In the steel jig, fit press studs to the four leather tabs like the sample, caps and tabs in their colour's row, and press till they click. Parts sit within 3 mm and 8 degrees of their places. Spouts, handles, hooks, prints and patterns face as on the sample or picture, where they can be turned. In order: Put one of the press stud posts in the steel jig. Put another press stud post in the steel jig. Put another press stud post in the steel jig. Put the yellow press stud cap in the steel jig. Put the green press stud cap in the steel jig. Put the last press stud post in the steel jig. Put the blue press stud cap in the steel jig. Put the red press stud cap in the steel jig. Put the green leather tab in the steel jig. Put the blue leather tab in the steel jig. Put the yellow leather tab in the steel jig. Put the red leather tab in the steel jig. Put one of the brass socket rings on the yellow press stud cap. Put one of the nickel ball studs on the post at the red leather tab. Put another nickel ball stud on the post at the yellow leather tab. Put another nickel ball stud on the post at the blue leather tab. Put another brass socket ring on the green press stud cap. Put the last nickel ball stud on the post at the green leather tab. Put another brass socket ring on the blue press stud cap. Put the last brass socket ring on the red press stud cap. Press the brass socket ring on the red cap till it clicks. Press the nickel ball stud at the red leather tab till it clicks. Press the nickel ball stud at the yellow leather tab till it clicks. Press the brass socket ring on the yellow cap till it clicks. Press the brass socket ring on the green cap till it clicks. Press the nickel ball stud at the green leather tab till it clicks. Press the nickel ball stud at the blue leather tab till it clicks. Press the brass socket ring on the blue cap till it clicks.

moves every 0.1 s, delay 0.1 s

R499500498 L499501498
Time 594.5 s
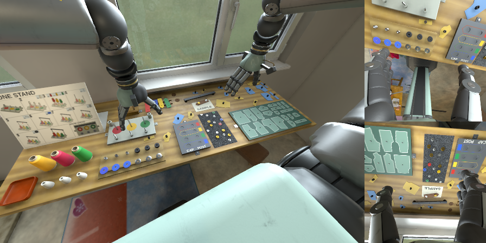C550 R571583375500600500409500458126t500425645i523574647m500574647r477574647e601498306 L461591334499600501591500541126t500576645i523426647m500426647r477426647e414504276

R499498498 L499498498
R500492499e498491502 L499492498e501492501
R500484499e498483502 L500484499e501483501
R500477498e498477501 L500478499e502478500
R499473498e496476500 L500474498e503476499
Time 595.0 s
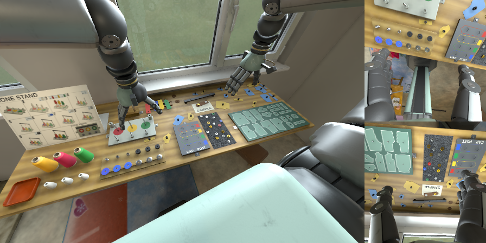C550 R571583375500600500409500458126t500425645i523574647m500574647r477574647e601499306 L461590334499600501591500541126t500576645i523426647m500426647r477426647e415505276

R499475498e496477501 L499477498e502477499
R499479498e497478501 L499479498e501479500
R500482498e498480502 L499482499e501481501
R500481499e498480502 L500481499e501480501
R500481499e498480502 L500481498e501480501
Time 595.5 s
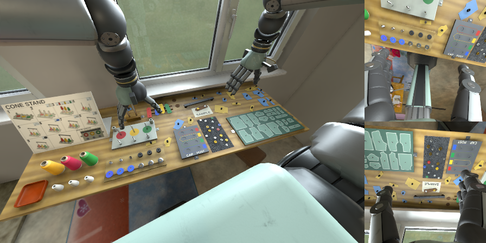C550 R571582375500600500409500458126t500425645i523574647m500574647r477574647e600498306 L461589334499600501591500541126t500576645i523426647m500426647r477426647e415504275

R499482498e498480502 L499482498e501481501
R499485498e499482503 L499486498e500482502
R499492498e500488503 L499493498e500488503
hold
L500501499
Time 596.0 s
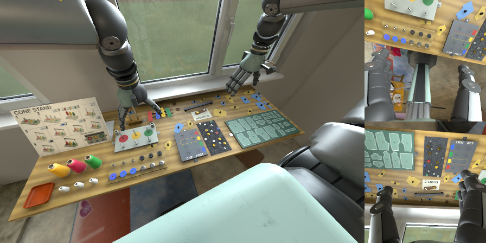C550 R571584375500600500409500458126t500425645i523574647m500574647r477574647e601498307 L461591334499600501591500541126t500576645i523426647m500426647r477426647e414504276

hold
hold
hold
Li500497499r500497499
Li500489495r500489495
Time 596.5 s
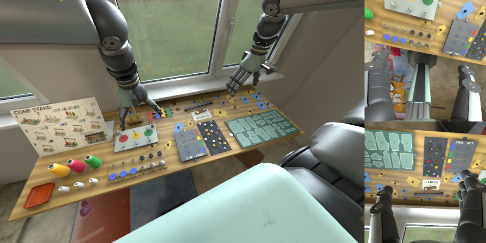C550 R571584375500600500409500458126t500425645i523574647m500574647r477574647e601498306 L461591334499600501591500541126t500576645i523426647m500426647r477426647e415504276

Li500482491r500482491
Li500481489r500481489
Li500482487r500482487
Li500489492r500489492
Li500492494r500492494
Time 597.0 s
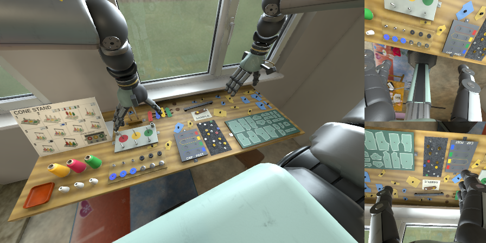C550 R571584375500600500409500458126t500425645i523574647m500574647r477574647e601498306 L461591334499600501591500541126t500576645i523403634m500426647r477403634e415504276

hold
Lt500499500m500501500
L499502497500497500500t500496500m500504500e501498499
L498505495500492500500t500492500m500508500e501496497
L497511489500480500500t500490500m500510500e495501498
L496516483500466500500t500489500m500510500e487509500
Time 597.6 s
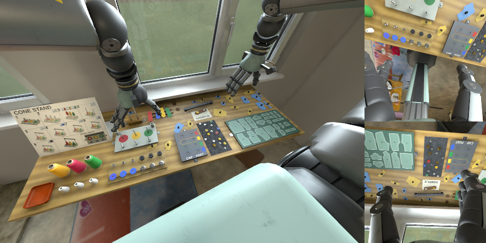C550 R571584375500600500409500458126t500425645i523574647m500574647r477574647e601498306 L461592333499600501589500546124t500572645i523399631m500431647r477399631e415503275

L494521479500455500500t500491500m500510500
L493525477499448501500t500492500m500510500
L493529476499446500500t500494500m500511500e481521503
R500500499 L493532475499446500500t500494500m500511500e484515500
L493535474499445500500t500494499m500511497e483518500
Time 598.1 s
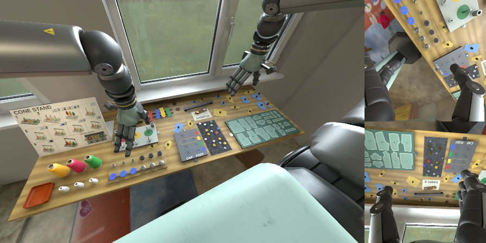C550 R571583375500600500409500458126t500425645i523574647m500574647r477574647e601498306 L458603323499600499525501597095t500559646i523399631m500446647r477399631e404512276

L494536474499445500500t500493499m500511493e481525502
L493537474499444500500t500492499m500511489e480530502
L492536476499445500500t500491499m500510487e480530500
L493536476499445499500t500491496m500510490e481530498
L494534475499446499500t500491493m500510495e483529497
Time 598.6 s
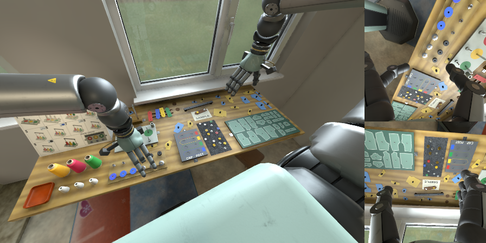C550 R571584375500600500409500458126t500425645i523574647m500574647r477574647e601498306 L454623310501600499429502571067t500549645i523399631m500465636r477399631e394525276

L493532474499445500500t500491490m500511498e484528496
L493528475500446500500t500491487m500510499e485525494
L494526476500447500500t500490490m500506500e485522493
L494522478500452499500t500491494m500505500
L496516484500466499500t500492498
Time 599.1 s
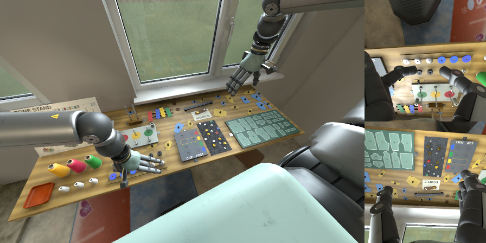C550 R571583375500600500409500458126t500425645i523574647m500574647r477574647e601498306 L451639298503600501403503477037t500534631i523399631m500479631r477399631e385540273

L498510490500481500500t500494500
L499505495500491500500t500494501
L500502498500497500500t500494501
Lt500495500
Lt500495500
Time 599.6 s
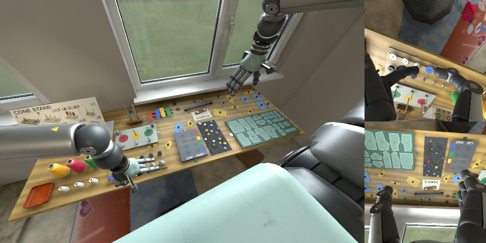C550 R571583375500600500409500458126t500425645i523574647m500574647r477574647e601498306 L450644293504600503417504444025t500524629i523399631m500482631r477399631e383545272

Lt500499498m500504498
Lt500500499m500501500
L499501498
Lt500498501i500498498m500498501r500498498
L499501498m500499500
L499501498t500498500
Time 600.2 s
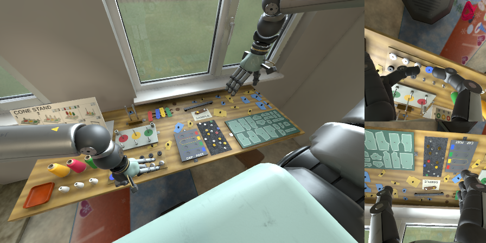C550 R571583375500600500409500458126t500425645i523574647m500574647r477574647e601498306 L450644293503600503417504444020t500521629i523399631m500483631r477399631e383545272

hold
Li500497497r500497497
B500499499
B503493496
B506483491
B510472485
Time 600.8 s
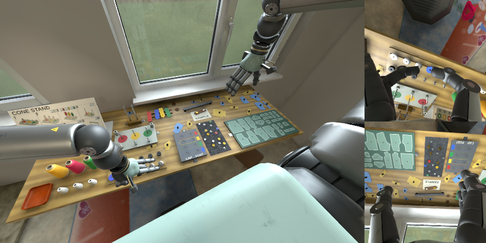C550 R572583376500600500409500458126t500425645i523574647m500574647r477574647e601498307 L450644293504600503417505444019t500519629i523399631m500483630r477399631e383545272

L504501502 B513463479
B516455474
B518448470
B520443467
B521441466
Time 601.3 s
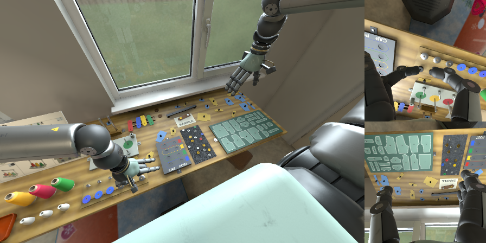C550 R571583375500600500409500458126t500425645i523574647m500574647r477574647e598498305 L450645293504600503417505444019t500519629i523399631m500483630r477399631e380545268

B520440465
B520440465
B520442467
B519448471
B516454473
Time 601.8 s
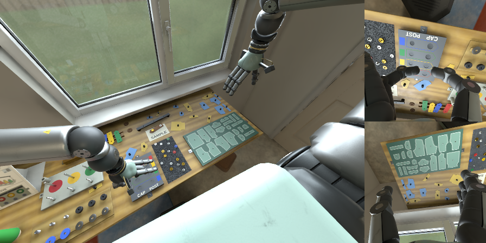C550 R568583373500600500409500458126t500425645i523574647m500574647r477574647e593496302 L446644291503600502417504444019t500519629i523399631m500483630r477399631e373545263

B514461476
B511469482
B507480489
B503491495
hold
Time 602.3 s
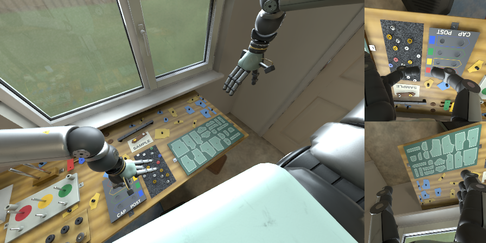C551 R567584373499600499409499458126t500425645i523574647m500574647r477574647e594496302 L445644290503600502417504444019t500519629i523399631m500483630r477399631e374545265

hold
hold
hold
hold
hold
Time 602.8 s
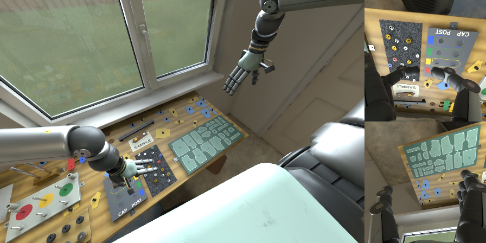C550 R568583374500600500409500458126t500425645i523574647m500574647r477574647e597496305 L447644292504600503417504444019t500519629i523399631m500483630r477399631e377545268

hold
hold
hold
R499500498 L499501498
B500506495
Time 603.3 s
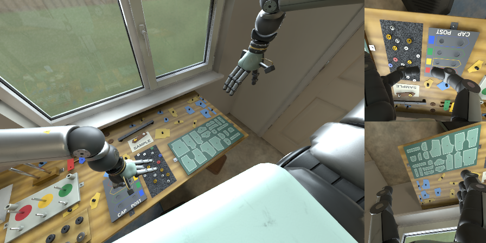C550 R568583374500600500409500458126t500425645i523574647m500574647r477574647e597496304 L446644291504600503417504444019t500519629i523399631m500483630r477399631e377545268

B499519485
B498535473
L495501496 B498547464
B498552461
B498547465
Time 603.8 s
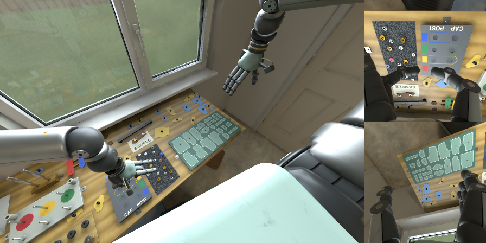C550 R567583373500600500409500458126t500425645i523574647m500574647r477574647e596496306 L445644290503600503417504444019t500519629i523399631m500483630r477399631e377545266

R501503501 B498535473
B499519484
hold
hold
hold
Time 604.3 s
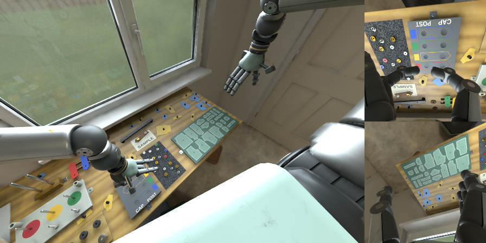C550 R569584374500600500409500459126t500425645i523574647m500574647r477574647e597496305 L448644292503600502417504444019t500519629i523399631m500483630r477399631e378545269

hold
hold
hold
hold
hold
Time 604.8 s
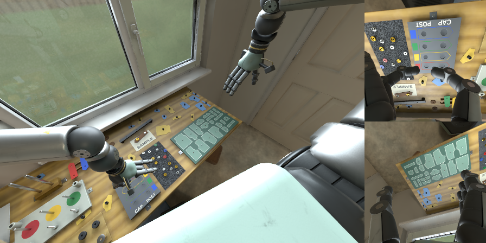C550 R568583374500600500409500458126t500425645i523574647m500574647r477574647e597496305 L447644291504600503417505444019t500519629i523399631m500483630r477399631e377545268

hold
hold
R498499497 L498505502500499500500i500498498r500498498
L498511509500498500500t500496498i500499499m500506497r500499499
L499519525500495500500t500499500i500498498m500501500r500498498
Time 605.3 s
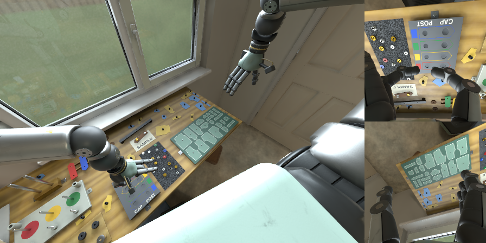C550 R568583374500600500409500458126t500425645i523574647m500574647r477574647e597496304 L446645293503600502418504443019t500519629i523400631m500483630r477400631e377545268

L500526541500493500500t500498499i500498498m500504499r500498498
L500531551500491500500t500493497i500501500m500510495r500501500
L500535556501490500500t500500501i500497497m500500501r500497497e533520530
L500536557501490500500t500500501m500497502
L499535556501490500500i500493494r500493494
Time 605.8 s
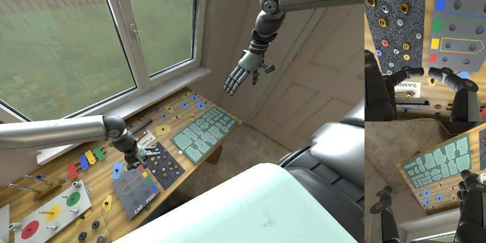C550 R568583374500600500409500458126t500425645i523574647m500574647r477574647e597496304 L447661318503600502427503431008t500515628i523402634m500489628r477403634e386555277

L499533553501490500500i500496496r500496496
L500527545501492500500i500496496r500496496
L500521531501494500500i500499499r500499499
L500513516i500499499r500499499
L499506505
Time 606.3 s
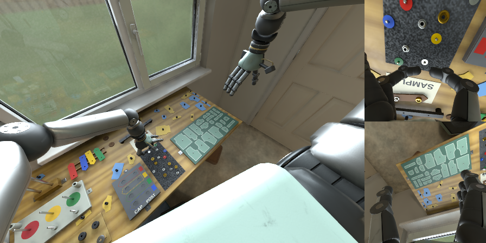C550 R568583373500600500409500458126t500425645i523574647m500574647r477574647e597496303 L446675341503600502438503421014t500516628i523397629m500485630r477397629e402567287

L499502500
hold
hold
L499505497
L499509496
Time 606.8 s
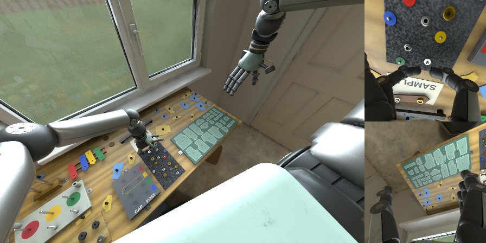C550 R568583373500600500409500458126t500425645i523574647m500574647r477574647e597496304 L447676343503600503438504421014t500517629i523398629m500485630r477398629e403568288

L499512496e513505505
L499512497
L500509498
L499506498
L499503498
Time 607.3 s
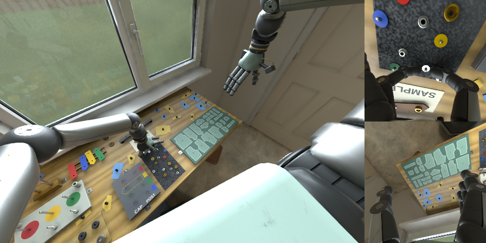C550 R568583373500600500409500458126t500425645i523574647m500574647r477574647e597496304 L447682342503600503438504421014t500517629i523398629m500485630r477398629e404570288

hold
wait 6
Lt500497500m500503500
Lt500495500m500505500
L499501498
Lt500496500m500505500
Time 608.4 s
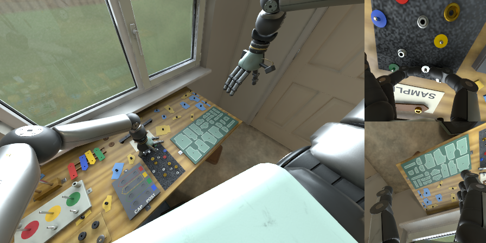C550 R568583373500600500409500458126t500425645i523574647m500574647r477574647e597496304 L447682342503600503438504421010t500515629i523398629m500487630r477398629e404571288

Lt500500499i500501501m500502499r500501501
L499501498i500504503r500504503
L499499498i500505504r500505504
L499494498i500505504r500505504
L499488498
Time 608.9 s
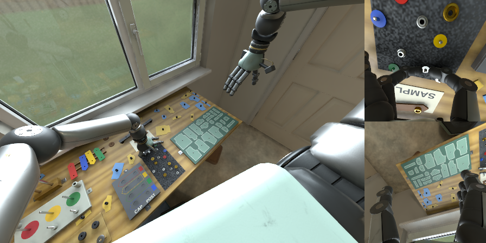C550 R568583373500600500409500458126t500425645i523574647m500574647r477574647e597496304 L446682341503600503438504421009t500515629i523401632m500488631r477401632e404571288

L499483497t500498499i500503502m500502499r500503502
L497484492
L493488483
L488494472501499500500
L484498462501499499500e478495487
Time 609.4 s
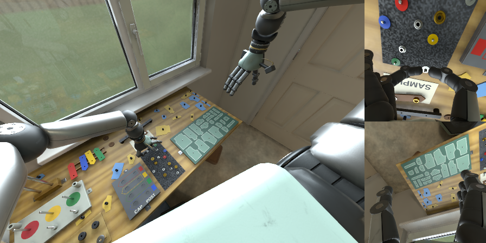C550 R568583373500600500409500458126t500425645i523574647m500574647r477574647e597496304 L445674338502600503438504422009t500515629i523405635m500488631r477405635e398566285

L482500456
L481500455
L483501457501500499500
L485501463
L489501474
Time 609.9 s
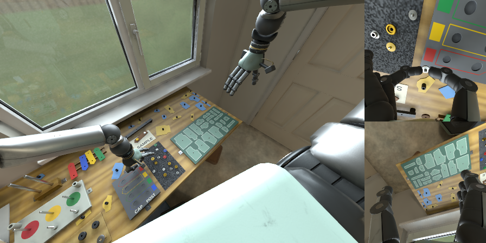C550 R568583373500600500409500458126t500425645i523574647m500574647r477574647e597496304 L437674316504600505439506421009t500515629i523405635m500488631r477405635e381564272

L493502485
L497502493
hold
hold
hold
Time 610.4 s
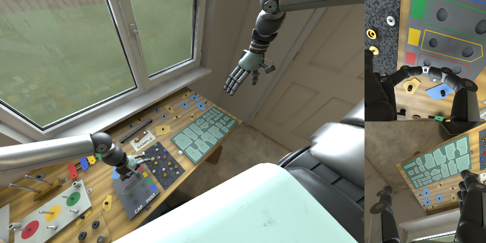C550 R568583374500600500409500458126t500425645i523574647m500574647r477574647e597496304 L433674309504600505439506421009t500515629i523405635m500488631r477405635e376564267

L499504497
L498507496
L498510497e508502509
L499511498
L499509498
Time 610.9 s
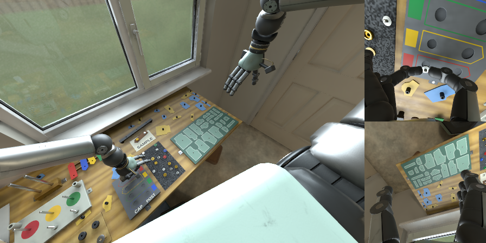C550 R568583374500600500409500458126t500425645i523574647m500574647r477574647e597496304 L433677308504600505439506421009t500515629i523405635m500488631r477405635e377565267

L499506499
hold
L500501499
hold
hold
Lt500499500i500500501
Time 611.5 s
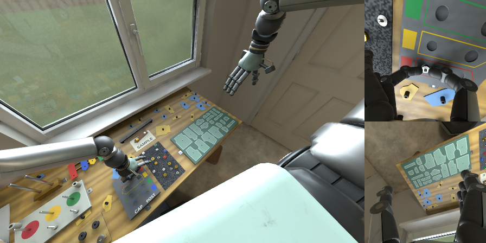C550 R568583374500600500409500458126t500425645i523574647m500574647r477574647e597496304 L433679308504600505439506421009t500515629i523405635m500488631r477405635e377567267

Li500500501m500501500
Lt500501500i500501500m500499500
Li500500499
Lt500502500m500498500
Li500496497m500497500r500497498
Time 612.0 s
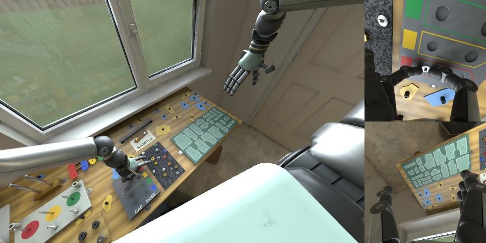C550 R568583374500600500409500458126t500425645i523574647m500574647r477574647e597496304 L433679308504600505439506421010t500515629i523406635m500488631r477405635e377567267

Li500495497r500495496
Lt500501500i500495496r500495496
L499500498i500496497r500496497
L499497498r500497498
L500493499500501500500
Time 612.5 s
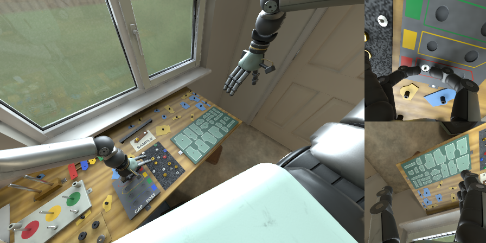C550 R568583374500600500409500458126t500425645i523574647m500574647r477574647e597496304 L433679308504600505439506421014t500516629i523399631m500485631r477400631e377567267

L503490500500504500500r500499499
L510489501500510500500
L526493503500524500500
L541498505500537500500e539495538
L553500507500547501500e552495545
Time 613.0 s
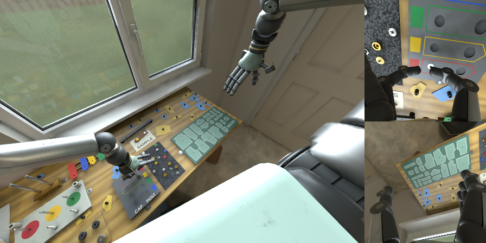C550 R568583374500600500409500458126t500425645i523574647m500574647r477574647e597496304 L439674309505600504425506434014t500517629i523398629m500485631r477398629e380564271

L558501508500551501500e560494545
L555502507500549500500e562495539
L548503506500544500500
L532504503501530500500
L516505501501516500500
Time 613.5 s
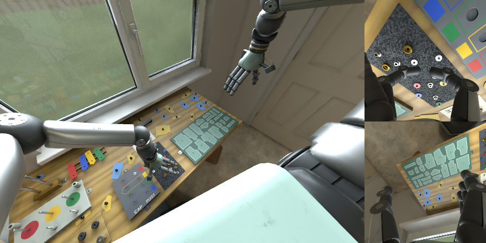C550 R568583373500600500409500458126t500425645i523574647m500574647r477574647e596496304 L468674313504600499401504516014t500517629i523398629m500485631r477398629e405560290

L505504500
L501502499500502500500
hold
hold
L499505499
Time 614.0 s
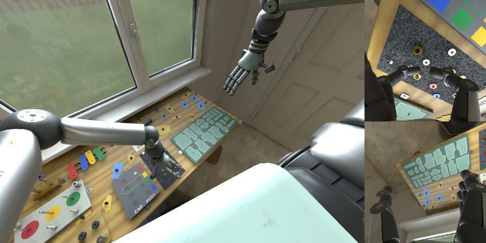C550 R568583373500600500409500458126t500425645i523574647m500574647r477574647e597496304 L473676314503600499405504531014t500517629i523398629m500485631r477398629e411561292

L499510499
L499513499
L498513499
L499511499
L499507499
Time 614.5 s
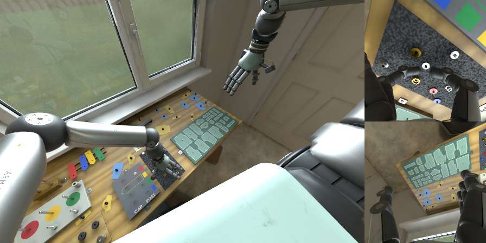C550 R568583373500600500409500458126t500425645i523574647m500574647r477574647e597496304 L472680314503600498405504531014t500517629i523398629m500485631r477398629e412564292

L499504499
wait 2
Lt500498500m500502500
Lt500495500m500505500
hold
Lt500496500m500505500
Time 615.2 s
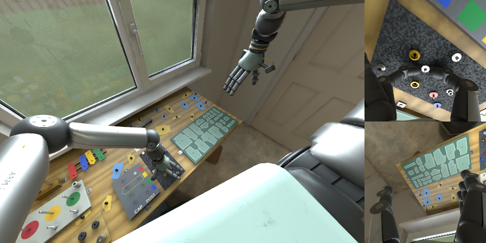C550 R568583373500600500409500458126t500425645i523574647m500574647r477574647e597496304 L473682314503600499405504531011t500515629i523398629m500486631r477398629e412566292

Lt500500499m500502499
Li500503502m500503498r500502502
Li500504503r500503503
L499496498i500505504r500504503
L499491498i500504503m500501499r500505504
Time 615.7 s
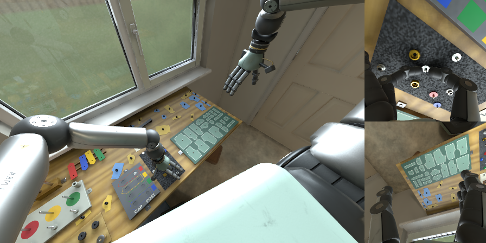C550 R568583373500600500409500458126t500425645i523574647m500574647r477574647e596496304 L472682314503600499405504531009t500515629i523400631m500488631r477399630e412566292

L498486498
L497483497
L491486491500500499500e498489500
L484491485t500498499i500501501m500502499r500501501e491490497
L475496477e483493493
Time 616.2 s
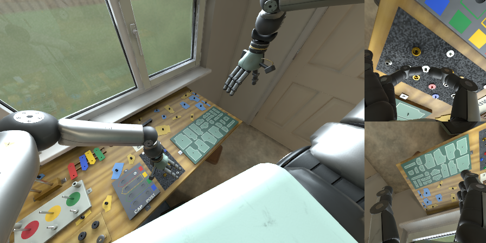C550 R568583373500600500409500458126t500425645i523574647m500574647r477574647e596496304 L471675312504600499405504531009t500515629i523404634m500488630r477404634e408561291

L468499471500500499500r500501501e477495489
L465500469
L466501468499500499500
L470501471
L475501477
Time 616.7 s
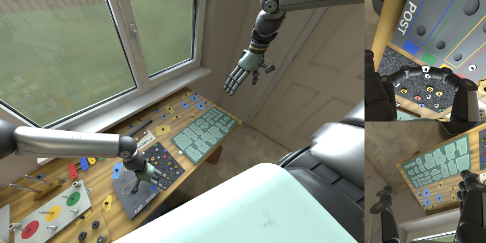C550 R568583373500600500409500458126t500425645i523574647m500574647r477574647e597496304 L455674298506600499405506531009t500515629i523405635m500488630r477405635e392558282

L484502486
L492502492
hold
L499501499
L499501499
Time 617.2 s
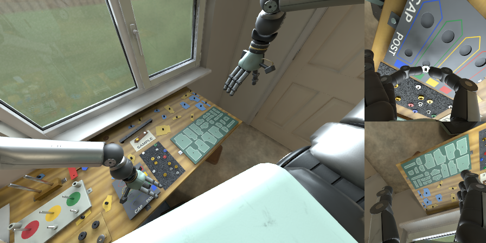C550 R568583374500600500409500458126t500425645i523574647m500574647r477574647e597496304 L448674291506600498405506531009t500515629i523405635m500488630r477405635e384557276

hold
hold
L499504500
L500508501e507510506
L500511500e507515505
L500511500e505515504
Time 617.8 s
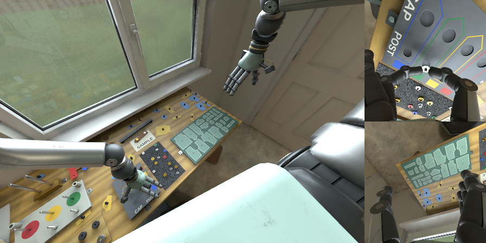C550 R568583374500600500409500458126t500425645i523574647m500574647r477574647e597496304 L448676292506600498405506531009t500515629i523405635m500488630r477405635e384559276

L500509499e506511505
L499506499e507506506
Le509501508
hold
hold
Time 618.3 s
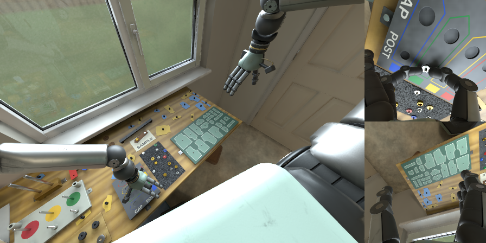C550 R568583374500600500409500458126t500425645i523574647m500574647r477574647e597496304 L448679292506600498405506531009t500515629i523405635m500488630r477405635e384564275

Lt500499500m500501500
Lt500500501m500501500
Lt500501500m500499500
hold
Lt500502500m500497500
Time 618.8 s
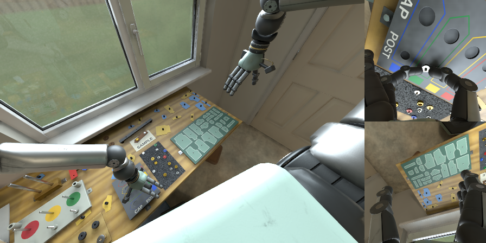C550 R568583374500600500409500458126t500425645i523574647m500574647r477574647e597496304 L448679292506600498405506531009t500515629i523405635m500488631r477405635e384564275

Lt500502500i500496497m500497500r500497497
Li500495496r500495496
Li500494495r500494495
L499499499r500495496
L499495499i500497498
L500491500
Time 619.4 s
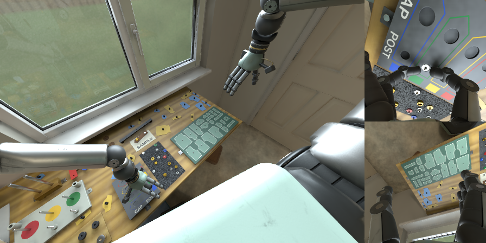C550 R568583374500600500409500458126t500425645i523574647m500574647r477574647e597496304 L448679292506600498405506531014t500517629i523399631m500485631r477399631e384563275

L502489503i500499499
L507491512
L514495524
L518500532501500501500
L520503535
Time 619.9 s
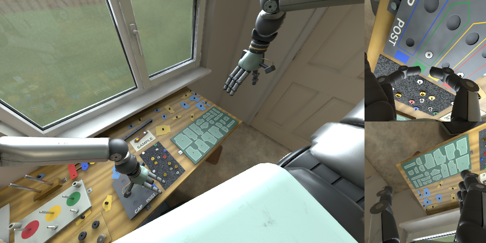C550 R568583374500600500409500458126t500425645i523574647m500574647r477574647e597496304 L452674298506600498405506531014t500517629i523398629m500485631r477398630e387561278

L517504528500500501500e535501523
L510505517
L503505507501500501500
L500503501
hold
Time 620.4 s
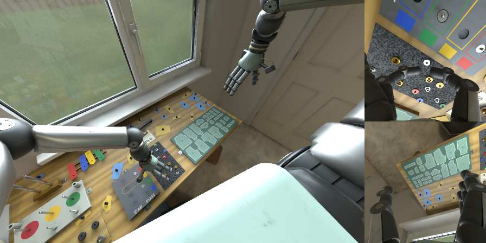C550 R568583373500600500409500458126t500425645i523574647m500574647r477574647e596496304 L459676311504600498405504531014t500517629i523398629m500485631r477398630e398562286

hold
hold
L499505499
L498510499
L498514499
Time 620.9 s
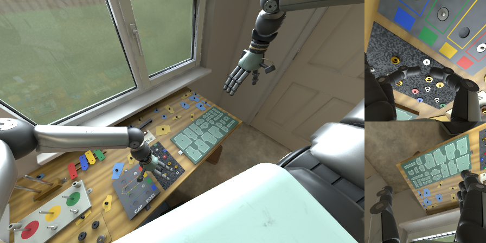C550 R568583373500600500409500458126t500425645i523574647m500574647r477574647e597496304 L459676311503600499405504531014t500517629i523398629m500485631r477398630e398562286

L499514499
L499511498
L499507499
L499504499
hold
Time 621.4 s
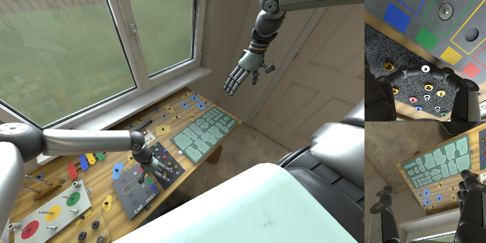C550 R568583373500600500409500458126t500425645i523574647m500574647r477574647e597496304 L459682311504600499405504531014t500517629i523398629m500485631r477398630e399566286

hold
Lt500498500m500502500
Lt500495500m500505500
hold
Lt500496500m500505500
Lt500500499m500502499
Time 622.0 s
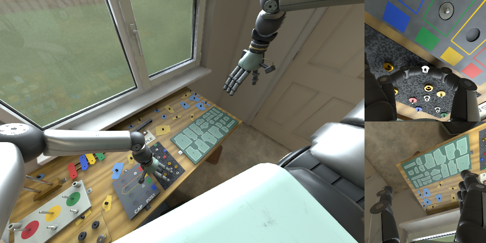C550 R568583373500600500409500458126t500425645i523574647m500574647r477574647e597496304 L459682311504600499405504531009t500514629i523398629m500488631r477398630e399566286

Li500503503r500502502
L499501499i500504504r500504504
L499497499i500505505r500505504
L499491499t500498499i500503503m500502499r500502502
L498485498
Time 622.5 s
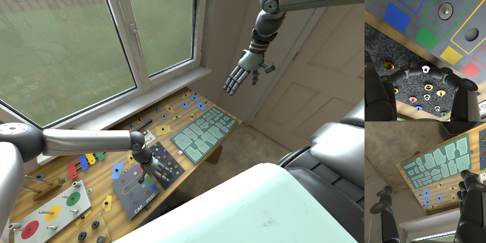C550 R568583373500600500409500458126t500425645i523574647m500574647r477574647e597496304 L459681311504600499405504531009t500515629i523401633m500488631r477403634e399566286

L497482497
L491486493500500499500
L483491488
L474496484500500499500e486493491
L469499481499500499500e481493487
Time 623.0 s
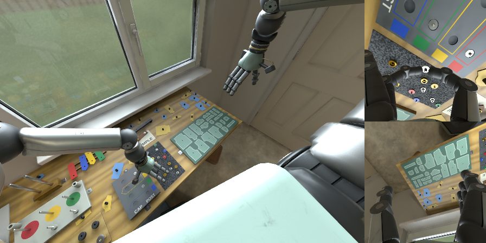C550 R568583373500600500409500458126t500425645i523574647m500574647r477574647e596496304 L454674308504600499405505531009t500515629i523403634m500488631r477401633e393561283

L470501481e484495488
L475502483500500499500e487498489
L484501489500500499500e494497495
L491501493e501498501
Le505500505
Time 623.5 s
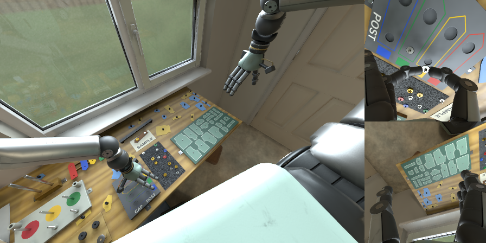C550 R568583374500600500409500458126t500425645i523574647m500574647r477574647e597496304 L442674300506600498405507531009t500515629i523403634m500488631r477401633e382558273

hold
hold
hold
L499505499
L499509499
L499511499
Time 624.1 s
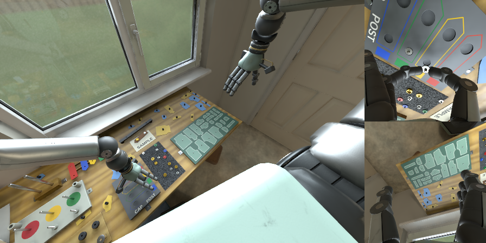C550 R568583374500600500409500458126t500425645i523574647m500574647r477574647e597496304 L441675300506600498405507531009t500515629i523403634m500488631r477401633e381559273

L498511499
L498508498
L499506498
hold
hold
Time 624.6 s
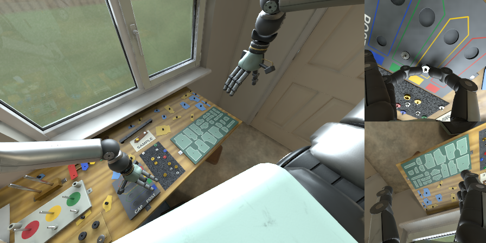C550 R568583374500600500409500458126t500425645i523574647m500574647r477574647e597496304 L441679300506600498405506531009t500515629i523403634m500488631r477401633e382562273

hold
Lt500499500
Lm500501500
Lt500501500i500499500m500499500
hold
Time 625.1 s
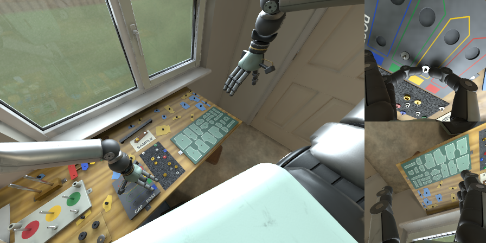C550 R568583374500600500409500458126t500425645i523574647m500574647r477574647e597496304 L441679300506600498405506531009t500515629i523403634m500488631r477401633e382562273

Lt500502500m500498500
Lt500502500i500500501m500498500
Lt500504500i500499500m500496500
Lt500504500m500496500
hold
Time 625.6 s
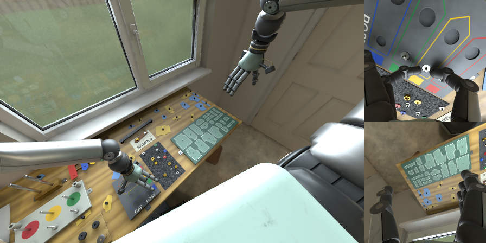C550 R568583374500600500409500458126t500425645i523574647m500574647r477574647e597496304 L441679300506600498405507531015t500517629i523403634m500485631r477401633e382562273

hold
L499500499t500502500
L499497499t500501500
L500493500i500499499r500499499
L501490502i500497497r500497498
L503489507t500500501i500496496r500497497
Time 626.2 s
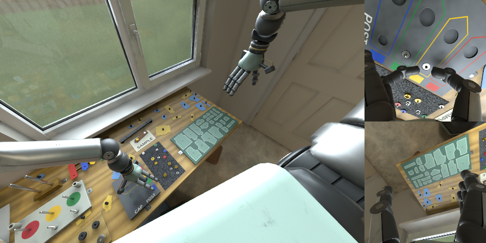C550 R568583374500600500409500458126t500425645i523574647m500574647r477574647e597496304 L441678300506600498405507531020t500520628i523403634m500483631r477401633e381561273

L508492519i500496496
L513498531500500501500r500497498
L518501539e540500532
L520501542501500501500i500499499
L519501542
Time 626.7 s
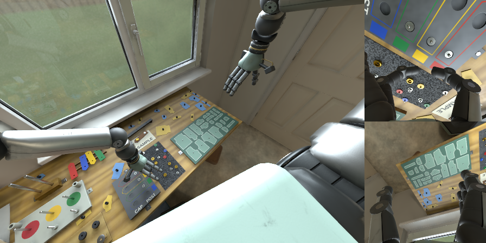C550 R568583374500600500409500458126t500425645i523574647m500574647r477574647e597496304 L447674313505600498405506531020t500520629i523398630m500483631r477397629e390559280

L516503535501500501500r500499499
L511505524r500498498
L506506512
L501504503
hold
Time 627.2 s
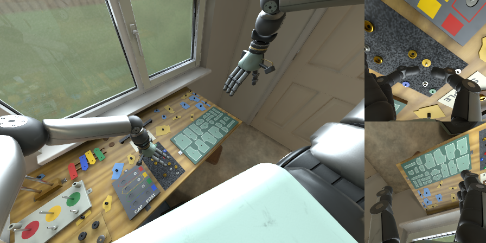C550 R568583373500600500409500458126t500425645i523574647m500574647r477574647e597496304 L454676329504600498405504531020t500520629i523398629m500483631r477399631e402562288

hold
hold
L499505499
L499510500
L499513499
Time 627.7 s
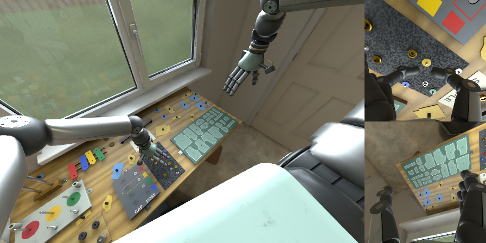C550 R568583373500600500409500458126t500425645i523574647m500574647r477574647e597496304 L454677330504600499405504531020t500520629i523398629m500483631r477399631e403563288

L499513498
L498510498
L499507499
L499504499
hold
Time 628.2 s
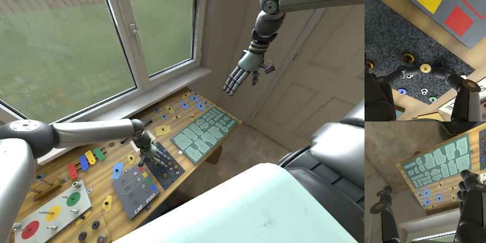C550 R568583373500600500409500458126t500425645i523574647m500574647r477574647e597496304 L454682330504600499405504531020t500520629i523398629m500483631r477399631e404566289

hold
Lt500496500m500504500r500498498
Lt500495500m500505500
Lt500495500m500505500
Lt500501499m500501499
Lt500500499i500501501m500503498r500499499
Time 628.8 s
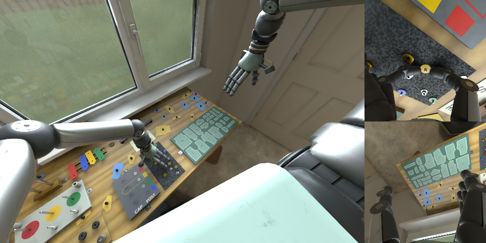C550 R568583373500600500409500458126t500425645i523574647m500574647r477574647e597496304 L454683330504600499405504531014t500517630i523398629m500485631r477400631e404567289

Li500501502r500501500
L499498498t500499499i500502502
L499494498i500504503
L499488498i500506505r500498498
L498484497r500497498
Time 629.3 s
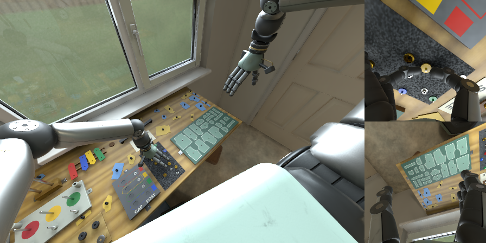C550 R568583373500600500409500458126t500425645i523574647m500574647r477574647e597496304 L454681330504600499405504531014t500518629i523400631m500486630r477404635e404566288

L495484493
L491488484
L483493473e487492494
L476498463e481492489
L473500457499500499500
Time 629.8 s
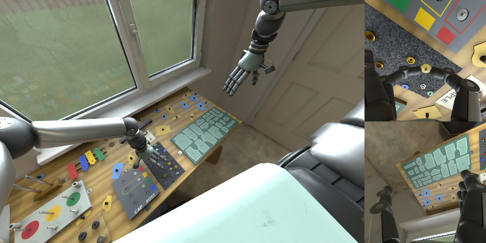C550 R568583373500600500409500458126t500425645i523574647m500574647r477574647e597496304 L450674323504600499405504531014t500518629i523404635m500486630r477403634e396560285

L472500456
L471502454499500499500
L472501455500500499500e472504473
L475501459500500499500e474506472
L478500465e481503477
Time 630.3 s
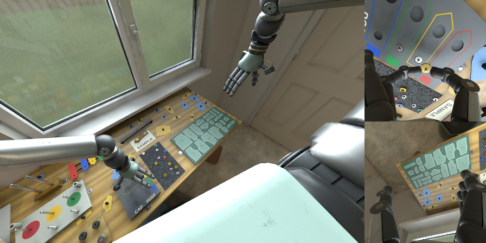C550 R568583373500600500409500458126t500425645i523574647m500574647r477574647e597496304 L435674300505600499405506531014t500518629i523404635m500486630r477403634e377559269

L484500474e489500486
L491502485
L496502494
L498502498
hold
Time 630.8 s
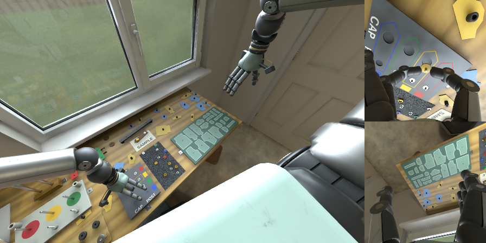C550 R569583374500600500409500458126t500425645i523574647m500574647r477574647e597496305 L428674289506600498405506531014t500518629i523404635m500486630r477403634e369560258

hold
hold
L499504498
L500508499
L500511499
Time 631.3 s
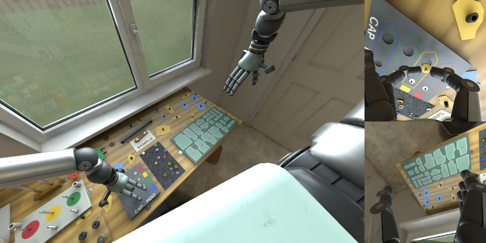C550 R568583374500600500409500458126t500425645i523574647m500574647r477574647e597496304 L428675288506600498405506531014t500518629i523404635m500486630r477403634e369560258

L499511499
L499508499
L500506499
hold
hold
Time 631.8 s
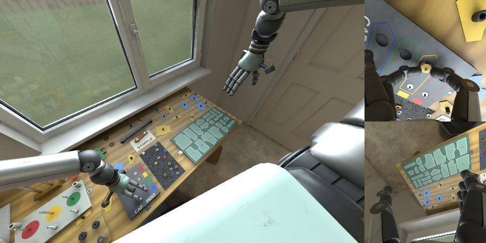C550 R568583374500600500409500458126t500425645i523574647m500574647r477574647e597496304 L428679289506600498405506531014t500518629i523404635m500486630r477403634e370563259

hold
L498501499
L498501500
hold
hold
hold
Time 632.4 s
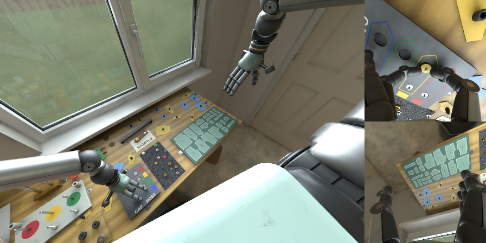C550 R568583374500600500409500458126t500425645i523574647m500574647r477574647e597496304 L428679289506600498405506531014t500518629i523404635m500486630r477403634e370564259

Lt500499500m500501500r500499499
Lt500499500m500501500r500499500
Lt500501500m500499500
hold
Lt500502500m500498500r500499500
Lt500502500m500498500
Lt500502500m500498500
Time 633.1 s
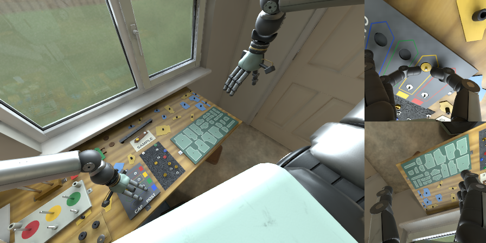C550 R568583374500600500409500458126t500425645i523574647m500574647r477574647e597496304 L428679289506600498405506531016t500518629i523404635m500485631r477402633e370564259

hold
L499498499
L499495499
L500492501500499499500i500497498m500499500r500497497
L502489505500497500500t500499500i500495496r500495496
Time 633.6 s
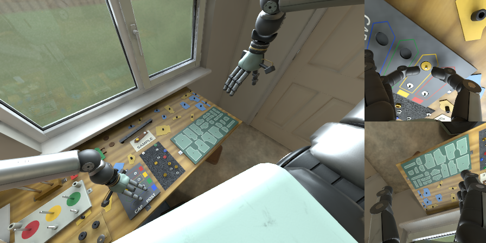C550 R568583374500600500409500458126t500425645i523574647m500574647r477574647e597496304 L428678289506600498405506531019t500520629i523404635m500483631r477404635e370563259

L506490517500491500500i500495496r500496497
L513496533500482500500i500497497
L519500546500474501500i500497497r500496496e533506540
L523501554500470501500i500497497e539508543
L524501558500468501500r500497497e543509542
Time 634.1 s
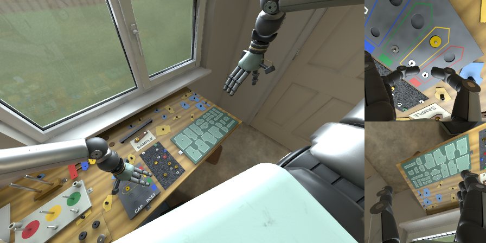C550 R569583374500600500409500458126t500425645i523574647m500574647r477574647e597496305 L434674303506600500400506505019t500519629i523401632m500482631r477400632e376562267

L524501557500468501500
L524500558500468501500
L524500559500468501500
L523501555500470501500
L522503552501471501500
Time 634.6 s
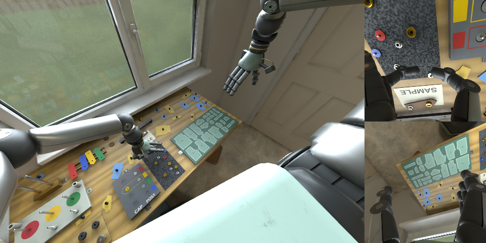C550 R568583373500600500409500458126t500425645i523574647m500574647r477574647e597496304 L447674335504600502415504447019t500519629i523400632m500482631r477398629e397568284

L516504540501478501500i500496496
L509505522501487500500
L503504509501494500500
L499503501501498500500
L498501499
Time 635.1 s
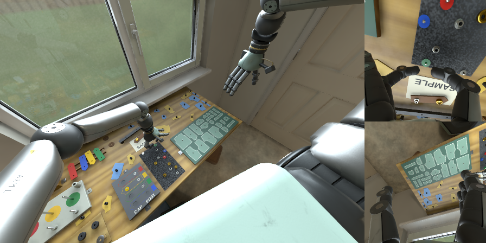C550 R568583373500600500409500458126t500425645i523574647m500574647r477574647e596496303 L455676353503600502438504421019t500519629i523400632m500482631r477398629e416573292

hold
hold
L500504498
L499509497
L499512496
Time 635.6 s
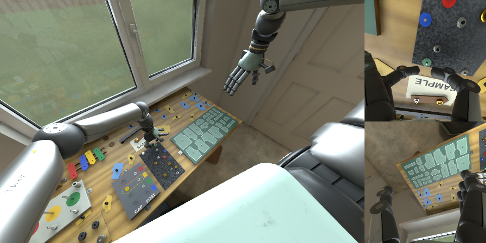C550 R568583373500600500409500458126t500425645i523574647m500574647r477574647e597496304 L455676354503600503439504421019t500519629i523400632m500482631r477398629e417574292

L499512497
L499510498
L499507498
hold
hold
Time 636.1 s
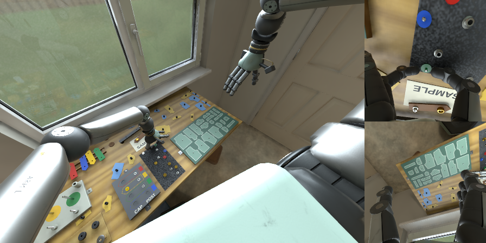C550 R568583373500600500409500458126t500425645i523574647m500574647r477574647e597496304 L455682354503600503438504421019t500519629i523400632m500482631r477398629e419577292

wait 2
Lt500498500i500497497m500502500
Lt500495500m500505500
Lm500505500
L499501497t500496500m500505500
Lt500500499i500497497m500502499
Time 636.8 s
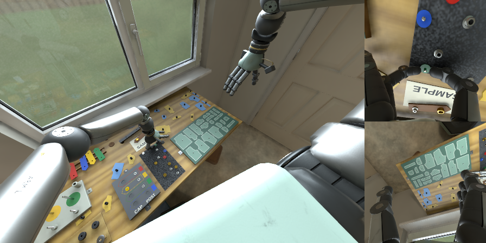C550 R568583373500600500409500458126t500425645i523574647m500574647r477574647e597496304 L455682354503600503438504421014t500516629i523401632m500485631r477398629e419577292

Li500498499m500503498r500503503
L499500498i500499499r500504504
L499496498i500500499r500505505
L499491498i500502501m500502499r500503502
L499486496i500504503r500501500
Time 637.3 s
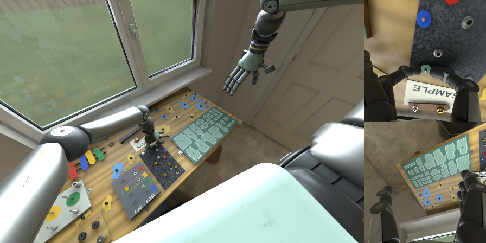C550 R568583373500600500409500458126t500425645i523574647m500574647r477574647e597496304 L455681354503600503438504421014t500517629i523401632m500486631r477402633e418577292

L499483494r500501500e504487504
L496487486r500502502
L493491477
L491497466
L488499458r500501500
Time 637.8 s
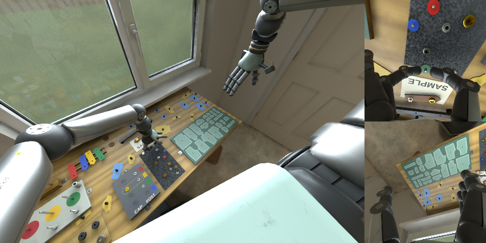C550 R568583373500600500409500458126t500425645i523574647m500574647r477574647e597496304 L453674347503600503438504421014t500517629i523405635m500486631r477404635e410572290

L487501453r500499499
L487500452500500499500
L488500453r500501500e477500485
L487501452e479499485
L487501453500500500500e480499484
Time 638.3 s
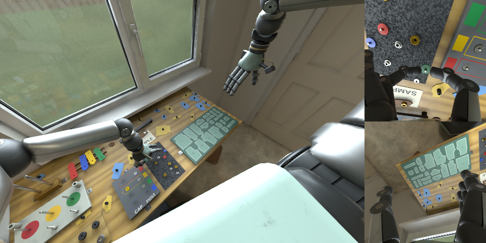C550 R568583373500600500409500458126t500425645i523574647m500574647r477574647e597496304 L447674322503600504438505421014t500517629i523405635m500486631r477405635e390572279

L487501453
L487501452500500499500
L487501452
L487501453
L487501455
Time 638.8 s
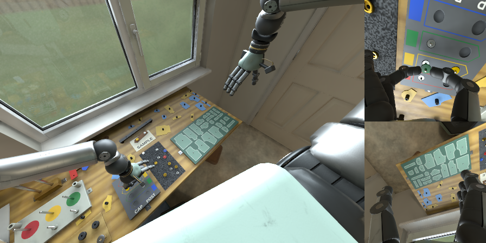C550 R568583374500600500409500458126t500425645i523574647m500574647r477574647e597496304 L440674297504600505438506421014t500517629i523405635m500486631r477406635e376573264

L489501461500500500500e489499486
L491501468e494500491
L494502479e499500499
L497503490m500502499r500499500
L498502496
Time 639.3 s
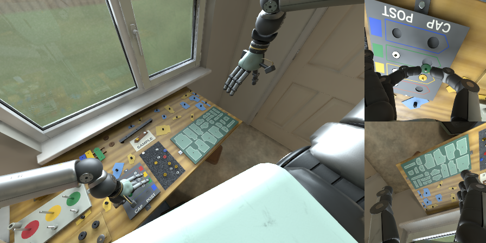C550 R568583374500600500409500458126t500425645i523574647m500574647r477574647e597496305 L436674281504600505438506421014t500517629i523405635m500486630r477406635e368573252

hold
hold
hold
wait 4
L499505500
L499508500
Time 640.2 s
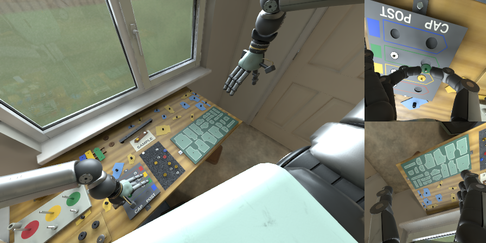C550 R568583374500600500409500458126t500425645i523574647m500574647r477574647e597496304 L436674280504600505438506421014t500517629i523405635m500486630r477405635e367573251

L499510499
L498511499
L498509499
L499506499
hold
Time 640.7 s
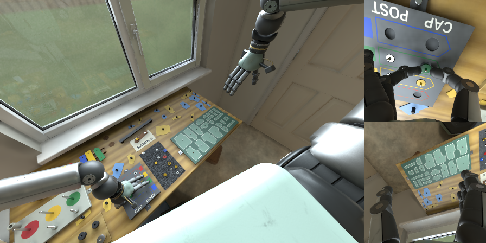C550 R568583374500600500409500458126t500425645i523574647m500574647r477574647e597496304 L435679281504600505438506421014t500517629i523405635m500486630r477405635e368575251

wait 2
Lm500501500
Lt500501500m500501500
Lm500499500
hold
Lt500502500i500498499m500497500r500498499
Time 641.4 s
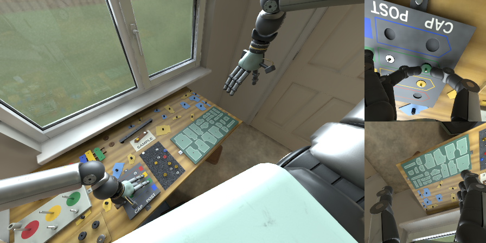C550 R568583374500600500409500458126t500425645i523574647m500574647r477574647e597496304 L435679281504600505438506421014t500518629i523405635m500486631r477405635e368576251

Lt500501500i500496497m500497500r500496497
Li500495496r500495496
Li500496496r500496496
L499499499
L499496499i500498498r500496496
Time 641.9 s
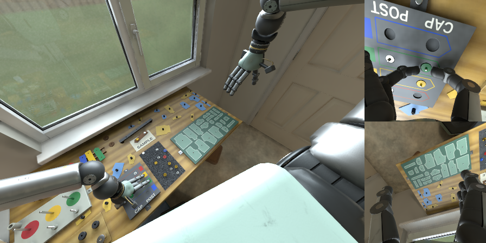C550 R568583374500600500409500458126t500425645i523574647m500574647r477574647e597496304 L435679281504600505438506421018t500519629i523400631m500483631r477402633e368576251

L499492501r500498498
L499489504r500495496
L500491515500501500500
L501496529500503500500i500499500
L501500541500504500500e520494533
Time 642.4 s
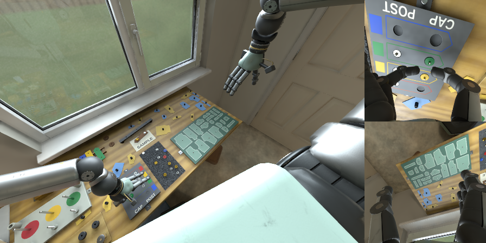C550 R568583374500600500409500458126t500425645i523574647m500574647r477574647e597496304 L436674284504600505438506422019t500519629i523398629m500483631r477400632e368573253

L501501550500504500500e525495537
L501501552500504500500e527495537
L502501551500505500500
L502500553500505501500
L502501552500504501500
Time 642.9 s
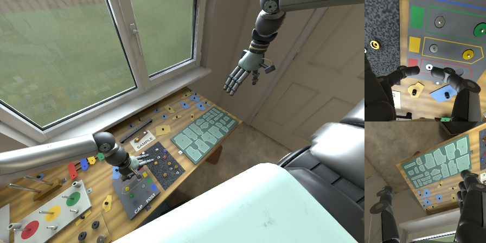C550 R568583374500600500409500458126t500425645i523574647m500574647r477574647e597496304 L437674311504600504432505427019t500519629i523397629m500483631r477398630e378570267

L502502551500504500500
L501503546501504500500
L501503535501503500500
L500504521501502500500
L499504509
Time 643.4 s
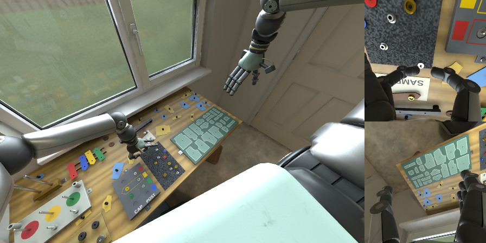C550 R568583373500600500409500458126t500425645i523574647m500574647r477574647e597496304 L438675336504600502427504432019t500519629i523397629m500483631r477398630e392571280

hold
hold
hold
hold
L499505499m500501500
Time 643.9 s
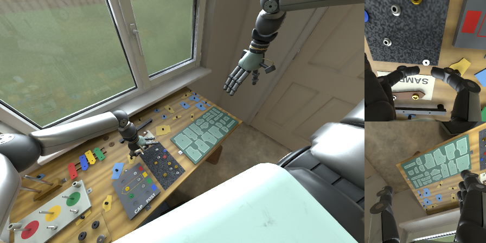C550 R568583373500600500409500458126t500425645i523574647m500574647r477574647e597496304 L438676339504600503426505433019t500519629i523397629m500483631r477398630e394571282

L499510499t500496498i500502502m500506497r500501500
L499513498t500499500i500500499m500501500r500499499e515505509
L499514498t500497499i500501501m500504498r500499499
L499511498t500494498i500503503m500509496r500501500
L499508498t500501501i500498498m500500501r500497497
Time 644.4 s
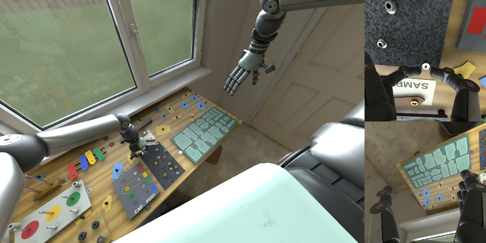C550 R568583373500600500409500458126t500425645i523574647m500574647r477574647e597496304 L438681339503600503426505433014t500517628i523399631m500486630r477400632e396573282

Lt500501501m500497502
Lr500496497
Lt500502502m500496502r500496496
Lt500502502m500498501r500496496
Lt500498501m500501501
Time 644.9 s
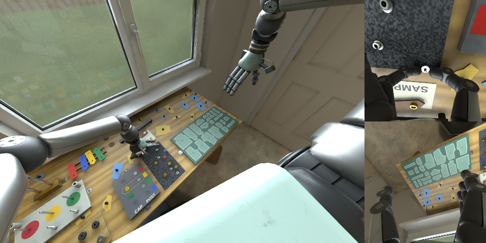C550 R568583373500600500409500458126t500425645i523574647m500574647r477574647e597496304 L437682339503600503426505433013t500516628i523398629m500486630r477400632e396574282

Lt500494500m500505500
hold
Lm500506500
Lt500500499i500501501m500503498r500501502
Li500504503r500503503
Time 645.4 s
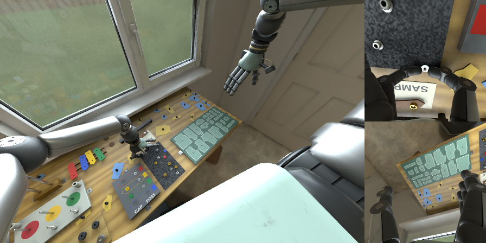C550 R568583373500600500409500458126t500425645i523574647m500574647r477574647e597496304 L437682339503600503426505433009t500514630i523397629m500487632r477397629e396574282

Li500505505r500506505
L499497498i500505504r500504503
L499491498
L500485498i500503502
L501483495
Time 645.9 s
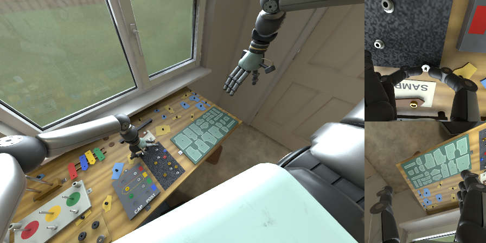C550 R568583373500600500409500458126t500425645i523574647m500574647r477574647e597496304 L437680339503600503426505433009t500515629i523403634m500488630r477406636e395573282

L503486486
L506491477
L510496465
L513499457e494502495
L514501451e494501495
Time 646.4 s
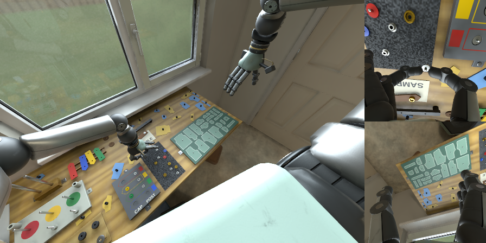C550 R568583373500600500409500458126t500425645i523574647m500574647r477574647e597496304 L440674330503600503426505433009t500515629i523405635m500488630r477406636e389571278

L514501451500500499500
L515501450
L514501451
L514501451
L514500452500500499500e505505503
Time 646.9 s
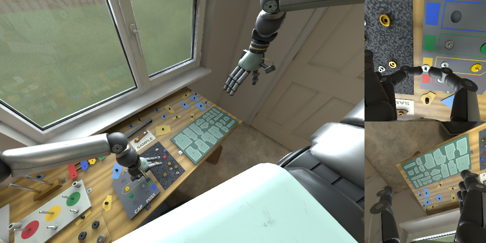C550 R568583374500600500409500458126t500425645i523574647m500574647r477574647e597496304 L449674304504600504426506433009t500515629i523405635m500488630r477406636e382573272

L512501459
L509502466
L505502479
L502502490
L500502495
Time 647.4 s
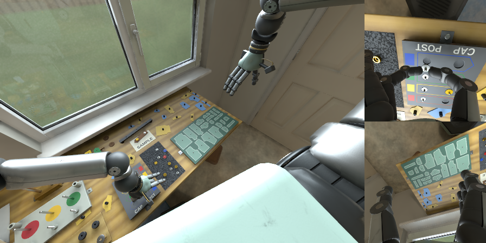C550 R568583374500600500409500458126t500425645i523574647m500574647r477574647e597496304 L455674285505600504426506433009t500515629i523405635m500488630r477406636e381576270

hold
hold
hold
L499504500
L498508501t500498499m500501500r500496497
L498511501
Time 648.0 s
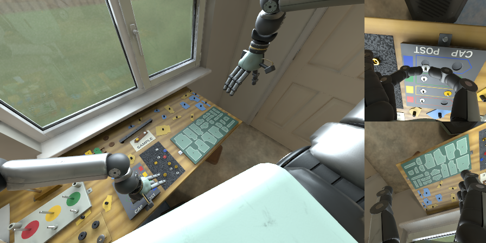C550 R568583374500600500409500458126t500425645i523574647m500574647r477574647e597496304 L455675284505600504426506433009t500515629i523405635m500488630r477406636e382577269

L498511501501500500500
L499508500
L499505499
L500503499
hold
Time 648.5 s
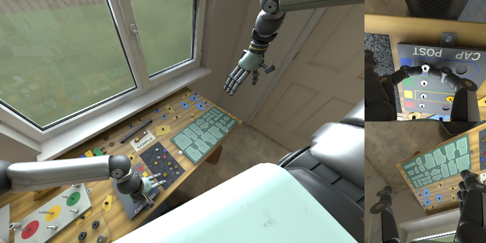C550 R568583374500600500409500458126t500425645i523574647m500574647r477574647e597496304 L455679284505600504426506433009t500514629i523405635m500488631r477402634e382580269

hold
hold
Lt500499500
Lt500501500m500501500
Lm500499500
hold
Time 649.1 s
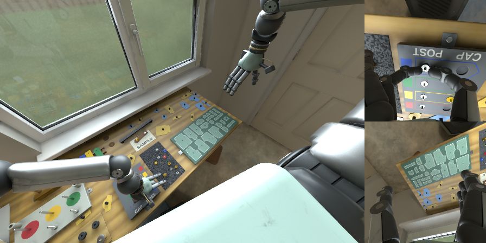C550 R568583374500600500409500458126t500425645i523574647m500574647r477574647e597496304 L455679284505600505426507433009t500514629i523405635m500488631r477402633e382580269

Lt500503500i500498499m500497500r500499499
Lt500504500i500496497m500495500r500497497
Lt500504500i500495496r500496497
Li500496496
Li500497497
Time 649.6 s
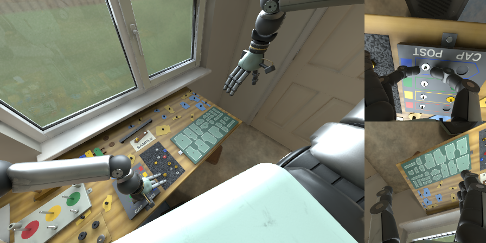C550 R568583374500600500409500458126t500425645i523574647m500574647r477574647e597496304 L455679284505600505426507433018t500518629i523401632m500483631r477401633e382580269

Li500498498r500497497
L499499499i500498499
L499495499
L499492501500502500500
L500490504500506500500
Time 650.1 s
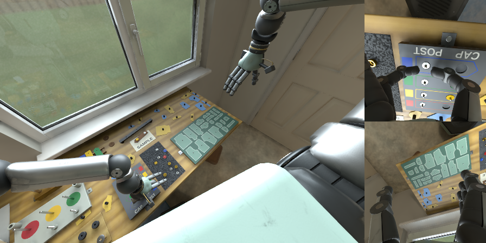C550 R568583374500600500409500458126t500425645i523574647m500574647r477574647e597496304 L455678285505600505426507433019t500519629i523397629m500482631r477398629e382579269

L504491515500516500500
L508496530500529500500e523487526
L511500543500540500500e531485532
L514501550500547500500e538486534
L515501552500550500500e543485534
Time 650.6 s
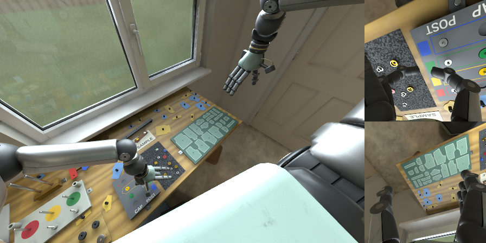C550 R568583374500600500409500458126t500425645i523574647m500574647r477574647e597496304 L459674300506600501403506477019t500519629i523397629m500482631r477397629e388573276

L515500552501550500500e548484533
L514501552502551500500e552483531
L514501552502551500500
L513501550501549500500
L513502547501546500500
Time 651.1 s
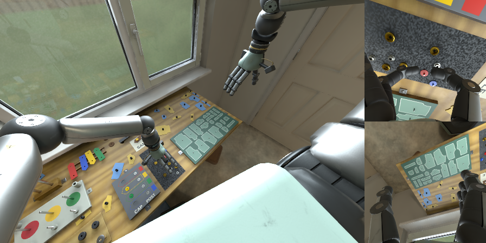C550 R568583373500600500409500458126t500425645i523574647m500574647r477574647e597496304 L468675329503600497425505566019t500519629i523397629m500482631r477397629e409564291

L510503536502536500500
L506504522502522500500e538506507
L501503508501510500500e522512503
L499502501e515509501
hold
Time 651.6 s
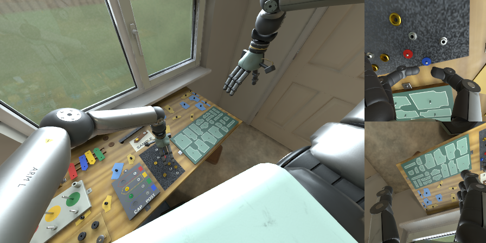C550 R568583373500600500409500458126t500425645i523574647m500574647r477574647e596496304 L471675343502600496463504593019t500519629i523397629m500482631r477397629e426564296

L499501498
hold
hold
hold
L498500497
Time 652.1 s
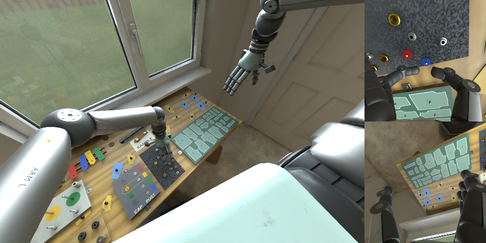C550 R568583373500600500409500458126t500425645i523574647m500574647r477574647e596496304 L472676343501600496462504593019t500519629i523397629m500482631r477397629e427564296

L498500496
L499500497
hold
hold
L499505498
L499509499
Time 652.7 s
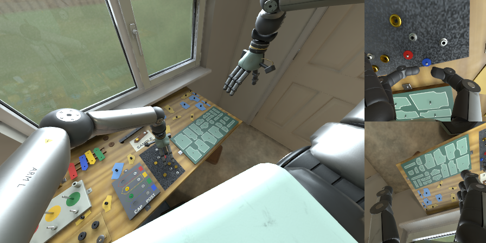C550 R568583373500600500409500458126t500425645i523574647m500574647r477574647e596496304 L471676343501600496462504592019t500519629i523397629m500482631r477397629e426564296

L499512499
L499513499
L500511498
L500507498
L499503498
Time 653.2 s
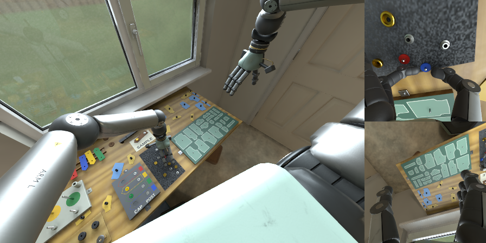C550 R568583373500600500409500458126t500425645i523574647m500574647r477574647e596496304 L472681343502600496462504592019t500519629i523397629m500482631r477397629e429568296

hold
hold
Lt500497500m500504499
Lt500495500m500506499
Lm500505500
Lt500496500m500505500
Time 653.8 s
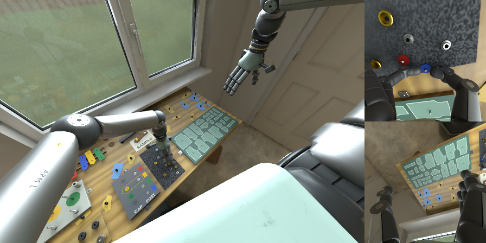C550 R568583373500600500409500458126t500425645i523574647m500574647r477574647e596496304 L472682343502600496462504592014t500517629i523397629m500485631r477397629e429569296

Lt500500499i500501501m500502498r500502502
Li500502502m500502498r500504504
L499499498i500503503r500505505
L499494498
L499488497500501500500i500502502m500502499r500501501
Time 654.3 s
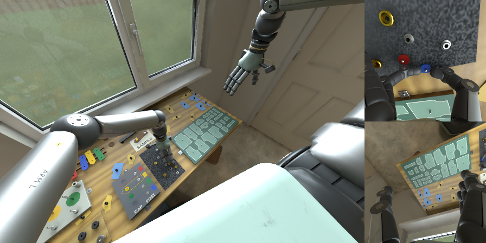C550 R568583373500600500409500458126t500425645i523574647m500574647r477574647e596496304 L472681343502600496462504592014t500517629i523399631m500486630r477401632e429568296

L498484496
L495485491500502500500
L492489482500504500500
L489494473500507500500
L484498463499510499500
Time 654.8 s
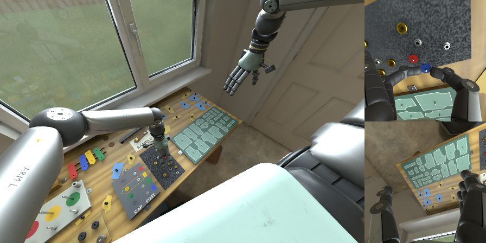C550 R568583373500600500409500458126t500425645i523574647m500574647r477574647e596496304 L470674338501600496467504594014t500517629i523401633m500486630r477401633e423563295

L481500457499512499500
L481501455500512500500
L481501453500512500500
L481501454499513500500
L481501453499513500500
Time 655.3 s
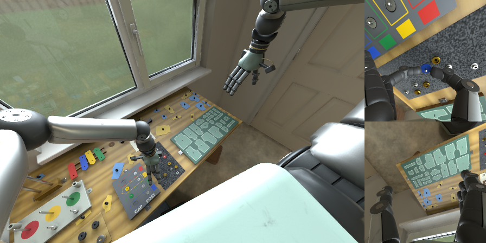C550 R568583373500600500409500458126t500425645i523574647m500574647r477574647e597496304 L460674315501600496489504599014t500517629i523401633m500486630r477401633e406559290

L481500454499512500500
L481500455499512500500
L480500454499513500500
L481501454499513500500
L481501454499512500500e482510487
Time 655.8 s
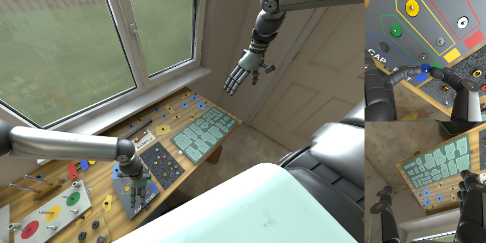C550 R568583373500600500409500458126t500425645i523574647m500574647r477574647e597496304 L450674291499600494513506599014t500517629i523401633m500486630r477401633e393556283

L482501458500511500500e483513486
L485501465500509500500e486515487
L489502475499507500500e492513492
L494502486499504500500e500509499
L497502493500502500500e505503505
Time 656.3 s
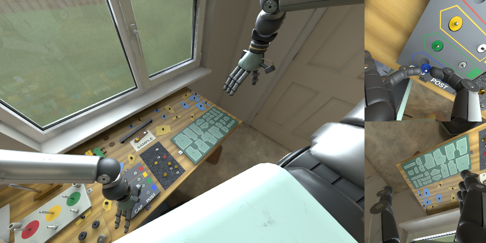C550 R568583374500600500409500458126t500425645i523574647m500574647r477574647e597496304 L443674273498600494530507595014t500517629i523401633m500486630r477401633e381562272

hold
hold
hold
hold
hold
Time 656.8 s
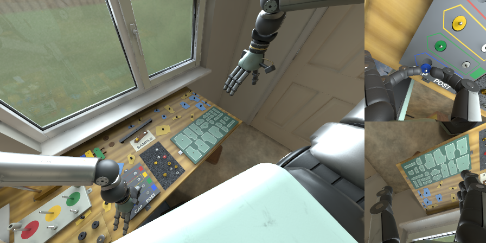C550 R568583374500600500409500458126t500425645i523574647m500574647r477574647e597496304 L443674272498600494531506595014t500517629i523401633m500486630r477401633e380563271

hold
L499501500
hold
hold
hold
L500505499
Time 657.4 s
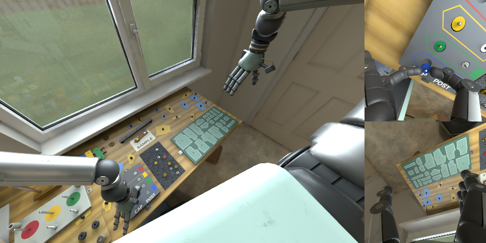C550 R568583374500600500409500458126t500425645i523574647m500574647r477574647e597496304 L443674272498600494531506595014t500517629i523401633m500486630r477401633e380563271

L500508499
L500510498
L500511498
L500509499
L499506499e507509505
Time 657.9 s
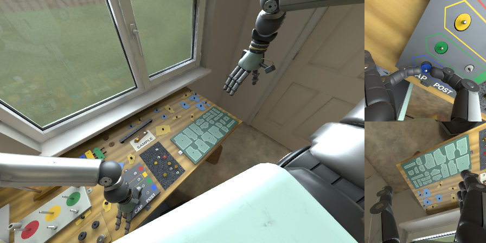C550 R568583374500600500409500458126t500425645i523574647m500574647r477574647e597496304 L443679272498600494531506595014t500517629i523401633m500486630r477401633e381566271

Le506508504
hold
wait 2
Lm500501500
Lt500499500m500501500
Lt500501500m500499500
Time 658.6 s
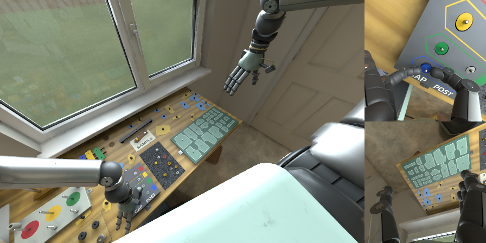C550 R568583374500600500409500458126t500425645i523574647m500574647r477574647e597496304 L443679272498600494531507595014t500517628i523401633m500486630r477401633e380568270

hold
Lt500502500m500498500
Li500498498m500497500r500498499
hold
hold
L499499499
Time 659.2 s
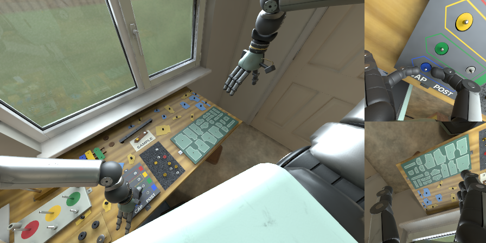C550 R568583374500600500409500458126t500425645i523574647m500574647r477574647e597496304 L443679272498600494531507595018t500519629i523402633m500483630r477401632e380568270

L499495499
L500492501500501500500i500496497r500498498
L502490505500502500500r500497498
L507491516500504500500r500497497
L514496531501508500500i500497498
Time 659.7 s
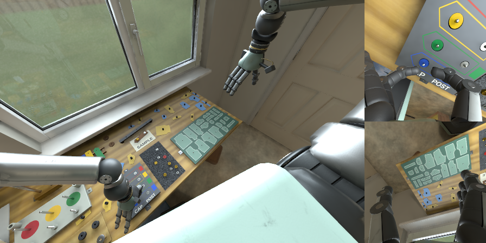C550 R568583374500600500409500458126t500425645i523574647m500574647r477574647e597496304 L444675274498600494533507594019t500519628i523400631m500483630r477400631e380566271

L520500543501511500500
L525501551501513499500
L527501554501514499500
L526501555501514499500i500499499e548496530
L526501555501513499500e550494528
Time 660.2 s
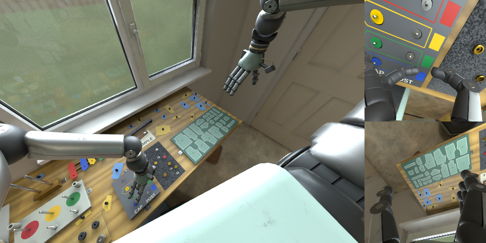C550 R568583374500600500409500458126t500425645i523574647m500574647r477574647e597496304 L457674300497600495553506585019t500519628i523399630m500483630r477398629e394563283

L526501554501514500500e551498524
L524501551501513500500i500498498e551500520
L523502548502512499500
L518503538502510499500
L510504521501506500500
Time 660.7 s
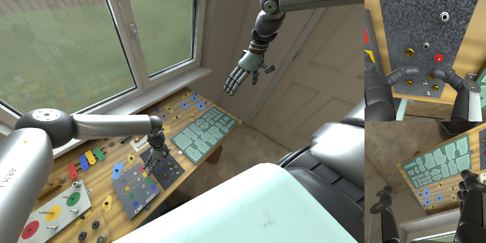C550 R568583373500600500409500458126t500425645i523574647m500574647r477574647e597496304 L470675328497600497572504570019t500519628i523399631m500483630r477398629e417562294

L503504509
hold
hold
hold
hold
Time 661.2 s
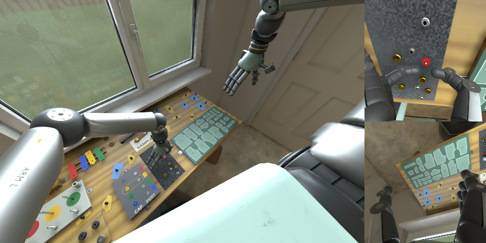C550 R568583373500600500409500458126t500425645i523574647m500574647r477574647e597496304 L472676333497600497574504567019t500519628i523399631m500483630r477398629e423563296

hold
hold
hold
hold
L499505498
L499509498
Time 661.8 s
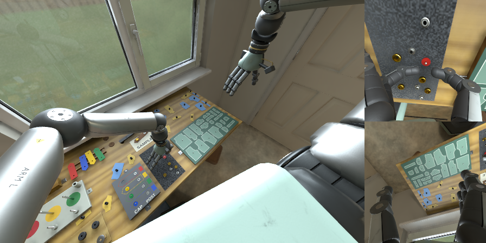C550 R568583373500600500409500458126t500425645i523574647m500574647r477574647e597496304 L472676333497600497574504567019t500519628i523399631m500483630r477398629e423563296

L499512498
L499513498
L499511498
L499507498
L499503499
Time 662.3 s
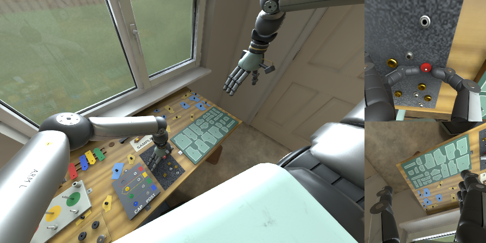C550 R568583373500600500409500458126t500425645i523574647m500574647r477574647e597496304 L472682332497600497574504567019t500519628i523399631m500483630r477398629e424567295

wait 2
L499501498
Lt500498500i500498498m500502500
Lt500495500m500505500
hold
Li500498498m500505500
Lt500500499i500499499m500502499r500501501
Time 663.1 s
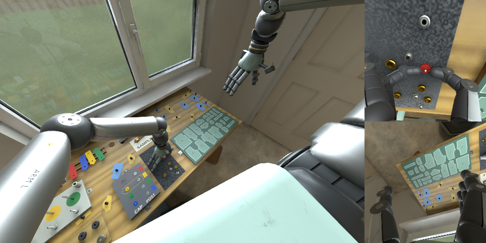C550 R568583373500600500409500458126t500425645i523574647m500574647r477574647e597496304 L472683333497600497574504567014t500517629i523399631m500485631r477398629e424567295

Li500500499r500503503
L499500498t500500499i500501500r500505504
L499496498t500499500m500502499r500505504
L499491499i500499499
L498486498r500502502
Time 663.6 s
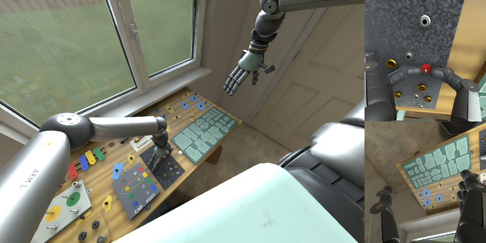C550 R568583373500600500409500458126t500425645i523574647m500574647r477574647e597496304 L472682332497600497574504567014t500517629i523404635m500486630r477402633e424567295

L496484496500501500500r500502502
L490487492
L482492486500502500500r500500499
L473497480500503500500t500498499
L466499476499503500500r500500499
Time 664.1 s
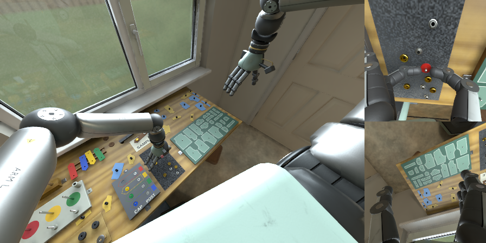C550 R568583373500600500409500458126t500425645i523574647m500574647r477574647e596496304 L468675329497600497575504566014t500517629i523405636m500486630r477405635e417561294

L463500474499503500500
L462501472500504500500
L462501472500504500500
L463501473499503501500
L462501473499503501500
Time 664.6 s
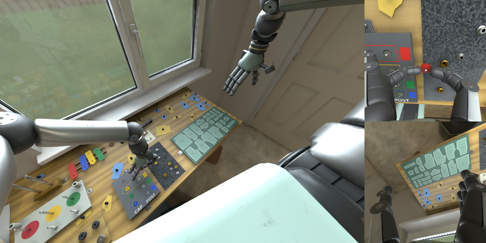C550 R568583373500600500409500458126t500425645i523574647m500574647r477574647e597496304 L449674316496600497579504561014t500517629i523405636m500486630r477405634e398558286

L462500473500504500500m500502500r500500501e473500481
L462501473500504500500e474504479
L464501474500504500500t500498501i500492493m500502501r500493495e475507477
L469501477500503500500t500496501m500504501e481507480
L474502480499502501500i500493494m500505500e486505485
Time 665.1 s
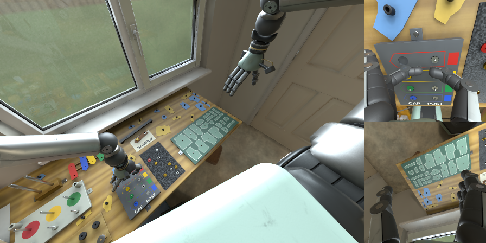C550 R568583374500600500409500458126t500425645i523574647m500574647r477574647e597496304 L429675302495600497583505555009t500515628i523404635m500488630r477403634e380558272

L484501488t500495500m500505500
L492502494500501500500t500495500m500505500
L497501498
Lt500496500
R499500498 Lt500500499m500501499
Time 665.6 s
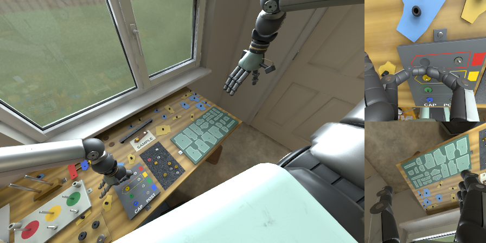C550 R568583374500600500409500458126t500425645i523574647m500574647r477574647e597496304 L421675297495600497585506553000t500510629i523398630m500494631r477398630e374559264

L501500501500496500500t500502499m500499499
L504500504500491500500t500507499m500494499
L512500513500478500500t500509501m500489500
L521500523500463500500t500508500m500489500
L527501531500451500500m500493500
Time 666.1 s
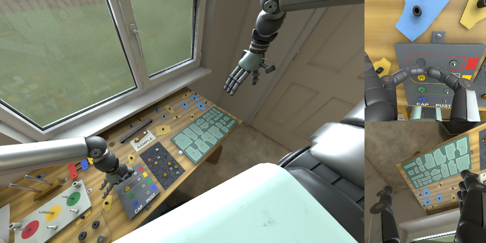C550 R569583374500600500409500458126t500425645i523574647m500574647r477574647e597496304 L424674300496600496575506566007t500514629i523398630m500489631r477398629e376560267

L530501534501445500500
L531501535501442501500
L531501534501443501500t500501500e535515527
L530502533501446500500
L527503530501450500500
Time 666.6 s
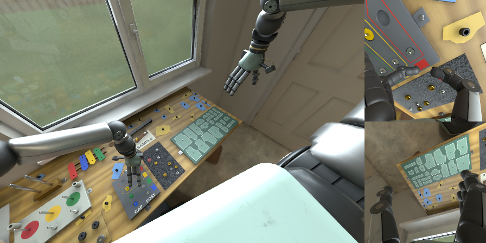C550 R569583374500600500409500458126t500425645i523574647m500574647r477574647e597496304 L440674318500600495484505599018t500519629i523398630m500483631r477398629e388569277

L519505520500464500500
L510506511500480500500
L503505504501491500500
hold
hold
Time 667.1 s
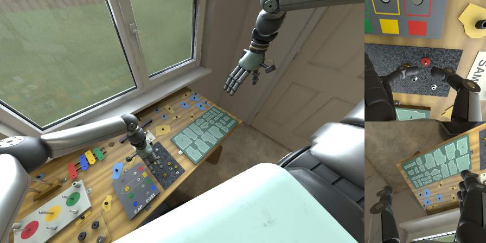C550 R568583373500600500409500458126t500425645i523574647m500574647r477574647e597496304 L449676328503600497433504574019t500519629i523398630m500483631r477398629e396575282

hold
hold
hold
L500501499
hold
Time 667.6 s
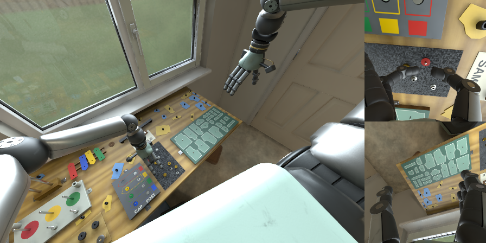C550 R568583373500600500409500458126t500425645i523574647m500574647r477574647e597496304 L449676328503600497433504574019t500519629i523398630m500483631r477398629e396575282

L500500499
hold
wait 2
L499505498
L498509497
L498512497
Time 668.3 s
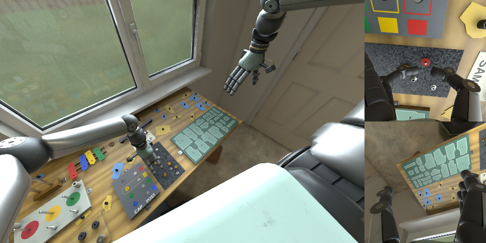C550 R568583373500600500409500458126t500425645i523574647m500574647r477574647e597496304 L449677328503600497433504574019t500519629i523398630m500483631r477398629e397575282

L498512498
L499510498
L499507498
hold
hold
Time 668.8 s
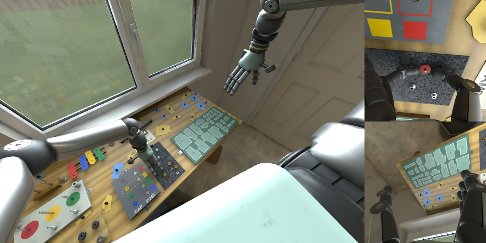C550 R568583373500600500409500458126t500425645i523574647m500574647r477574647e597496304 L449682328503600497433504574019t500519629i523398630m500483631r477398629e397578282

hold
Lt500496500m500504500
Lt500495500m500505500
Lm500505500
Lt500501500m500501500
L500501499t500500499i500501501m500502498r500501501
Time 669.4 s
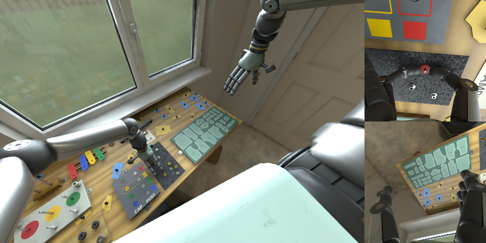C550 R568583373500600500409500458126t500425645i523574647m500574647r477574647e597496304 L449682328503600497433504574014t500516629i523398630m500485631r477398629e397578282

Li500502502r500502502
L499499499t500499499i500503502m500503499r500503502
L499494498r500503502
L499488498i500502501m500502500
L498484497i500503503r500504503
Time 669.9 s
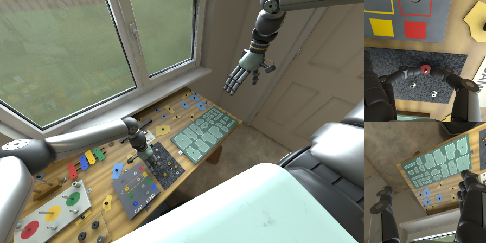C550 R568583373500600500409500458126t500425645i523574647m500574647r477574647e597496304 L449680328503600497433504574014t500517629i523401632m500486631r477401632e397578282

L494484493m500502499
L489488488
L483495480499500500500i500500499
L476499472
L471500467
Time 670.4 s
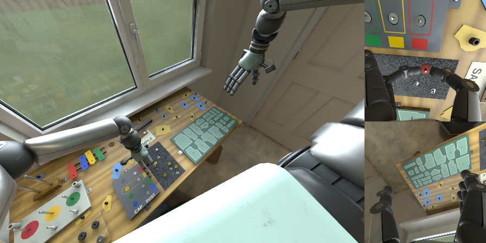C550 R568583373500600500409500458126t500425645i523574647m500574647r477574647e597496304 L443674321503600497433504574014t500517629i523404635m500486631r477405635e390574278

L470501466499500499500
L469501466e478496478
L470501466e479495477
L473501469499500499500e482494479
L477501473
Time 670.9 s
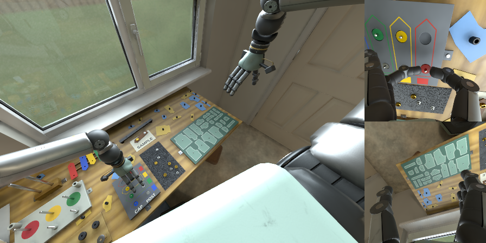C550 R569583374500600500409500458126t500425645i523574647m500574647r477574647e597496304 L428674304504600496433506574014t500517629i523407637m500486631r477405635e374573262

L483501481
L490502489
L495501494
hold
L499501499
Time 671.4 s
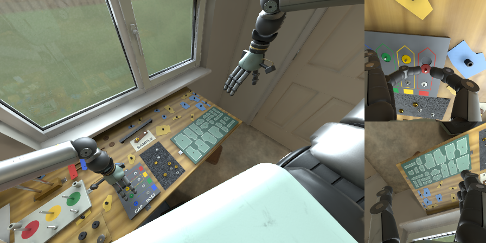C550 R569583374500600500409500458126t500425645i523574647m500574647r477574647e597496304 L421674297504600495433507574014t500517629i523407637m500486631r477405635e368571253

hold
hold
L498504498
L498508497
L498510497
L499510497
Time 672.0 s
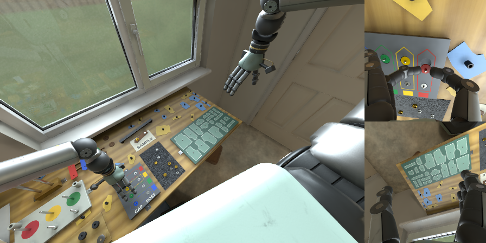C550 R569583374500600500409500458126t500425645i523574647m500574647r477574647e597496304 L421676297504600495433507574014t500517629i523407637m500486631r477405635e368572253

L499509498
L499506499
hold
hold
hold
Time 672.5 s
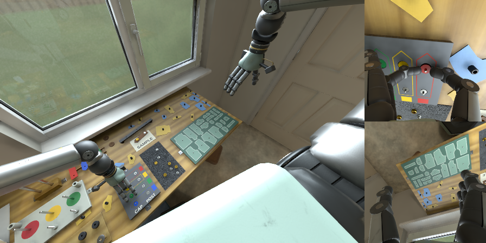C550 R569583374500600500409500458126t500425645i523574647m500574647r477574647e597496304 L421679296504600495433507574014t500517629i523407637m500486631r477405635e369574253

Lt500499500i500497498m500501500
Lt500500499i500499500m500501500
Lt500501500m500499500
hold
Lt500502500i500501501m500498500r500499500
Lt500505500i500495497m500494500r500496497
Lt500508501i500493495m500491500r500495496
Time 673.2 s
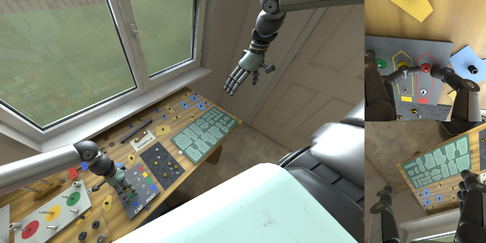C550 R569583374500600500409500458126t500425645i523574647m500574647r477574647e597496304 L421679296504600495433507574015t500518629i523406637m500485631r477404635e369574253

Lt500507500i500494495r500496496
Li500495496r500497498
Lt500503501i500496497
Lt500502501r500496496
Lr500496497
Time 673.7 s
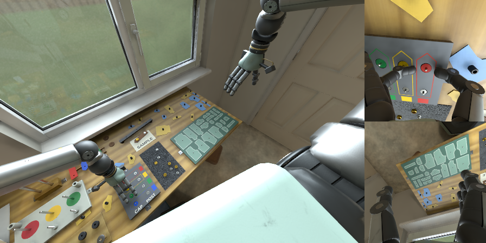C550 R569583374500600500409500458126t500425645i523574647m500574647r477574647e597496304 L421679296504600495433507574031t500525628i523399630m500476631r477401632e369574253

L499499499
L499496499
L498492501500502500500
L495489503500504500500t500499500
L485490510500511499500
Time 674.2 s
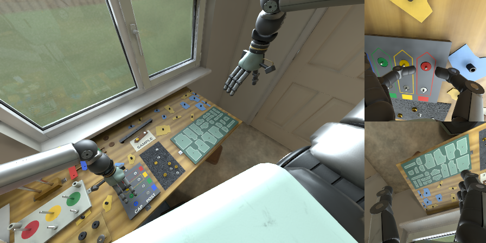C550 R569583374500600500409500458126t500425645i523574647m500574647r477574647e597496304 L420677296504600495434507575033t500526629i523398629m500476631r477398629e368573253

L472496520500522499500
L462500529501530500500
L456501534501535500500e512485524
L453501536500538500500e515487527
L452501538500539500500e518491527
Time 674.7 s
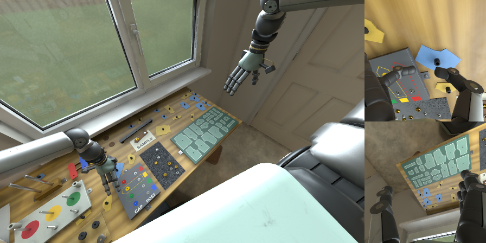C550 R569583374500600500409500458126t500425645i523574647m500574647r477574647e597496304 L405674309502600493472507596032t500526629i523398629m500476631r477398629e369566257

L453502536501539500500e520492528
L452501537501540500500e525493532
L455501534501537500500e528496534
L457501533501535500500e530506531
L466501525501527501500e527510526
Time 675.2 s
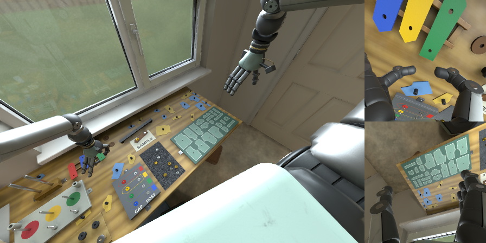C550 R569583374500600500409500458126t500425645i523574647m500574647r477574647e597496304 L379674329498600493542507590032t500526629i523398629m500476631r477398629e379563270

L479503513500516501500e522510518
L490501506501508501500
L496501500
hold
L499501498500500500500
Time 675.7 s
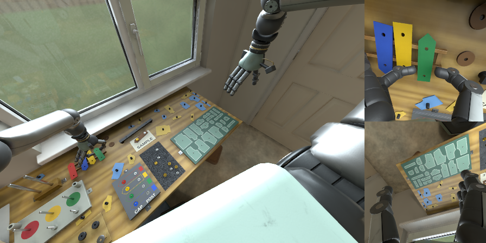C550 R569583373500600500409500458126t500425645i523574647m500574647r477574647e597496304 L369674337495600495566507575032t500526629i523398629m500476631r477398629e385566276

hold
hold
L500505498
L501509498500501500500
L500512498
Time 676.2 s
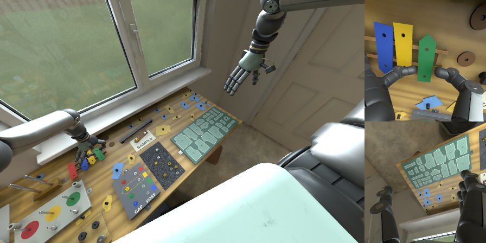C550 R569583373500600500409500458126t500425645i523574647m500574647r477574647e597496304 L369675337495600495566507575032t500526629i523398629m500476631r477398629e386567276

L500511498
L500509499
L500507499e509509503
hold
Lt500501500
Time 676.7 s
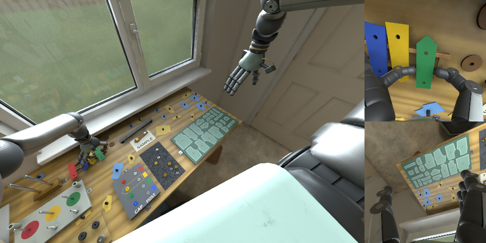C550 R569583373500600500409500458126t500425645i523574647m500574647r477574647e597496304 L369680337495600495567507574031t500525629i523398629m500476631r477398629e388571277

hold
hold
Lt500497501m500504500
Lt500496501m500506500
hold
Lt500497500m500506499
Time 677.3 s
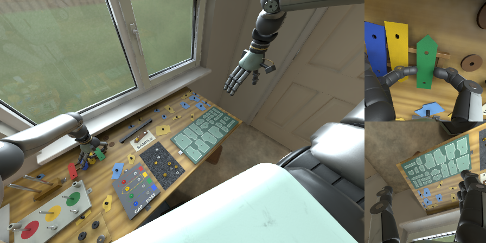C550 R569583373500600500409500458126t500425645i523574647m500574647r477574647e597496304 L369680337495600495567507574026t500523629i523398629m500479631r477398629e387571276

Lt500500499i500501501m500503498r500501501
Li500503503r500503503
Li500504503r500505504
Li500503502m500502499r500503503
hold
Li500503502r500502502
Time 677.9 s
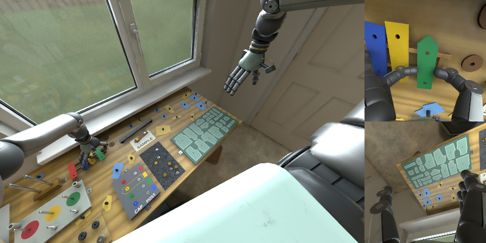C550 R569583373500600500409500458126t500425645i523574647m500574647r477574647e597496304 L369680337495600495567507574026t500524628i523402633m500480631r477401633e387571276

Lr500501501
L499499498
L499495498
L500490499i500501501m500502499
L502486498501499500500t500499500
L507487493500496500500
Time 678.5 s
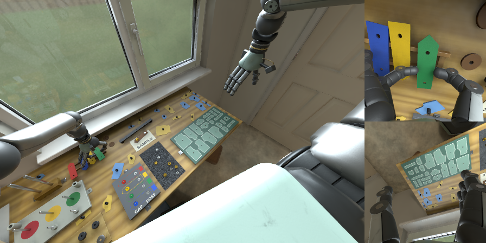C550 R569583373500600500409500458126t500425645i523574647m500574647r477574647e597496304 L369677337495600494567507574026t500524628i523404635m500480631r477402633e387569276

L515492487500491500500
L524497481500486500500
L532499476500481500500
L537500472500478500500
L538501471500477499500
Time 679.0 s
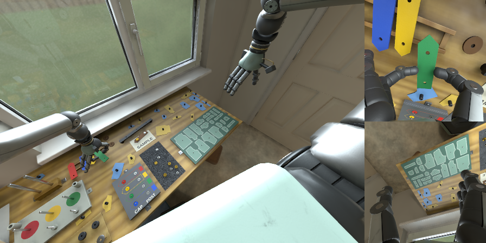C550 R569583373500600500409500458126t500425645i523574647m500574647r477574647e597496304 L380673329496600494550507586026t500524628i523405635m500480630r477402633e378565268

L539501470499477499500
L539500471499477500500
L539501470499477500500
L538501470499477499500
L538501471500477499500
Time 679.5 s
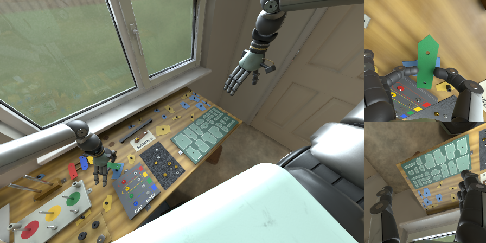C550 R569583374500600500409500458126t500425645i523574647m500574647r477574647e597496304 L401673314499600493509507599026t500524628i523405635m500480630r477402633e371568259

L538500471500476500500
L539501470499476500500e506506507
L539501471499477499500e508500512
L538501471499477499500e509502513
L537500471499477500500
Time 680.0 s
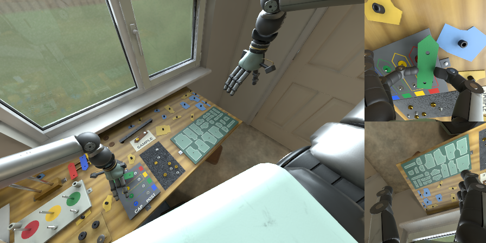C550 R569583374500600500409500458126t500425645i523574647m500574647r477574647e597496304 L423673299503600493466507594026t500524628i523405635m500480630r477402633e370572257

L535500473499479500500e513508516
L529501477500482500500e513500519
L521501483500487500500e513498519
L511501490500493499500
L504501495499497499500
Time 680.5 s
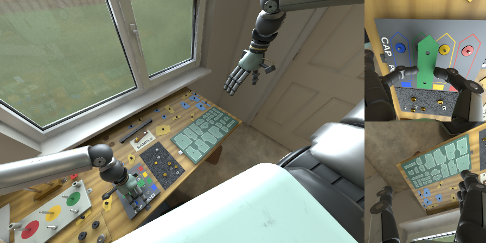C550 R569583374500600500409500458126t500425645i523574647m500574647r477574647e597496304 L440673287505600494435507576026t500524628i523405635m500480630r477402633e373574261

L500501498
L499501499500500500500
hold
hold
L500504499
L500508499
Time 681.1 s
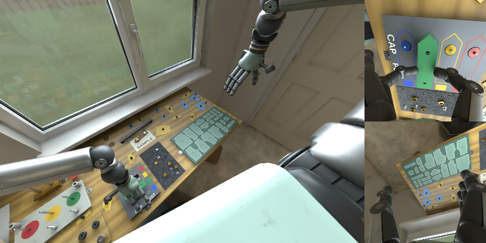C550 R569583374500600500409500458126t500425645i523574647m500574647r477574647e597496304 L441673286505600494433508574026t500524628i523405635m500480630r477402633e374574261

L500510498
L500510498
L500509499
L499507500
L499505499501500500500
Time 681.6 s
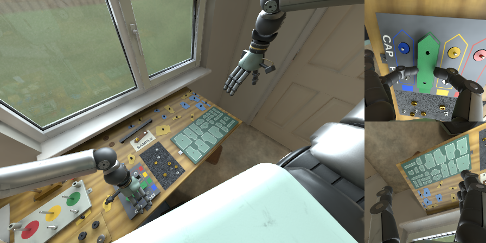C550 R569583374500600500409500458126t500425645i523574647m500574647r477574647e597496304 L442678285505600494433508574026t500524628i523405635m500480630r477402633e375577261

L499503498
L499502498
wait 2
Lm500501500
hold
Lt500501500m500499500
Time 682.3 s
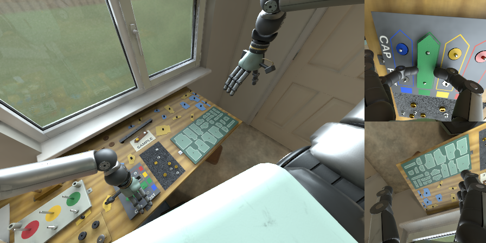C550 R569583374500600500409500458126t500425645i523574647m500574647r477574647e597496304 L442679285505600494433508574026t500524628i523405635m500480630r477402633e375578261

hold
Lt500502500m500498500
Lt500504500i500497498m500495500r500498498
Lt500505500i500495496m500493500r500497497
Li500494495r500496497
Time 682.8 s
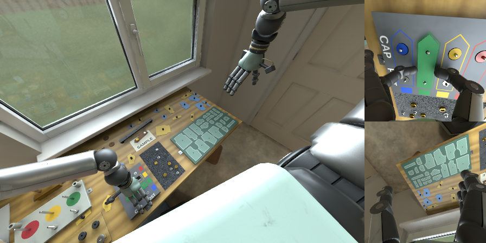C550 R569583374500600500409500458126t500425645i523574647m500574647r477574647e597496304 L442679285505600494433508574029t500525628i523404635m500478631r477402633e375578261

hold
hold
L499501499i500498499r500497498
Lt500500501
L499500499
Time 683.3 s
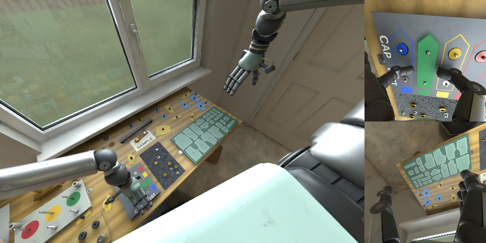C550 R569583374500600500409500458126t500425645i523574647m500574647r477574647e597496304 L442679285505600494433508574039t500529628i523398630m500473631r477398630e375578261

L499497499
L498493499i500499499r500499499
L495490501500498500500i500498498
L489489504500495500500
L474493510500488500500r500498498
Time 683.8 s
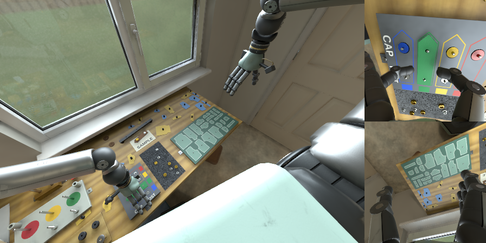C550 R569583374500600500409500458126t500425645i523574647m500574647r477574647e597496304 L441676286505600494433508573039t500529629i523399631m500473631r477399630e374576260

L458498516500481500500
L447501521500476500500
L442502523501473501500
L441502523501472501500
L441501523500472501500e495494492
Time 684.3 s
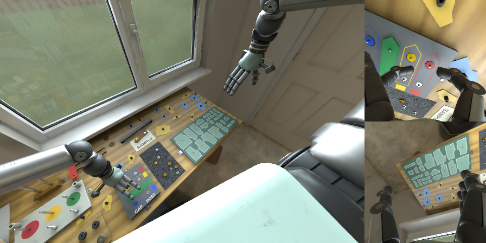C550 R569583374500600500409500458126t500425645i523574647m500574647r477574647e597496304 L418674295507600497410507544039t500529629i523399631m500473631r477399631e366571248

L440501524500472501500e498492499
L440501525500471501500
L441502523500472501500
L440502523500472501500
L440501524500472501500
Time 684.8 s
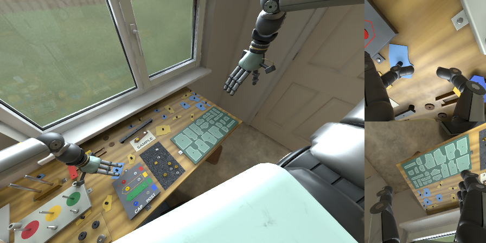C550 R569583374500600500409500458126t500425645i523574647m500574647r477574647e597496304 L386674309507600500401507492039t500529629i523399631m500473631r477399631e363569243

L440501524500472502500
L445501522500474502500
L452501518500478501500
L467501512500485501500
L482501506500492501500
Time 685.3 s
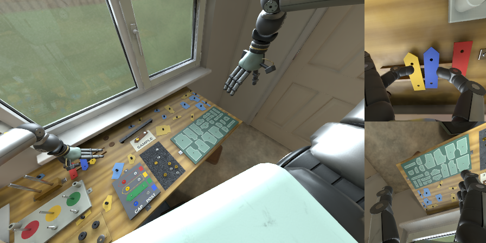C550 R569583374500600500409500458126t500425645i523574647m500574647r477574647e597496304 L356674321505600502417506445039t500529629i523399631m500473631r477399631e369572253

L492501502501496501500
R499500497 L497501500501499501500
hold
hold
hold
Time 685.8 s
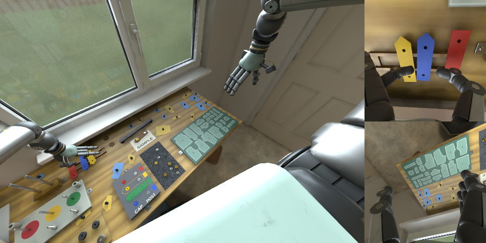C550 R569583373500600500409500458126t500425645i523574647m500574647r477574647e597496304 L351674323504600503421505439039t500529629i523399631m500473631r477399631e371572256

hold
hold
L499501500
hold
hold
hold
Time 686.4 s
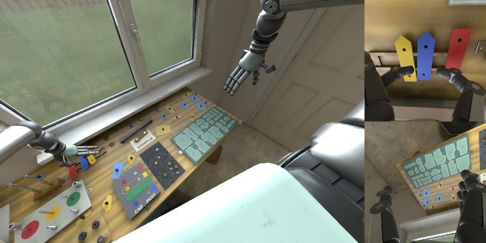C550 R569583373500600500409500458126t500425645i523574647m500574647r477574647e597496304 L351674323504600503421505439039t500529629i523399631m500473631r477399631e371573257

L500506498
L500510496
L499512496
L499512497
L500510498
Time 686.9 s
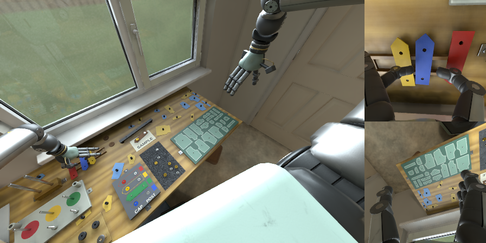C550 R569583374500600500409500458126t500425645i523574647m500574647r477574647e597496304 L351677323504600503421505439039t500529629i523399631m500473631r477399631e371574257

L499507499
L498504499
L498502498
L497502497
L496502496
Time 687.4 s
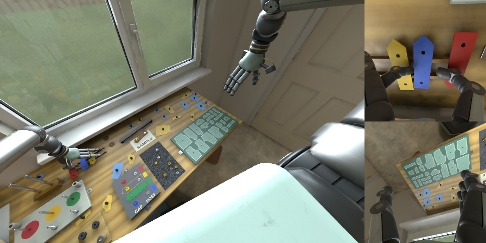C550 R569583374500600500409500458126t500425645i523574647m500574647r477574647e597496304 L351680322504600503421505439039t500529629i523399631m500473631r477399631e372576257

L496502497
L497503498
hold
hold
hold
Lt500497500i500498498m500504500r500498498
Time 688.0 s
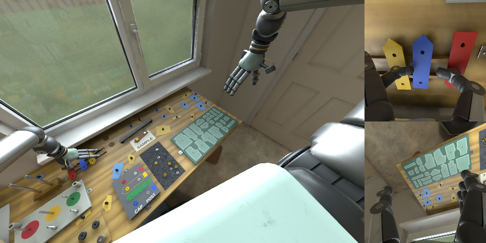C550 R569583374500600500409500458126t500425645i523574647m500574647r477574647e597496304 L350680322503600503421505439038t500528629i523399631m500473631r477399631e372576257

Lt500495500m500505500
Lm500505500
Lm500505500r500498498
Lt500498501m500505500
Lt500498500m500505500
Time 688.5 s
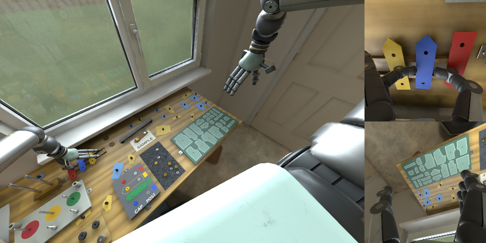C550 R569583374500600500409500458126t500425645i523574647m500574647r477574647e597496304 L349680322503600503421505439028t500524629i523400631m500479631r477400631e372576257

Lt500497500m500505500
Lt500500499m500502499
Lt500499499i500500499m500503498r500500499
Li500502501r500502501
Li500502502r500502502
Lt500499500
hold
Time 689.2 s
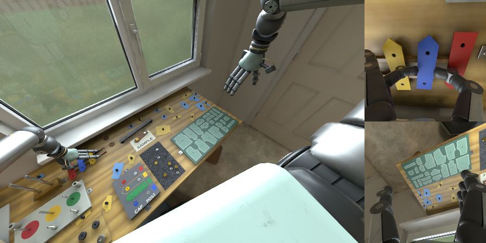C550 R569583374500600500409500458126t500425645i523574647m500574647r477574647e597496304 L350680322504600503421505439026t500524628i523404635m500481630r477405635e372576257

Li500500499r500500499
hold
L500500499
L500497499
L499493499i500496497m500502499r500496497
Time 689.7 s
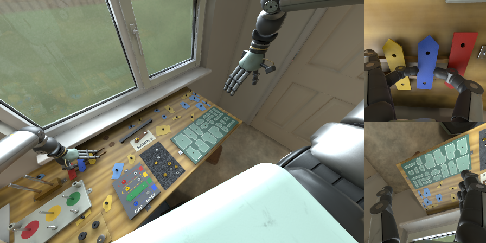C550 R569583374500600500409500458126t500425645i523574647m500574647r477574647e597496304 L350680321504600503421505439026t500524629i523408638m500481630r477407637e372576257

L499489499i500495496m500503500r500495496
L499489499
L499491499i500495496r500496496
L499495499
hold
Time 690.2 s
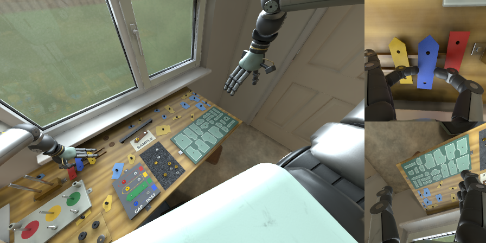C550 R569583374500600500409500458126t500425645i523574647m500574647r477574647e597496304 L350675321504600503421505439026t500524629i523407637m500481631r477407637e370573255

Lr500495496
hold
hold
L502500498500502500500
L506500495500503500500
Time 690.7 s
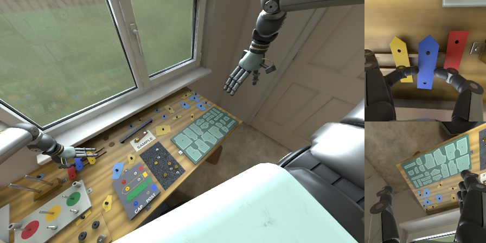C550 R569583374500600500409500458126t500425645i523574647m500574647r477574647e597496304 L350674321504600503421505439025t500524629i523404635m500481631r477405636e370573255

L515500489500507500500
L525500482500512499500e489492484
L534500476500516499500e488491480
L541501473500519499500e490495479
L544501472500520499500e492495481
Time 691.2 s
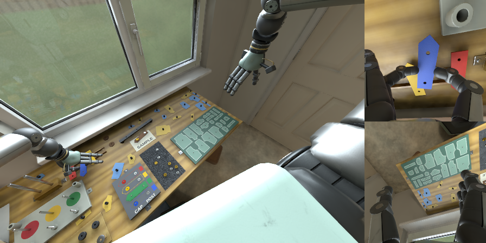C550 R569583373500600500409500458126t500425645i523574647m500574647r477574647e597496304 L363673313504600502410505457025t500524629i523404635m500481631r477405636e364570246

L546501473500520499500
L546501474500521499500
L545500476500521498500
L547501475500521498500
L547501476500520499500
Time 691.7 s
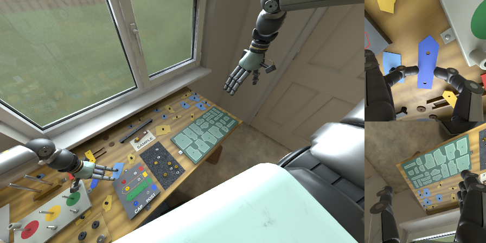C550 R569583374500600500409500458126t500425645i523574647m500574647r477574647e597496304 L388673300506600500400506495025t500524629i523404635m500481631r477405636e361569236

L547501477500520499500
L547501479500520499500
L548501479500521499500e510503525
L549500480500521499500
L548500482500520499500
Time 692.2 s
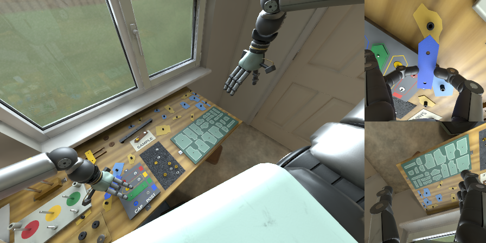C550 R569583374500600500409500458126t500425645i523574647m500574647r477574647e597496304 L414674289506600498406506533025t500524629i523404635m500481631r477405636e362571239

L549501482499521499500
L548501483499520499500
L548501484499520499500
L541501487500517499500
L533501490500513499500e528500540
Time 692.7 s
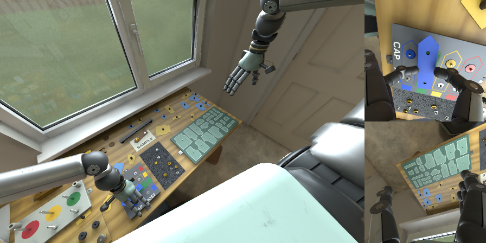C550 R569583374500600500409500458126t500425645i523574647m500574647r477574647e597496304 L441674280506600495425508566025t500524629i523404635m500481631r477405636e370576255

L521501493500509499500e524494534
L509501496500505500500e517494524
L502501498e511497515
Le509499511
hold
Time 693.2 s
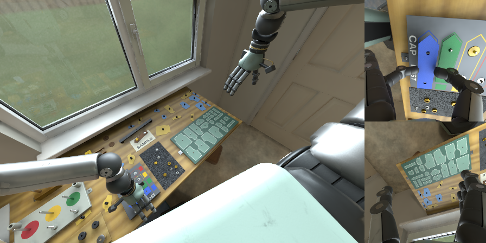C550 R568583374500600500409500458126t500425645i523574647m500574647r477574647e597496304 L449673278505600494433508574025t500524629i523404635m500481631r477405636e377575265

hold
L500504498500499500500
L501508497500498500500
L500510497
L499509498500499500500
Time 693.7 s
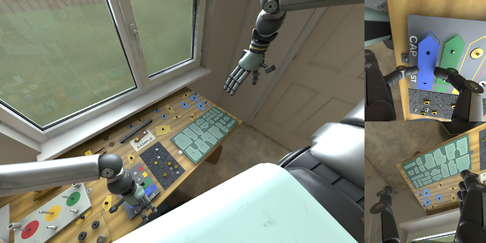C550 R569583374500600500409500458126t500425645i523574647m500574647r477574647e597496304 L449675277505600494432508573025t500524629i523404635m500481631r477405636e377576265

L499508498
L500507499
L499505499
L499503499
L499502499
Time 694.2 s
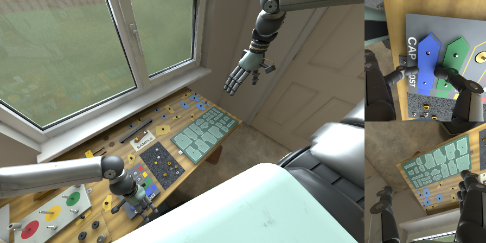C550 R569583374500600500409500458126t500425645i523574647m500574647r477574647e597496304 L449678277505600494432508572025t500524629i523404635m500481631r477405636e378578265

hold
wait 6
Lt500499500i500499499m500501499r500498499
Lt500499500i500499500m500501500r500499500
Lt500501500m500499500
Li500499499
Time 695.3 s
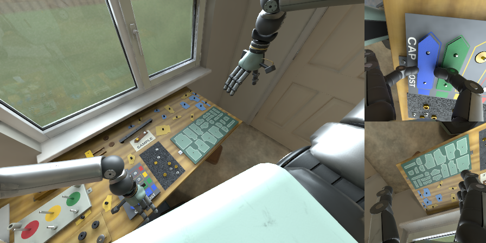C550 R568583374500600500409500458126t500425645i523574647m500574647r477574647e597496304 L449678277505600494432508572026t500524629i523405636m500481631r477404635e378578265

Lt500502500i500500501m500498500
Lt500503500i500502502m500498500
Lt500505500i500501501m500496500
Lt500505500i500499500m500497500
Lt500505501i500499499
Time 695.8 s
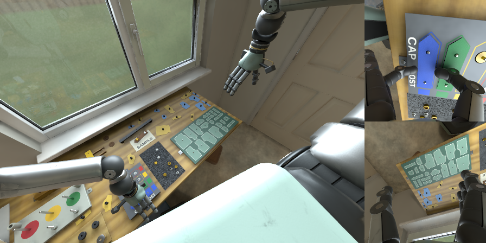C550 R568583374500600500409500458126t500425645i523574647m500574647r477574647e597496304 L449679277505600494432508572030t500526628i523405636m500479631r477405636e378578265

Lt500504501
L499499499
L499496499
L496493500500499500500t500500501i500496497m500499500r500498498
L493490503500497500500t500497500i500495496r500495496
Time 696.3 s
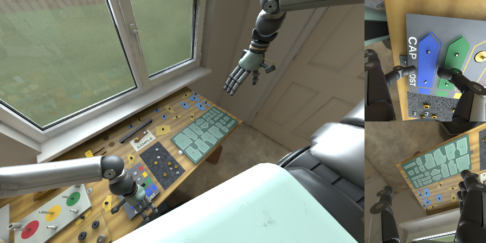C550 R568583374500600500409500458126t500425645i523574647m500574647r477574647e597496304 L450677277505600494432508572037t500531629i523407637m500477631r477405636e378578265

L483492509500492500500t500496500i500492494m500499499
L469497516500485500500t500496500i500493494r500493494
L457500524500479500500i500496496
L451501528500476500500i500496497r500496496e487487485
L447501530501474501500
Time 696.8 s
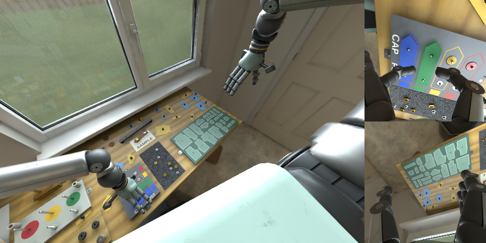C550 R568583374500600500409500458126t500425645i523574647m500574647r477574647e597496304 L437674285506600495418508556034t500527629i523400632m500476631r477401632e370573257

L447501531501474501500
L448502530500474501500r500497498
L449502530500474501500
L449502529500474501500r500496496
L448501530501474501500r500498498
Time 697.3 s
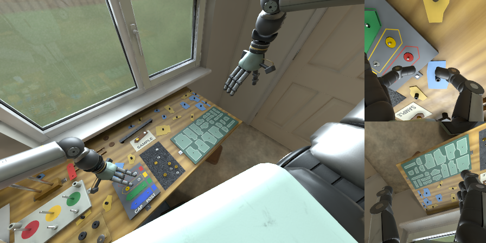C550 R569583374500600500409500458126t500425645i523574647m500574647r477574647e597496304 L409674302507600498401507510033t500527629i523398629m500476631r477400631e365569247

L447501530501474501500
L447501530500474501500e508499517
L448502530500474502500e512499524
L448501531500474502500
L450501529500475501500
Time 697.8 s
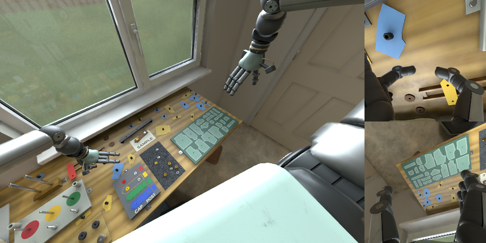C550 R569583374500600500409500458126t500425645i523574647m500574647r477574647e597496304 L380674319505600501408506461033t500526629i523398629m500476630r477398629e367569251

L454502526500478501500
L463501520501483502500
L477501512501489502500
L488501504500494501500
L495501500
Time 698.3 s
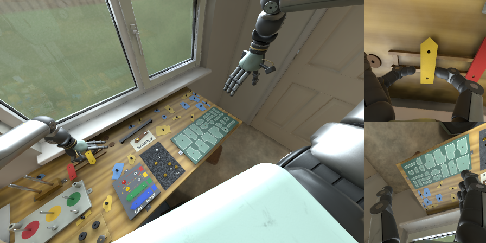C550 R569583373500600500409500458126t500425645i523574647m500574647r477574647e598496304 L360675331504600503428505431033t500526629i523398629m500476630r477398629e375573263

hold
hold
L499505499
L499509498
L499512498
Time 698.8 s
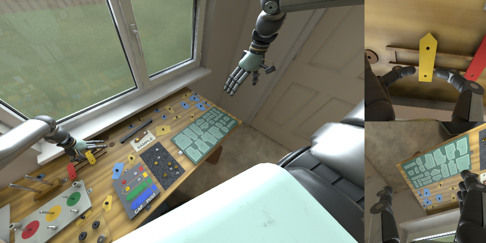C550 R569583373500600500409500458126t500425645i523574647m500574647r477574647e598496304 L358675332503600503429504430033t500526629i523398629m500476630r477398629e377573265

L499512499
L500509499
L499507499
hold
hold
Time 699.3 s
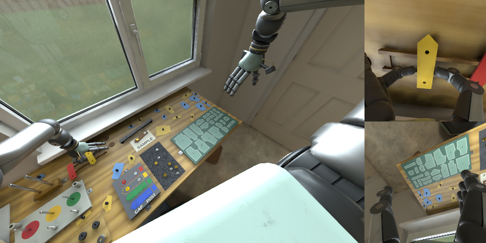C550 R569583373500600500409500458126t500425645i523574647m500574647r477574647e597496304 L358680331503600503429504430033t500526629i523398629m500476630r477398629e379576266

hold
hold
hold
L500500498
hold
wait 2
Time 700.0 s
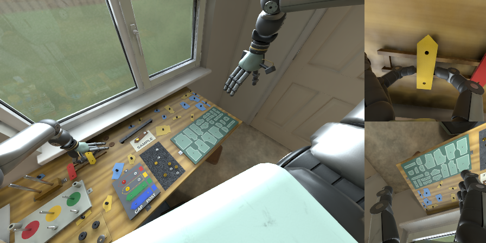C550 R569583373500600500409500458126t500425645i523574647m500574647r477574647e597496304 L358680331503600503429504430033t500526629i523398629m500476630r477398629e378576266

Lt500497500m500503500
Lt500495500m500505500
hold
Lm500505500
Lt500501500m500501500
Lt500501499i500503502m500502499r500502502
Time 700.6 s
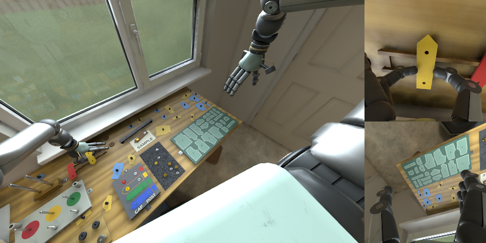C550 R569583373500600500409500458126t500425645i523574647m500574647r477574647e597496304 L358680331503600503429504430026t500523630i523398629m500479631r477398629e378576266

Li500504504r500504504
Lt500499499i500505504m500503499r500505504
Li500504503r500503502
Lm500502500r500501501
Li500502501r500502502
L499499499i500501501
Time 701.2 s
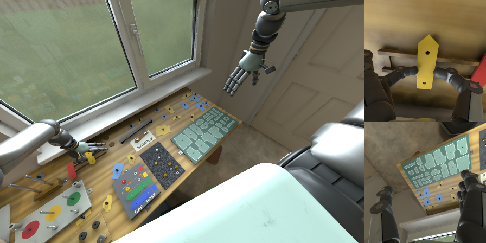C550 R569583373500600500409500458126t500425645i523574647m500574647r477574647e597496304 L358680331503600503429504430026t500524629i523404634m500480631r477401633e378576266

L499494499r500501500
L500487499t500498500m500502499r500499499
L501482498
L505482496500504500500
L513484492500508499500t500498499
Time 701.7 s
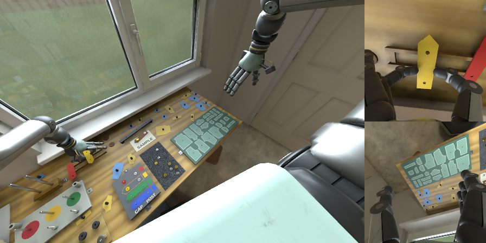C550 R569583373500600500409500458126t500425645i523574647m500574647r477574647e598496304 L359674331503600503429504430026t500524629i523405635m500480631r477405636e376573263

L524490487501514499500
L534496482501521499500
L541500478500526499500e491491488
L545500476500528499500e494491493
L547500476500528499500
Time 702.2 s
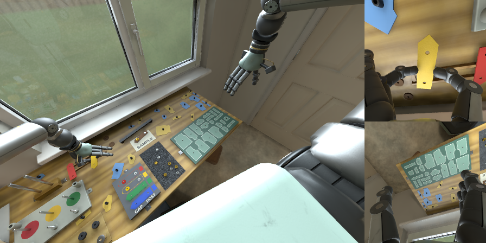C550 R569583373500600500409500458126t500425645i523574647m500574647r477574647e598496304 L376669323504600502408505461026t500523629i523405635m500480631r477405636e368567254

L546501476500528499500
L547502475500529498500
L546500476500529498500
L546500476500529499500
L546501476500528499500
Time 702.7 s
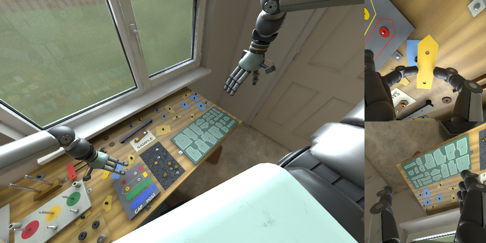C550 R569583374500600500409500458126t500425645i523574647m500574647r477574647e597496304 L402670310506600499401506514026t500523629i523405635m500480631r477405636e365566250

L547501476499528498500e512499522
L546501476499528499500e515499526
L544500478500527499500e517502527
L539501479500524499500e518502527
L530502483499519499500e516502524
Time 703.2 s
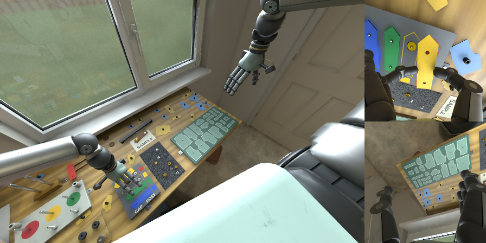C550 R569583374500600500409500458126t500425645i523574647m500574647r477574647e597496304 L427670298506600495422507562026t500523629i523405635m500480631r477405636e369566256

L519505489499512499500
L509509494500506499500
L502510497
L500508499
L499504499500500500500
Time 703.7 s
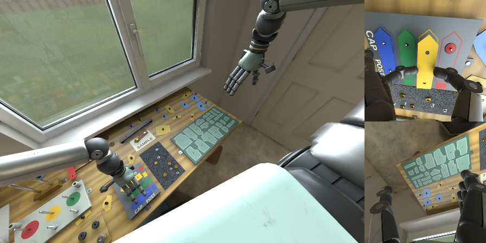C550 R569583374500600500409500458126t500425645i523574647m500574647r477574647e597496304 L434673294505600494433508574026t500523629i523405635m500480631r477405636e373568261

hold
hold
L500501499
L499503499
L499506498
L499508497499500501500
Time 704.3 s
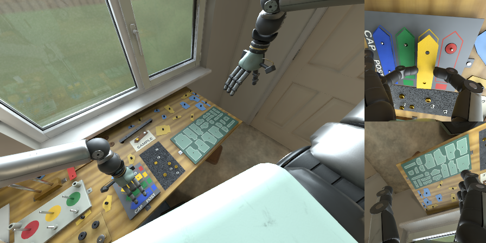C550 R569583374500600500409500458126t500425645i523574647m500574647r477574647e597496304 L434674294505600494433508574026t500523629i523405635m500480631r477405636e373569262

L499509498
L499509498
L499508498
L499506498
L499505499
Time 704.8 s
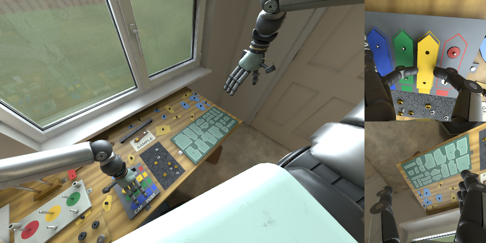C550 R569583374500600500409500458126t500425645i523574647m500574647r477574647e597496304 L434678294504600493433508574026t500523629i523405635m500480631r477405636e374572262

hold
hold
hold
Lt500499500m500502499r500498499
Lt500500501m500501500r500499500
Lt500501500m500499500
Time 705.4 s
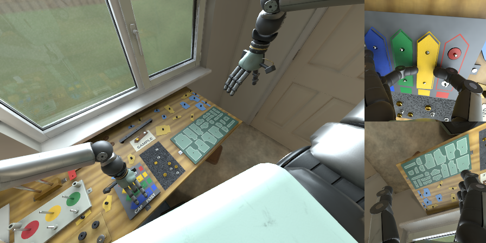C550 R569583374500600500409500458126t500425645i523574647m500574647r477574647e597496304 L434679294504600493433508574026t500523629i523405635m500480631r477404635e374572262

hold
Lt500502500m500498500
Lt500503500i500497497m500496500r500496497
Li500495496m500496500r500495496
Li500494495
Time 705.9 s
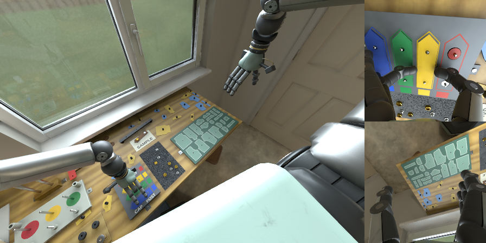C550 R569583374500600500409500458126t500425645i523574647m500574647r477574647e597496304 L434679294504600493433508574030t500525629i523404634m500478631r477404635e374572262

Lr500496496
Li500497498r500496496
L499499499
L499495499i500499499
L497492499500498500500t500499500
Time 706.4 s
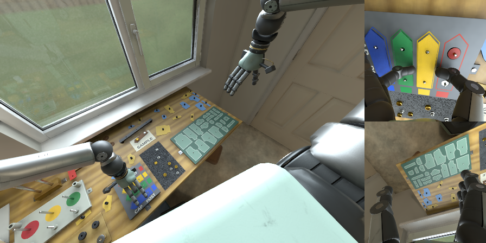C550 R569583374500600500409500458126t500425645i523574647m500574647r477574647e597496304 L434678294504600493433508574034t500527629i523397629m500475631r477402633e374572262

L492490500500496500500
L480491502500491500500
L464496505500484500500
L450500508501477501500
L443501510501473501500e486493478
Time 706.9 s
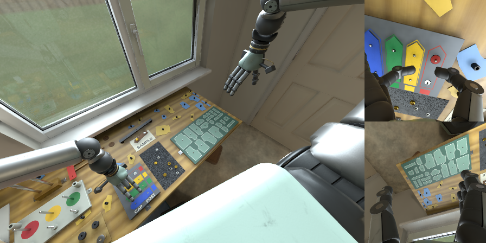C550 R568583374500600500409500458126t500425645i523574647m500574647r477574647e597496304 L423674296505600494420508560033t500526629i523398629m500475631r477402633e369569256

L439501510500471500500e489493481
L439501510500471501500e492494485
L438501511501470501500
L438501511501470501500
L438502510500471501500
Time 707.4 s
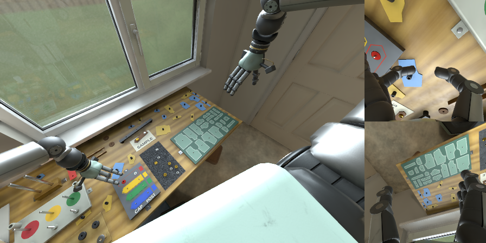C550 R569583374500600500409500458126t500425645i523574647m500574647r477574647e597496304 L390674302507600499401507508033t500526629i523398629m500475631r477402633e362566242

L439502510500472501500
L438502511500471502500
L438501511500470502500
L441501510500472501500
L447501509501475501500
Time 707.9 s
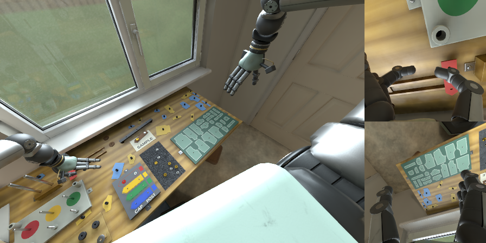C550 R569583374500600500409500458126t500425645i523574647m500574647r477574647e597496304 L357674308505600502411505455033t500526629i523398629m500475631r477402633e362568241

L457502507500480502500
L474502504500488501500
L487502502500494501500
hold
L499501499
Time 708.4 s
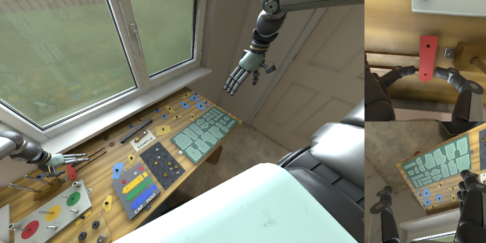C550 R569583374500600500409500458126t500425645i523574647m500574647r477574647e598496304 L341674311504600503426504433033t500526629i523398629m500475631r477402633e366571248

hold
hold
hold
hold
L499502500
hold
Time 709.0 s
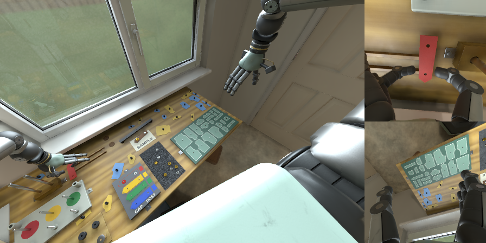C550 R569583374500600500409500458126t500425645i523574647m500574647r477574647e597496304 L341674311503600503426504433033t500526629i523398629m500475631r477402633e365571248

hold
hold
L500505498
L500509497
L500512497
L499512498
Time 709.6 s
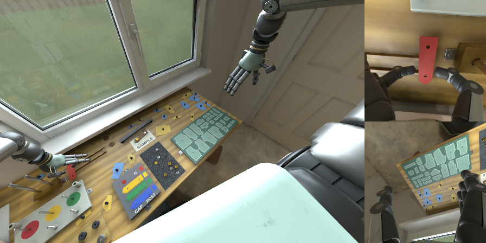C550 R569583374500600500409500458126t500425645i523574647m500574647r477574647e597496304 L341676311503600503426504433033t500526629i523398629m500475631r477402633e366572248

L499510499
L500507499
L500504500
hold
hold
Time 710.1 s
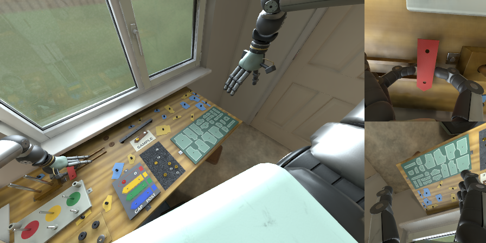C550 R569583374500600500409500458126t500425645i523574647m500574647r477574647e597496304 L341680310503600503426504433033t500526629i523398629m500475631r477402633e367574249

hold
Lt500497500m500504500
Lt500495500m500505500
Lm500505500
Lm500505500
Lt500501499i500501501m500503499r500496497
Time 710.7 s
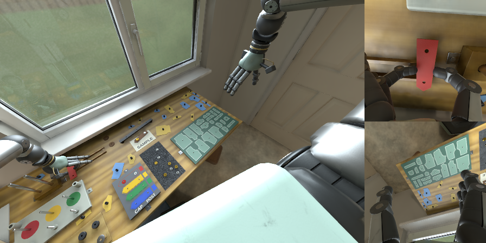C550 R569583374500600500409500458126t500425645i523574647m500574647r477574647e597496304 L341680311503600503426504433026t500523630i523398629m500479631r477402633e367574249

Li500504503m500502499r500498498
Li500505504r500499499
L499502499t500499499m500502499r500501501
Li500503502r500504503
Lt500498500i500503502r500503503
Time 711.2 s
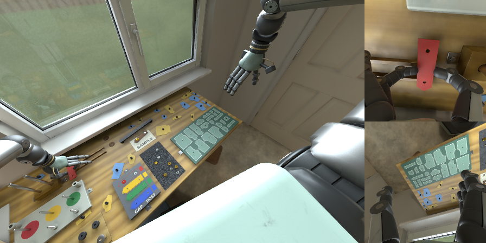C550 R569583374500600500409500458126t500425645i523574647m500574647r477574647e597496304 L341680311503600503426504433026t500524628i523402633m500480630r477400632e367574249

Li500502502r500502501
L499499499r500502501
L499495499t500499500i500501501e499491502
L500490499501501500500
L501487499500502500500
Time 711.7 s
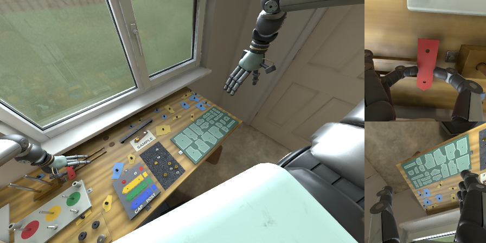C550 R569583374500600500409500458126t500425645i523574647m500574647r477574647e598496304 L341678311503600503426504433026t500523629i523405635m500480630r477405635e367573249

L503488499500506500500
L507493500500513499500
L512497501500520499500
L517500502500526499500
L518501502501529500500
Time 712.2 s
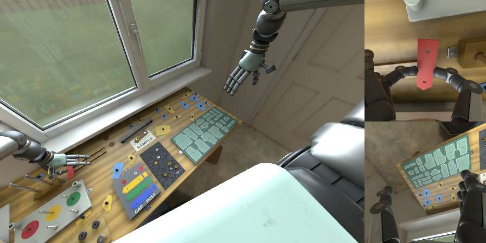C550 R569583374500600500409500458126t500425645i523574647m500574647r477574647e597496304 L346673311504600502412505453026t500523629i523405635m500480630r477405635e365568247

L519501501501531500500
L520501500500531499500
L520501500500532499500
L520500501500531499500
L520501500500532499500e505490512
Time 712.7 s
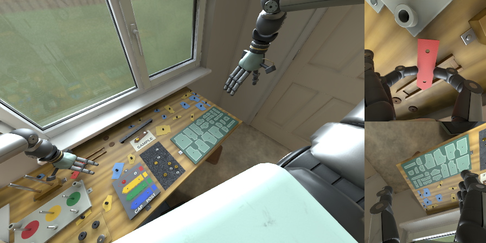C550 R569583374500600500409500458126t500425645i523574647m500574647r477574647e597496304 L356673312505600499401505511026t500523629i523405635m500480630r477405635e365566248

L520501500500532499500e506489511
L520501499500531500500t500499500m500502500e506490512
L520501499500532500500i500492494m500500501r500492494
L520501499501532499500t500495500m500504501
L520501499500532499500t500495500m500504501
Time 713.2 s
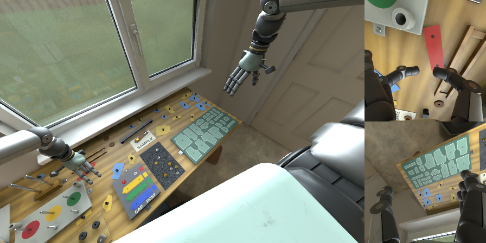C550 R569584374500600500409500458126t500425645i523574647m500574647r477574647e597496304 L368674312504600496425506566023t500522629i523401632m500482630r477400632e366562252

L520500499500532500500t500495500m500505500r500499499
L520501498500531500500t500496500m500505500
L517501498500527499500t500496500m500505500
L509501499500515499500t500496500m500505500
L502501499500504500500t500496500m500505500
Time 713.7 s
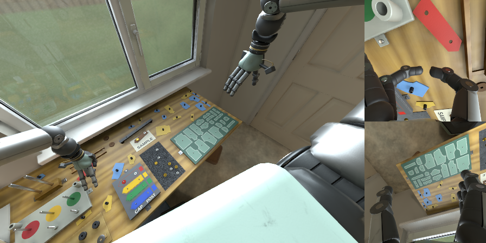C550 R569584374500600500409500458126t500425645i523574647m500574647r477574647e597496304 L378674312502600494470506595009t500516629i523397629m500489631r477398629e368558255

Lt500496500m500505500
Lt500495500m500505500
R500500498 L499501499500498500500t500502499m500493499
L498501500500493500500t500507499m500488499
L496501501500482500500t500511500m500485500
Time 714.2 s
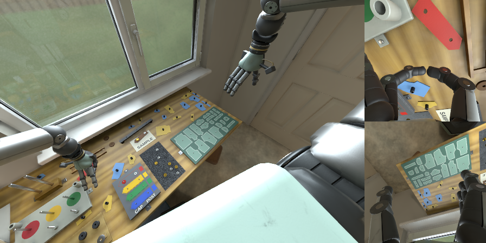C550 R569583374500600500409500458126t500425645i523574647m500574647r477574647e598496304 L378674312502600494469506595004t500513629i523397629m500491630r477398629e368558256

L493501503500466500500t500512501m500487500
L491501504500454500500t500509501
L489501504500447501500m500495500
L488501503500443501500t500503499
L489501502500442501500e499510495
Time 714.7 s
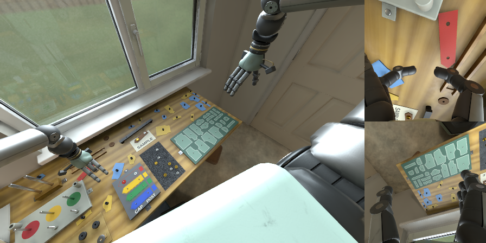C550 R569583373500600500409500458126t500425645i523574647m500574647r477574647e598496304 L374674315505600497411506546031t500525630i523397629m500476630r477398629e367563253

L489501501500442501500e499508495
L490500501500441501500e499508495
L490500500500442501500e500508497
L490501498500443500500e500509497
L490501497500442500500e500509497
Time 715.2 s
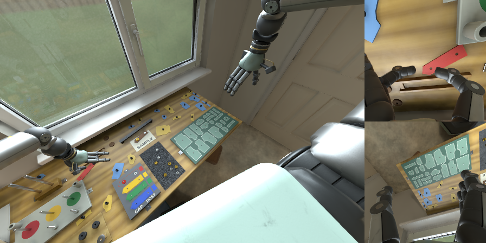C550 R569583374500600500409500458126t500425645i523574647m500574647r477574647e598497304 L368674316504600502418504443033t500526628i523397629m500476630r477398629e365569247

L490502496500442501500e500510497
L490501496500442501500e500507496
L491501494500443500500
L491500493500442500500
L491501492499442500500
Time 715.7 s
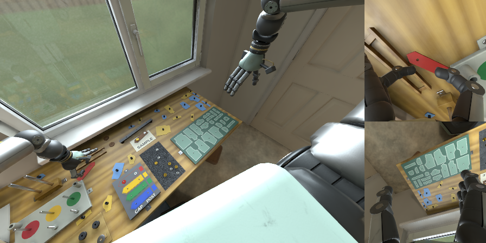C550 R569583374500600500409500458126t500425645i523574647m500574647r477574647e598496304 L363674314499600504514504401033t500526628i523397629m500476630r477398629e364573242

L491501492499444500500
L492501491500446500500e501503501
L493503492500455500500e502504501
L495506494500469500500e503506503
L497510495500482500500e503505505
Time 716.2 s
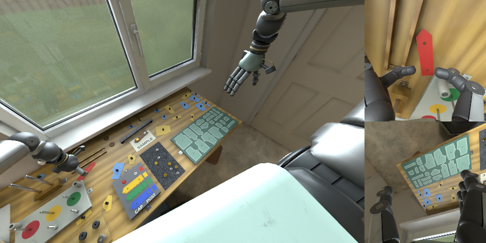C550 R569584374500600500409500458126t500425645i523574647m500574647r477574647e598496304 L359675310497600502589504454033t500526628i523397629m500476630r477398629e363577239

L499511498
L500509499
L500505499500500500500
hold
hold
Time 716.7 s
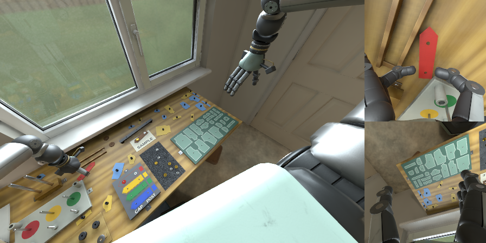C550 R569583374500600500409500458126t500425645i523574647m500574647r477574647e598496304 L359678309496600501593504464033t500526628i523397629m500476630r477398629e364579239

hold
L499501499
L499503499
L500507498
L500511497
L500512498
L500511498
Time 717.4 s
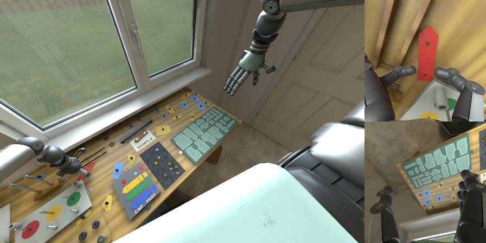C550 R569583374500600500409500458126t500425645i523574647m500574647r477574647e598496304 L359681309496600501593504464033t500526628i523397629m500476630r477398629e364580239

L500508498
L499505499
hold
L499503499
hold
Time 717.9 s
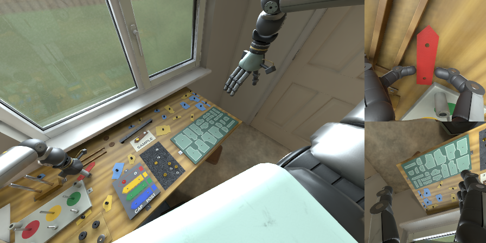C550 R569583374500600500409500458126t500425645i523574647m500574647r477574647e597496304 L359683309496600501593504464032t500526628i523397629m500476630r477398629e365582240

Lm500499501
Lt500500501
Lt500495501m500503500
Lm500505500
Lm500505500
Lt500497500m500505500
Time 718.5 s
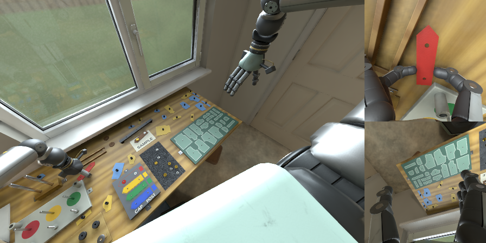C550 R569583374500600500409500458126t500425645i523574647m500574647r477574647e597496304 L359684309497600501593504464027t500523629i523397629m500479631r477398629e365582240

Lt500501500m500502499
Li500502502r500503502
Li500503503r500504504
Li500504503r500505504
Lt500499500m500502500r500504503
Li500502502
Li500505504r500502501
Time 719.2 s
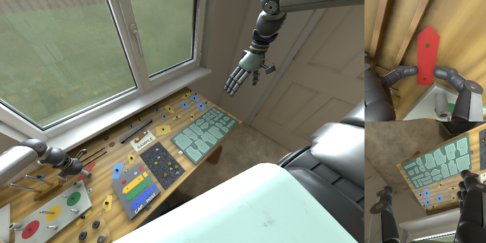C550 R569583374500600500409500458126t500425645i523574647m500574647r477574647e597496304 L359683309496600501593504464026t500524628i523400631m500480630r477404634e365582240

L500499499r500501501
L500495499i500503502
L499489499i500503502
L499483499t500498499i500502501
L503482499500504500500
L506485498500509500500
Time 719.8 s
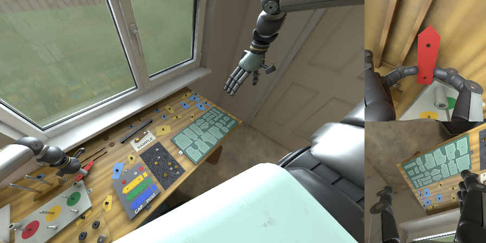C550 R569583374500600500409500458126t500425645i523574647m500574647r477574647e598496304 L359679308496600501593504464026t500524629i523405635m500480631r477405635e364580238

L510490498500516500500m500502499
L515496498500523500500
L519500497500528499500
L520501497500530499500
L520501497501531500500e500494505
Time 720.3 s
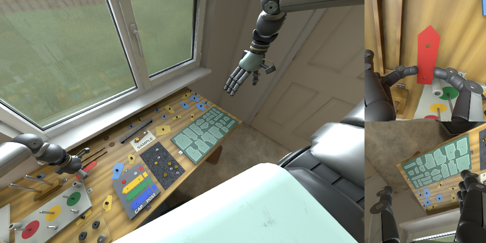C550 R569583374500600500409500458126t500425645i523574647m500574647r477574647e598496304 L366674308497600502575504434026t500523629i523405635m500480631r477405635e363577236

L521501497501532500500
L521501497500531499500
L521502497500531499500
L520501498501531500500
L520501498501531500500
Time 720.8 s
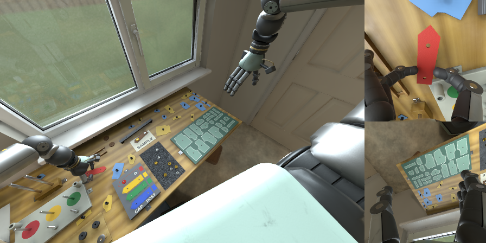C550 R569583374500600500409500458126t500425645i523574647m500574647r477574647e597496304 L377674307499600504525504403026t500523629i523405635m500480631r477405635e362575236

L521501497501532499500
L520501497500531499500
L520501497500530499500
L521501497501531499500e504495515
L521501497501531500500e504496514
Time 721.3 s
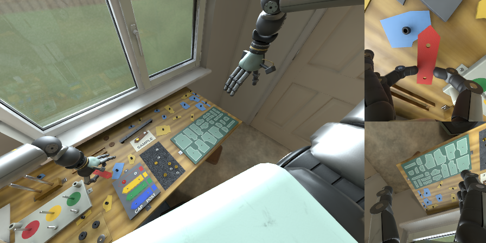C550 R569583374500600500409500458126t500425645i523574647m500574647r477574647e597496304 L389674307502600505467505406026t500523629i523405635m500480631r477405635e362575237

L520500498501531500500e506500516
L521501497500532499500e506500516
L520501497500531499500e507498519
L520501498500531499500
L520501498501531499500
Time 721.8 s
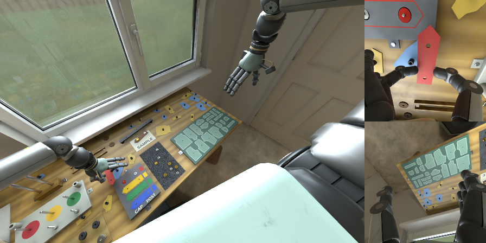C550 R569583374500600500409500458126t500425645i523574647m500574647r477574647e597496304 L401674306505600503420506441026t500523629i523405635m500480631r477405635e363574242

L520501497501531499500
L521501497500532499500
L521501497500531500500
L520501498500531500500
L520500498500531499500e513496526
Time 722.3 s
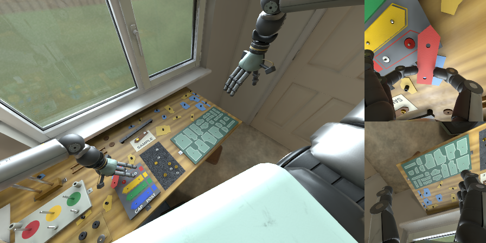C550 R569583374500600500409500458126t500425645i523574647m500574647r477574647e597496304 L412674305507600500400507496026t500523629i523405635m500480631r477405635e366574248

L520500498500530499500
L521501497501531499500
L521501497500531499500
L518501498500528499500
L515501498500524499500
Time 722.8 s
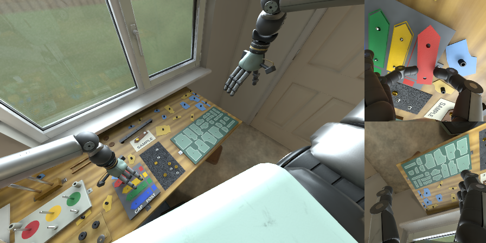C550 R569583374500600500409500458126t500425645i523574647m500574647r477574647e597496304 L424674304506600496415508552026t500523629i523405635m500480631r477405635e371572257

L511501498500517500500
L506500498500510500500
L502501499
L500501499500501500500
hold
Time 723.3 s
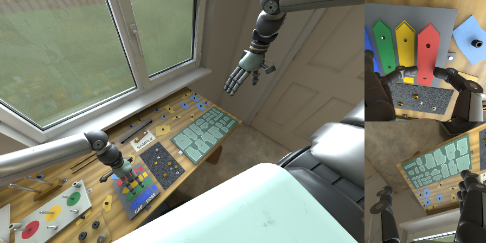C550 R569583373500600500409500458126t500425645i523574647m500574647r477574647e597496304 L429674304505600494433508574026t500523629i523405635m500480631r477405635e374572262

hold
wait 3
L499500498
hold
hold
hold
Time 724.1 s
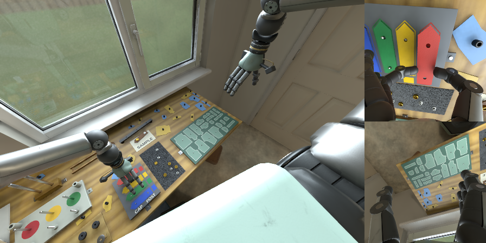C550 R569583374500600500409500458126t500425645i523574647m500574647r477574647e597496304 L429674304505600494433508574026t500523629i523405635m500480631r477405635e374572262

L499504499501500499500
L499508498502500498500
L499510498502499498500
L499509498502499498500
L499508499
L500507499
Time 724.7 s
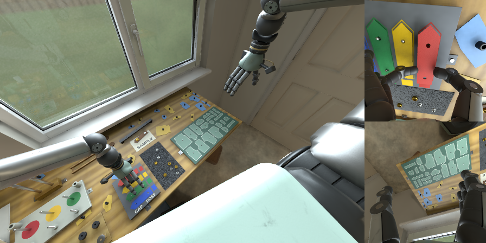C550 R569583373500600500409500458126t500425645i523574647m500574647r477574647e597496304 L429677304508600496433508573026t500523629i523405635m500480631r477405635e373574259

L500505499
L499503499
hold
hold
Lt500499500
Lm500501500
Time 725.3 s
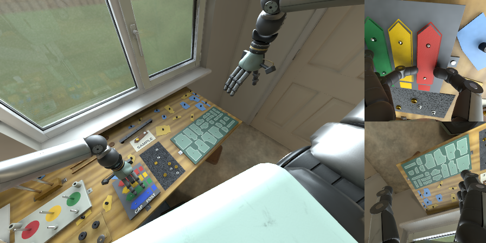C550 R569583374500600500409500458126t500425645i523574647m500574647r477574647e597496304 L429679304508600497433508573026t500523629i523405635m500480631r477405635e373575259

Lt500501500m500499500
hold
Lt500502500m500498500
Lt500501500i500496498m500498500r500497498
Li500494496m500498500r500495496
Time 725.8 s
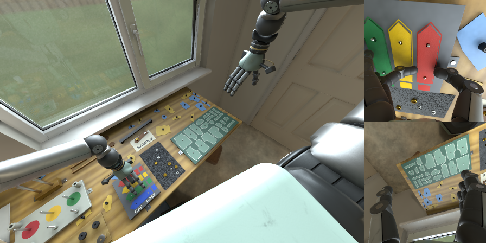C550 R569583374500600500409500458126t500425645i523574647m500574647r477574647e597496304 L429679304508600497433508573028t500524629i523405635m500479631r477405635e373575259

L499497499i500495496r500495496
L500493499i500497497r500497497e506493511
L503491501i500497497r500496496
L509490504i500497498
L521494511500501501500
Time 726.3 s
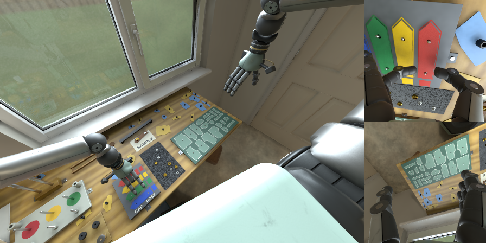C550 R569583374500600500409500458126t500425645i523574647m500574647r477574647e597496304 L430675304508600497432508573030t500525629i523401632m500477631r477401632e373573260

L533498519500501502500i500497497
L541500525500500502500
L545501527500500502500
L544501525501501503500
R498500497 L538502521
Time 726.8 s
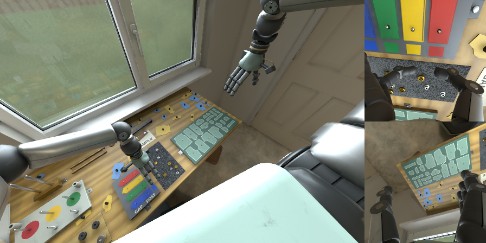C550 R569583373500600500409500458126t500425645i523574647m500574647r477574647e597496304 L450674317505600496433506574030t500525629i523398629m500477631r477401632e388574276

L525503514501500501500
L512503506
L504502502
L500501500500500500500
L499501499
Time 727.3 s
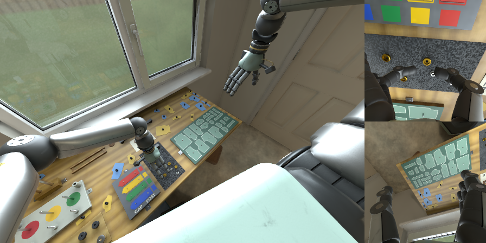C550 R568583373500600500409500458126t500425645i523574647m500574647r477574647e597496304 L460675323503600497433504574030t500525629i523398629m500477631r477401632e400576284

hold
Lt500498501m500502500
L499502499t500495501m500505500
L498503499t500495500
L498503499t500497499i500501501m500505498r500497497
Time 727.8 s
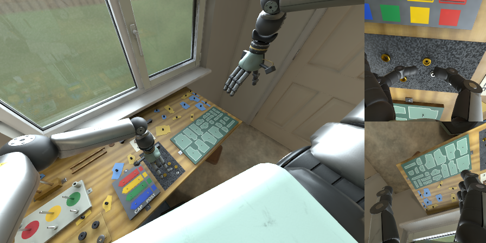C550 R569583373500600500409500458126t500425645i523574647m500574647r477574647e597496304 L460676323503600497433504574025t500522629i523398629m500480631r477401632e400576284

L499504499t500492496i500505504m500514493r500499499
L499506499t500499500i500499500m500501500r500496497
L499508499t500498499i500500501m500504499r500497497
L499510498t500502501i500497498m500493503r500496496
L500511498m500495502
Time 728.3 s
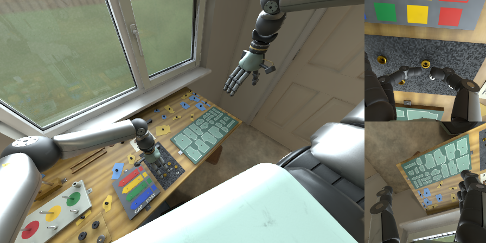C550 R569583373500600500409500458126t500425645i523574647m500574647r477574647e597496304 L460679323503600497433504574013t500518628i523398630m500487629r477400631e401578284

L500509499e513502506
L499507499e512500506
hold
hold
hold
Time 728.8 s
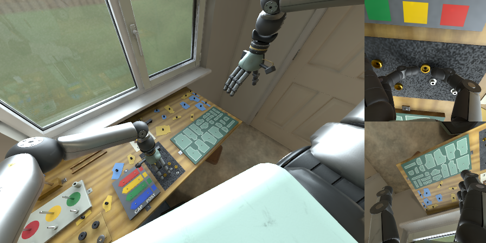C550 R569583373500600500409500458126t500425645i523574647m500574647r477574647e597496304 L460682323503600497433504574019t500519628i523397629m500482631r477398629e402579284

Lt500495500m500503500
Lt500494500m500505500
hold
Lt500496500m500505500
Lt500501500m500502499
Lt500501499i500502502r500503503
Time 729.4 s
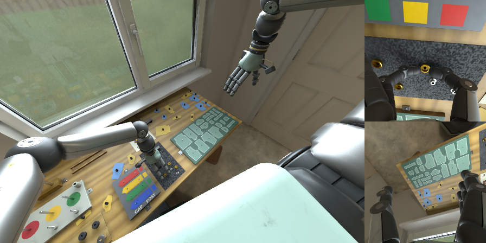C550 R569583373500600500409500458126t500425645i523574647m500574647r477574647e597496304 L460682323503600497433504574012t500515629i523397629m500485631r477398629e402579284

L499499498i500503503m500502498
L499494498t500499499m500503499r500504504
L499487499i500503502r500505504
L499482498m500502500r500503502
L495480494i500502501r500501500
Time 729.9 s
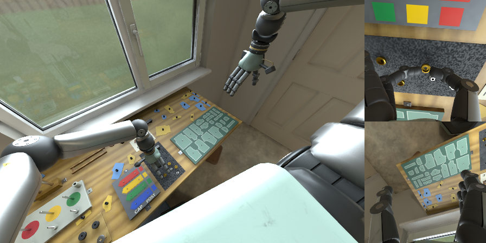C550 R569583373500600500409500458126t500425645i523574647m500574647r477574647e597496304 L460678323503600497433504574012t500516629i523401633m500486631r477403634e401577284

L490483488i500503502m500502499r500501501
L482489479
L473495471
L466499464
L465501461i500501501r500499499
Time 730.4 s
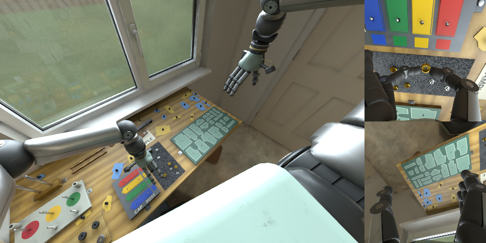C550 R568583373500600500409500458126t500425645i523574647m500574647r477574647e597496304 L450671313502600497433504574012t500516629i523404634m500486631r477404635e390573278

L464501460499500499500
L464501460e474494473
L468501464r500501501
L473501470
L480501478
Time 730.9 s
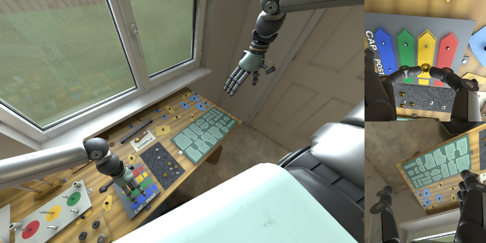C550 R569583373500600500409500458126t500425645i523574647m500574647r477574647e597496304 L433671293503600497433505574012t500516629i523405635m500486631r477403634e372571260

L488501486r500499499
L495501494
L498501497
Lr500501500
L499501499
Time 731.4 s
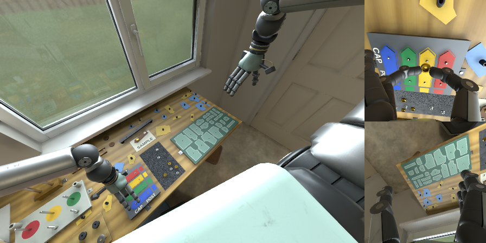C550 R569584374500600500409500458126t500425645i523574647m500574647r477574647e597496304 L428671288503600496433505574012t500516629i523405635m500486631r477403634e367571252

hold
L499503499
L499507499
L499510500
L499511500
L499511499
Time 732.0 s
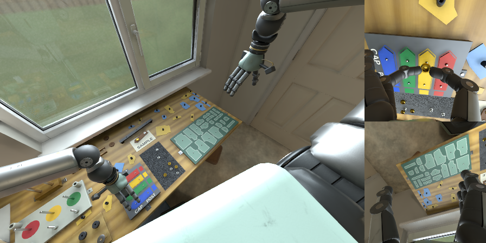C550 R569584374500600500409500458126t500425645i523574647m500574647r477574647e597496304 L428674288503600496433505574012t500516629i523405635m500486631r477405635e368572253

L499509498
L499506499
L499504499
L500503499
hold
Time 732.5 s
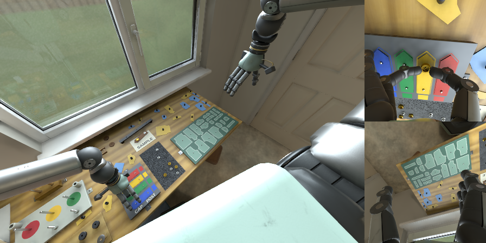C550 R569584373500600500409500458126t500425645i523574647m500574647r477574647e597496304 L428677288503600496433505574012t500516629i523405635m500486631r477405635e368574253

hold
hold
Lt500499500m500501499
Lt500499500m500501500
Lt500501500m500499500
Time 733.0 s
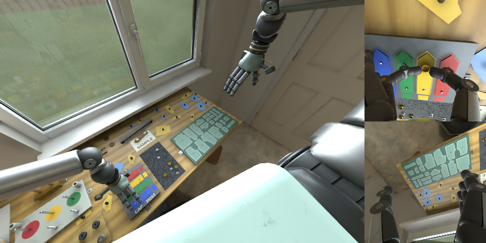C550 R569584373500600500409500458126t500425645i523574647m500574647r477574647e597496304 L428678288503600496433505574012t500516629i523405635m500486631r477405635e369574253

hold
Lt500502500m500498500
Li500497497m500497500r500497498
Li500495496m500498500r500495496
Li500494495r500494496
L499499498
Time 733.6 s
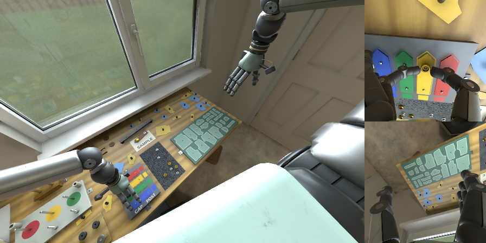C550 R569584374500600500409500458126t500425645i523574647m500574647r477574647e597496304 L428678288503600496433505574017t500518629i523403633m500484631r477403633e369574253

L499495498i500497497r500497498
L501493501i500498498
L504492506500501500500i500498499
L512493515500504500500i500499500
L523497529500507500500
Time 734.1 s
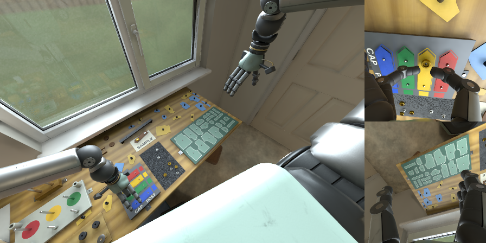C550 R569583374500600500409500458126t500425645i523574647m500574647r477574647e597496304 L429674289503600496434505575017t500518629i523398629m500484631r477397629e369573254

L532500539500510500500e540500552
L537501545501511500500
L538501547501511500500
L538501546501511500500
L536501544501511500500
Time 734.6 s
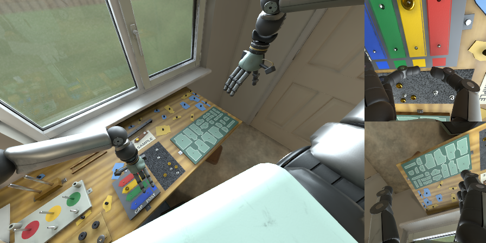C550 R569584373500600500409500458126t500425645i523574647m500574647r477574647e597496304 L446673311502600496448505585017t500518629i523398629m500484631r477398629e386573275

L534502542501510500500
L527503533501508500500
L515505519501505500500
L506505508
hold
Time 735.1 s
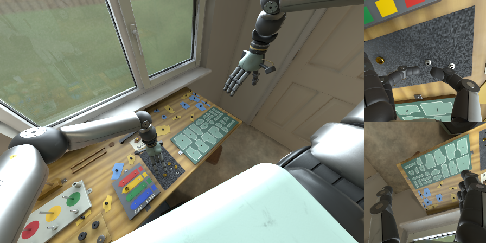C550 R568584373500600500409500458126t500425645i523574647m500574647r477574647e597496303 L462674330501600496462505592017t500518629i523398630m500484631r477398629e407573288

hold
hold
hold
L500505499
L499509499
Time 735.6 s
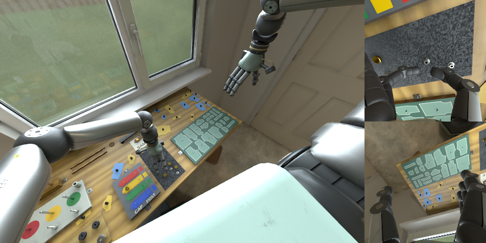C550 R569583373500600500409500458126t500425645i523574647m500574647r477574647e597496304 L463675331502600496462504593017t500518629i523398630m500484631r477398629e408574289

L499512498
L499513498
L499511498
L500507499
L500503499
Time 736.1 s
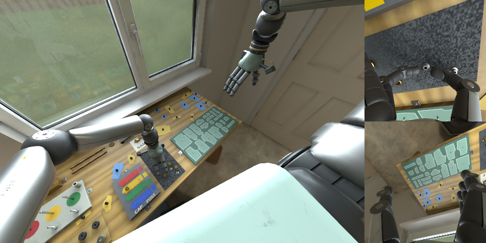C550 R569583373500600500409500458126t500425645i523574647m500574647r477574647e597496304 L463681331502600496462504593017t500518629i523398630m500484631r477398629e410577289

hold
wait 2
Lt500498500m500502500
Lt500495500m500505500
Lm500505500
Lt500496500m500505500
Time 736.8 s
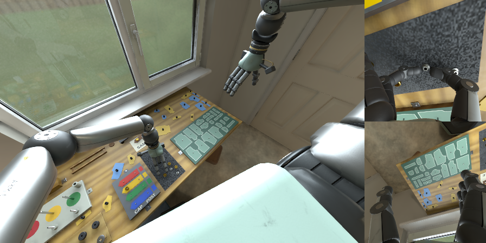C550 R569583373500600500409500458126t500425645i523574647m500574647r477574647e597496304 L463681332502600496462504593012t500516629i523398630m500486631r477398629e410577289

Lt500496500m500505500
Lm500505500
L499501498t500496500m500506500
Lt500500499m500502498
L499500498i500502501m500503498r500502501
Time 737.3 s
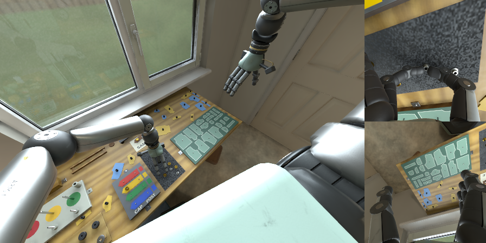C550 R569583373500600500409500458126t500425645i523574647m500574647r477574647e597496304 L463681332502600496462504593004t500513630i523398630m500491632r477398629e410577289

L499497498i500503502r500503502
L499491499i500503502m500502499r500503502
L499484499i500504503
L498480497
L493482492e500487503
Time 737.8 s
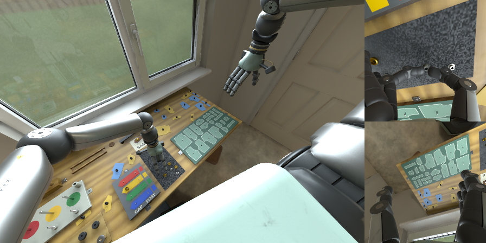C550 R569583373500600500409500458126t500425645i523574647m500574647r477574647e597496304 L463676332501600496462504593005t500514629i523402633m500491631r477405636e409575289

L487486488i500502502m500501499r500496497
L478493482
L471498477
L468500473
L467501472499500500500
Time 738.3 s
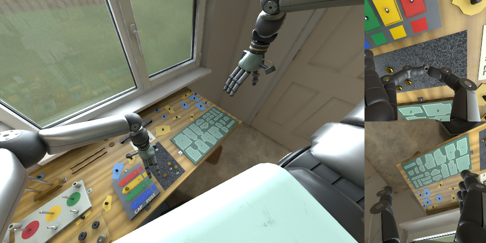C550 R568584373500600500409500458126t500425645i523574647m500574647r477574647e597496304 L452671323502600497462504593005t500514629i523405635m500491631r477402633e397570284

L467501472
L467501473
L472501477
L477501480
L485501487
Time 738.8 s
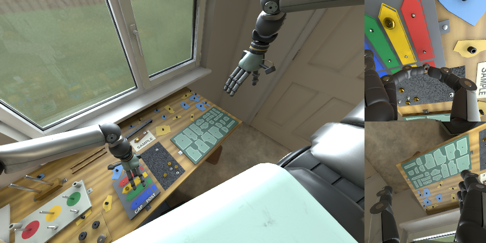C550 R569583373500600500409500458126t500425645i523574647m500574647r477574647e597496304 L436671310502600496462505593005t500514629i523405635m500491631r477402633e381569271

L492501493
hold
hold
Lt500498499m500502499
hold
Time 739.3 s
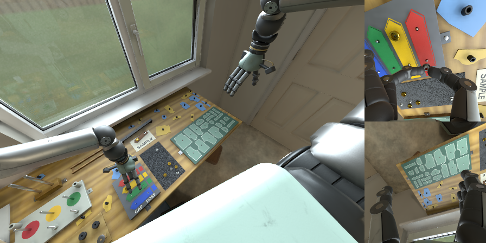C550 R569584373500600500409500458126t500425645i523574647m500574647r477574647e597496304 L433671307501600495462505593005t500514629i523405635m500491631r477402633e378569268

hold
L500504499
L500508499e509500510
L500511498
L500511498
L500510498
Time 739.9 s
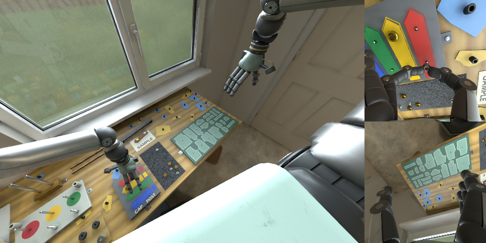C550 R569583373500600500409500458126t500425645i523574647m500574647r477574647e597496304 L434674307501600495462505593005t500513629i523405635m500491631r477402633e379570268

L499507499
L499505499
hold
hold
hold
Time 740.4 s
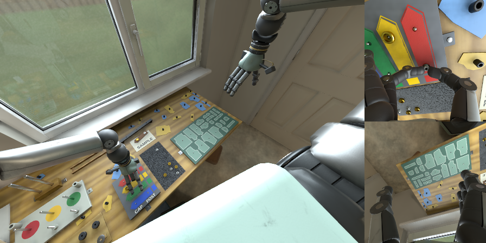C550 R569583373500600500409500458126t500425645i523574647m500574647r477574647e597496304 L434677307501600495462505593005t500513629i523405635m500491631r477402633e379572269

Lt500499500m500501500
Lt500500501m500501500
Lt500501500m500499500
hold
Lt500502500m500498500
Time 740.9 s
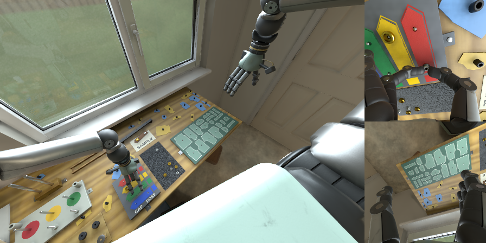C550 R569583373500600500409500458126t500425645i523574647m500574647r477574647e597496304 L434677307501600495462505593005t500514629i523405635m500491631r477402633e379572269

Lt500505500i500497497m500494500r500498498
Lt500503500i500495496r500497497
Li500494495r500497497
Li500495496r500496496
Lr500496496
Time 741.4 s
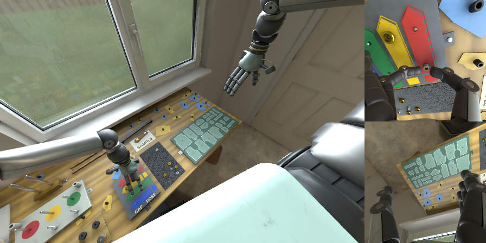C550 R569583373500600500409500458126t500425645i523574647m500574647r477574647e597496304 L434677307501600495462505593014t500517629i523401632m500486631r477402633e379572269

L499499499r500497498
L499496499
L501494502r500496496
L505493506r500497497
L512494518
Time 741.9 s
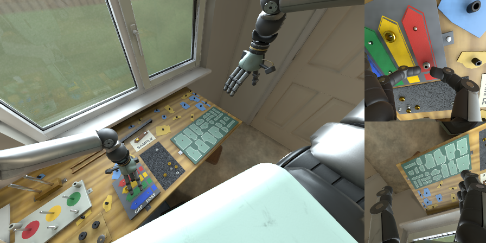C550 R569583373500600500409500458126t500425645i523574647m500574647r477574647e597496304 L434675308501600495462505593015t500517629i523398630m500485631r477400631e379571269

L522497534
L530500545
L535501552
L534502551501500500500
L532502548
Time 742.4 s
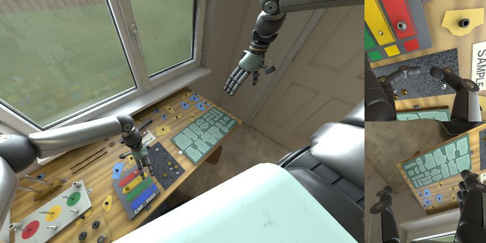C550 R569584373500600500409500458126t500425645i523574647m500574647r477574647e597496304 L447673327501600495462505592015t500517629i523398630m500485631r477398629e396571283

L524503536
L515504521
L505504508
hold
L499501498501500500500
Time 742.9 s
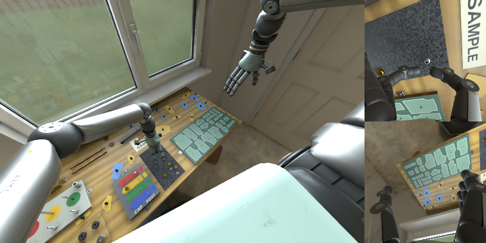C550 R568584373500600500409500458126t500425645i523574647m500574647r477574647e597496303 L458675345502600495462505593015t500517629i523398630m500485631r477398629e415573292

L499501498
hold
L499503498
L499507498
L499511498
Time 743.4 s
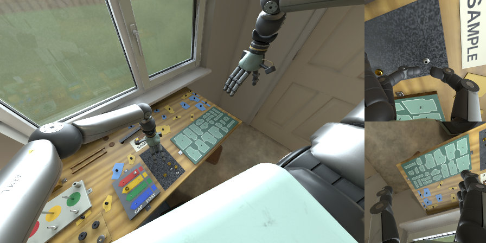C550 R569583373500600500409500458126t500425645i523574647m500574647r477574647e597496304 L458675345502600496462504593015t500517629i523398630m500485631r477398629e415573292

L499513498
L500512498
L500509498
L499505497
L498502498
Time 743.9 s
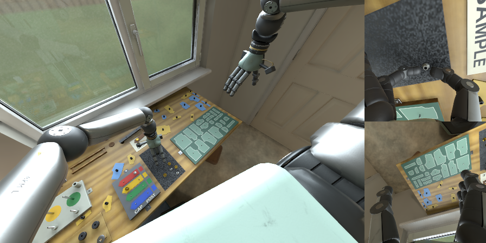C550 R569583373500600500409500458126t500425645i523574647m500574647r477574647e597496304 L459681345502600496462504593015t500517629i523398630m500485631r477398629e418576292

hold
hold
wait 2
L500500497
hold
L499500497
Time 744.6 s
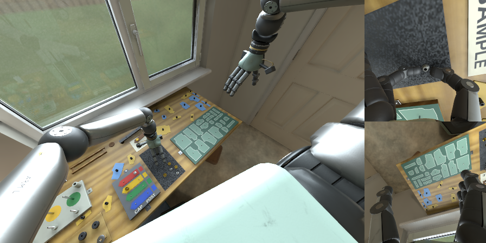C550 R569583373500600500409500458126t500425645i523574647m500574647r477574647e597496304 L458682345502600496462504593015t500517629i523398630m500485631r477398629e418577292

hold
L499500498
hold
Lt500496500m500504500
Lt500495500m500505500
Lt500495500m500505500
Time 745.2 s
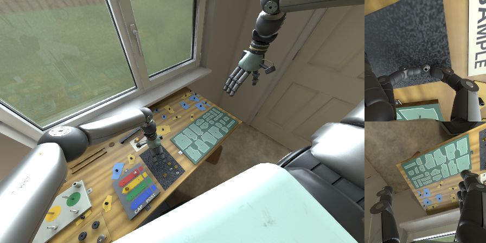C550 R569583373500600500409500458126t500425645i523574647m500574647r477574647e597496304 L458681345502600496462504593012t500516629i523398630m500486631r477398629e417577292

Lt500496500m500505500
Lt500496500m500505500
Lt500500499m500503498r500501501
L499498498i500503503r500503503
L499494498i500505504r500505504
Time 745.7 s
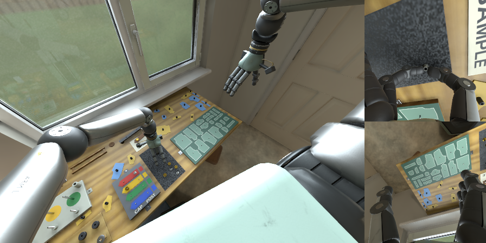C550 R569583373500600500409500458126t500425645i523574647m500574647r477574647e597496304 L458681345502600496462504593005t500513630i523398630m500490631r477398630e417576292

L499488498m500501499r500505504
L499482497t500498499i500502502m500502500
L497480493i500502502r500502502
L494483487
L492490478i500500499m500502499r500502501
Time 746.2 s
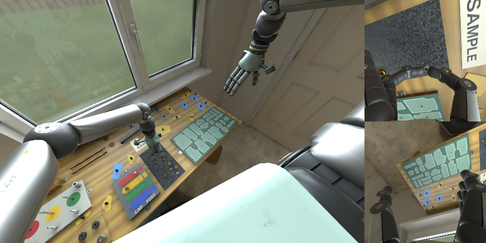C550 R569583373500600500409500458126t500425645i523574647m500574647r477574647e597496304 L458673343501600496462504593005t500513629i523403634m500491631r477403634e413572291

L487495468r500499499e482495494
L484499461r500499499
L483500459r500501500
L484501458
L483501457499500500500
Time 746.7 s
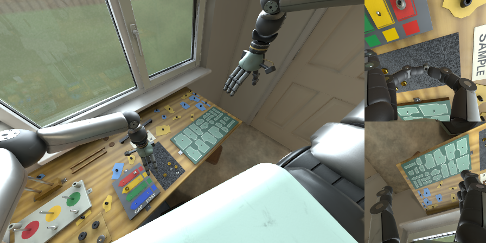C550 R569583373500600500409500458126t500425645i523574647m500574647r477574647e597496304 L451671325501600497462504593005t500513629i523406636m500491631r477405635e397570284

L483501457
L483501458
L485501462499500499500
L487500468
L490500476
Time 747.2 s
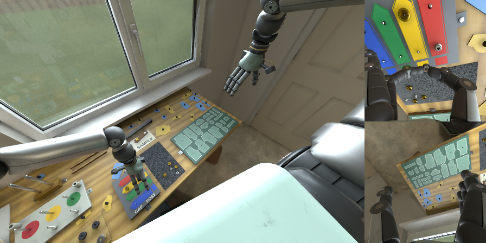C550 R569583373500600500409500458126t500425645i523574647m500574647r477574647e597496304 L443671304502600496462505593005t500513629i523406637m500491631r477406635e382571272

L494501486
L497502494
L499501497
hold
hold
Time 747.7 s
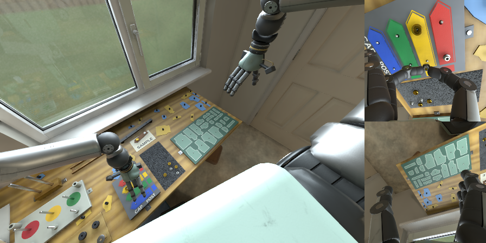C550 R569583373500600500409500458126t500425645i523574647m500574647r477574647e597496304 L441671299502600495462505593005t500513629i523406637m500491631r477406635e378571267

hold
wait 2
L500502500
hold
L499501499
hold
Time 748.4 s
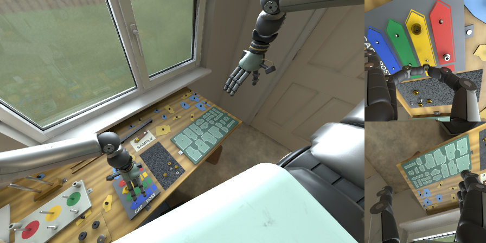C550 R569583373500600500409500458126t500425645i523574647m500574647r477574647e597496304 L441671299502600495462505593005t500513629i523406637m500491631r477406635e378571268

hold
L500505499
L500508499
L500510498
L499510499
L499509499
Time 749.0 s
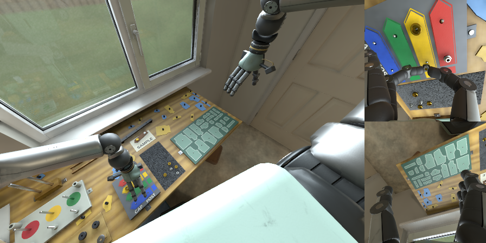C550 R569583373500600500409500458126t500425645i523574647m500574647r477574647e597496304 L441673299502600495463505593005t500513629i523406637m500491631r477406635e379573268

L499507499
L499506498
L499504498
Lm500503498r500499500
hold
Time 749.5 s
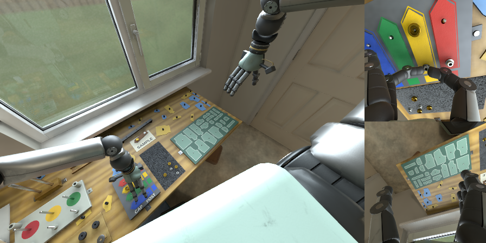C550 R569583373500600500409500458126t500425645i523574647m500574647r477574647e597496304 L441677299502600495463505593005t500513629i523406637m500491631r477406635e379575268

hold
Lt500499500i500498498m500501500
Lt500500499i500499500m500500501r500501500
Lt500501500m500499500
hold
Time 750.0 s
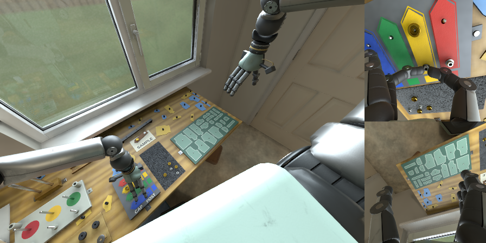C550 R569583373500600500409500458126t500425645i523574647m500574647r477574647e597496304 L441677299502600495463505593005t500513629i523407638m500491631r477405635e379575268

Lt500502500i500499500m500498499
Lt500505500i500495497m500494500r500496497
Lt500503500i500494495r500495497
Li500494495m500496500r500495497
Li500495495r500495497
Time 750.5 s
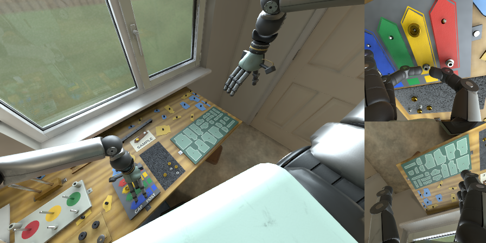C550 R569583373500600500409500458126t500425645i523574647m500574647r477574647e597496304 L441677299502600495462505593012t500516629i523403634m500486631r477403633e379575268

Li500497497
L500499499i500498498r500498498
L499496499
L502494500500502500500e511494513
L508493502500504500500r500497497e515492518
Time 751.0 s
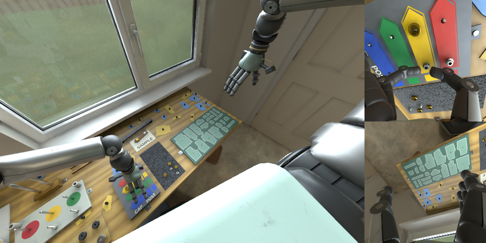C550 R569583373500600500409500458126t500425645i523574647m500574647r477574647e597496304 L441676299502600495462505593014t500517629i523398629m500485631r477400631e379574268

L522494507500510500500e526495527
L539497512500519500500
L553500517501525500500
L560501520501528500500
L559501519501528500500
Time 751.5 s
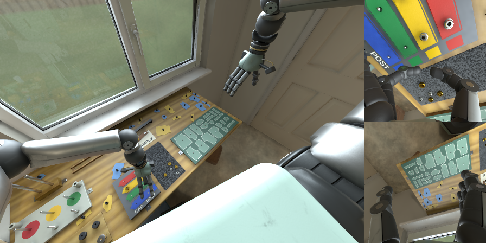C550 R569584373500600500409500458126t500425645i523574647m500574647r477574647e597496304 L457673305501600495488505599015t500517629i523398629m500485631r477400631e393573280

L554502518501527500500
L542503513501521499500
L525504507501512499500
L510504503501505499500
L502503500500502500500
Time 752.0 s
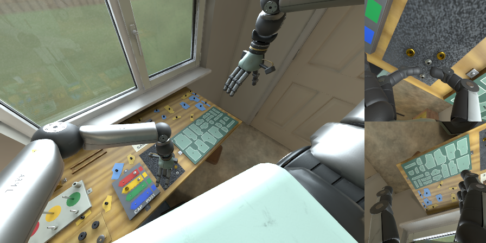C550 R568584373500600500409500458126t500425645i523574647m500574647r477574647e596496304 L482674314498600496529504596015t500517629i523398629m500485631r477400631e417573292

hold
hold
hold
L500505499
L500510500
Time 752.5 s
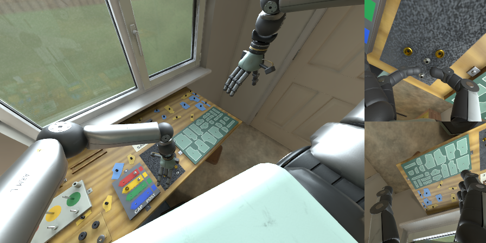C550 R568584373500600500409500458126t500425645i523574647m500574647r477574647e597496304 L483675314498600496531505595015t500517629i523398629m500485631r477400631e419573293

L499513500
L499513499
L499511499
L499507499
L499503499
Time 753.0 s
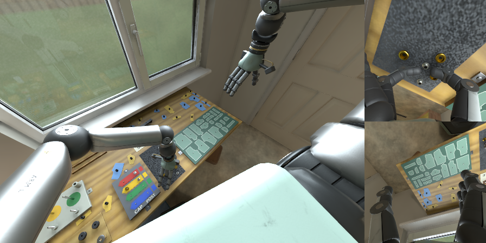C550 R568584373500600500409500458126t500425645i523574647m500574647r477574647e597496304 L483681314498600496531505595015t500517629i523398629m500485631r477400631e420577292

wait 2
L499501498t500497500m500504500r500498498
Lt500495500m500505500
Lm500505500
Lt500496500m500505500
Lt500496500m500505500
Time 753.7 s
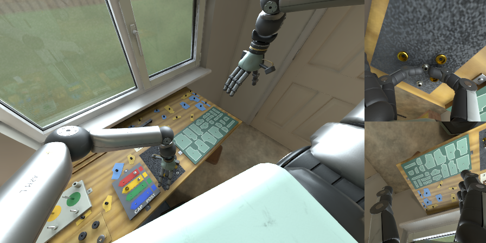C550 R568584373500600500409500458126t500425645i523574647m500574647r477574647e597496304 L483682314498600496531505595007t500514629i523398629m500489631r477400632e421577292

Lt500501500m500501499
L499501499t500500499i500503503m500502498r500499499
Li500505504
L499498499t500498499i500506505m500503499r500501500
L499493499i500504503
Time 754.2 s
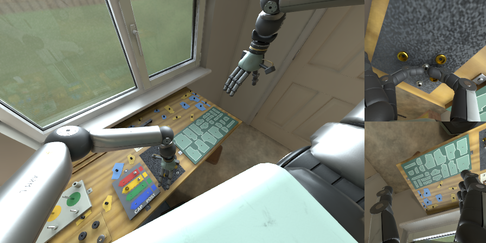C550 R568584373500600500409500458126t500425645i523574647m500574647r477574647e597496304 L483682315498600496531505595005t500513629i523400631m500490630r477401633e420577292

L499487498i500503502
L499482497
L496481494
L491484489e499484503
L483489481e494480502
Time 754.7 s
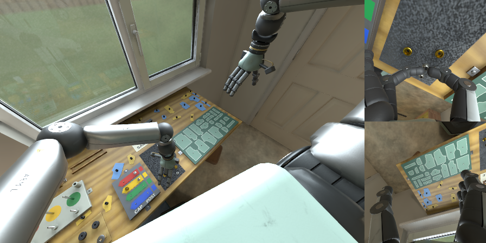C550 R568584373500600500409500458126t500425645i523574647m500574647r477574647e597496304 L482674314498600496531504595005t500513629i523405635m500490631r477406636e418573293

L475495473e486485498
L471499467e481494494
L469501465
L468501465
L469501465499500500500
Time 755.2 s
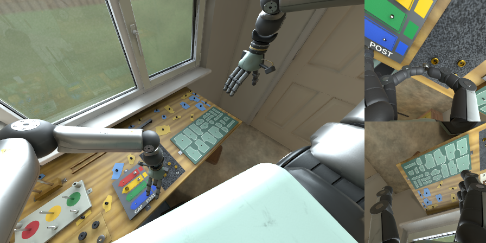C550 R568583373500600500409500458126t500425645i523574647m500574647r477574647e597496304 L470671299498600496531504595005t500513629i523405635m500490631r477406636e404567288

L471501467
L475501471
L482501480
L490501489
L495501494
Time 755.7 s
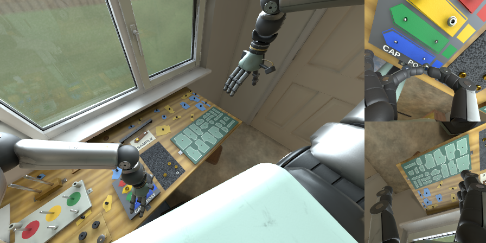C550 R569583373500600500409500458126t500425645i523574647m500574647r477574647e597496304 L456671284498600496531505595005t500513629i523405635m500490631r477406636e390567280

hold
hold
hold
hold
L499504499
L500508500
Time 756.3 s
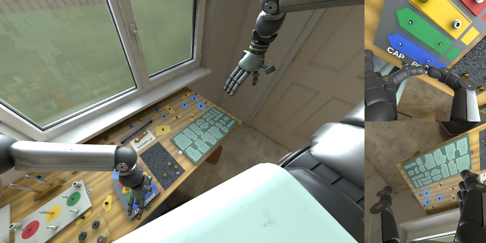C550 R569584373500600500409500458126t500425645i523574647m500574647r477574647e597496304 L455671283498600495531505595005t500513629i523405635m500490631r477406636e389567279

L501511500
L501511500
L500510499
L499508499
L499505499
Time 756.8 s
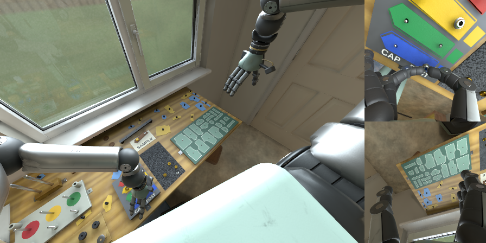C550 R569584373500600500409500458126t500425645i523574647m500574647r477574647e597496304 L456676283498600495531505595005t500513629i523405635m500490631r477406636e390570279

L499503499
hold
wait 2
Lt500499499m500502499r500498498
Lt500501500m500501500r500499500
Lm500499500
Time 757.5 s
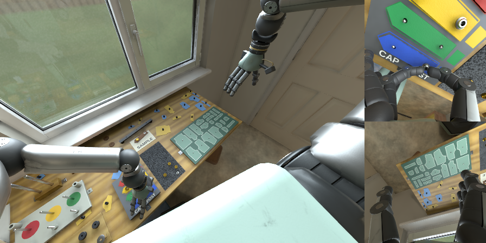C550 R569583373500600500409500458126t500425645i523574647m500574647r477574647e597496304 L456677283498600495531505595005t500513629i523405635m500490631r477406637e390571279

Lt500501500
Lt500502500i500499499m500496500r500498498
Lt500505500i500496497m500494500r500495496
Lt500506500i500494496m500493500r500493495
Li500495496r500494495
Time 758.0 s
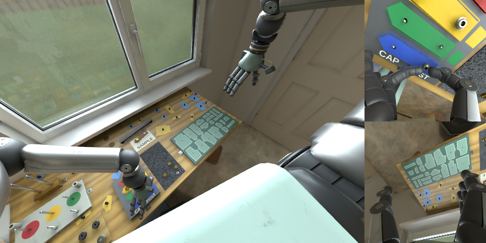C550 R569583373500600500409500458126t500425645i523574647m500574647r477574647e597496304 L456677283498600495531505595010t500515629i523404634m500487631r477405635e390571279

Li500496497r500496497
Lt500501500r500498498
Li500497497r500497497
Li500498498
L499499499
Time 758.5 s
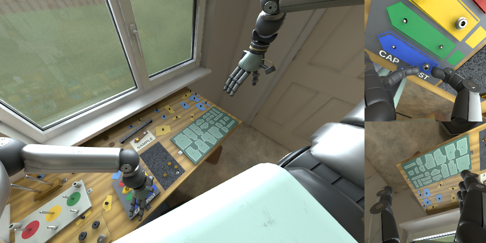C550 R569584373500600500409500458126t500425645i523574647m500574647r477574647e597496304 L456677283498600495531505595019t500519629i523398630m500482631r477399630e390571279

L499496499i500497498
L501494501
L504493505i500498498
L509495514
L516498526e528496520
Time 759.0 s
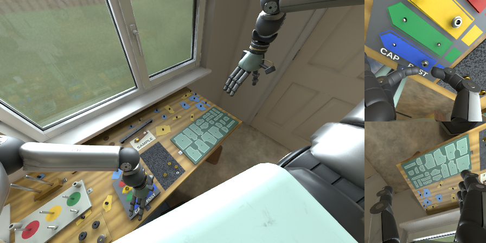C550 R569583373500600500409500458126t500425645i523574647m500574647r477574647e597496304 L457674285498600495531505595020t500520629i523397629m500482631r477397629e391569280

L522501535e535497523
L526501540e541497524
L527501541
L527501542501500500500
L524502539
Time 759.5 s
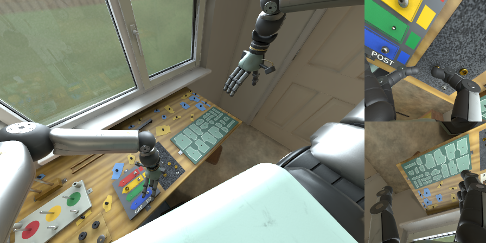C550 R569584373500600500409500458126t500425645i523574647m500574647r477574647e597496304 L469674304498600495531505595020t500520629i523397629m500482631r477397629e405568289

L523503536
L519504528501500499500
L510505515
L503505507
L500503501501500500500
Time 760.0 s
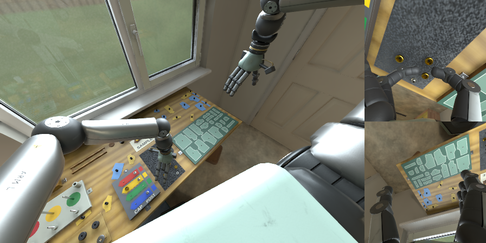C550 R568584373500600500409500458126t500425645i523574647m500574647r477574647e597496304 L480675321499600495531505595020t500520629i523397629m500482631r477397629e419569294

hold
hold
L499500499
L499503499
L499507499
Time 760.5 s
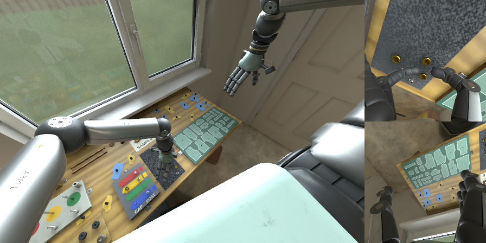C550 R568584373500600500409500458126t500425645i523574647m500574647r477574647e597496304 L480676322499600496531504595020t500520629i523397629m500482631r477397629e420569294

L499511499
L499513499
L500512498
L499509499
L499505499
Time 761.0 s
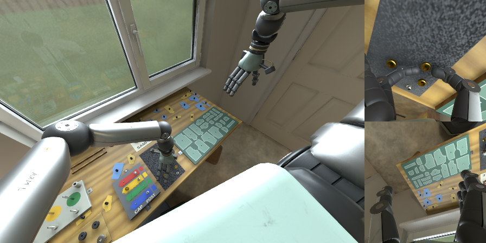C550 R568584373500600500409500458126t500425645i523574647m500574647r477574647e597496304 L480681322499600496531504595020t500520629i523397629m500482631r477397629e422573294

hold
hold
L499501498
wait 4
Lt500496500m500504499
Lt500495500m500506499
Lt500495500
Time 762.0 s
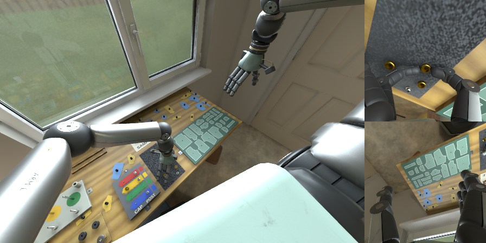C550 R568584373500600500409500458126t500425645i523574647m500574647r477574647e597496304 L480682322499600496531504595017t500518629i523397629m500484631r477397629e422573294

Lt500496500m500505500
L499501498t500500499i500502502m500502499r500502502
Li500505504r500504504
L499499498i500505504r500505505
L499494498i500504503r500504503
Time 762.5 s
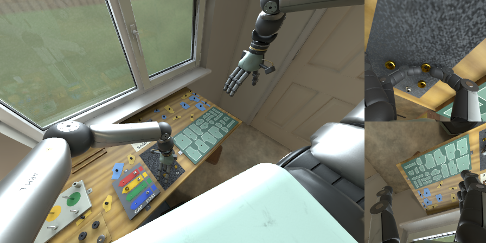C550 R568584373500600500409500458126t500425645i523574647m500574647r477574647e597496304 L480682322499600496531504595013t500517629i523400631m500486631r477399631e422573294

L499487498t500499499i500503503m500502499r500501501
L498482498i500503502r500501500
L495481495r500502501
L490484490i500501501r500502501
L481489483i500500501r500502501
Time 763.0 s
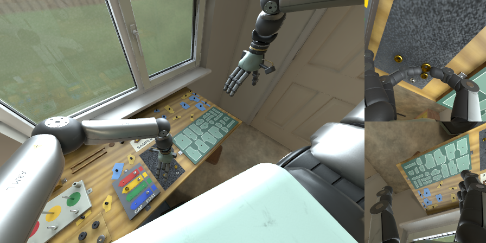C550 R568584373500600500409500458126t500425645i523574647m500574647r477574647e597496304 L479674320499600496531504595013t500517629i523405635m500486630r477404634e419569294

L474496476
L469500471i500499499
L467501469
L467501468
L465501467i500501500e478496488
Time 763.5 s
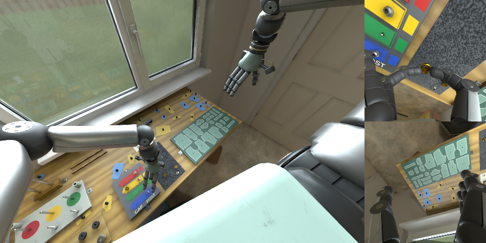C550 R568584373500600500409500458126t500425645i523574647m500574647r477574647e597496304 L464672307499600496531504595013t500517629i523403634m500486630r477406635e403567288

L466500468499500500500
L466501467
L466501467
L466501468
L469501471
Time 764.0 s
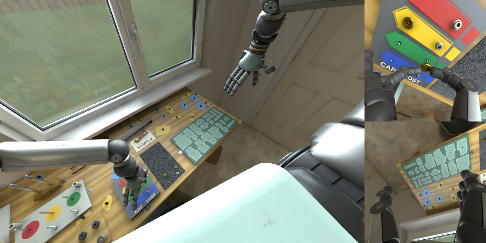C550 R569583373500600500409500458126t500425645i523574647m500574647r477574647e597496304 L446672290499600496531504595013t500517629i523405635m500486630r477406635e384565275

L474501475
L481501483
L488501489
L495501495
L498501498
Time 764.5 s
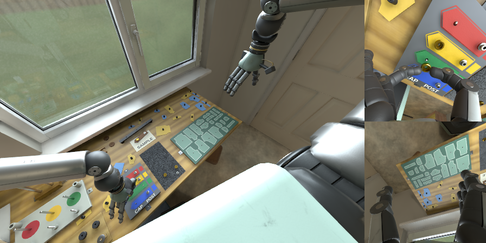C550 R569583374500600500409500458126t500425645i523574647m500574647r477574647e597496304 L436672280499600496531505595013t500517629i523405635m500486630r477405635e373564263

hold
hold
hold
L499504499
L499508499e512503513
L499510499
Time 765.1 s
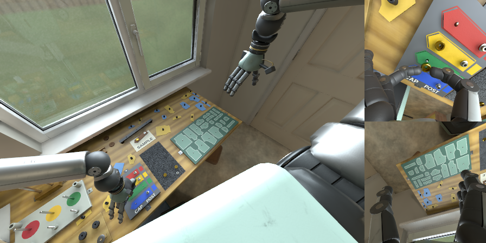C550 R569583373500600500409500458126t500425645i523574647m500574647r477574647e597496304 L435673280499600495531505595013t500517629i523405635m500486630r477406635e373564263

L499510499500500500500
L500509499
L499507499
L499505498
L499504498
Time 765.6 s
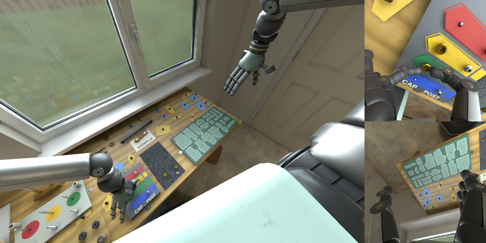C550 R569583373500600500409500458126t500425645i523574647m500574647r477574647e597496304 L435677280498600495531505595013t500517629i523405635m500486630r477406635e374566264

hold
hold
hold
hold
hold
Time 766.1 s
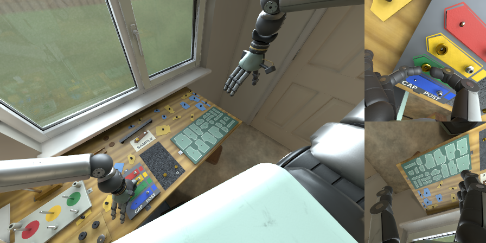C550 R569583373500600500409500458126t500425645i523574647m500574647r477574647e597496304 L435677280498600495531505595013t500517629i523405635m500486630r477406635e374567264

L499501500
hold
hold
hold
Lt500499500m500501499
Lt500499500m500501500
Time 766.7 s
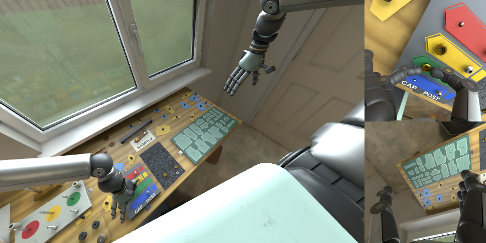C550 R569583373500600500409500458126t500425645i523574647m500574647r477574647e597496304 L435677280498600495531505595013t500517629i523405635m500486630r477406635e374567264

Lt500501500m500499500
hold
Lt500502500m500498500
Lt500501500i500497498m500498500r500496498
L499499499i500495496m500498500r500495496
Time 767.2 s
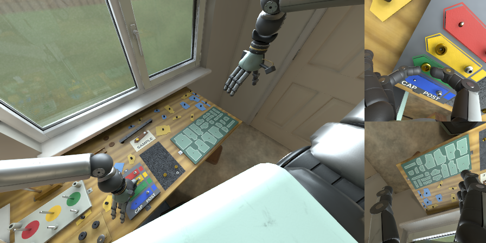C550 R569583373500600500409500458126t500425645i523574647m500574647r477574647e597496304 L435677280498600495531505595015t500518629i523405635m500485631r477405635e374567264

L499495499i500494496r500494496
L501493500500501500500i500495496r500497497
L506492502500502500500r500497498
L517494507500504500500r500496496
L531497514500508500500i500497497
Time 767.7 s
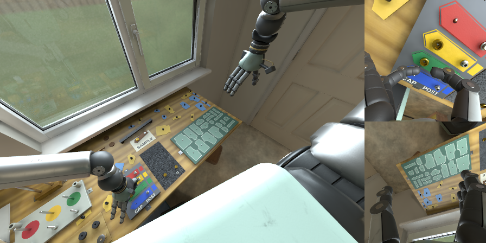C550 R569583374500600500409500458126t500425645i523574647m500574647r477574647e597496304 L438674281498600495533505594017t500518629i523400631m500484631r477400632e375565265

L542500520500511500500i500497498
L549501524500513500500e555503546
L551501525501514500500i500498498e558502542
L550501524501514499500e559503535
L551501523501514499500
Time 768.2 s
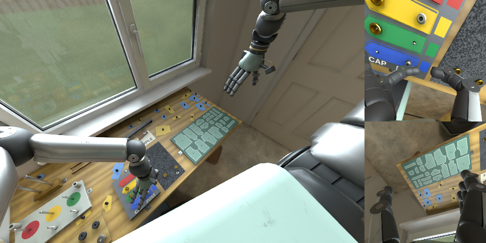C550 R569584373500600500409500458126t500425645i523574647m500574647r477574647e597496304 L462673294497600496553505585017t500518629i523398630m500484631r477397629e395567283

L550500523501513500500
L548501523501513500500
L545503522500512499500
L534504516500509499500
L520505509501506499500
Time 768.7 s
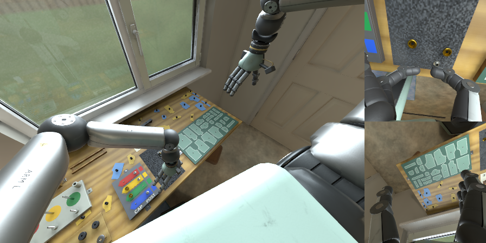C550 R568583373500600500409500458126t500425645i523574647m500574647r477574647e597496304 L489674307497600496572505570017t500518629i523398629m500484631r477397629e423568295

L508505503
L501503500
hold
hold
hold
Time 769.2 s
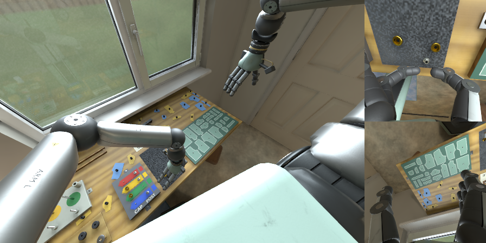C550 R568583373500600500409500458126t500425645i523574647m500574647r477574647e597496304 L493675309497600497574504567017t500518629i523398629m500484631r477397629e429569296

L499505499
L499509499
L500512499
L500513499
L499511499
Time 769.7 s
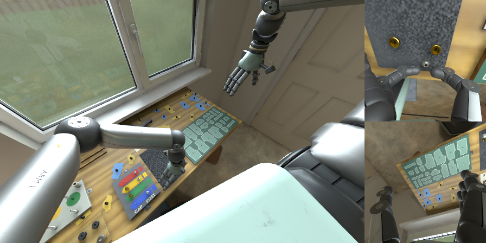C550 R568583373500600500409500458126t500425645i523574647m500574647r477574647e597496304 L493679309497600497574504567017t500518629i523398629m500484631r477397629e429571296

L499507499
L499504499
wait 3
Lt500497500m500503500
Lt500495500m500505500
Lm500505500
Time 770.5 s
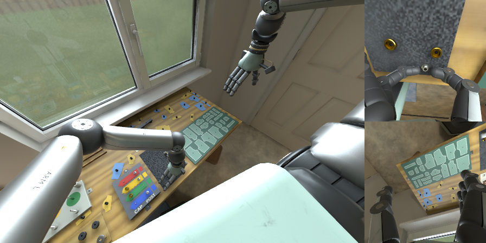C550 R568583373500600500409500458126t500425645i523574647m500574647r477574647e597496304 L493682309497600497574504567016t500518629i523398629m500484631r477397629e430573295

Lt500496500m500505500
Lt500497500m500505500
Lt500497500m500505500
Lt500499500m500505500
Lt500500499i500501501m500502499r500501502
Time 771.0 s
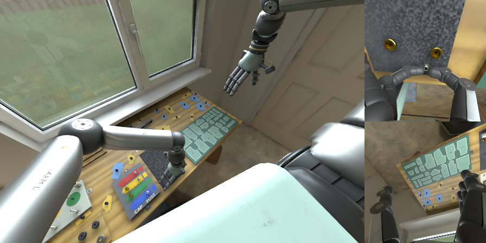C550 R568583373500600500409500458126t500425645i523574647m500574647r477574647e597496304 L493682309497600497574504567005t500513629i523398629m500491631r477397629e430573295

L499499498i500504503r500503503
L499494498i500505504r500506505
L499487499t500497499i500505504m500502499r500504503
L498482499
L493481496
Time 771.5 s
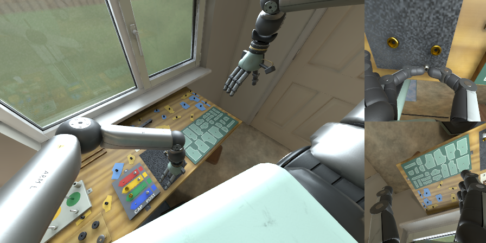C550 R568583373500600500409500458126t500425645i523574647m500574647r477574647e597496304 L493678309497600497574504567005t500514629i523402633m500491631r477405635e429571296

L485483493t500498499i500502502r500496497
L474489490
L463496485
L454500482
L450501480499500501500i500499499m500503498e469493490
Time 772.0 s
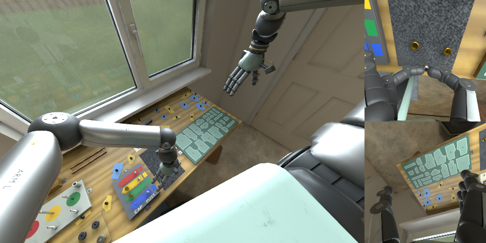C550 R568583373500600500409500458126t500425645i523574647m500574647r477574647e596496304 L482671305497600498574504567004t500513629i523404635m500491631r477403634e417566294

L449501479e468490488
L450500479
L454501481i500501500
L461501484
L472501488
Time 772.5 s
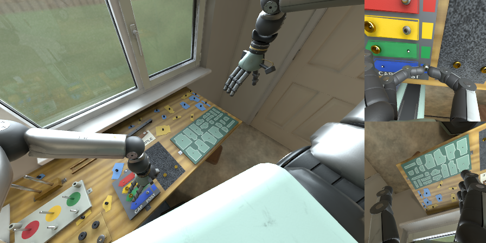C550 R569583373500600500409500458126t500425645i523574647m500574647r477574647e597496304 L456671294496600497574505567004t500513629i523404635m500491631r477402633e394561283

L483501493
L493501497
hold
hold
L499501498
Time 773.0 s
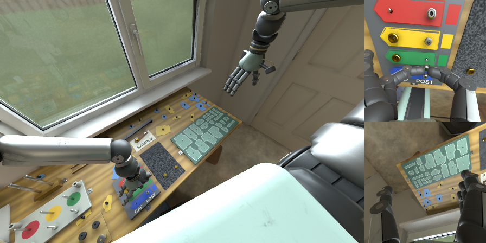C550 R569583373500600500409500458126t500425645i523574647m500574647r477574647e597496304 L448671291496600497574505567004t500513629i523405635m500491631r477402633e387560278

hold
hold
L498504499
L498508500
L498511500
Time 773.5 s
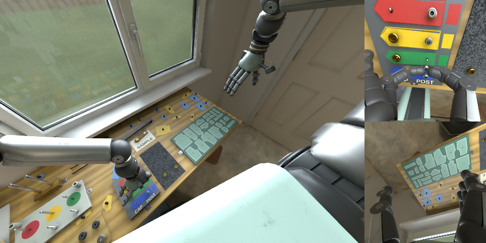C550 R569583373500600500409500458126t500425645i523574647m500574647r477574647e597496304 L448671291496600497574505567004t500513629i523405635m500491631r477402633e387561278

L499511499
L499509499
L499507499
L499505499
L499504499
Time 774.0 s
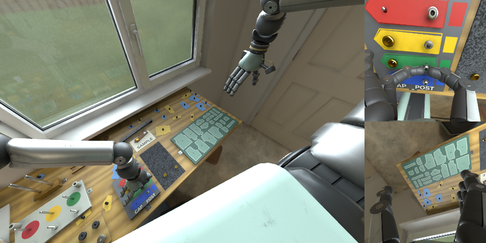C550 R569583373500600500409500458126t500425645i523574647m500574647r477574647e597496304 L447676291496600497574505567004t500513629i523405635m500491631r477402633e388564278

hold
hold
hold
hold
Lt500499499m500502499
Lt500500499m500501500
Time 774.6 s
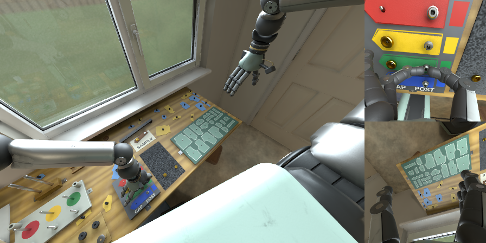C550 R569583373500600500409500458126t500425645i523574647m500574647r477574647e597496304 L447677292496600497574505567004t500513629i523405635m500491631r477402633e388565278

Lt500501500m500499500
hold
Lt500502500m500498500
Lt500505500i500496497m500494500r500498498
Lt500507500i500494496m500492500r500497497
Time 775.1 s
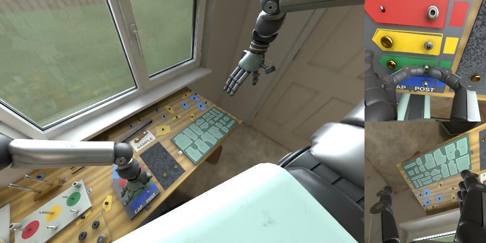C550 R569583373500600500409500458126t500425645i523574647m500574647r477574647e597496304 L447677292496600497574505567006t500514629i523405635m500490631r477402633e388565278

Lt500505500r500496497
Li500496497
hold
Lr500498498
Li500499499
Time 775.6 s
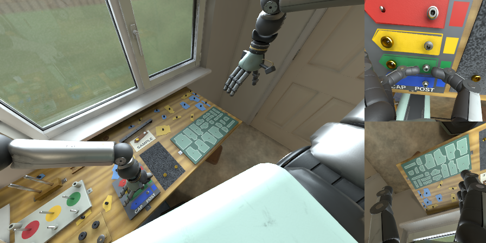C550 R569583373500600500409500458126t500425645i523574647m500574647r477574647e597496304 L447677292496600497574505567020t500520629i523398630m500482631r477399630e388565278

L499499499r500499499
L499496499
L502493500t500499500
L506493503
L516495509
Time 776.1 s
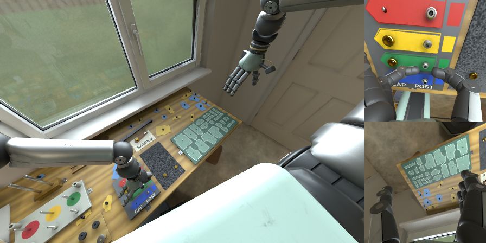C550 R569583373500600500409500458126t500425645i523574647m500574647r477574647e597496304 L448674292496600497574505567020t500520629i523398629m500482631r477398629e388563279

L529498517
L540500523
L545501526
L547501526
L548501527e557503522
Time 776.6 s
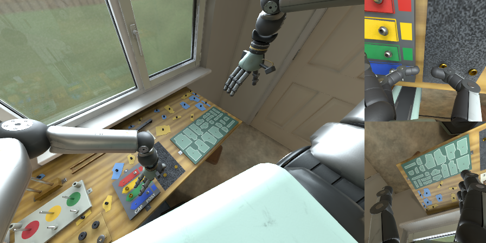C550 R569584373500600500409500458126t500425645i523574647m500574647r477574647e597496304 L467673304496600496574505567019t500519629i523398629m500482631r477398629e403565288

L544502525501500499500
L541503524
L532504518
L518505510
L507505504
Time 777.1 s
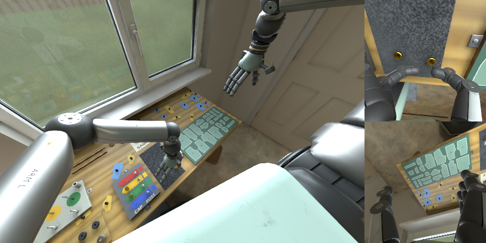C550 R568584373500600500409500458126t500425645i523574647m500574647r477574647e597496304 L489675316497600496574505567019t500519629i523398629m500482631r477398629e426568296

L500503500
L499501499
hold
hold
L500505499
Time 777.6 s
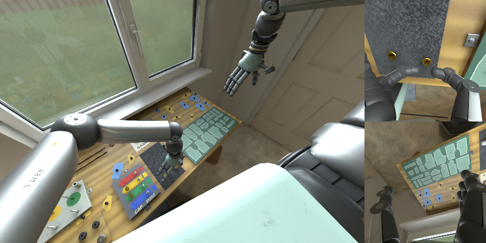C550 R568584373500600500409500458126t500425645i523574647m500574647r477574647e597496304 L490676317497600497574504567019t500519629i523398629m500482631r477398629e429569296

L500510499
L500513499
L499514499
L499511498
L499507498
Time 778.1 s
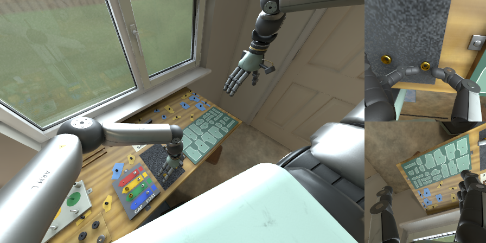C550 R568584373500600500409500458126t500425645i523574647m500574647r477574647e597496304 L490681317497600497574504567019t500519629i523398629m500482631r477398629e430572296

L499503499
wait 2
Lt500497500m500504499
Lt500495500m500506499
hold
Lt500496500m500505500
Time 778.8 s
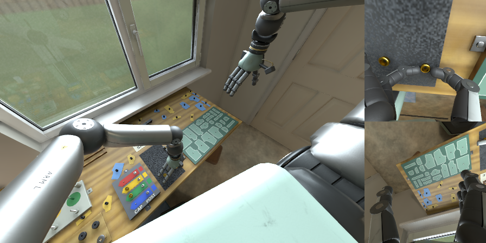C550 R568584373500600500409500458126t500425645i523574647m500574647r477574647e597496304 L490682317497600497574504567015t500517629i523398629m500485631r477398629e431573296

Lt500500499i500501501m500502499r500501501
Li500504503r500504503
L499499498r500505504
L499494499t500499500i500504503m500503499r500505504
L499487499i500503503r500503503
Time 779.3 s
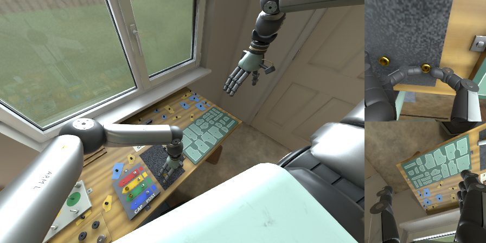C550 R568584373500600500409500458126t500425645i523574647m500574647r477574647e597496304 L490682317497600497574504567013t500517629i523401632m500486631r477401632e431572296

L498482498t500498500r500503502
L494481494t500498499i500503502
L489483489i500500499r500501500
L481489482i500499499r500500501
L473496474i500501500
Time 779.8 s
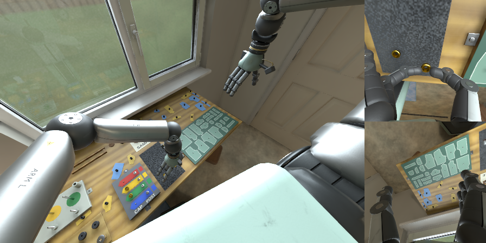C550 R568584373500600500409500458126t500425645i523574647m500574647r477574647e597496304 L488673315497600497574504567012t500517629i523405635m500487631r477405635e426567296

L467499468
L464500466
L462501465r500498499
L463501464
L463501464i500499500r500497498e478496489
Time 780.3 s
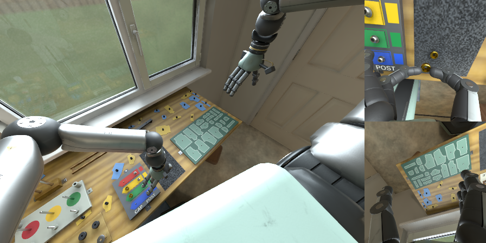C550 R568584373500600500409500458126t500425645i523574647m500574647r477574647e597496304 L471672299497600497574504567012t500517629i523406635m500487631r477404635e407565290

L463501464
L464501465
L463501465499500501500
L466501469
L472501473
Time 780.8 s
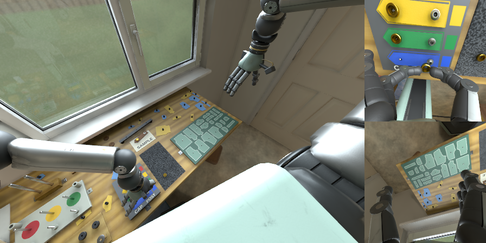C550 R569584373500600500409500458126t500425645i523574647m500574647r477574647e597496304 L452672281497600497574505567012t500517629i523405635m500487631r477402633e388564279

L480501480
L488501489
L494501495
hold
hold
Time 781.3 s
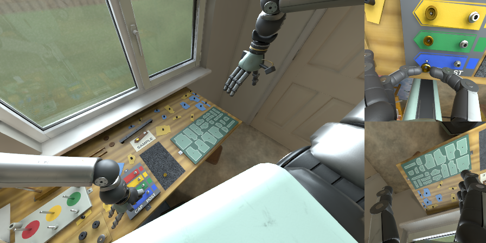C550 R569584374500600500409500458126t500425645i523574647m500574647r477574647e597496304 L443672272496600497574505567012t500517629i523405635m500487631r477402633e379563271

hold
hold
L499505498
L500509498
L500511499
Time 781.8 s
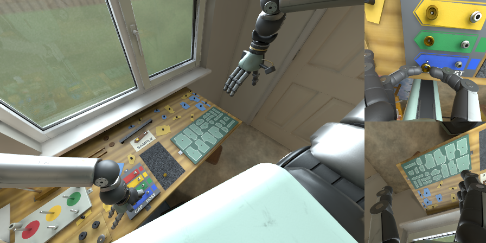C550 R569584373500600500409500458126t500425645i523574647m500574647r477574647e597496304 L443673272496600496574505567012t500517629i523405635m500487631r477402633e379564271

L500511499
L500509499
L500508499
L499506499
L499504499
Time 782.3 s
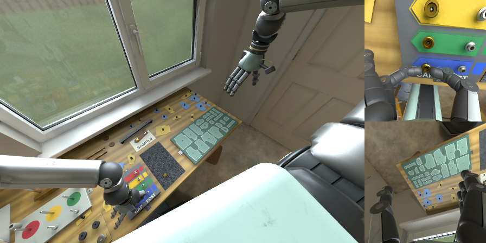C550 R569584373500600500409500458126t500425645i523574647m500574647r477574647e597496304 L443677272496600496574505567012t500517629i523405635m500487631r477402633e380568271

Lr500501501
hold
hold
Lt500499500m500501500r500500499
Lt500501500m500501500
Lm500499500r500499499
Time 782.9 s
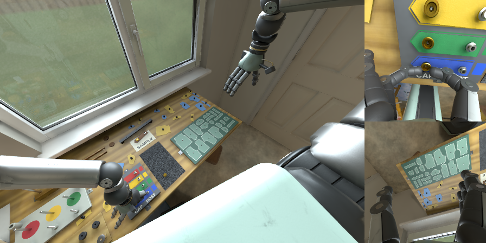C550 R569584373500600500409500458126t500425645i523574647m500574647r477574647e597496304 L443678272496600496574505567012t500516629i523405635m500487631r477403634e380568271

hold
Lt500503500i500498499m500496500r500496497
Li500496497m500495500
Li500495496m500496500r500494495
Li500496496
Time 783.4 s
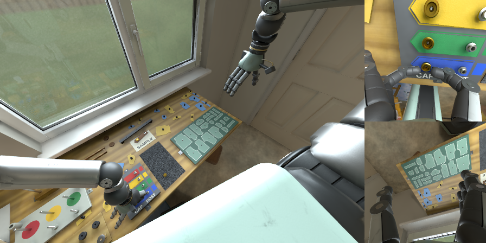C550 R569584373500600500409500458126t500425645i523574647m500574647r477574647e597496304 L443678272496600496574505567018t500519629i523402633m500483631r477402634e380568271

Lr500496496
hold
L499499499i500498498r500498498
L499496499
L500493501500502500500i500498498r500497498
L503491504500505500500r500496496
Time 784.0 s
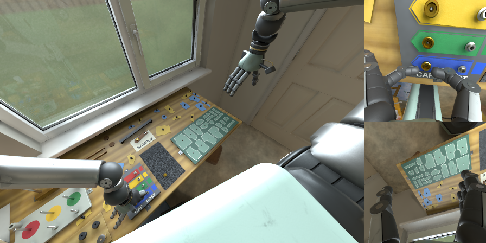C550 R569584373500600500409500458126t500425645i523574647m500574647r477574647e597496304 L443677272496600496574505567020t500520629i523403634m500482631r477400632e380567271

L511493512500513499500r500498498e523491522
L521498522500524499500e534493531
L529501531501533499500e545494536
L534502535501538499500e548495535
L535501537501539499500
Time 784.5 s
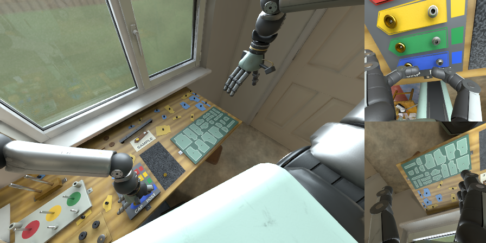C550 R569583374500600500409500458126t500425645i523574647m500574647r477574647e597496304 L452674282496600498592505538020t500520629i523405635m500482631r477398629e390563280

L535501537501539499500
L533501535501538499500
L531503533500536499500
L524505525500527500500i500495496
L514506515501516500500
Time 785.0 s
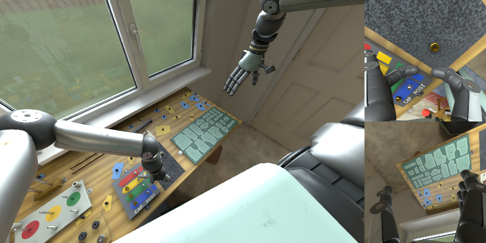C550 R568583373500600500409500458126t500425645i523574647m500574647r477574647e597496304 L471674302496600501594504467020t500520629i523405635m500482631r477398629e411560292

L505505506501508499500i500496497
Li500496496
Li500497497
Li500497497
L500501499
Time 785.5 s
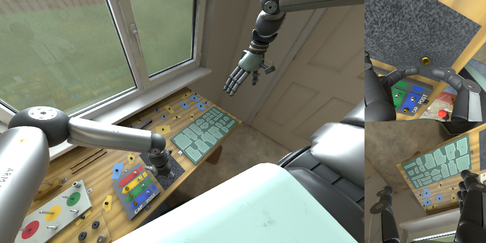C550 R568583373500600500409500458126t500425645i523574647m500574647r477574647e597496304 L475676306497600502588504453020t500520629i523400631m500482631r477398629e416560294

L500503499
L500507499
L499511499
L499514499
L499513499
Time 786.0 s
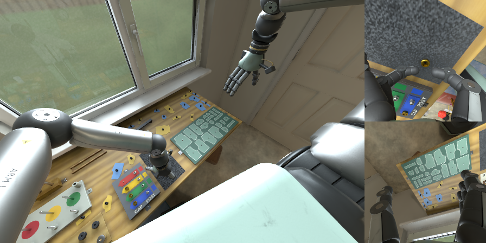C550 R568583373500600500409500458126t500425645i523574647m500574647r477574647e597496304 L475678306497600502588504453020t500520629i523398629m500482631r477398629e416562294

L499509498
L500505499
hold
L499501499
hold
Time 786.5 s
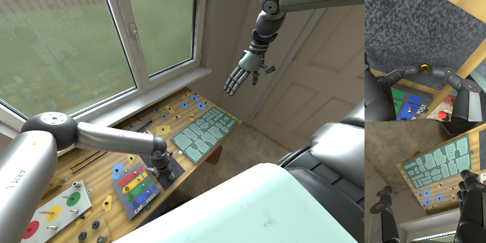C550 R568583373500600500409500458126t500425645i523574647m500574647r477574647e597496304 L475682306497600502588504453020t500520629i523398629m500482631r477398629e417565294

hold
Lt500497500m500504500
Lt500495500m500505500
Lm500505500
Lt500496500m500505500
Lt500501500m500502499
Lt500501499i500503503m500503498r500503503
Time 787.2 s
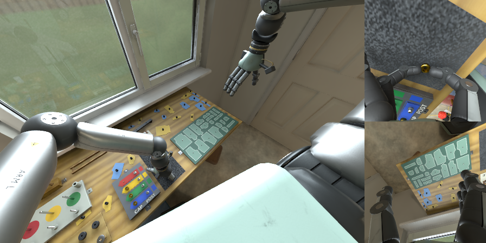C550 R568583373500600500409500458126t500425645i523574647m500574647r477574647e597496304 L475682306497600502588504453013t500516629i523398629m500486632r477398629e417565294

L499499499i500505504r500505504
L499494499t500498499i500506505
L499487499i500504503
L498482498i500503502r500502502
L494481497500499500500m500502500r500502502
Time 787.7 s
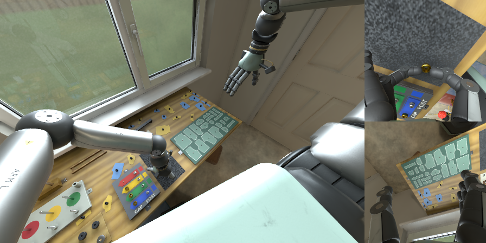C550 R568583373500600500409500458126t500425645i523574647m500574647r477574647e597496304 L475678306497600502588504453012t500517629i523403634m500487630r477403633e416563294

L486483496500497501500
L475489495500495500500r500500499
L463496493500494500500
L455500491500492500500r500501500
L451501490500491500500
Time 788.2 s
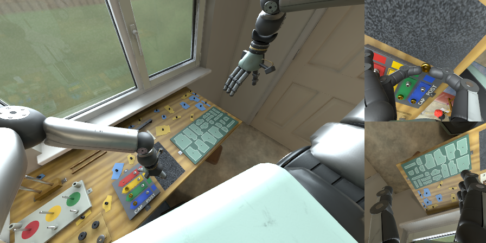C550 R568583373500600500409500458126t500425645i523574647m500574647r477574647e597496304 L462671304496600502592504460012t500517629i523405635m500487631r477404634e406557290

L450501490500491501500m500503499
L450501490500491501500e474492483
L451501491500491500500e471497477
L452501491500492500500e468505473
L456501490500492500500e474504475
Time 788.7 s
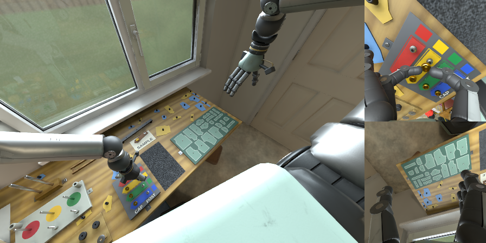C550 R569584373500600500409500458126t500425645i523574647m500574647r477574647e597496304 L436672299496600501597505477011t500516629i523405635m500487631r477405635e385554277

L462500493500493501500e481501482
L472501495500495501500e488505487
L484502497e495508494
L493501498500499500500e500504501
Le504501506
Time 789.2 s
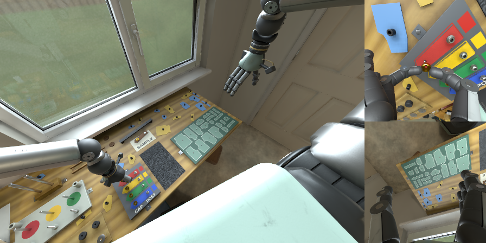C550 R569583373500600500409500458126t500425645i523574647m500574647r477574647e597496304 L421672297495600501599505485011t500516629i523405635m500487631r477405635e372557262

hold
hold
hold
L499505498
L498508498
L498510497
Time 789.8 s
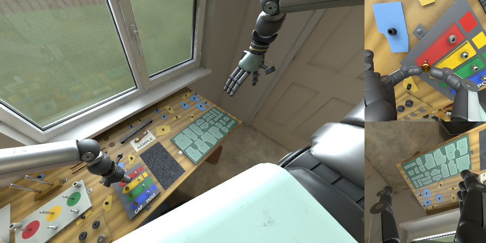C550 R569584373500600500409500458126t500425645i523574647m500574647r477574647e597496304 L420672296495600501599505486011t500516629i523405635m500487631r477405635e372558261

L498511497
L499510498
L499507499
L499505499
hold
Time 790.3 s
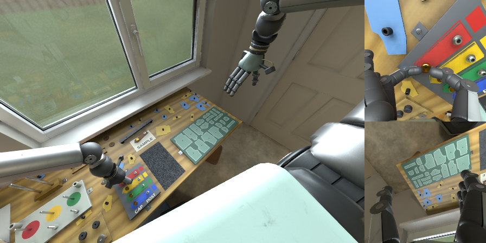C550 R569584373500600500409500458126t500425645i523574647m500574647r477574647e597496304 L420677296495600500599505486011t500516629i523405635m500487631r477405635e372561262

L499502499
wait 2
Lt500499500m500501499
Lt500499500m500501500
Lt500501500m500499500
hold
Lt500502500m500498500
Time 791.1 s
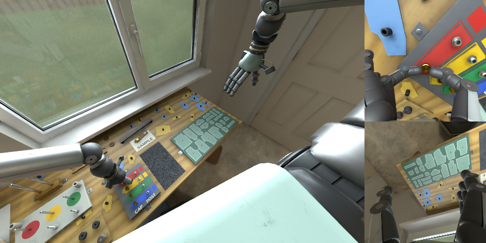C550 R569584373500600500409500458126t500425645i523574647m500574647r477574647e597496304 L420678296495600501599505486012t500517629i523405635m500487631r477405635e372561262

Lt500504500i500498498m500495500r500497498
Lt500503500i500495496r500495496
Lt500501500i500494496r500494496
Lr500495496
Li500497498m500500499
L499499498
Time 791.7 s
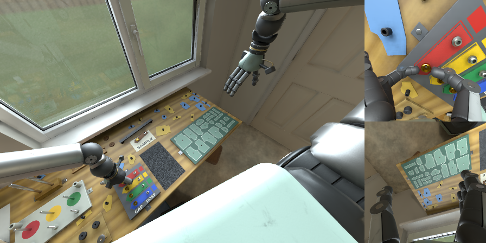C550 R569584373500600500409500458126t500425645i523574647m500574647r477574647e597496304 L420678296495600500599505486020t500519629i523399630m500482631r477398630e372561262

L500496498i500499499r500497497
L500493499r500496496
L499491499r500496496
L499493499
hold
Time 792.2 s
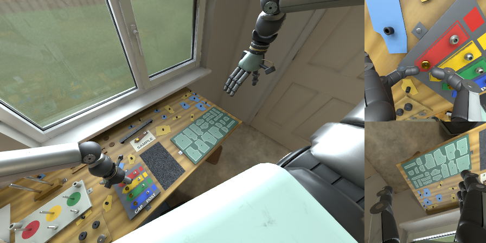C550 R569584373500600500409500458126t500425645i523574647m500574647r477574647e597496304 L420675296495600501599505486019t500519629i523399630m500483630r477401632e372559261

Li500498498
hold
L499501499
L499501499500498500500t500497500m500503500r500496496
L499501499500494500500t500495500i500498498m500505500
L499501499500484500500
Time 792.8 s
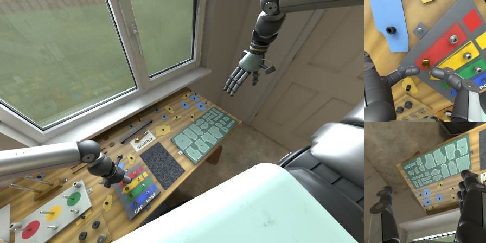C550 R569584373500600500409500458126t500425645i523574647m500574647r477574647e597496304 L420674296495600500599505488017t500518629i523399631m500484630r477402633e371559261

L499501499500470500500t500496500m500505500
L499501499500460500500t500497500i500498498m500505500
L499502499500457500500t500497500m500505500
L499504498500465500500t500496500m500505500
L500505498500478500500t500496500m500505500
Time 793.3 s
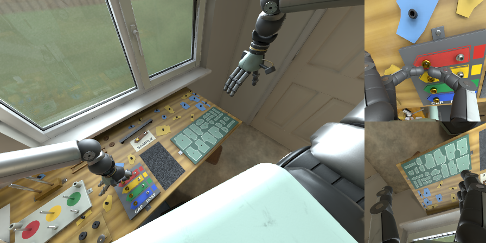C550 R569584373500600500409500458126t500425645i523574647m500574647r477574647e597496304 L420674296496600498588505548004t500513629i523400631m500491630r477402633e371562260

L500504499501490500500t500496499m500504500
Lt500495499
L499501499500499500500
Lt500495497i500499499m500509495r500497497
Lt500498498i500505504m500505497r500503503
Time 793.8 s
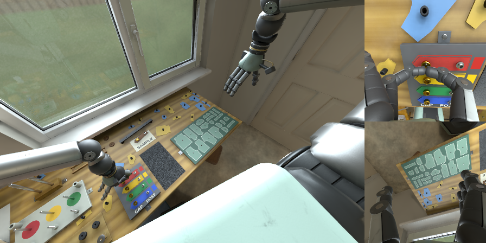C550 R569584373500600500409500458126t500425645i523574647m500574647r477574647e597496304 L420675296496600498579504561000t500509629i523400631m500494631r477402633e370564259

Li500496496r500494494
Lr500493494
hold
Lm500504498
hold
Lt500498499
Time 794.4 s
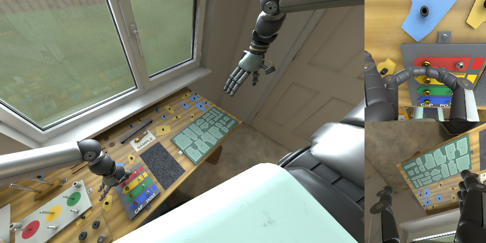C550 R569584373500600500409500458126t500425645i523574647m500574647r477574647e597496304 L420675296496600498579504561000t500509629i523400631m500495631r477396628e370564259

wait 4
L499505498
L499509498e508503511
L499512498e508504511
L499512499e508504511
L499514498e509507511
L499517498
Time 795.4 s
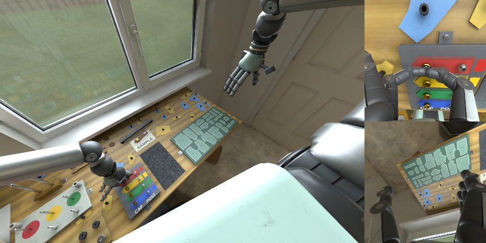C550 R569584374500600500409500458126t500425645i523574647m500574647r477574647e597496304 L420678296496600498579504561000t500508627i523400631m500495629r477396628e371565260

L498519498
L497520497
L497520497
hold
hold
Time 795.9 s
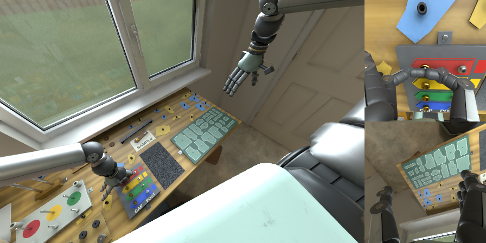C550 R568584374500600500409500458126t500425645i523574647m500574647r477574647e596497306 L420679297496600499580504560000t500507624i523400631m500493626r477396628e370566261

L497509497
L497500497
L497494497
L499490498
L506491503
L513496510
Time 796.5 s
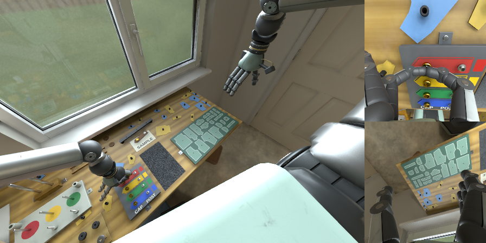C550 R569583374500600500409500458126t500425645i523574647m500574647r477574647e597496304 L420676296496600497579504561000t500509628i523400631m500495630r477396628e371564259

L521500518
L524502522
L521502519
L515502513
L507504505
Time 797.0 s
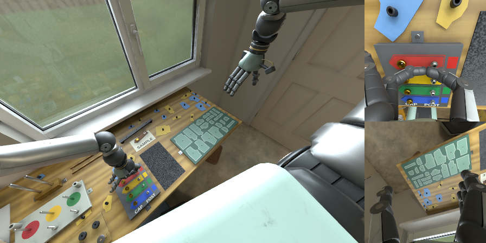C550 R569584373500600500409500458126t500425645i523574647m500574647r477574647e597496304 L431675305496600497579505561000t500509629i523400631m500495631r477396628e379566270

L501507500
L499510499
L499511499
L499514499
L499517499
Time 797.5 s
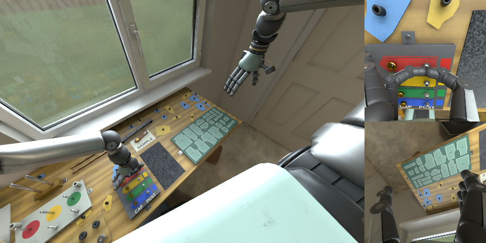C550 R569583373500600500409500458126t500425645i523574647m500574647r477574647e597496305 L433677308496600498579504561000t500509628i523400631m500495629r477396628e381567272

L498519498
L497520498
L497520497
hold
hold
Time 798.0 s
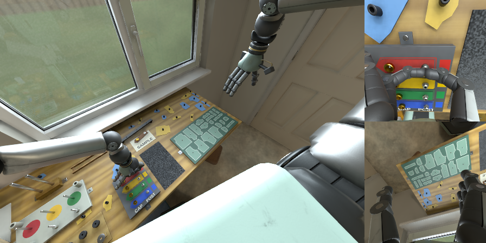C550 R568584374500600500409500458126t500425645i523574647m500574647r477574647e596497306 L432679309496600499580504561000t500508624i523400631m500493626r477396628e381569273

hold
hold
L497509497
L497501497
L498495497
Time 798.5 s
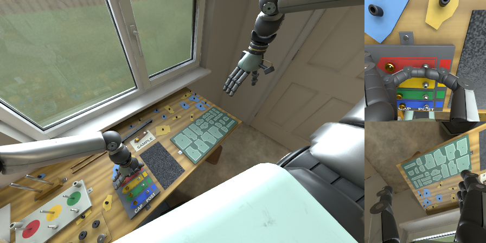C550 R568584374500600500409500458126t500425645i523574647m500574647r477574647e596496306 L432678308496600498579504561000t500508626i523400631m500494627r477396628e381568273

L499492496
L506493490
L513496483
L516499479e511500511
L515502481
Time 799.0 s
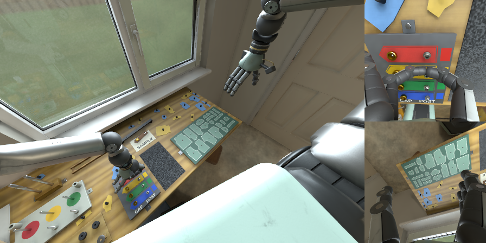C550 R569583373500600500409500458126t500425645i523574647m500574647r477574647e597496304 L437675303496600498579504561000t500509629i523400631m500495631r477396628e381567272

L508505489
L502508495
L499511499
L499512499
L499513498
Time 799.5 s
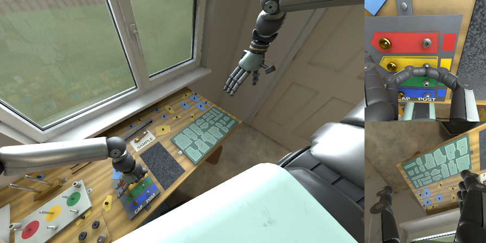C550 R569583373500600500409500458126t500425645i523574647m500574647r477574647e597496304 L440677299496600498579504561000t500509628i523400631m500495630r477396628e383568273

L498516498
L498518498
L498520498
hold
L497519497
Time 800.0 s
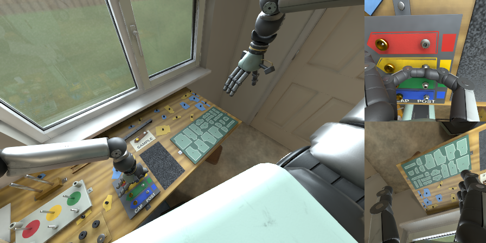C550 R568584374500600500409500458126t500425645i523574647m500574647r477574647e596496306 L440678301496600499580504560000t500507624i523400631m500492626r477396628e382570274

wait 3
L497509497
L497500497
L498495497
L497491497
L493492492
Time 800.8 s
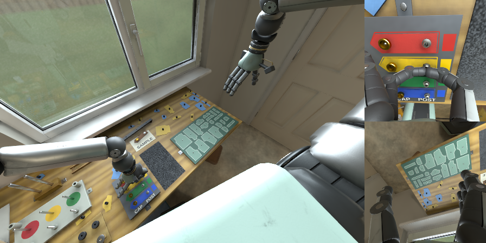C550 R568583374500600500409500458126t500425645i523574647m500574647r477574647e597496304 L440676299497600498579504561000t500509628i523400631m500495630r477396628e382568273

L487497486
L479501481
L474501477
L477501480
L482502484
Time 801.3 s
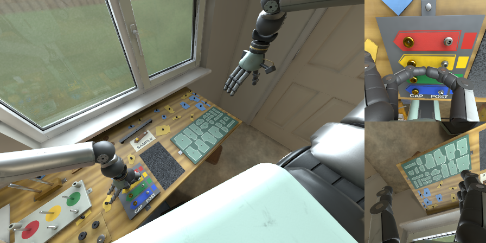C550 R569583373500600500409500458126t500425645i523574647m500574647r477574647e597496304 L432674292496600498579504561000t500509629i523400631m500495631r477396628e375566265

L491506491
L497510497
L499512499
L499512499e508504511
L499513498
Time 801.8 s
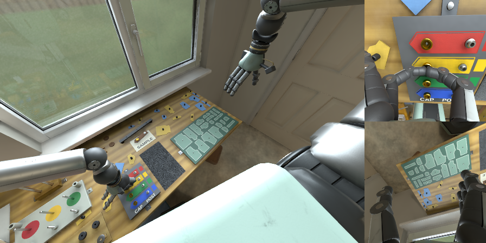C550 R569583374500600500409500458126t500425645i523574647m500574647r477574647e597496304 L427677288496600498579504561000t500509628i523400631m500495630r477396628e371568260

L499516498
L499518497
L498520497
hold
hold
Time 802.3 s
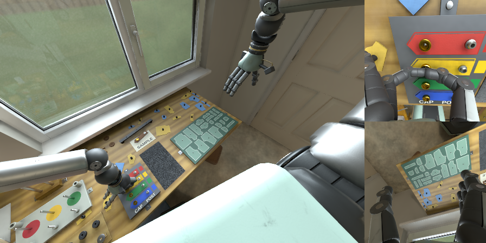C550 R568584374500600500409500458126t500425645i523574647m500574647r477574647e596497306 L427679289496600499580504560000t500507624i523400631m500493626r477396628e371568261

L497509497
L497499497
L498493497
L500490496
L507492490
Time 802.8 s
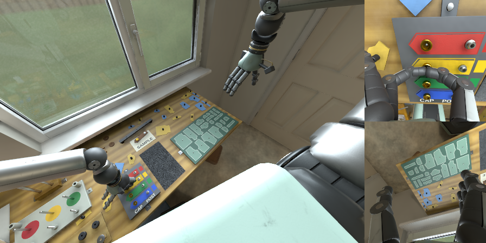C550 R569583374500600500409500458126t500425645i523574647m500574647r477574647e597496304 L427677288496600498579504561000t500509628i523400631m500495630r477396628e372567260

L513496483
L517500480
L515502482
L508506489
L502510495
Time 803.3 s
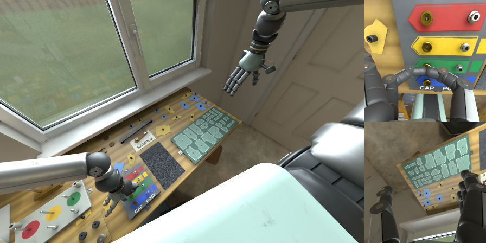C550 R569583374500600500409500458126t500425645i523574647m500574647r477574647e597496304 L434675281496600498579504561000t500509629i523400631m500495631r477396628e373568262

L499512498
L498512499
L499512499
L498516499
L498518498e510508511
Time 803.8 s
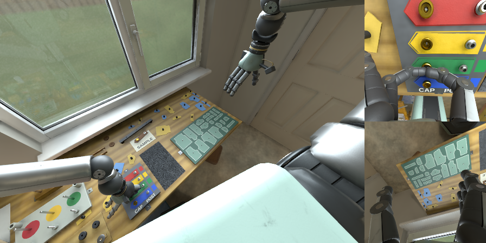C550 R569583374500600500409500458126t500425645i523574647m500574647r477574647e597496305 L435678280496600498580504561000t500508627i523400631m500495629r477396628e373571262

L497519498
L497519498
hold
hold
L497508497
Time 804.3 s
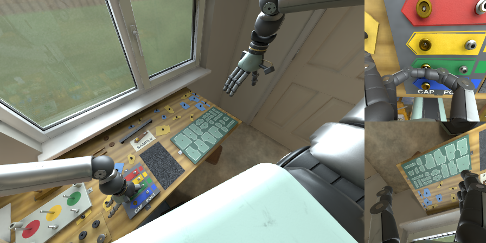C550 R568584374500600500409500458126t500425645i523574647m500574647r477574647e596496306 L435679281496600498580504560000t500507623i523400631m500494625r477396628e373571263

L497498497
L497492498
L499489499
L506492504
L513497510
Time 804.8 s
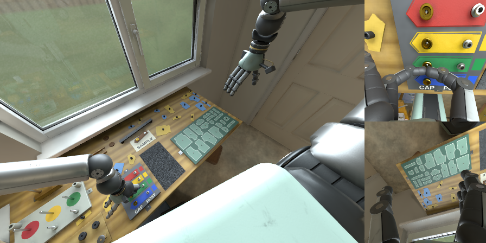C550 R569583373500600500409500458126t500425645i523574647m500574647r477574647e597496304 L435675280496600498579504561000t500509628i523400631m500495631r477396628e374568262

L520501517
L523502522
L521501519
L515501514
L508504506
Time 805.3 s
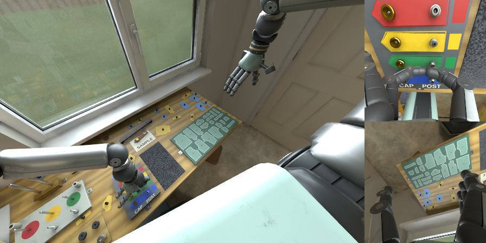C550 R569584373500600500409500458126t500425645i523574647m500574647r477574647e597496304 L446675290496600497579504561000t500509629i523400631m500495631r477396628e382569272

L502508501
L499511498
L498512498
L498512499
L498516498
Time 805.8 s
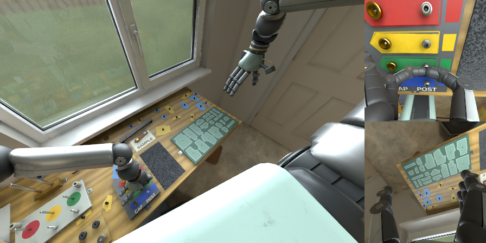C550 R569583373500600500409500458126t500425645i523574647m500574647r477574647e597496304 L448678292497600498579504561000t500509627i523400631m500495629r477396628e385572275

L498518498
L497519498
L497519497
L497518497
L497518497499500500500
hold
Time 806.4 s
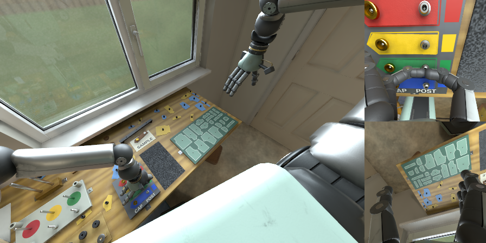C550 R568584374500600500409500458126t500425645i523574647m500574647r477574647e596496306 L447679293497600498580504560000t500508624i523400631m500493626r477396628e385573275

L497516497
L497508497
L497500497e509496509
L497494498
L499491497
L507492490
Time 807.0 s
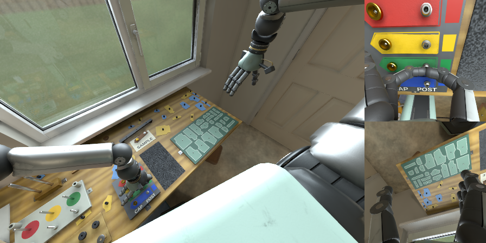C550 R568583374500600500409500458126t500425645i523574647m500574647r477574647e597496304 L447677291497600498580504560000t500509628i523400631m500495630r477396628e385570275

L513497483
L516500480
L516502482
L509505488
L502508495
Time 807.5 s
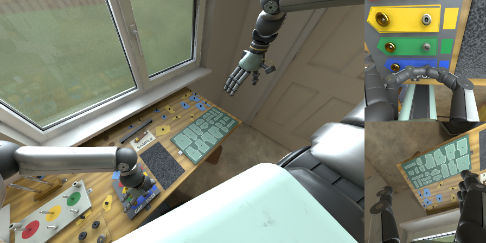C550 R569583373500600500409500458126t500425645i523574647m500574647r477574647e597496304 L454675284497600498580504560000t500509629i523400631m500495631r477396628e389572278

L499511499
L499512499
L499512498
L498516498
L498518498
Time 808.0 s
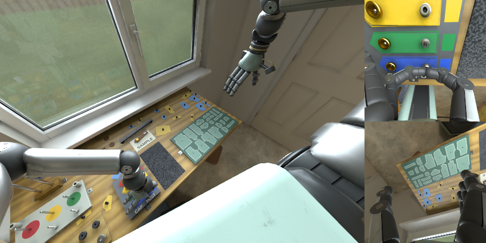C550 R569583374500600500409500458126t500425645i523574647m500574647r477574647e597496305 L455678284497600498580504560000t500508627i523400631m500495629r477396628e389574278

L498519498
hold
L497518498
hold
hold
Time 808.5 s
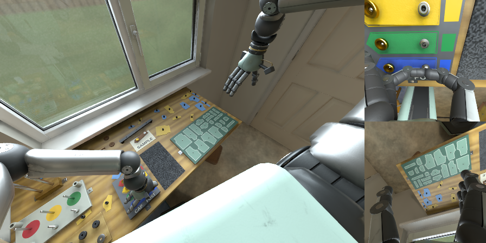C550 R568584374500600500409500458126t500425645i523574647m500574647r477574647e596496305 L455679284497600498580503560000t500508623i523400631m500493626r477396628e389575278

L497508498
L497499498
L497494498
L497491497
L493492492
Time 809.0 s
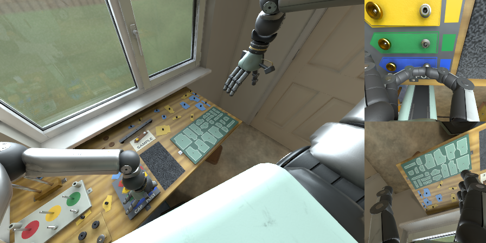C550 R568583374500600500409500458126t500425645i523574647m500574647r477574647e597496304 L455677283497600498580504560000t500509628i523400631m500495630r477396628e389574277

L487497486
L479500480
L474501477
L476502479
L483503484e496497496
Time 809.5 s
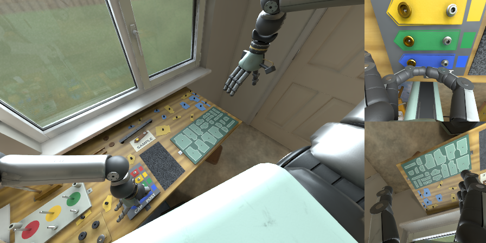C550 R569583373500600500409500458126t500425645i523574647m500574647r477574647e597496304 L447674276497600498580504560000t500509629i523400631m500495631r477396628e381572270

L491506491
L497509497
L499512499
L499513499
L499513498
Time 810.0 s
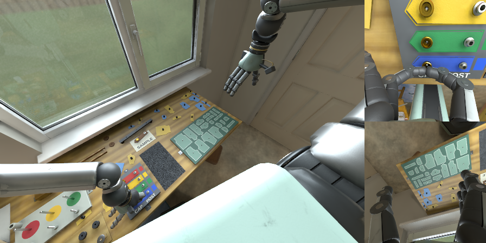C550 R569584374500600500409500458126t500425645i523574647m500574647r477574647e597496304 L442678272496600498580504560000t500509628i523400631m500495631r477396628e377573266

L498515498
L498517498
L498519498
hold
L497517497
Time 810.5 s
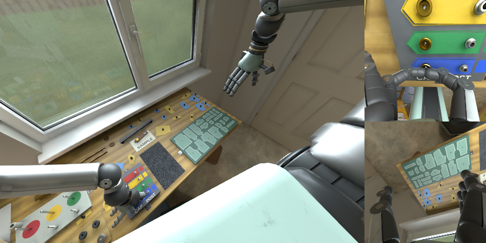C550 R568584374500600500409500458126t500425645i523574647m500574647r477574647e596497305 L442679273497600498580504560000t500507624i523400631m500494626r477396628e377574267

hold
hold
hold
L497508497t500500503i500497497m500504502
L497499497t500500501i500499499m500502501
L497492498t500501499i500499500m500499499
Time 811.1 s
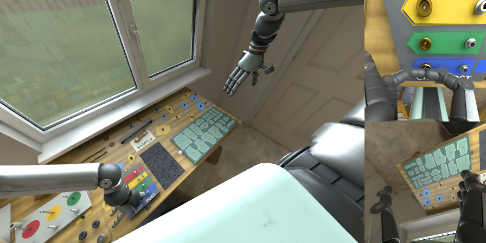C550 R568584374500600500409500458126t500425645i523574647m500574647r477574647e596496305 L442679272497600498580504560000t500508624i523400631m500494627r477396628e377574266

L498487498t500505500i500498499m500494500
L499486499t500510503m500490502r500501501
L496487501t500513504i500498498m500487503
L491484505t500515504i500499499m500486502
L486479510t500514503i500498498m500487502
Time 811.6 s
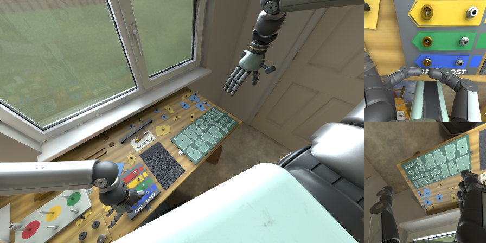C550 R569583373500600500409500458126t500425645i523574647m500574647r477574647e597496304 L442672272497600498580504560012t500516627i523399631m500486629r477397629e376569266

L483475512i500497497m500491501
L482474513
L482476512
L484479510t500502499i500496496e500478501
L490487506
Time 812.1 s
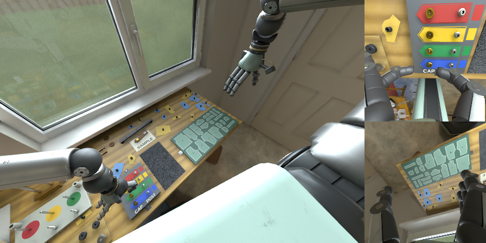C550 R569583373500600500409500458126t500425645i523574647m500574647r477574647e597496304 L434658279497600498580504560038t500529629i523400632m500473631r477397629e370558259

L494494503i500497498
L497499501
hold
hold
hold
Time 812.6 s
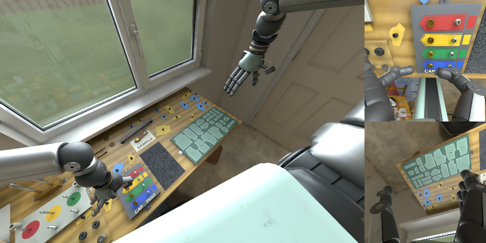C550 R569584374500600500409500458126t500425645i523574647m500574647r477574647e597496304 L431654281497600498580504560040t500530628i523398630m500473631r477397629e369554257

L499501499
hold
hold
hold
hold
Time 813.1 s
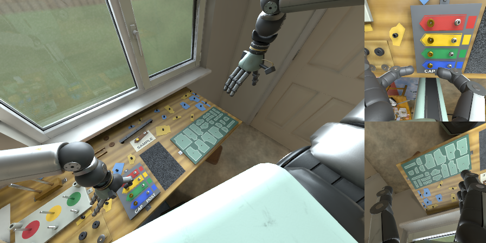C550 R569584374500600500409500458126t500425645i523574647m500574647r477574647e597496304 L431654281496600498580504560040t500530628i523398629m500473631r477397629e369554257

hold
hold
hold
hold
hold
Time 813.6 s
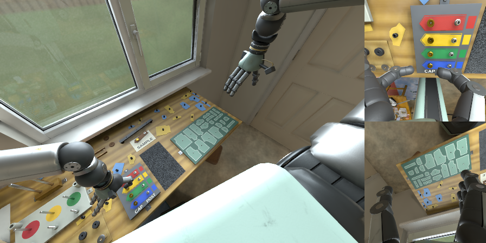C550 R569584374500600500409500458126t500425645i523574647m500574647r477574647e597496304 L431654281496600498580504560040t500530628i523398629m500473631r477397629e369554257

done
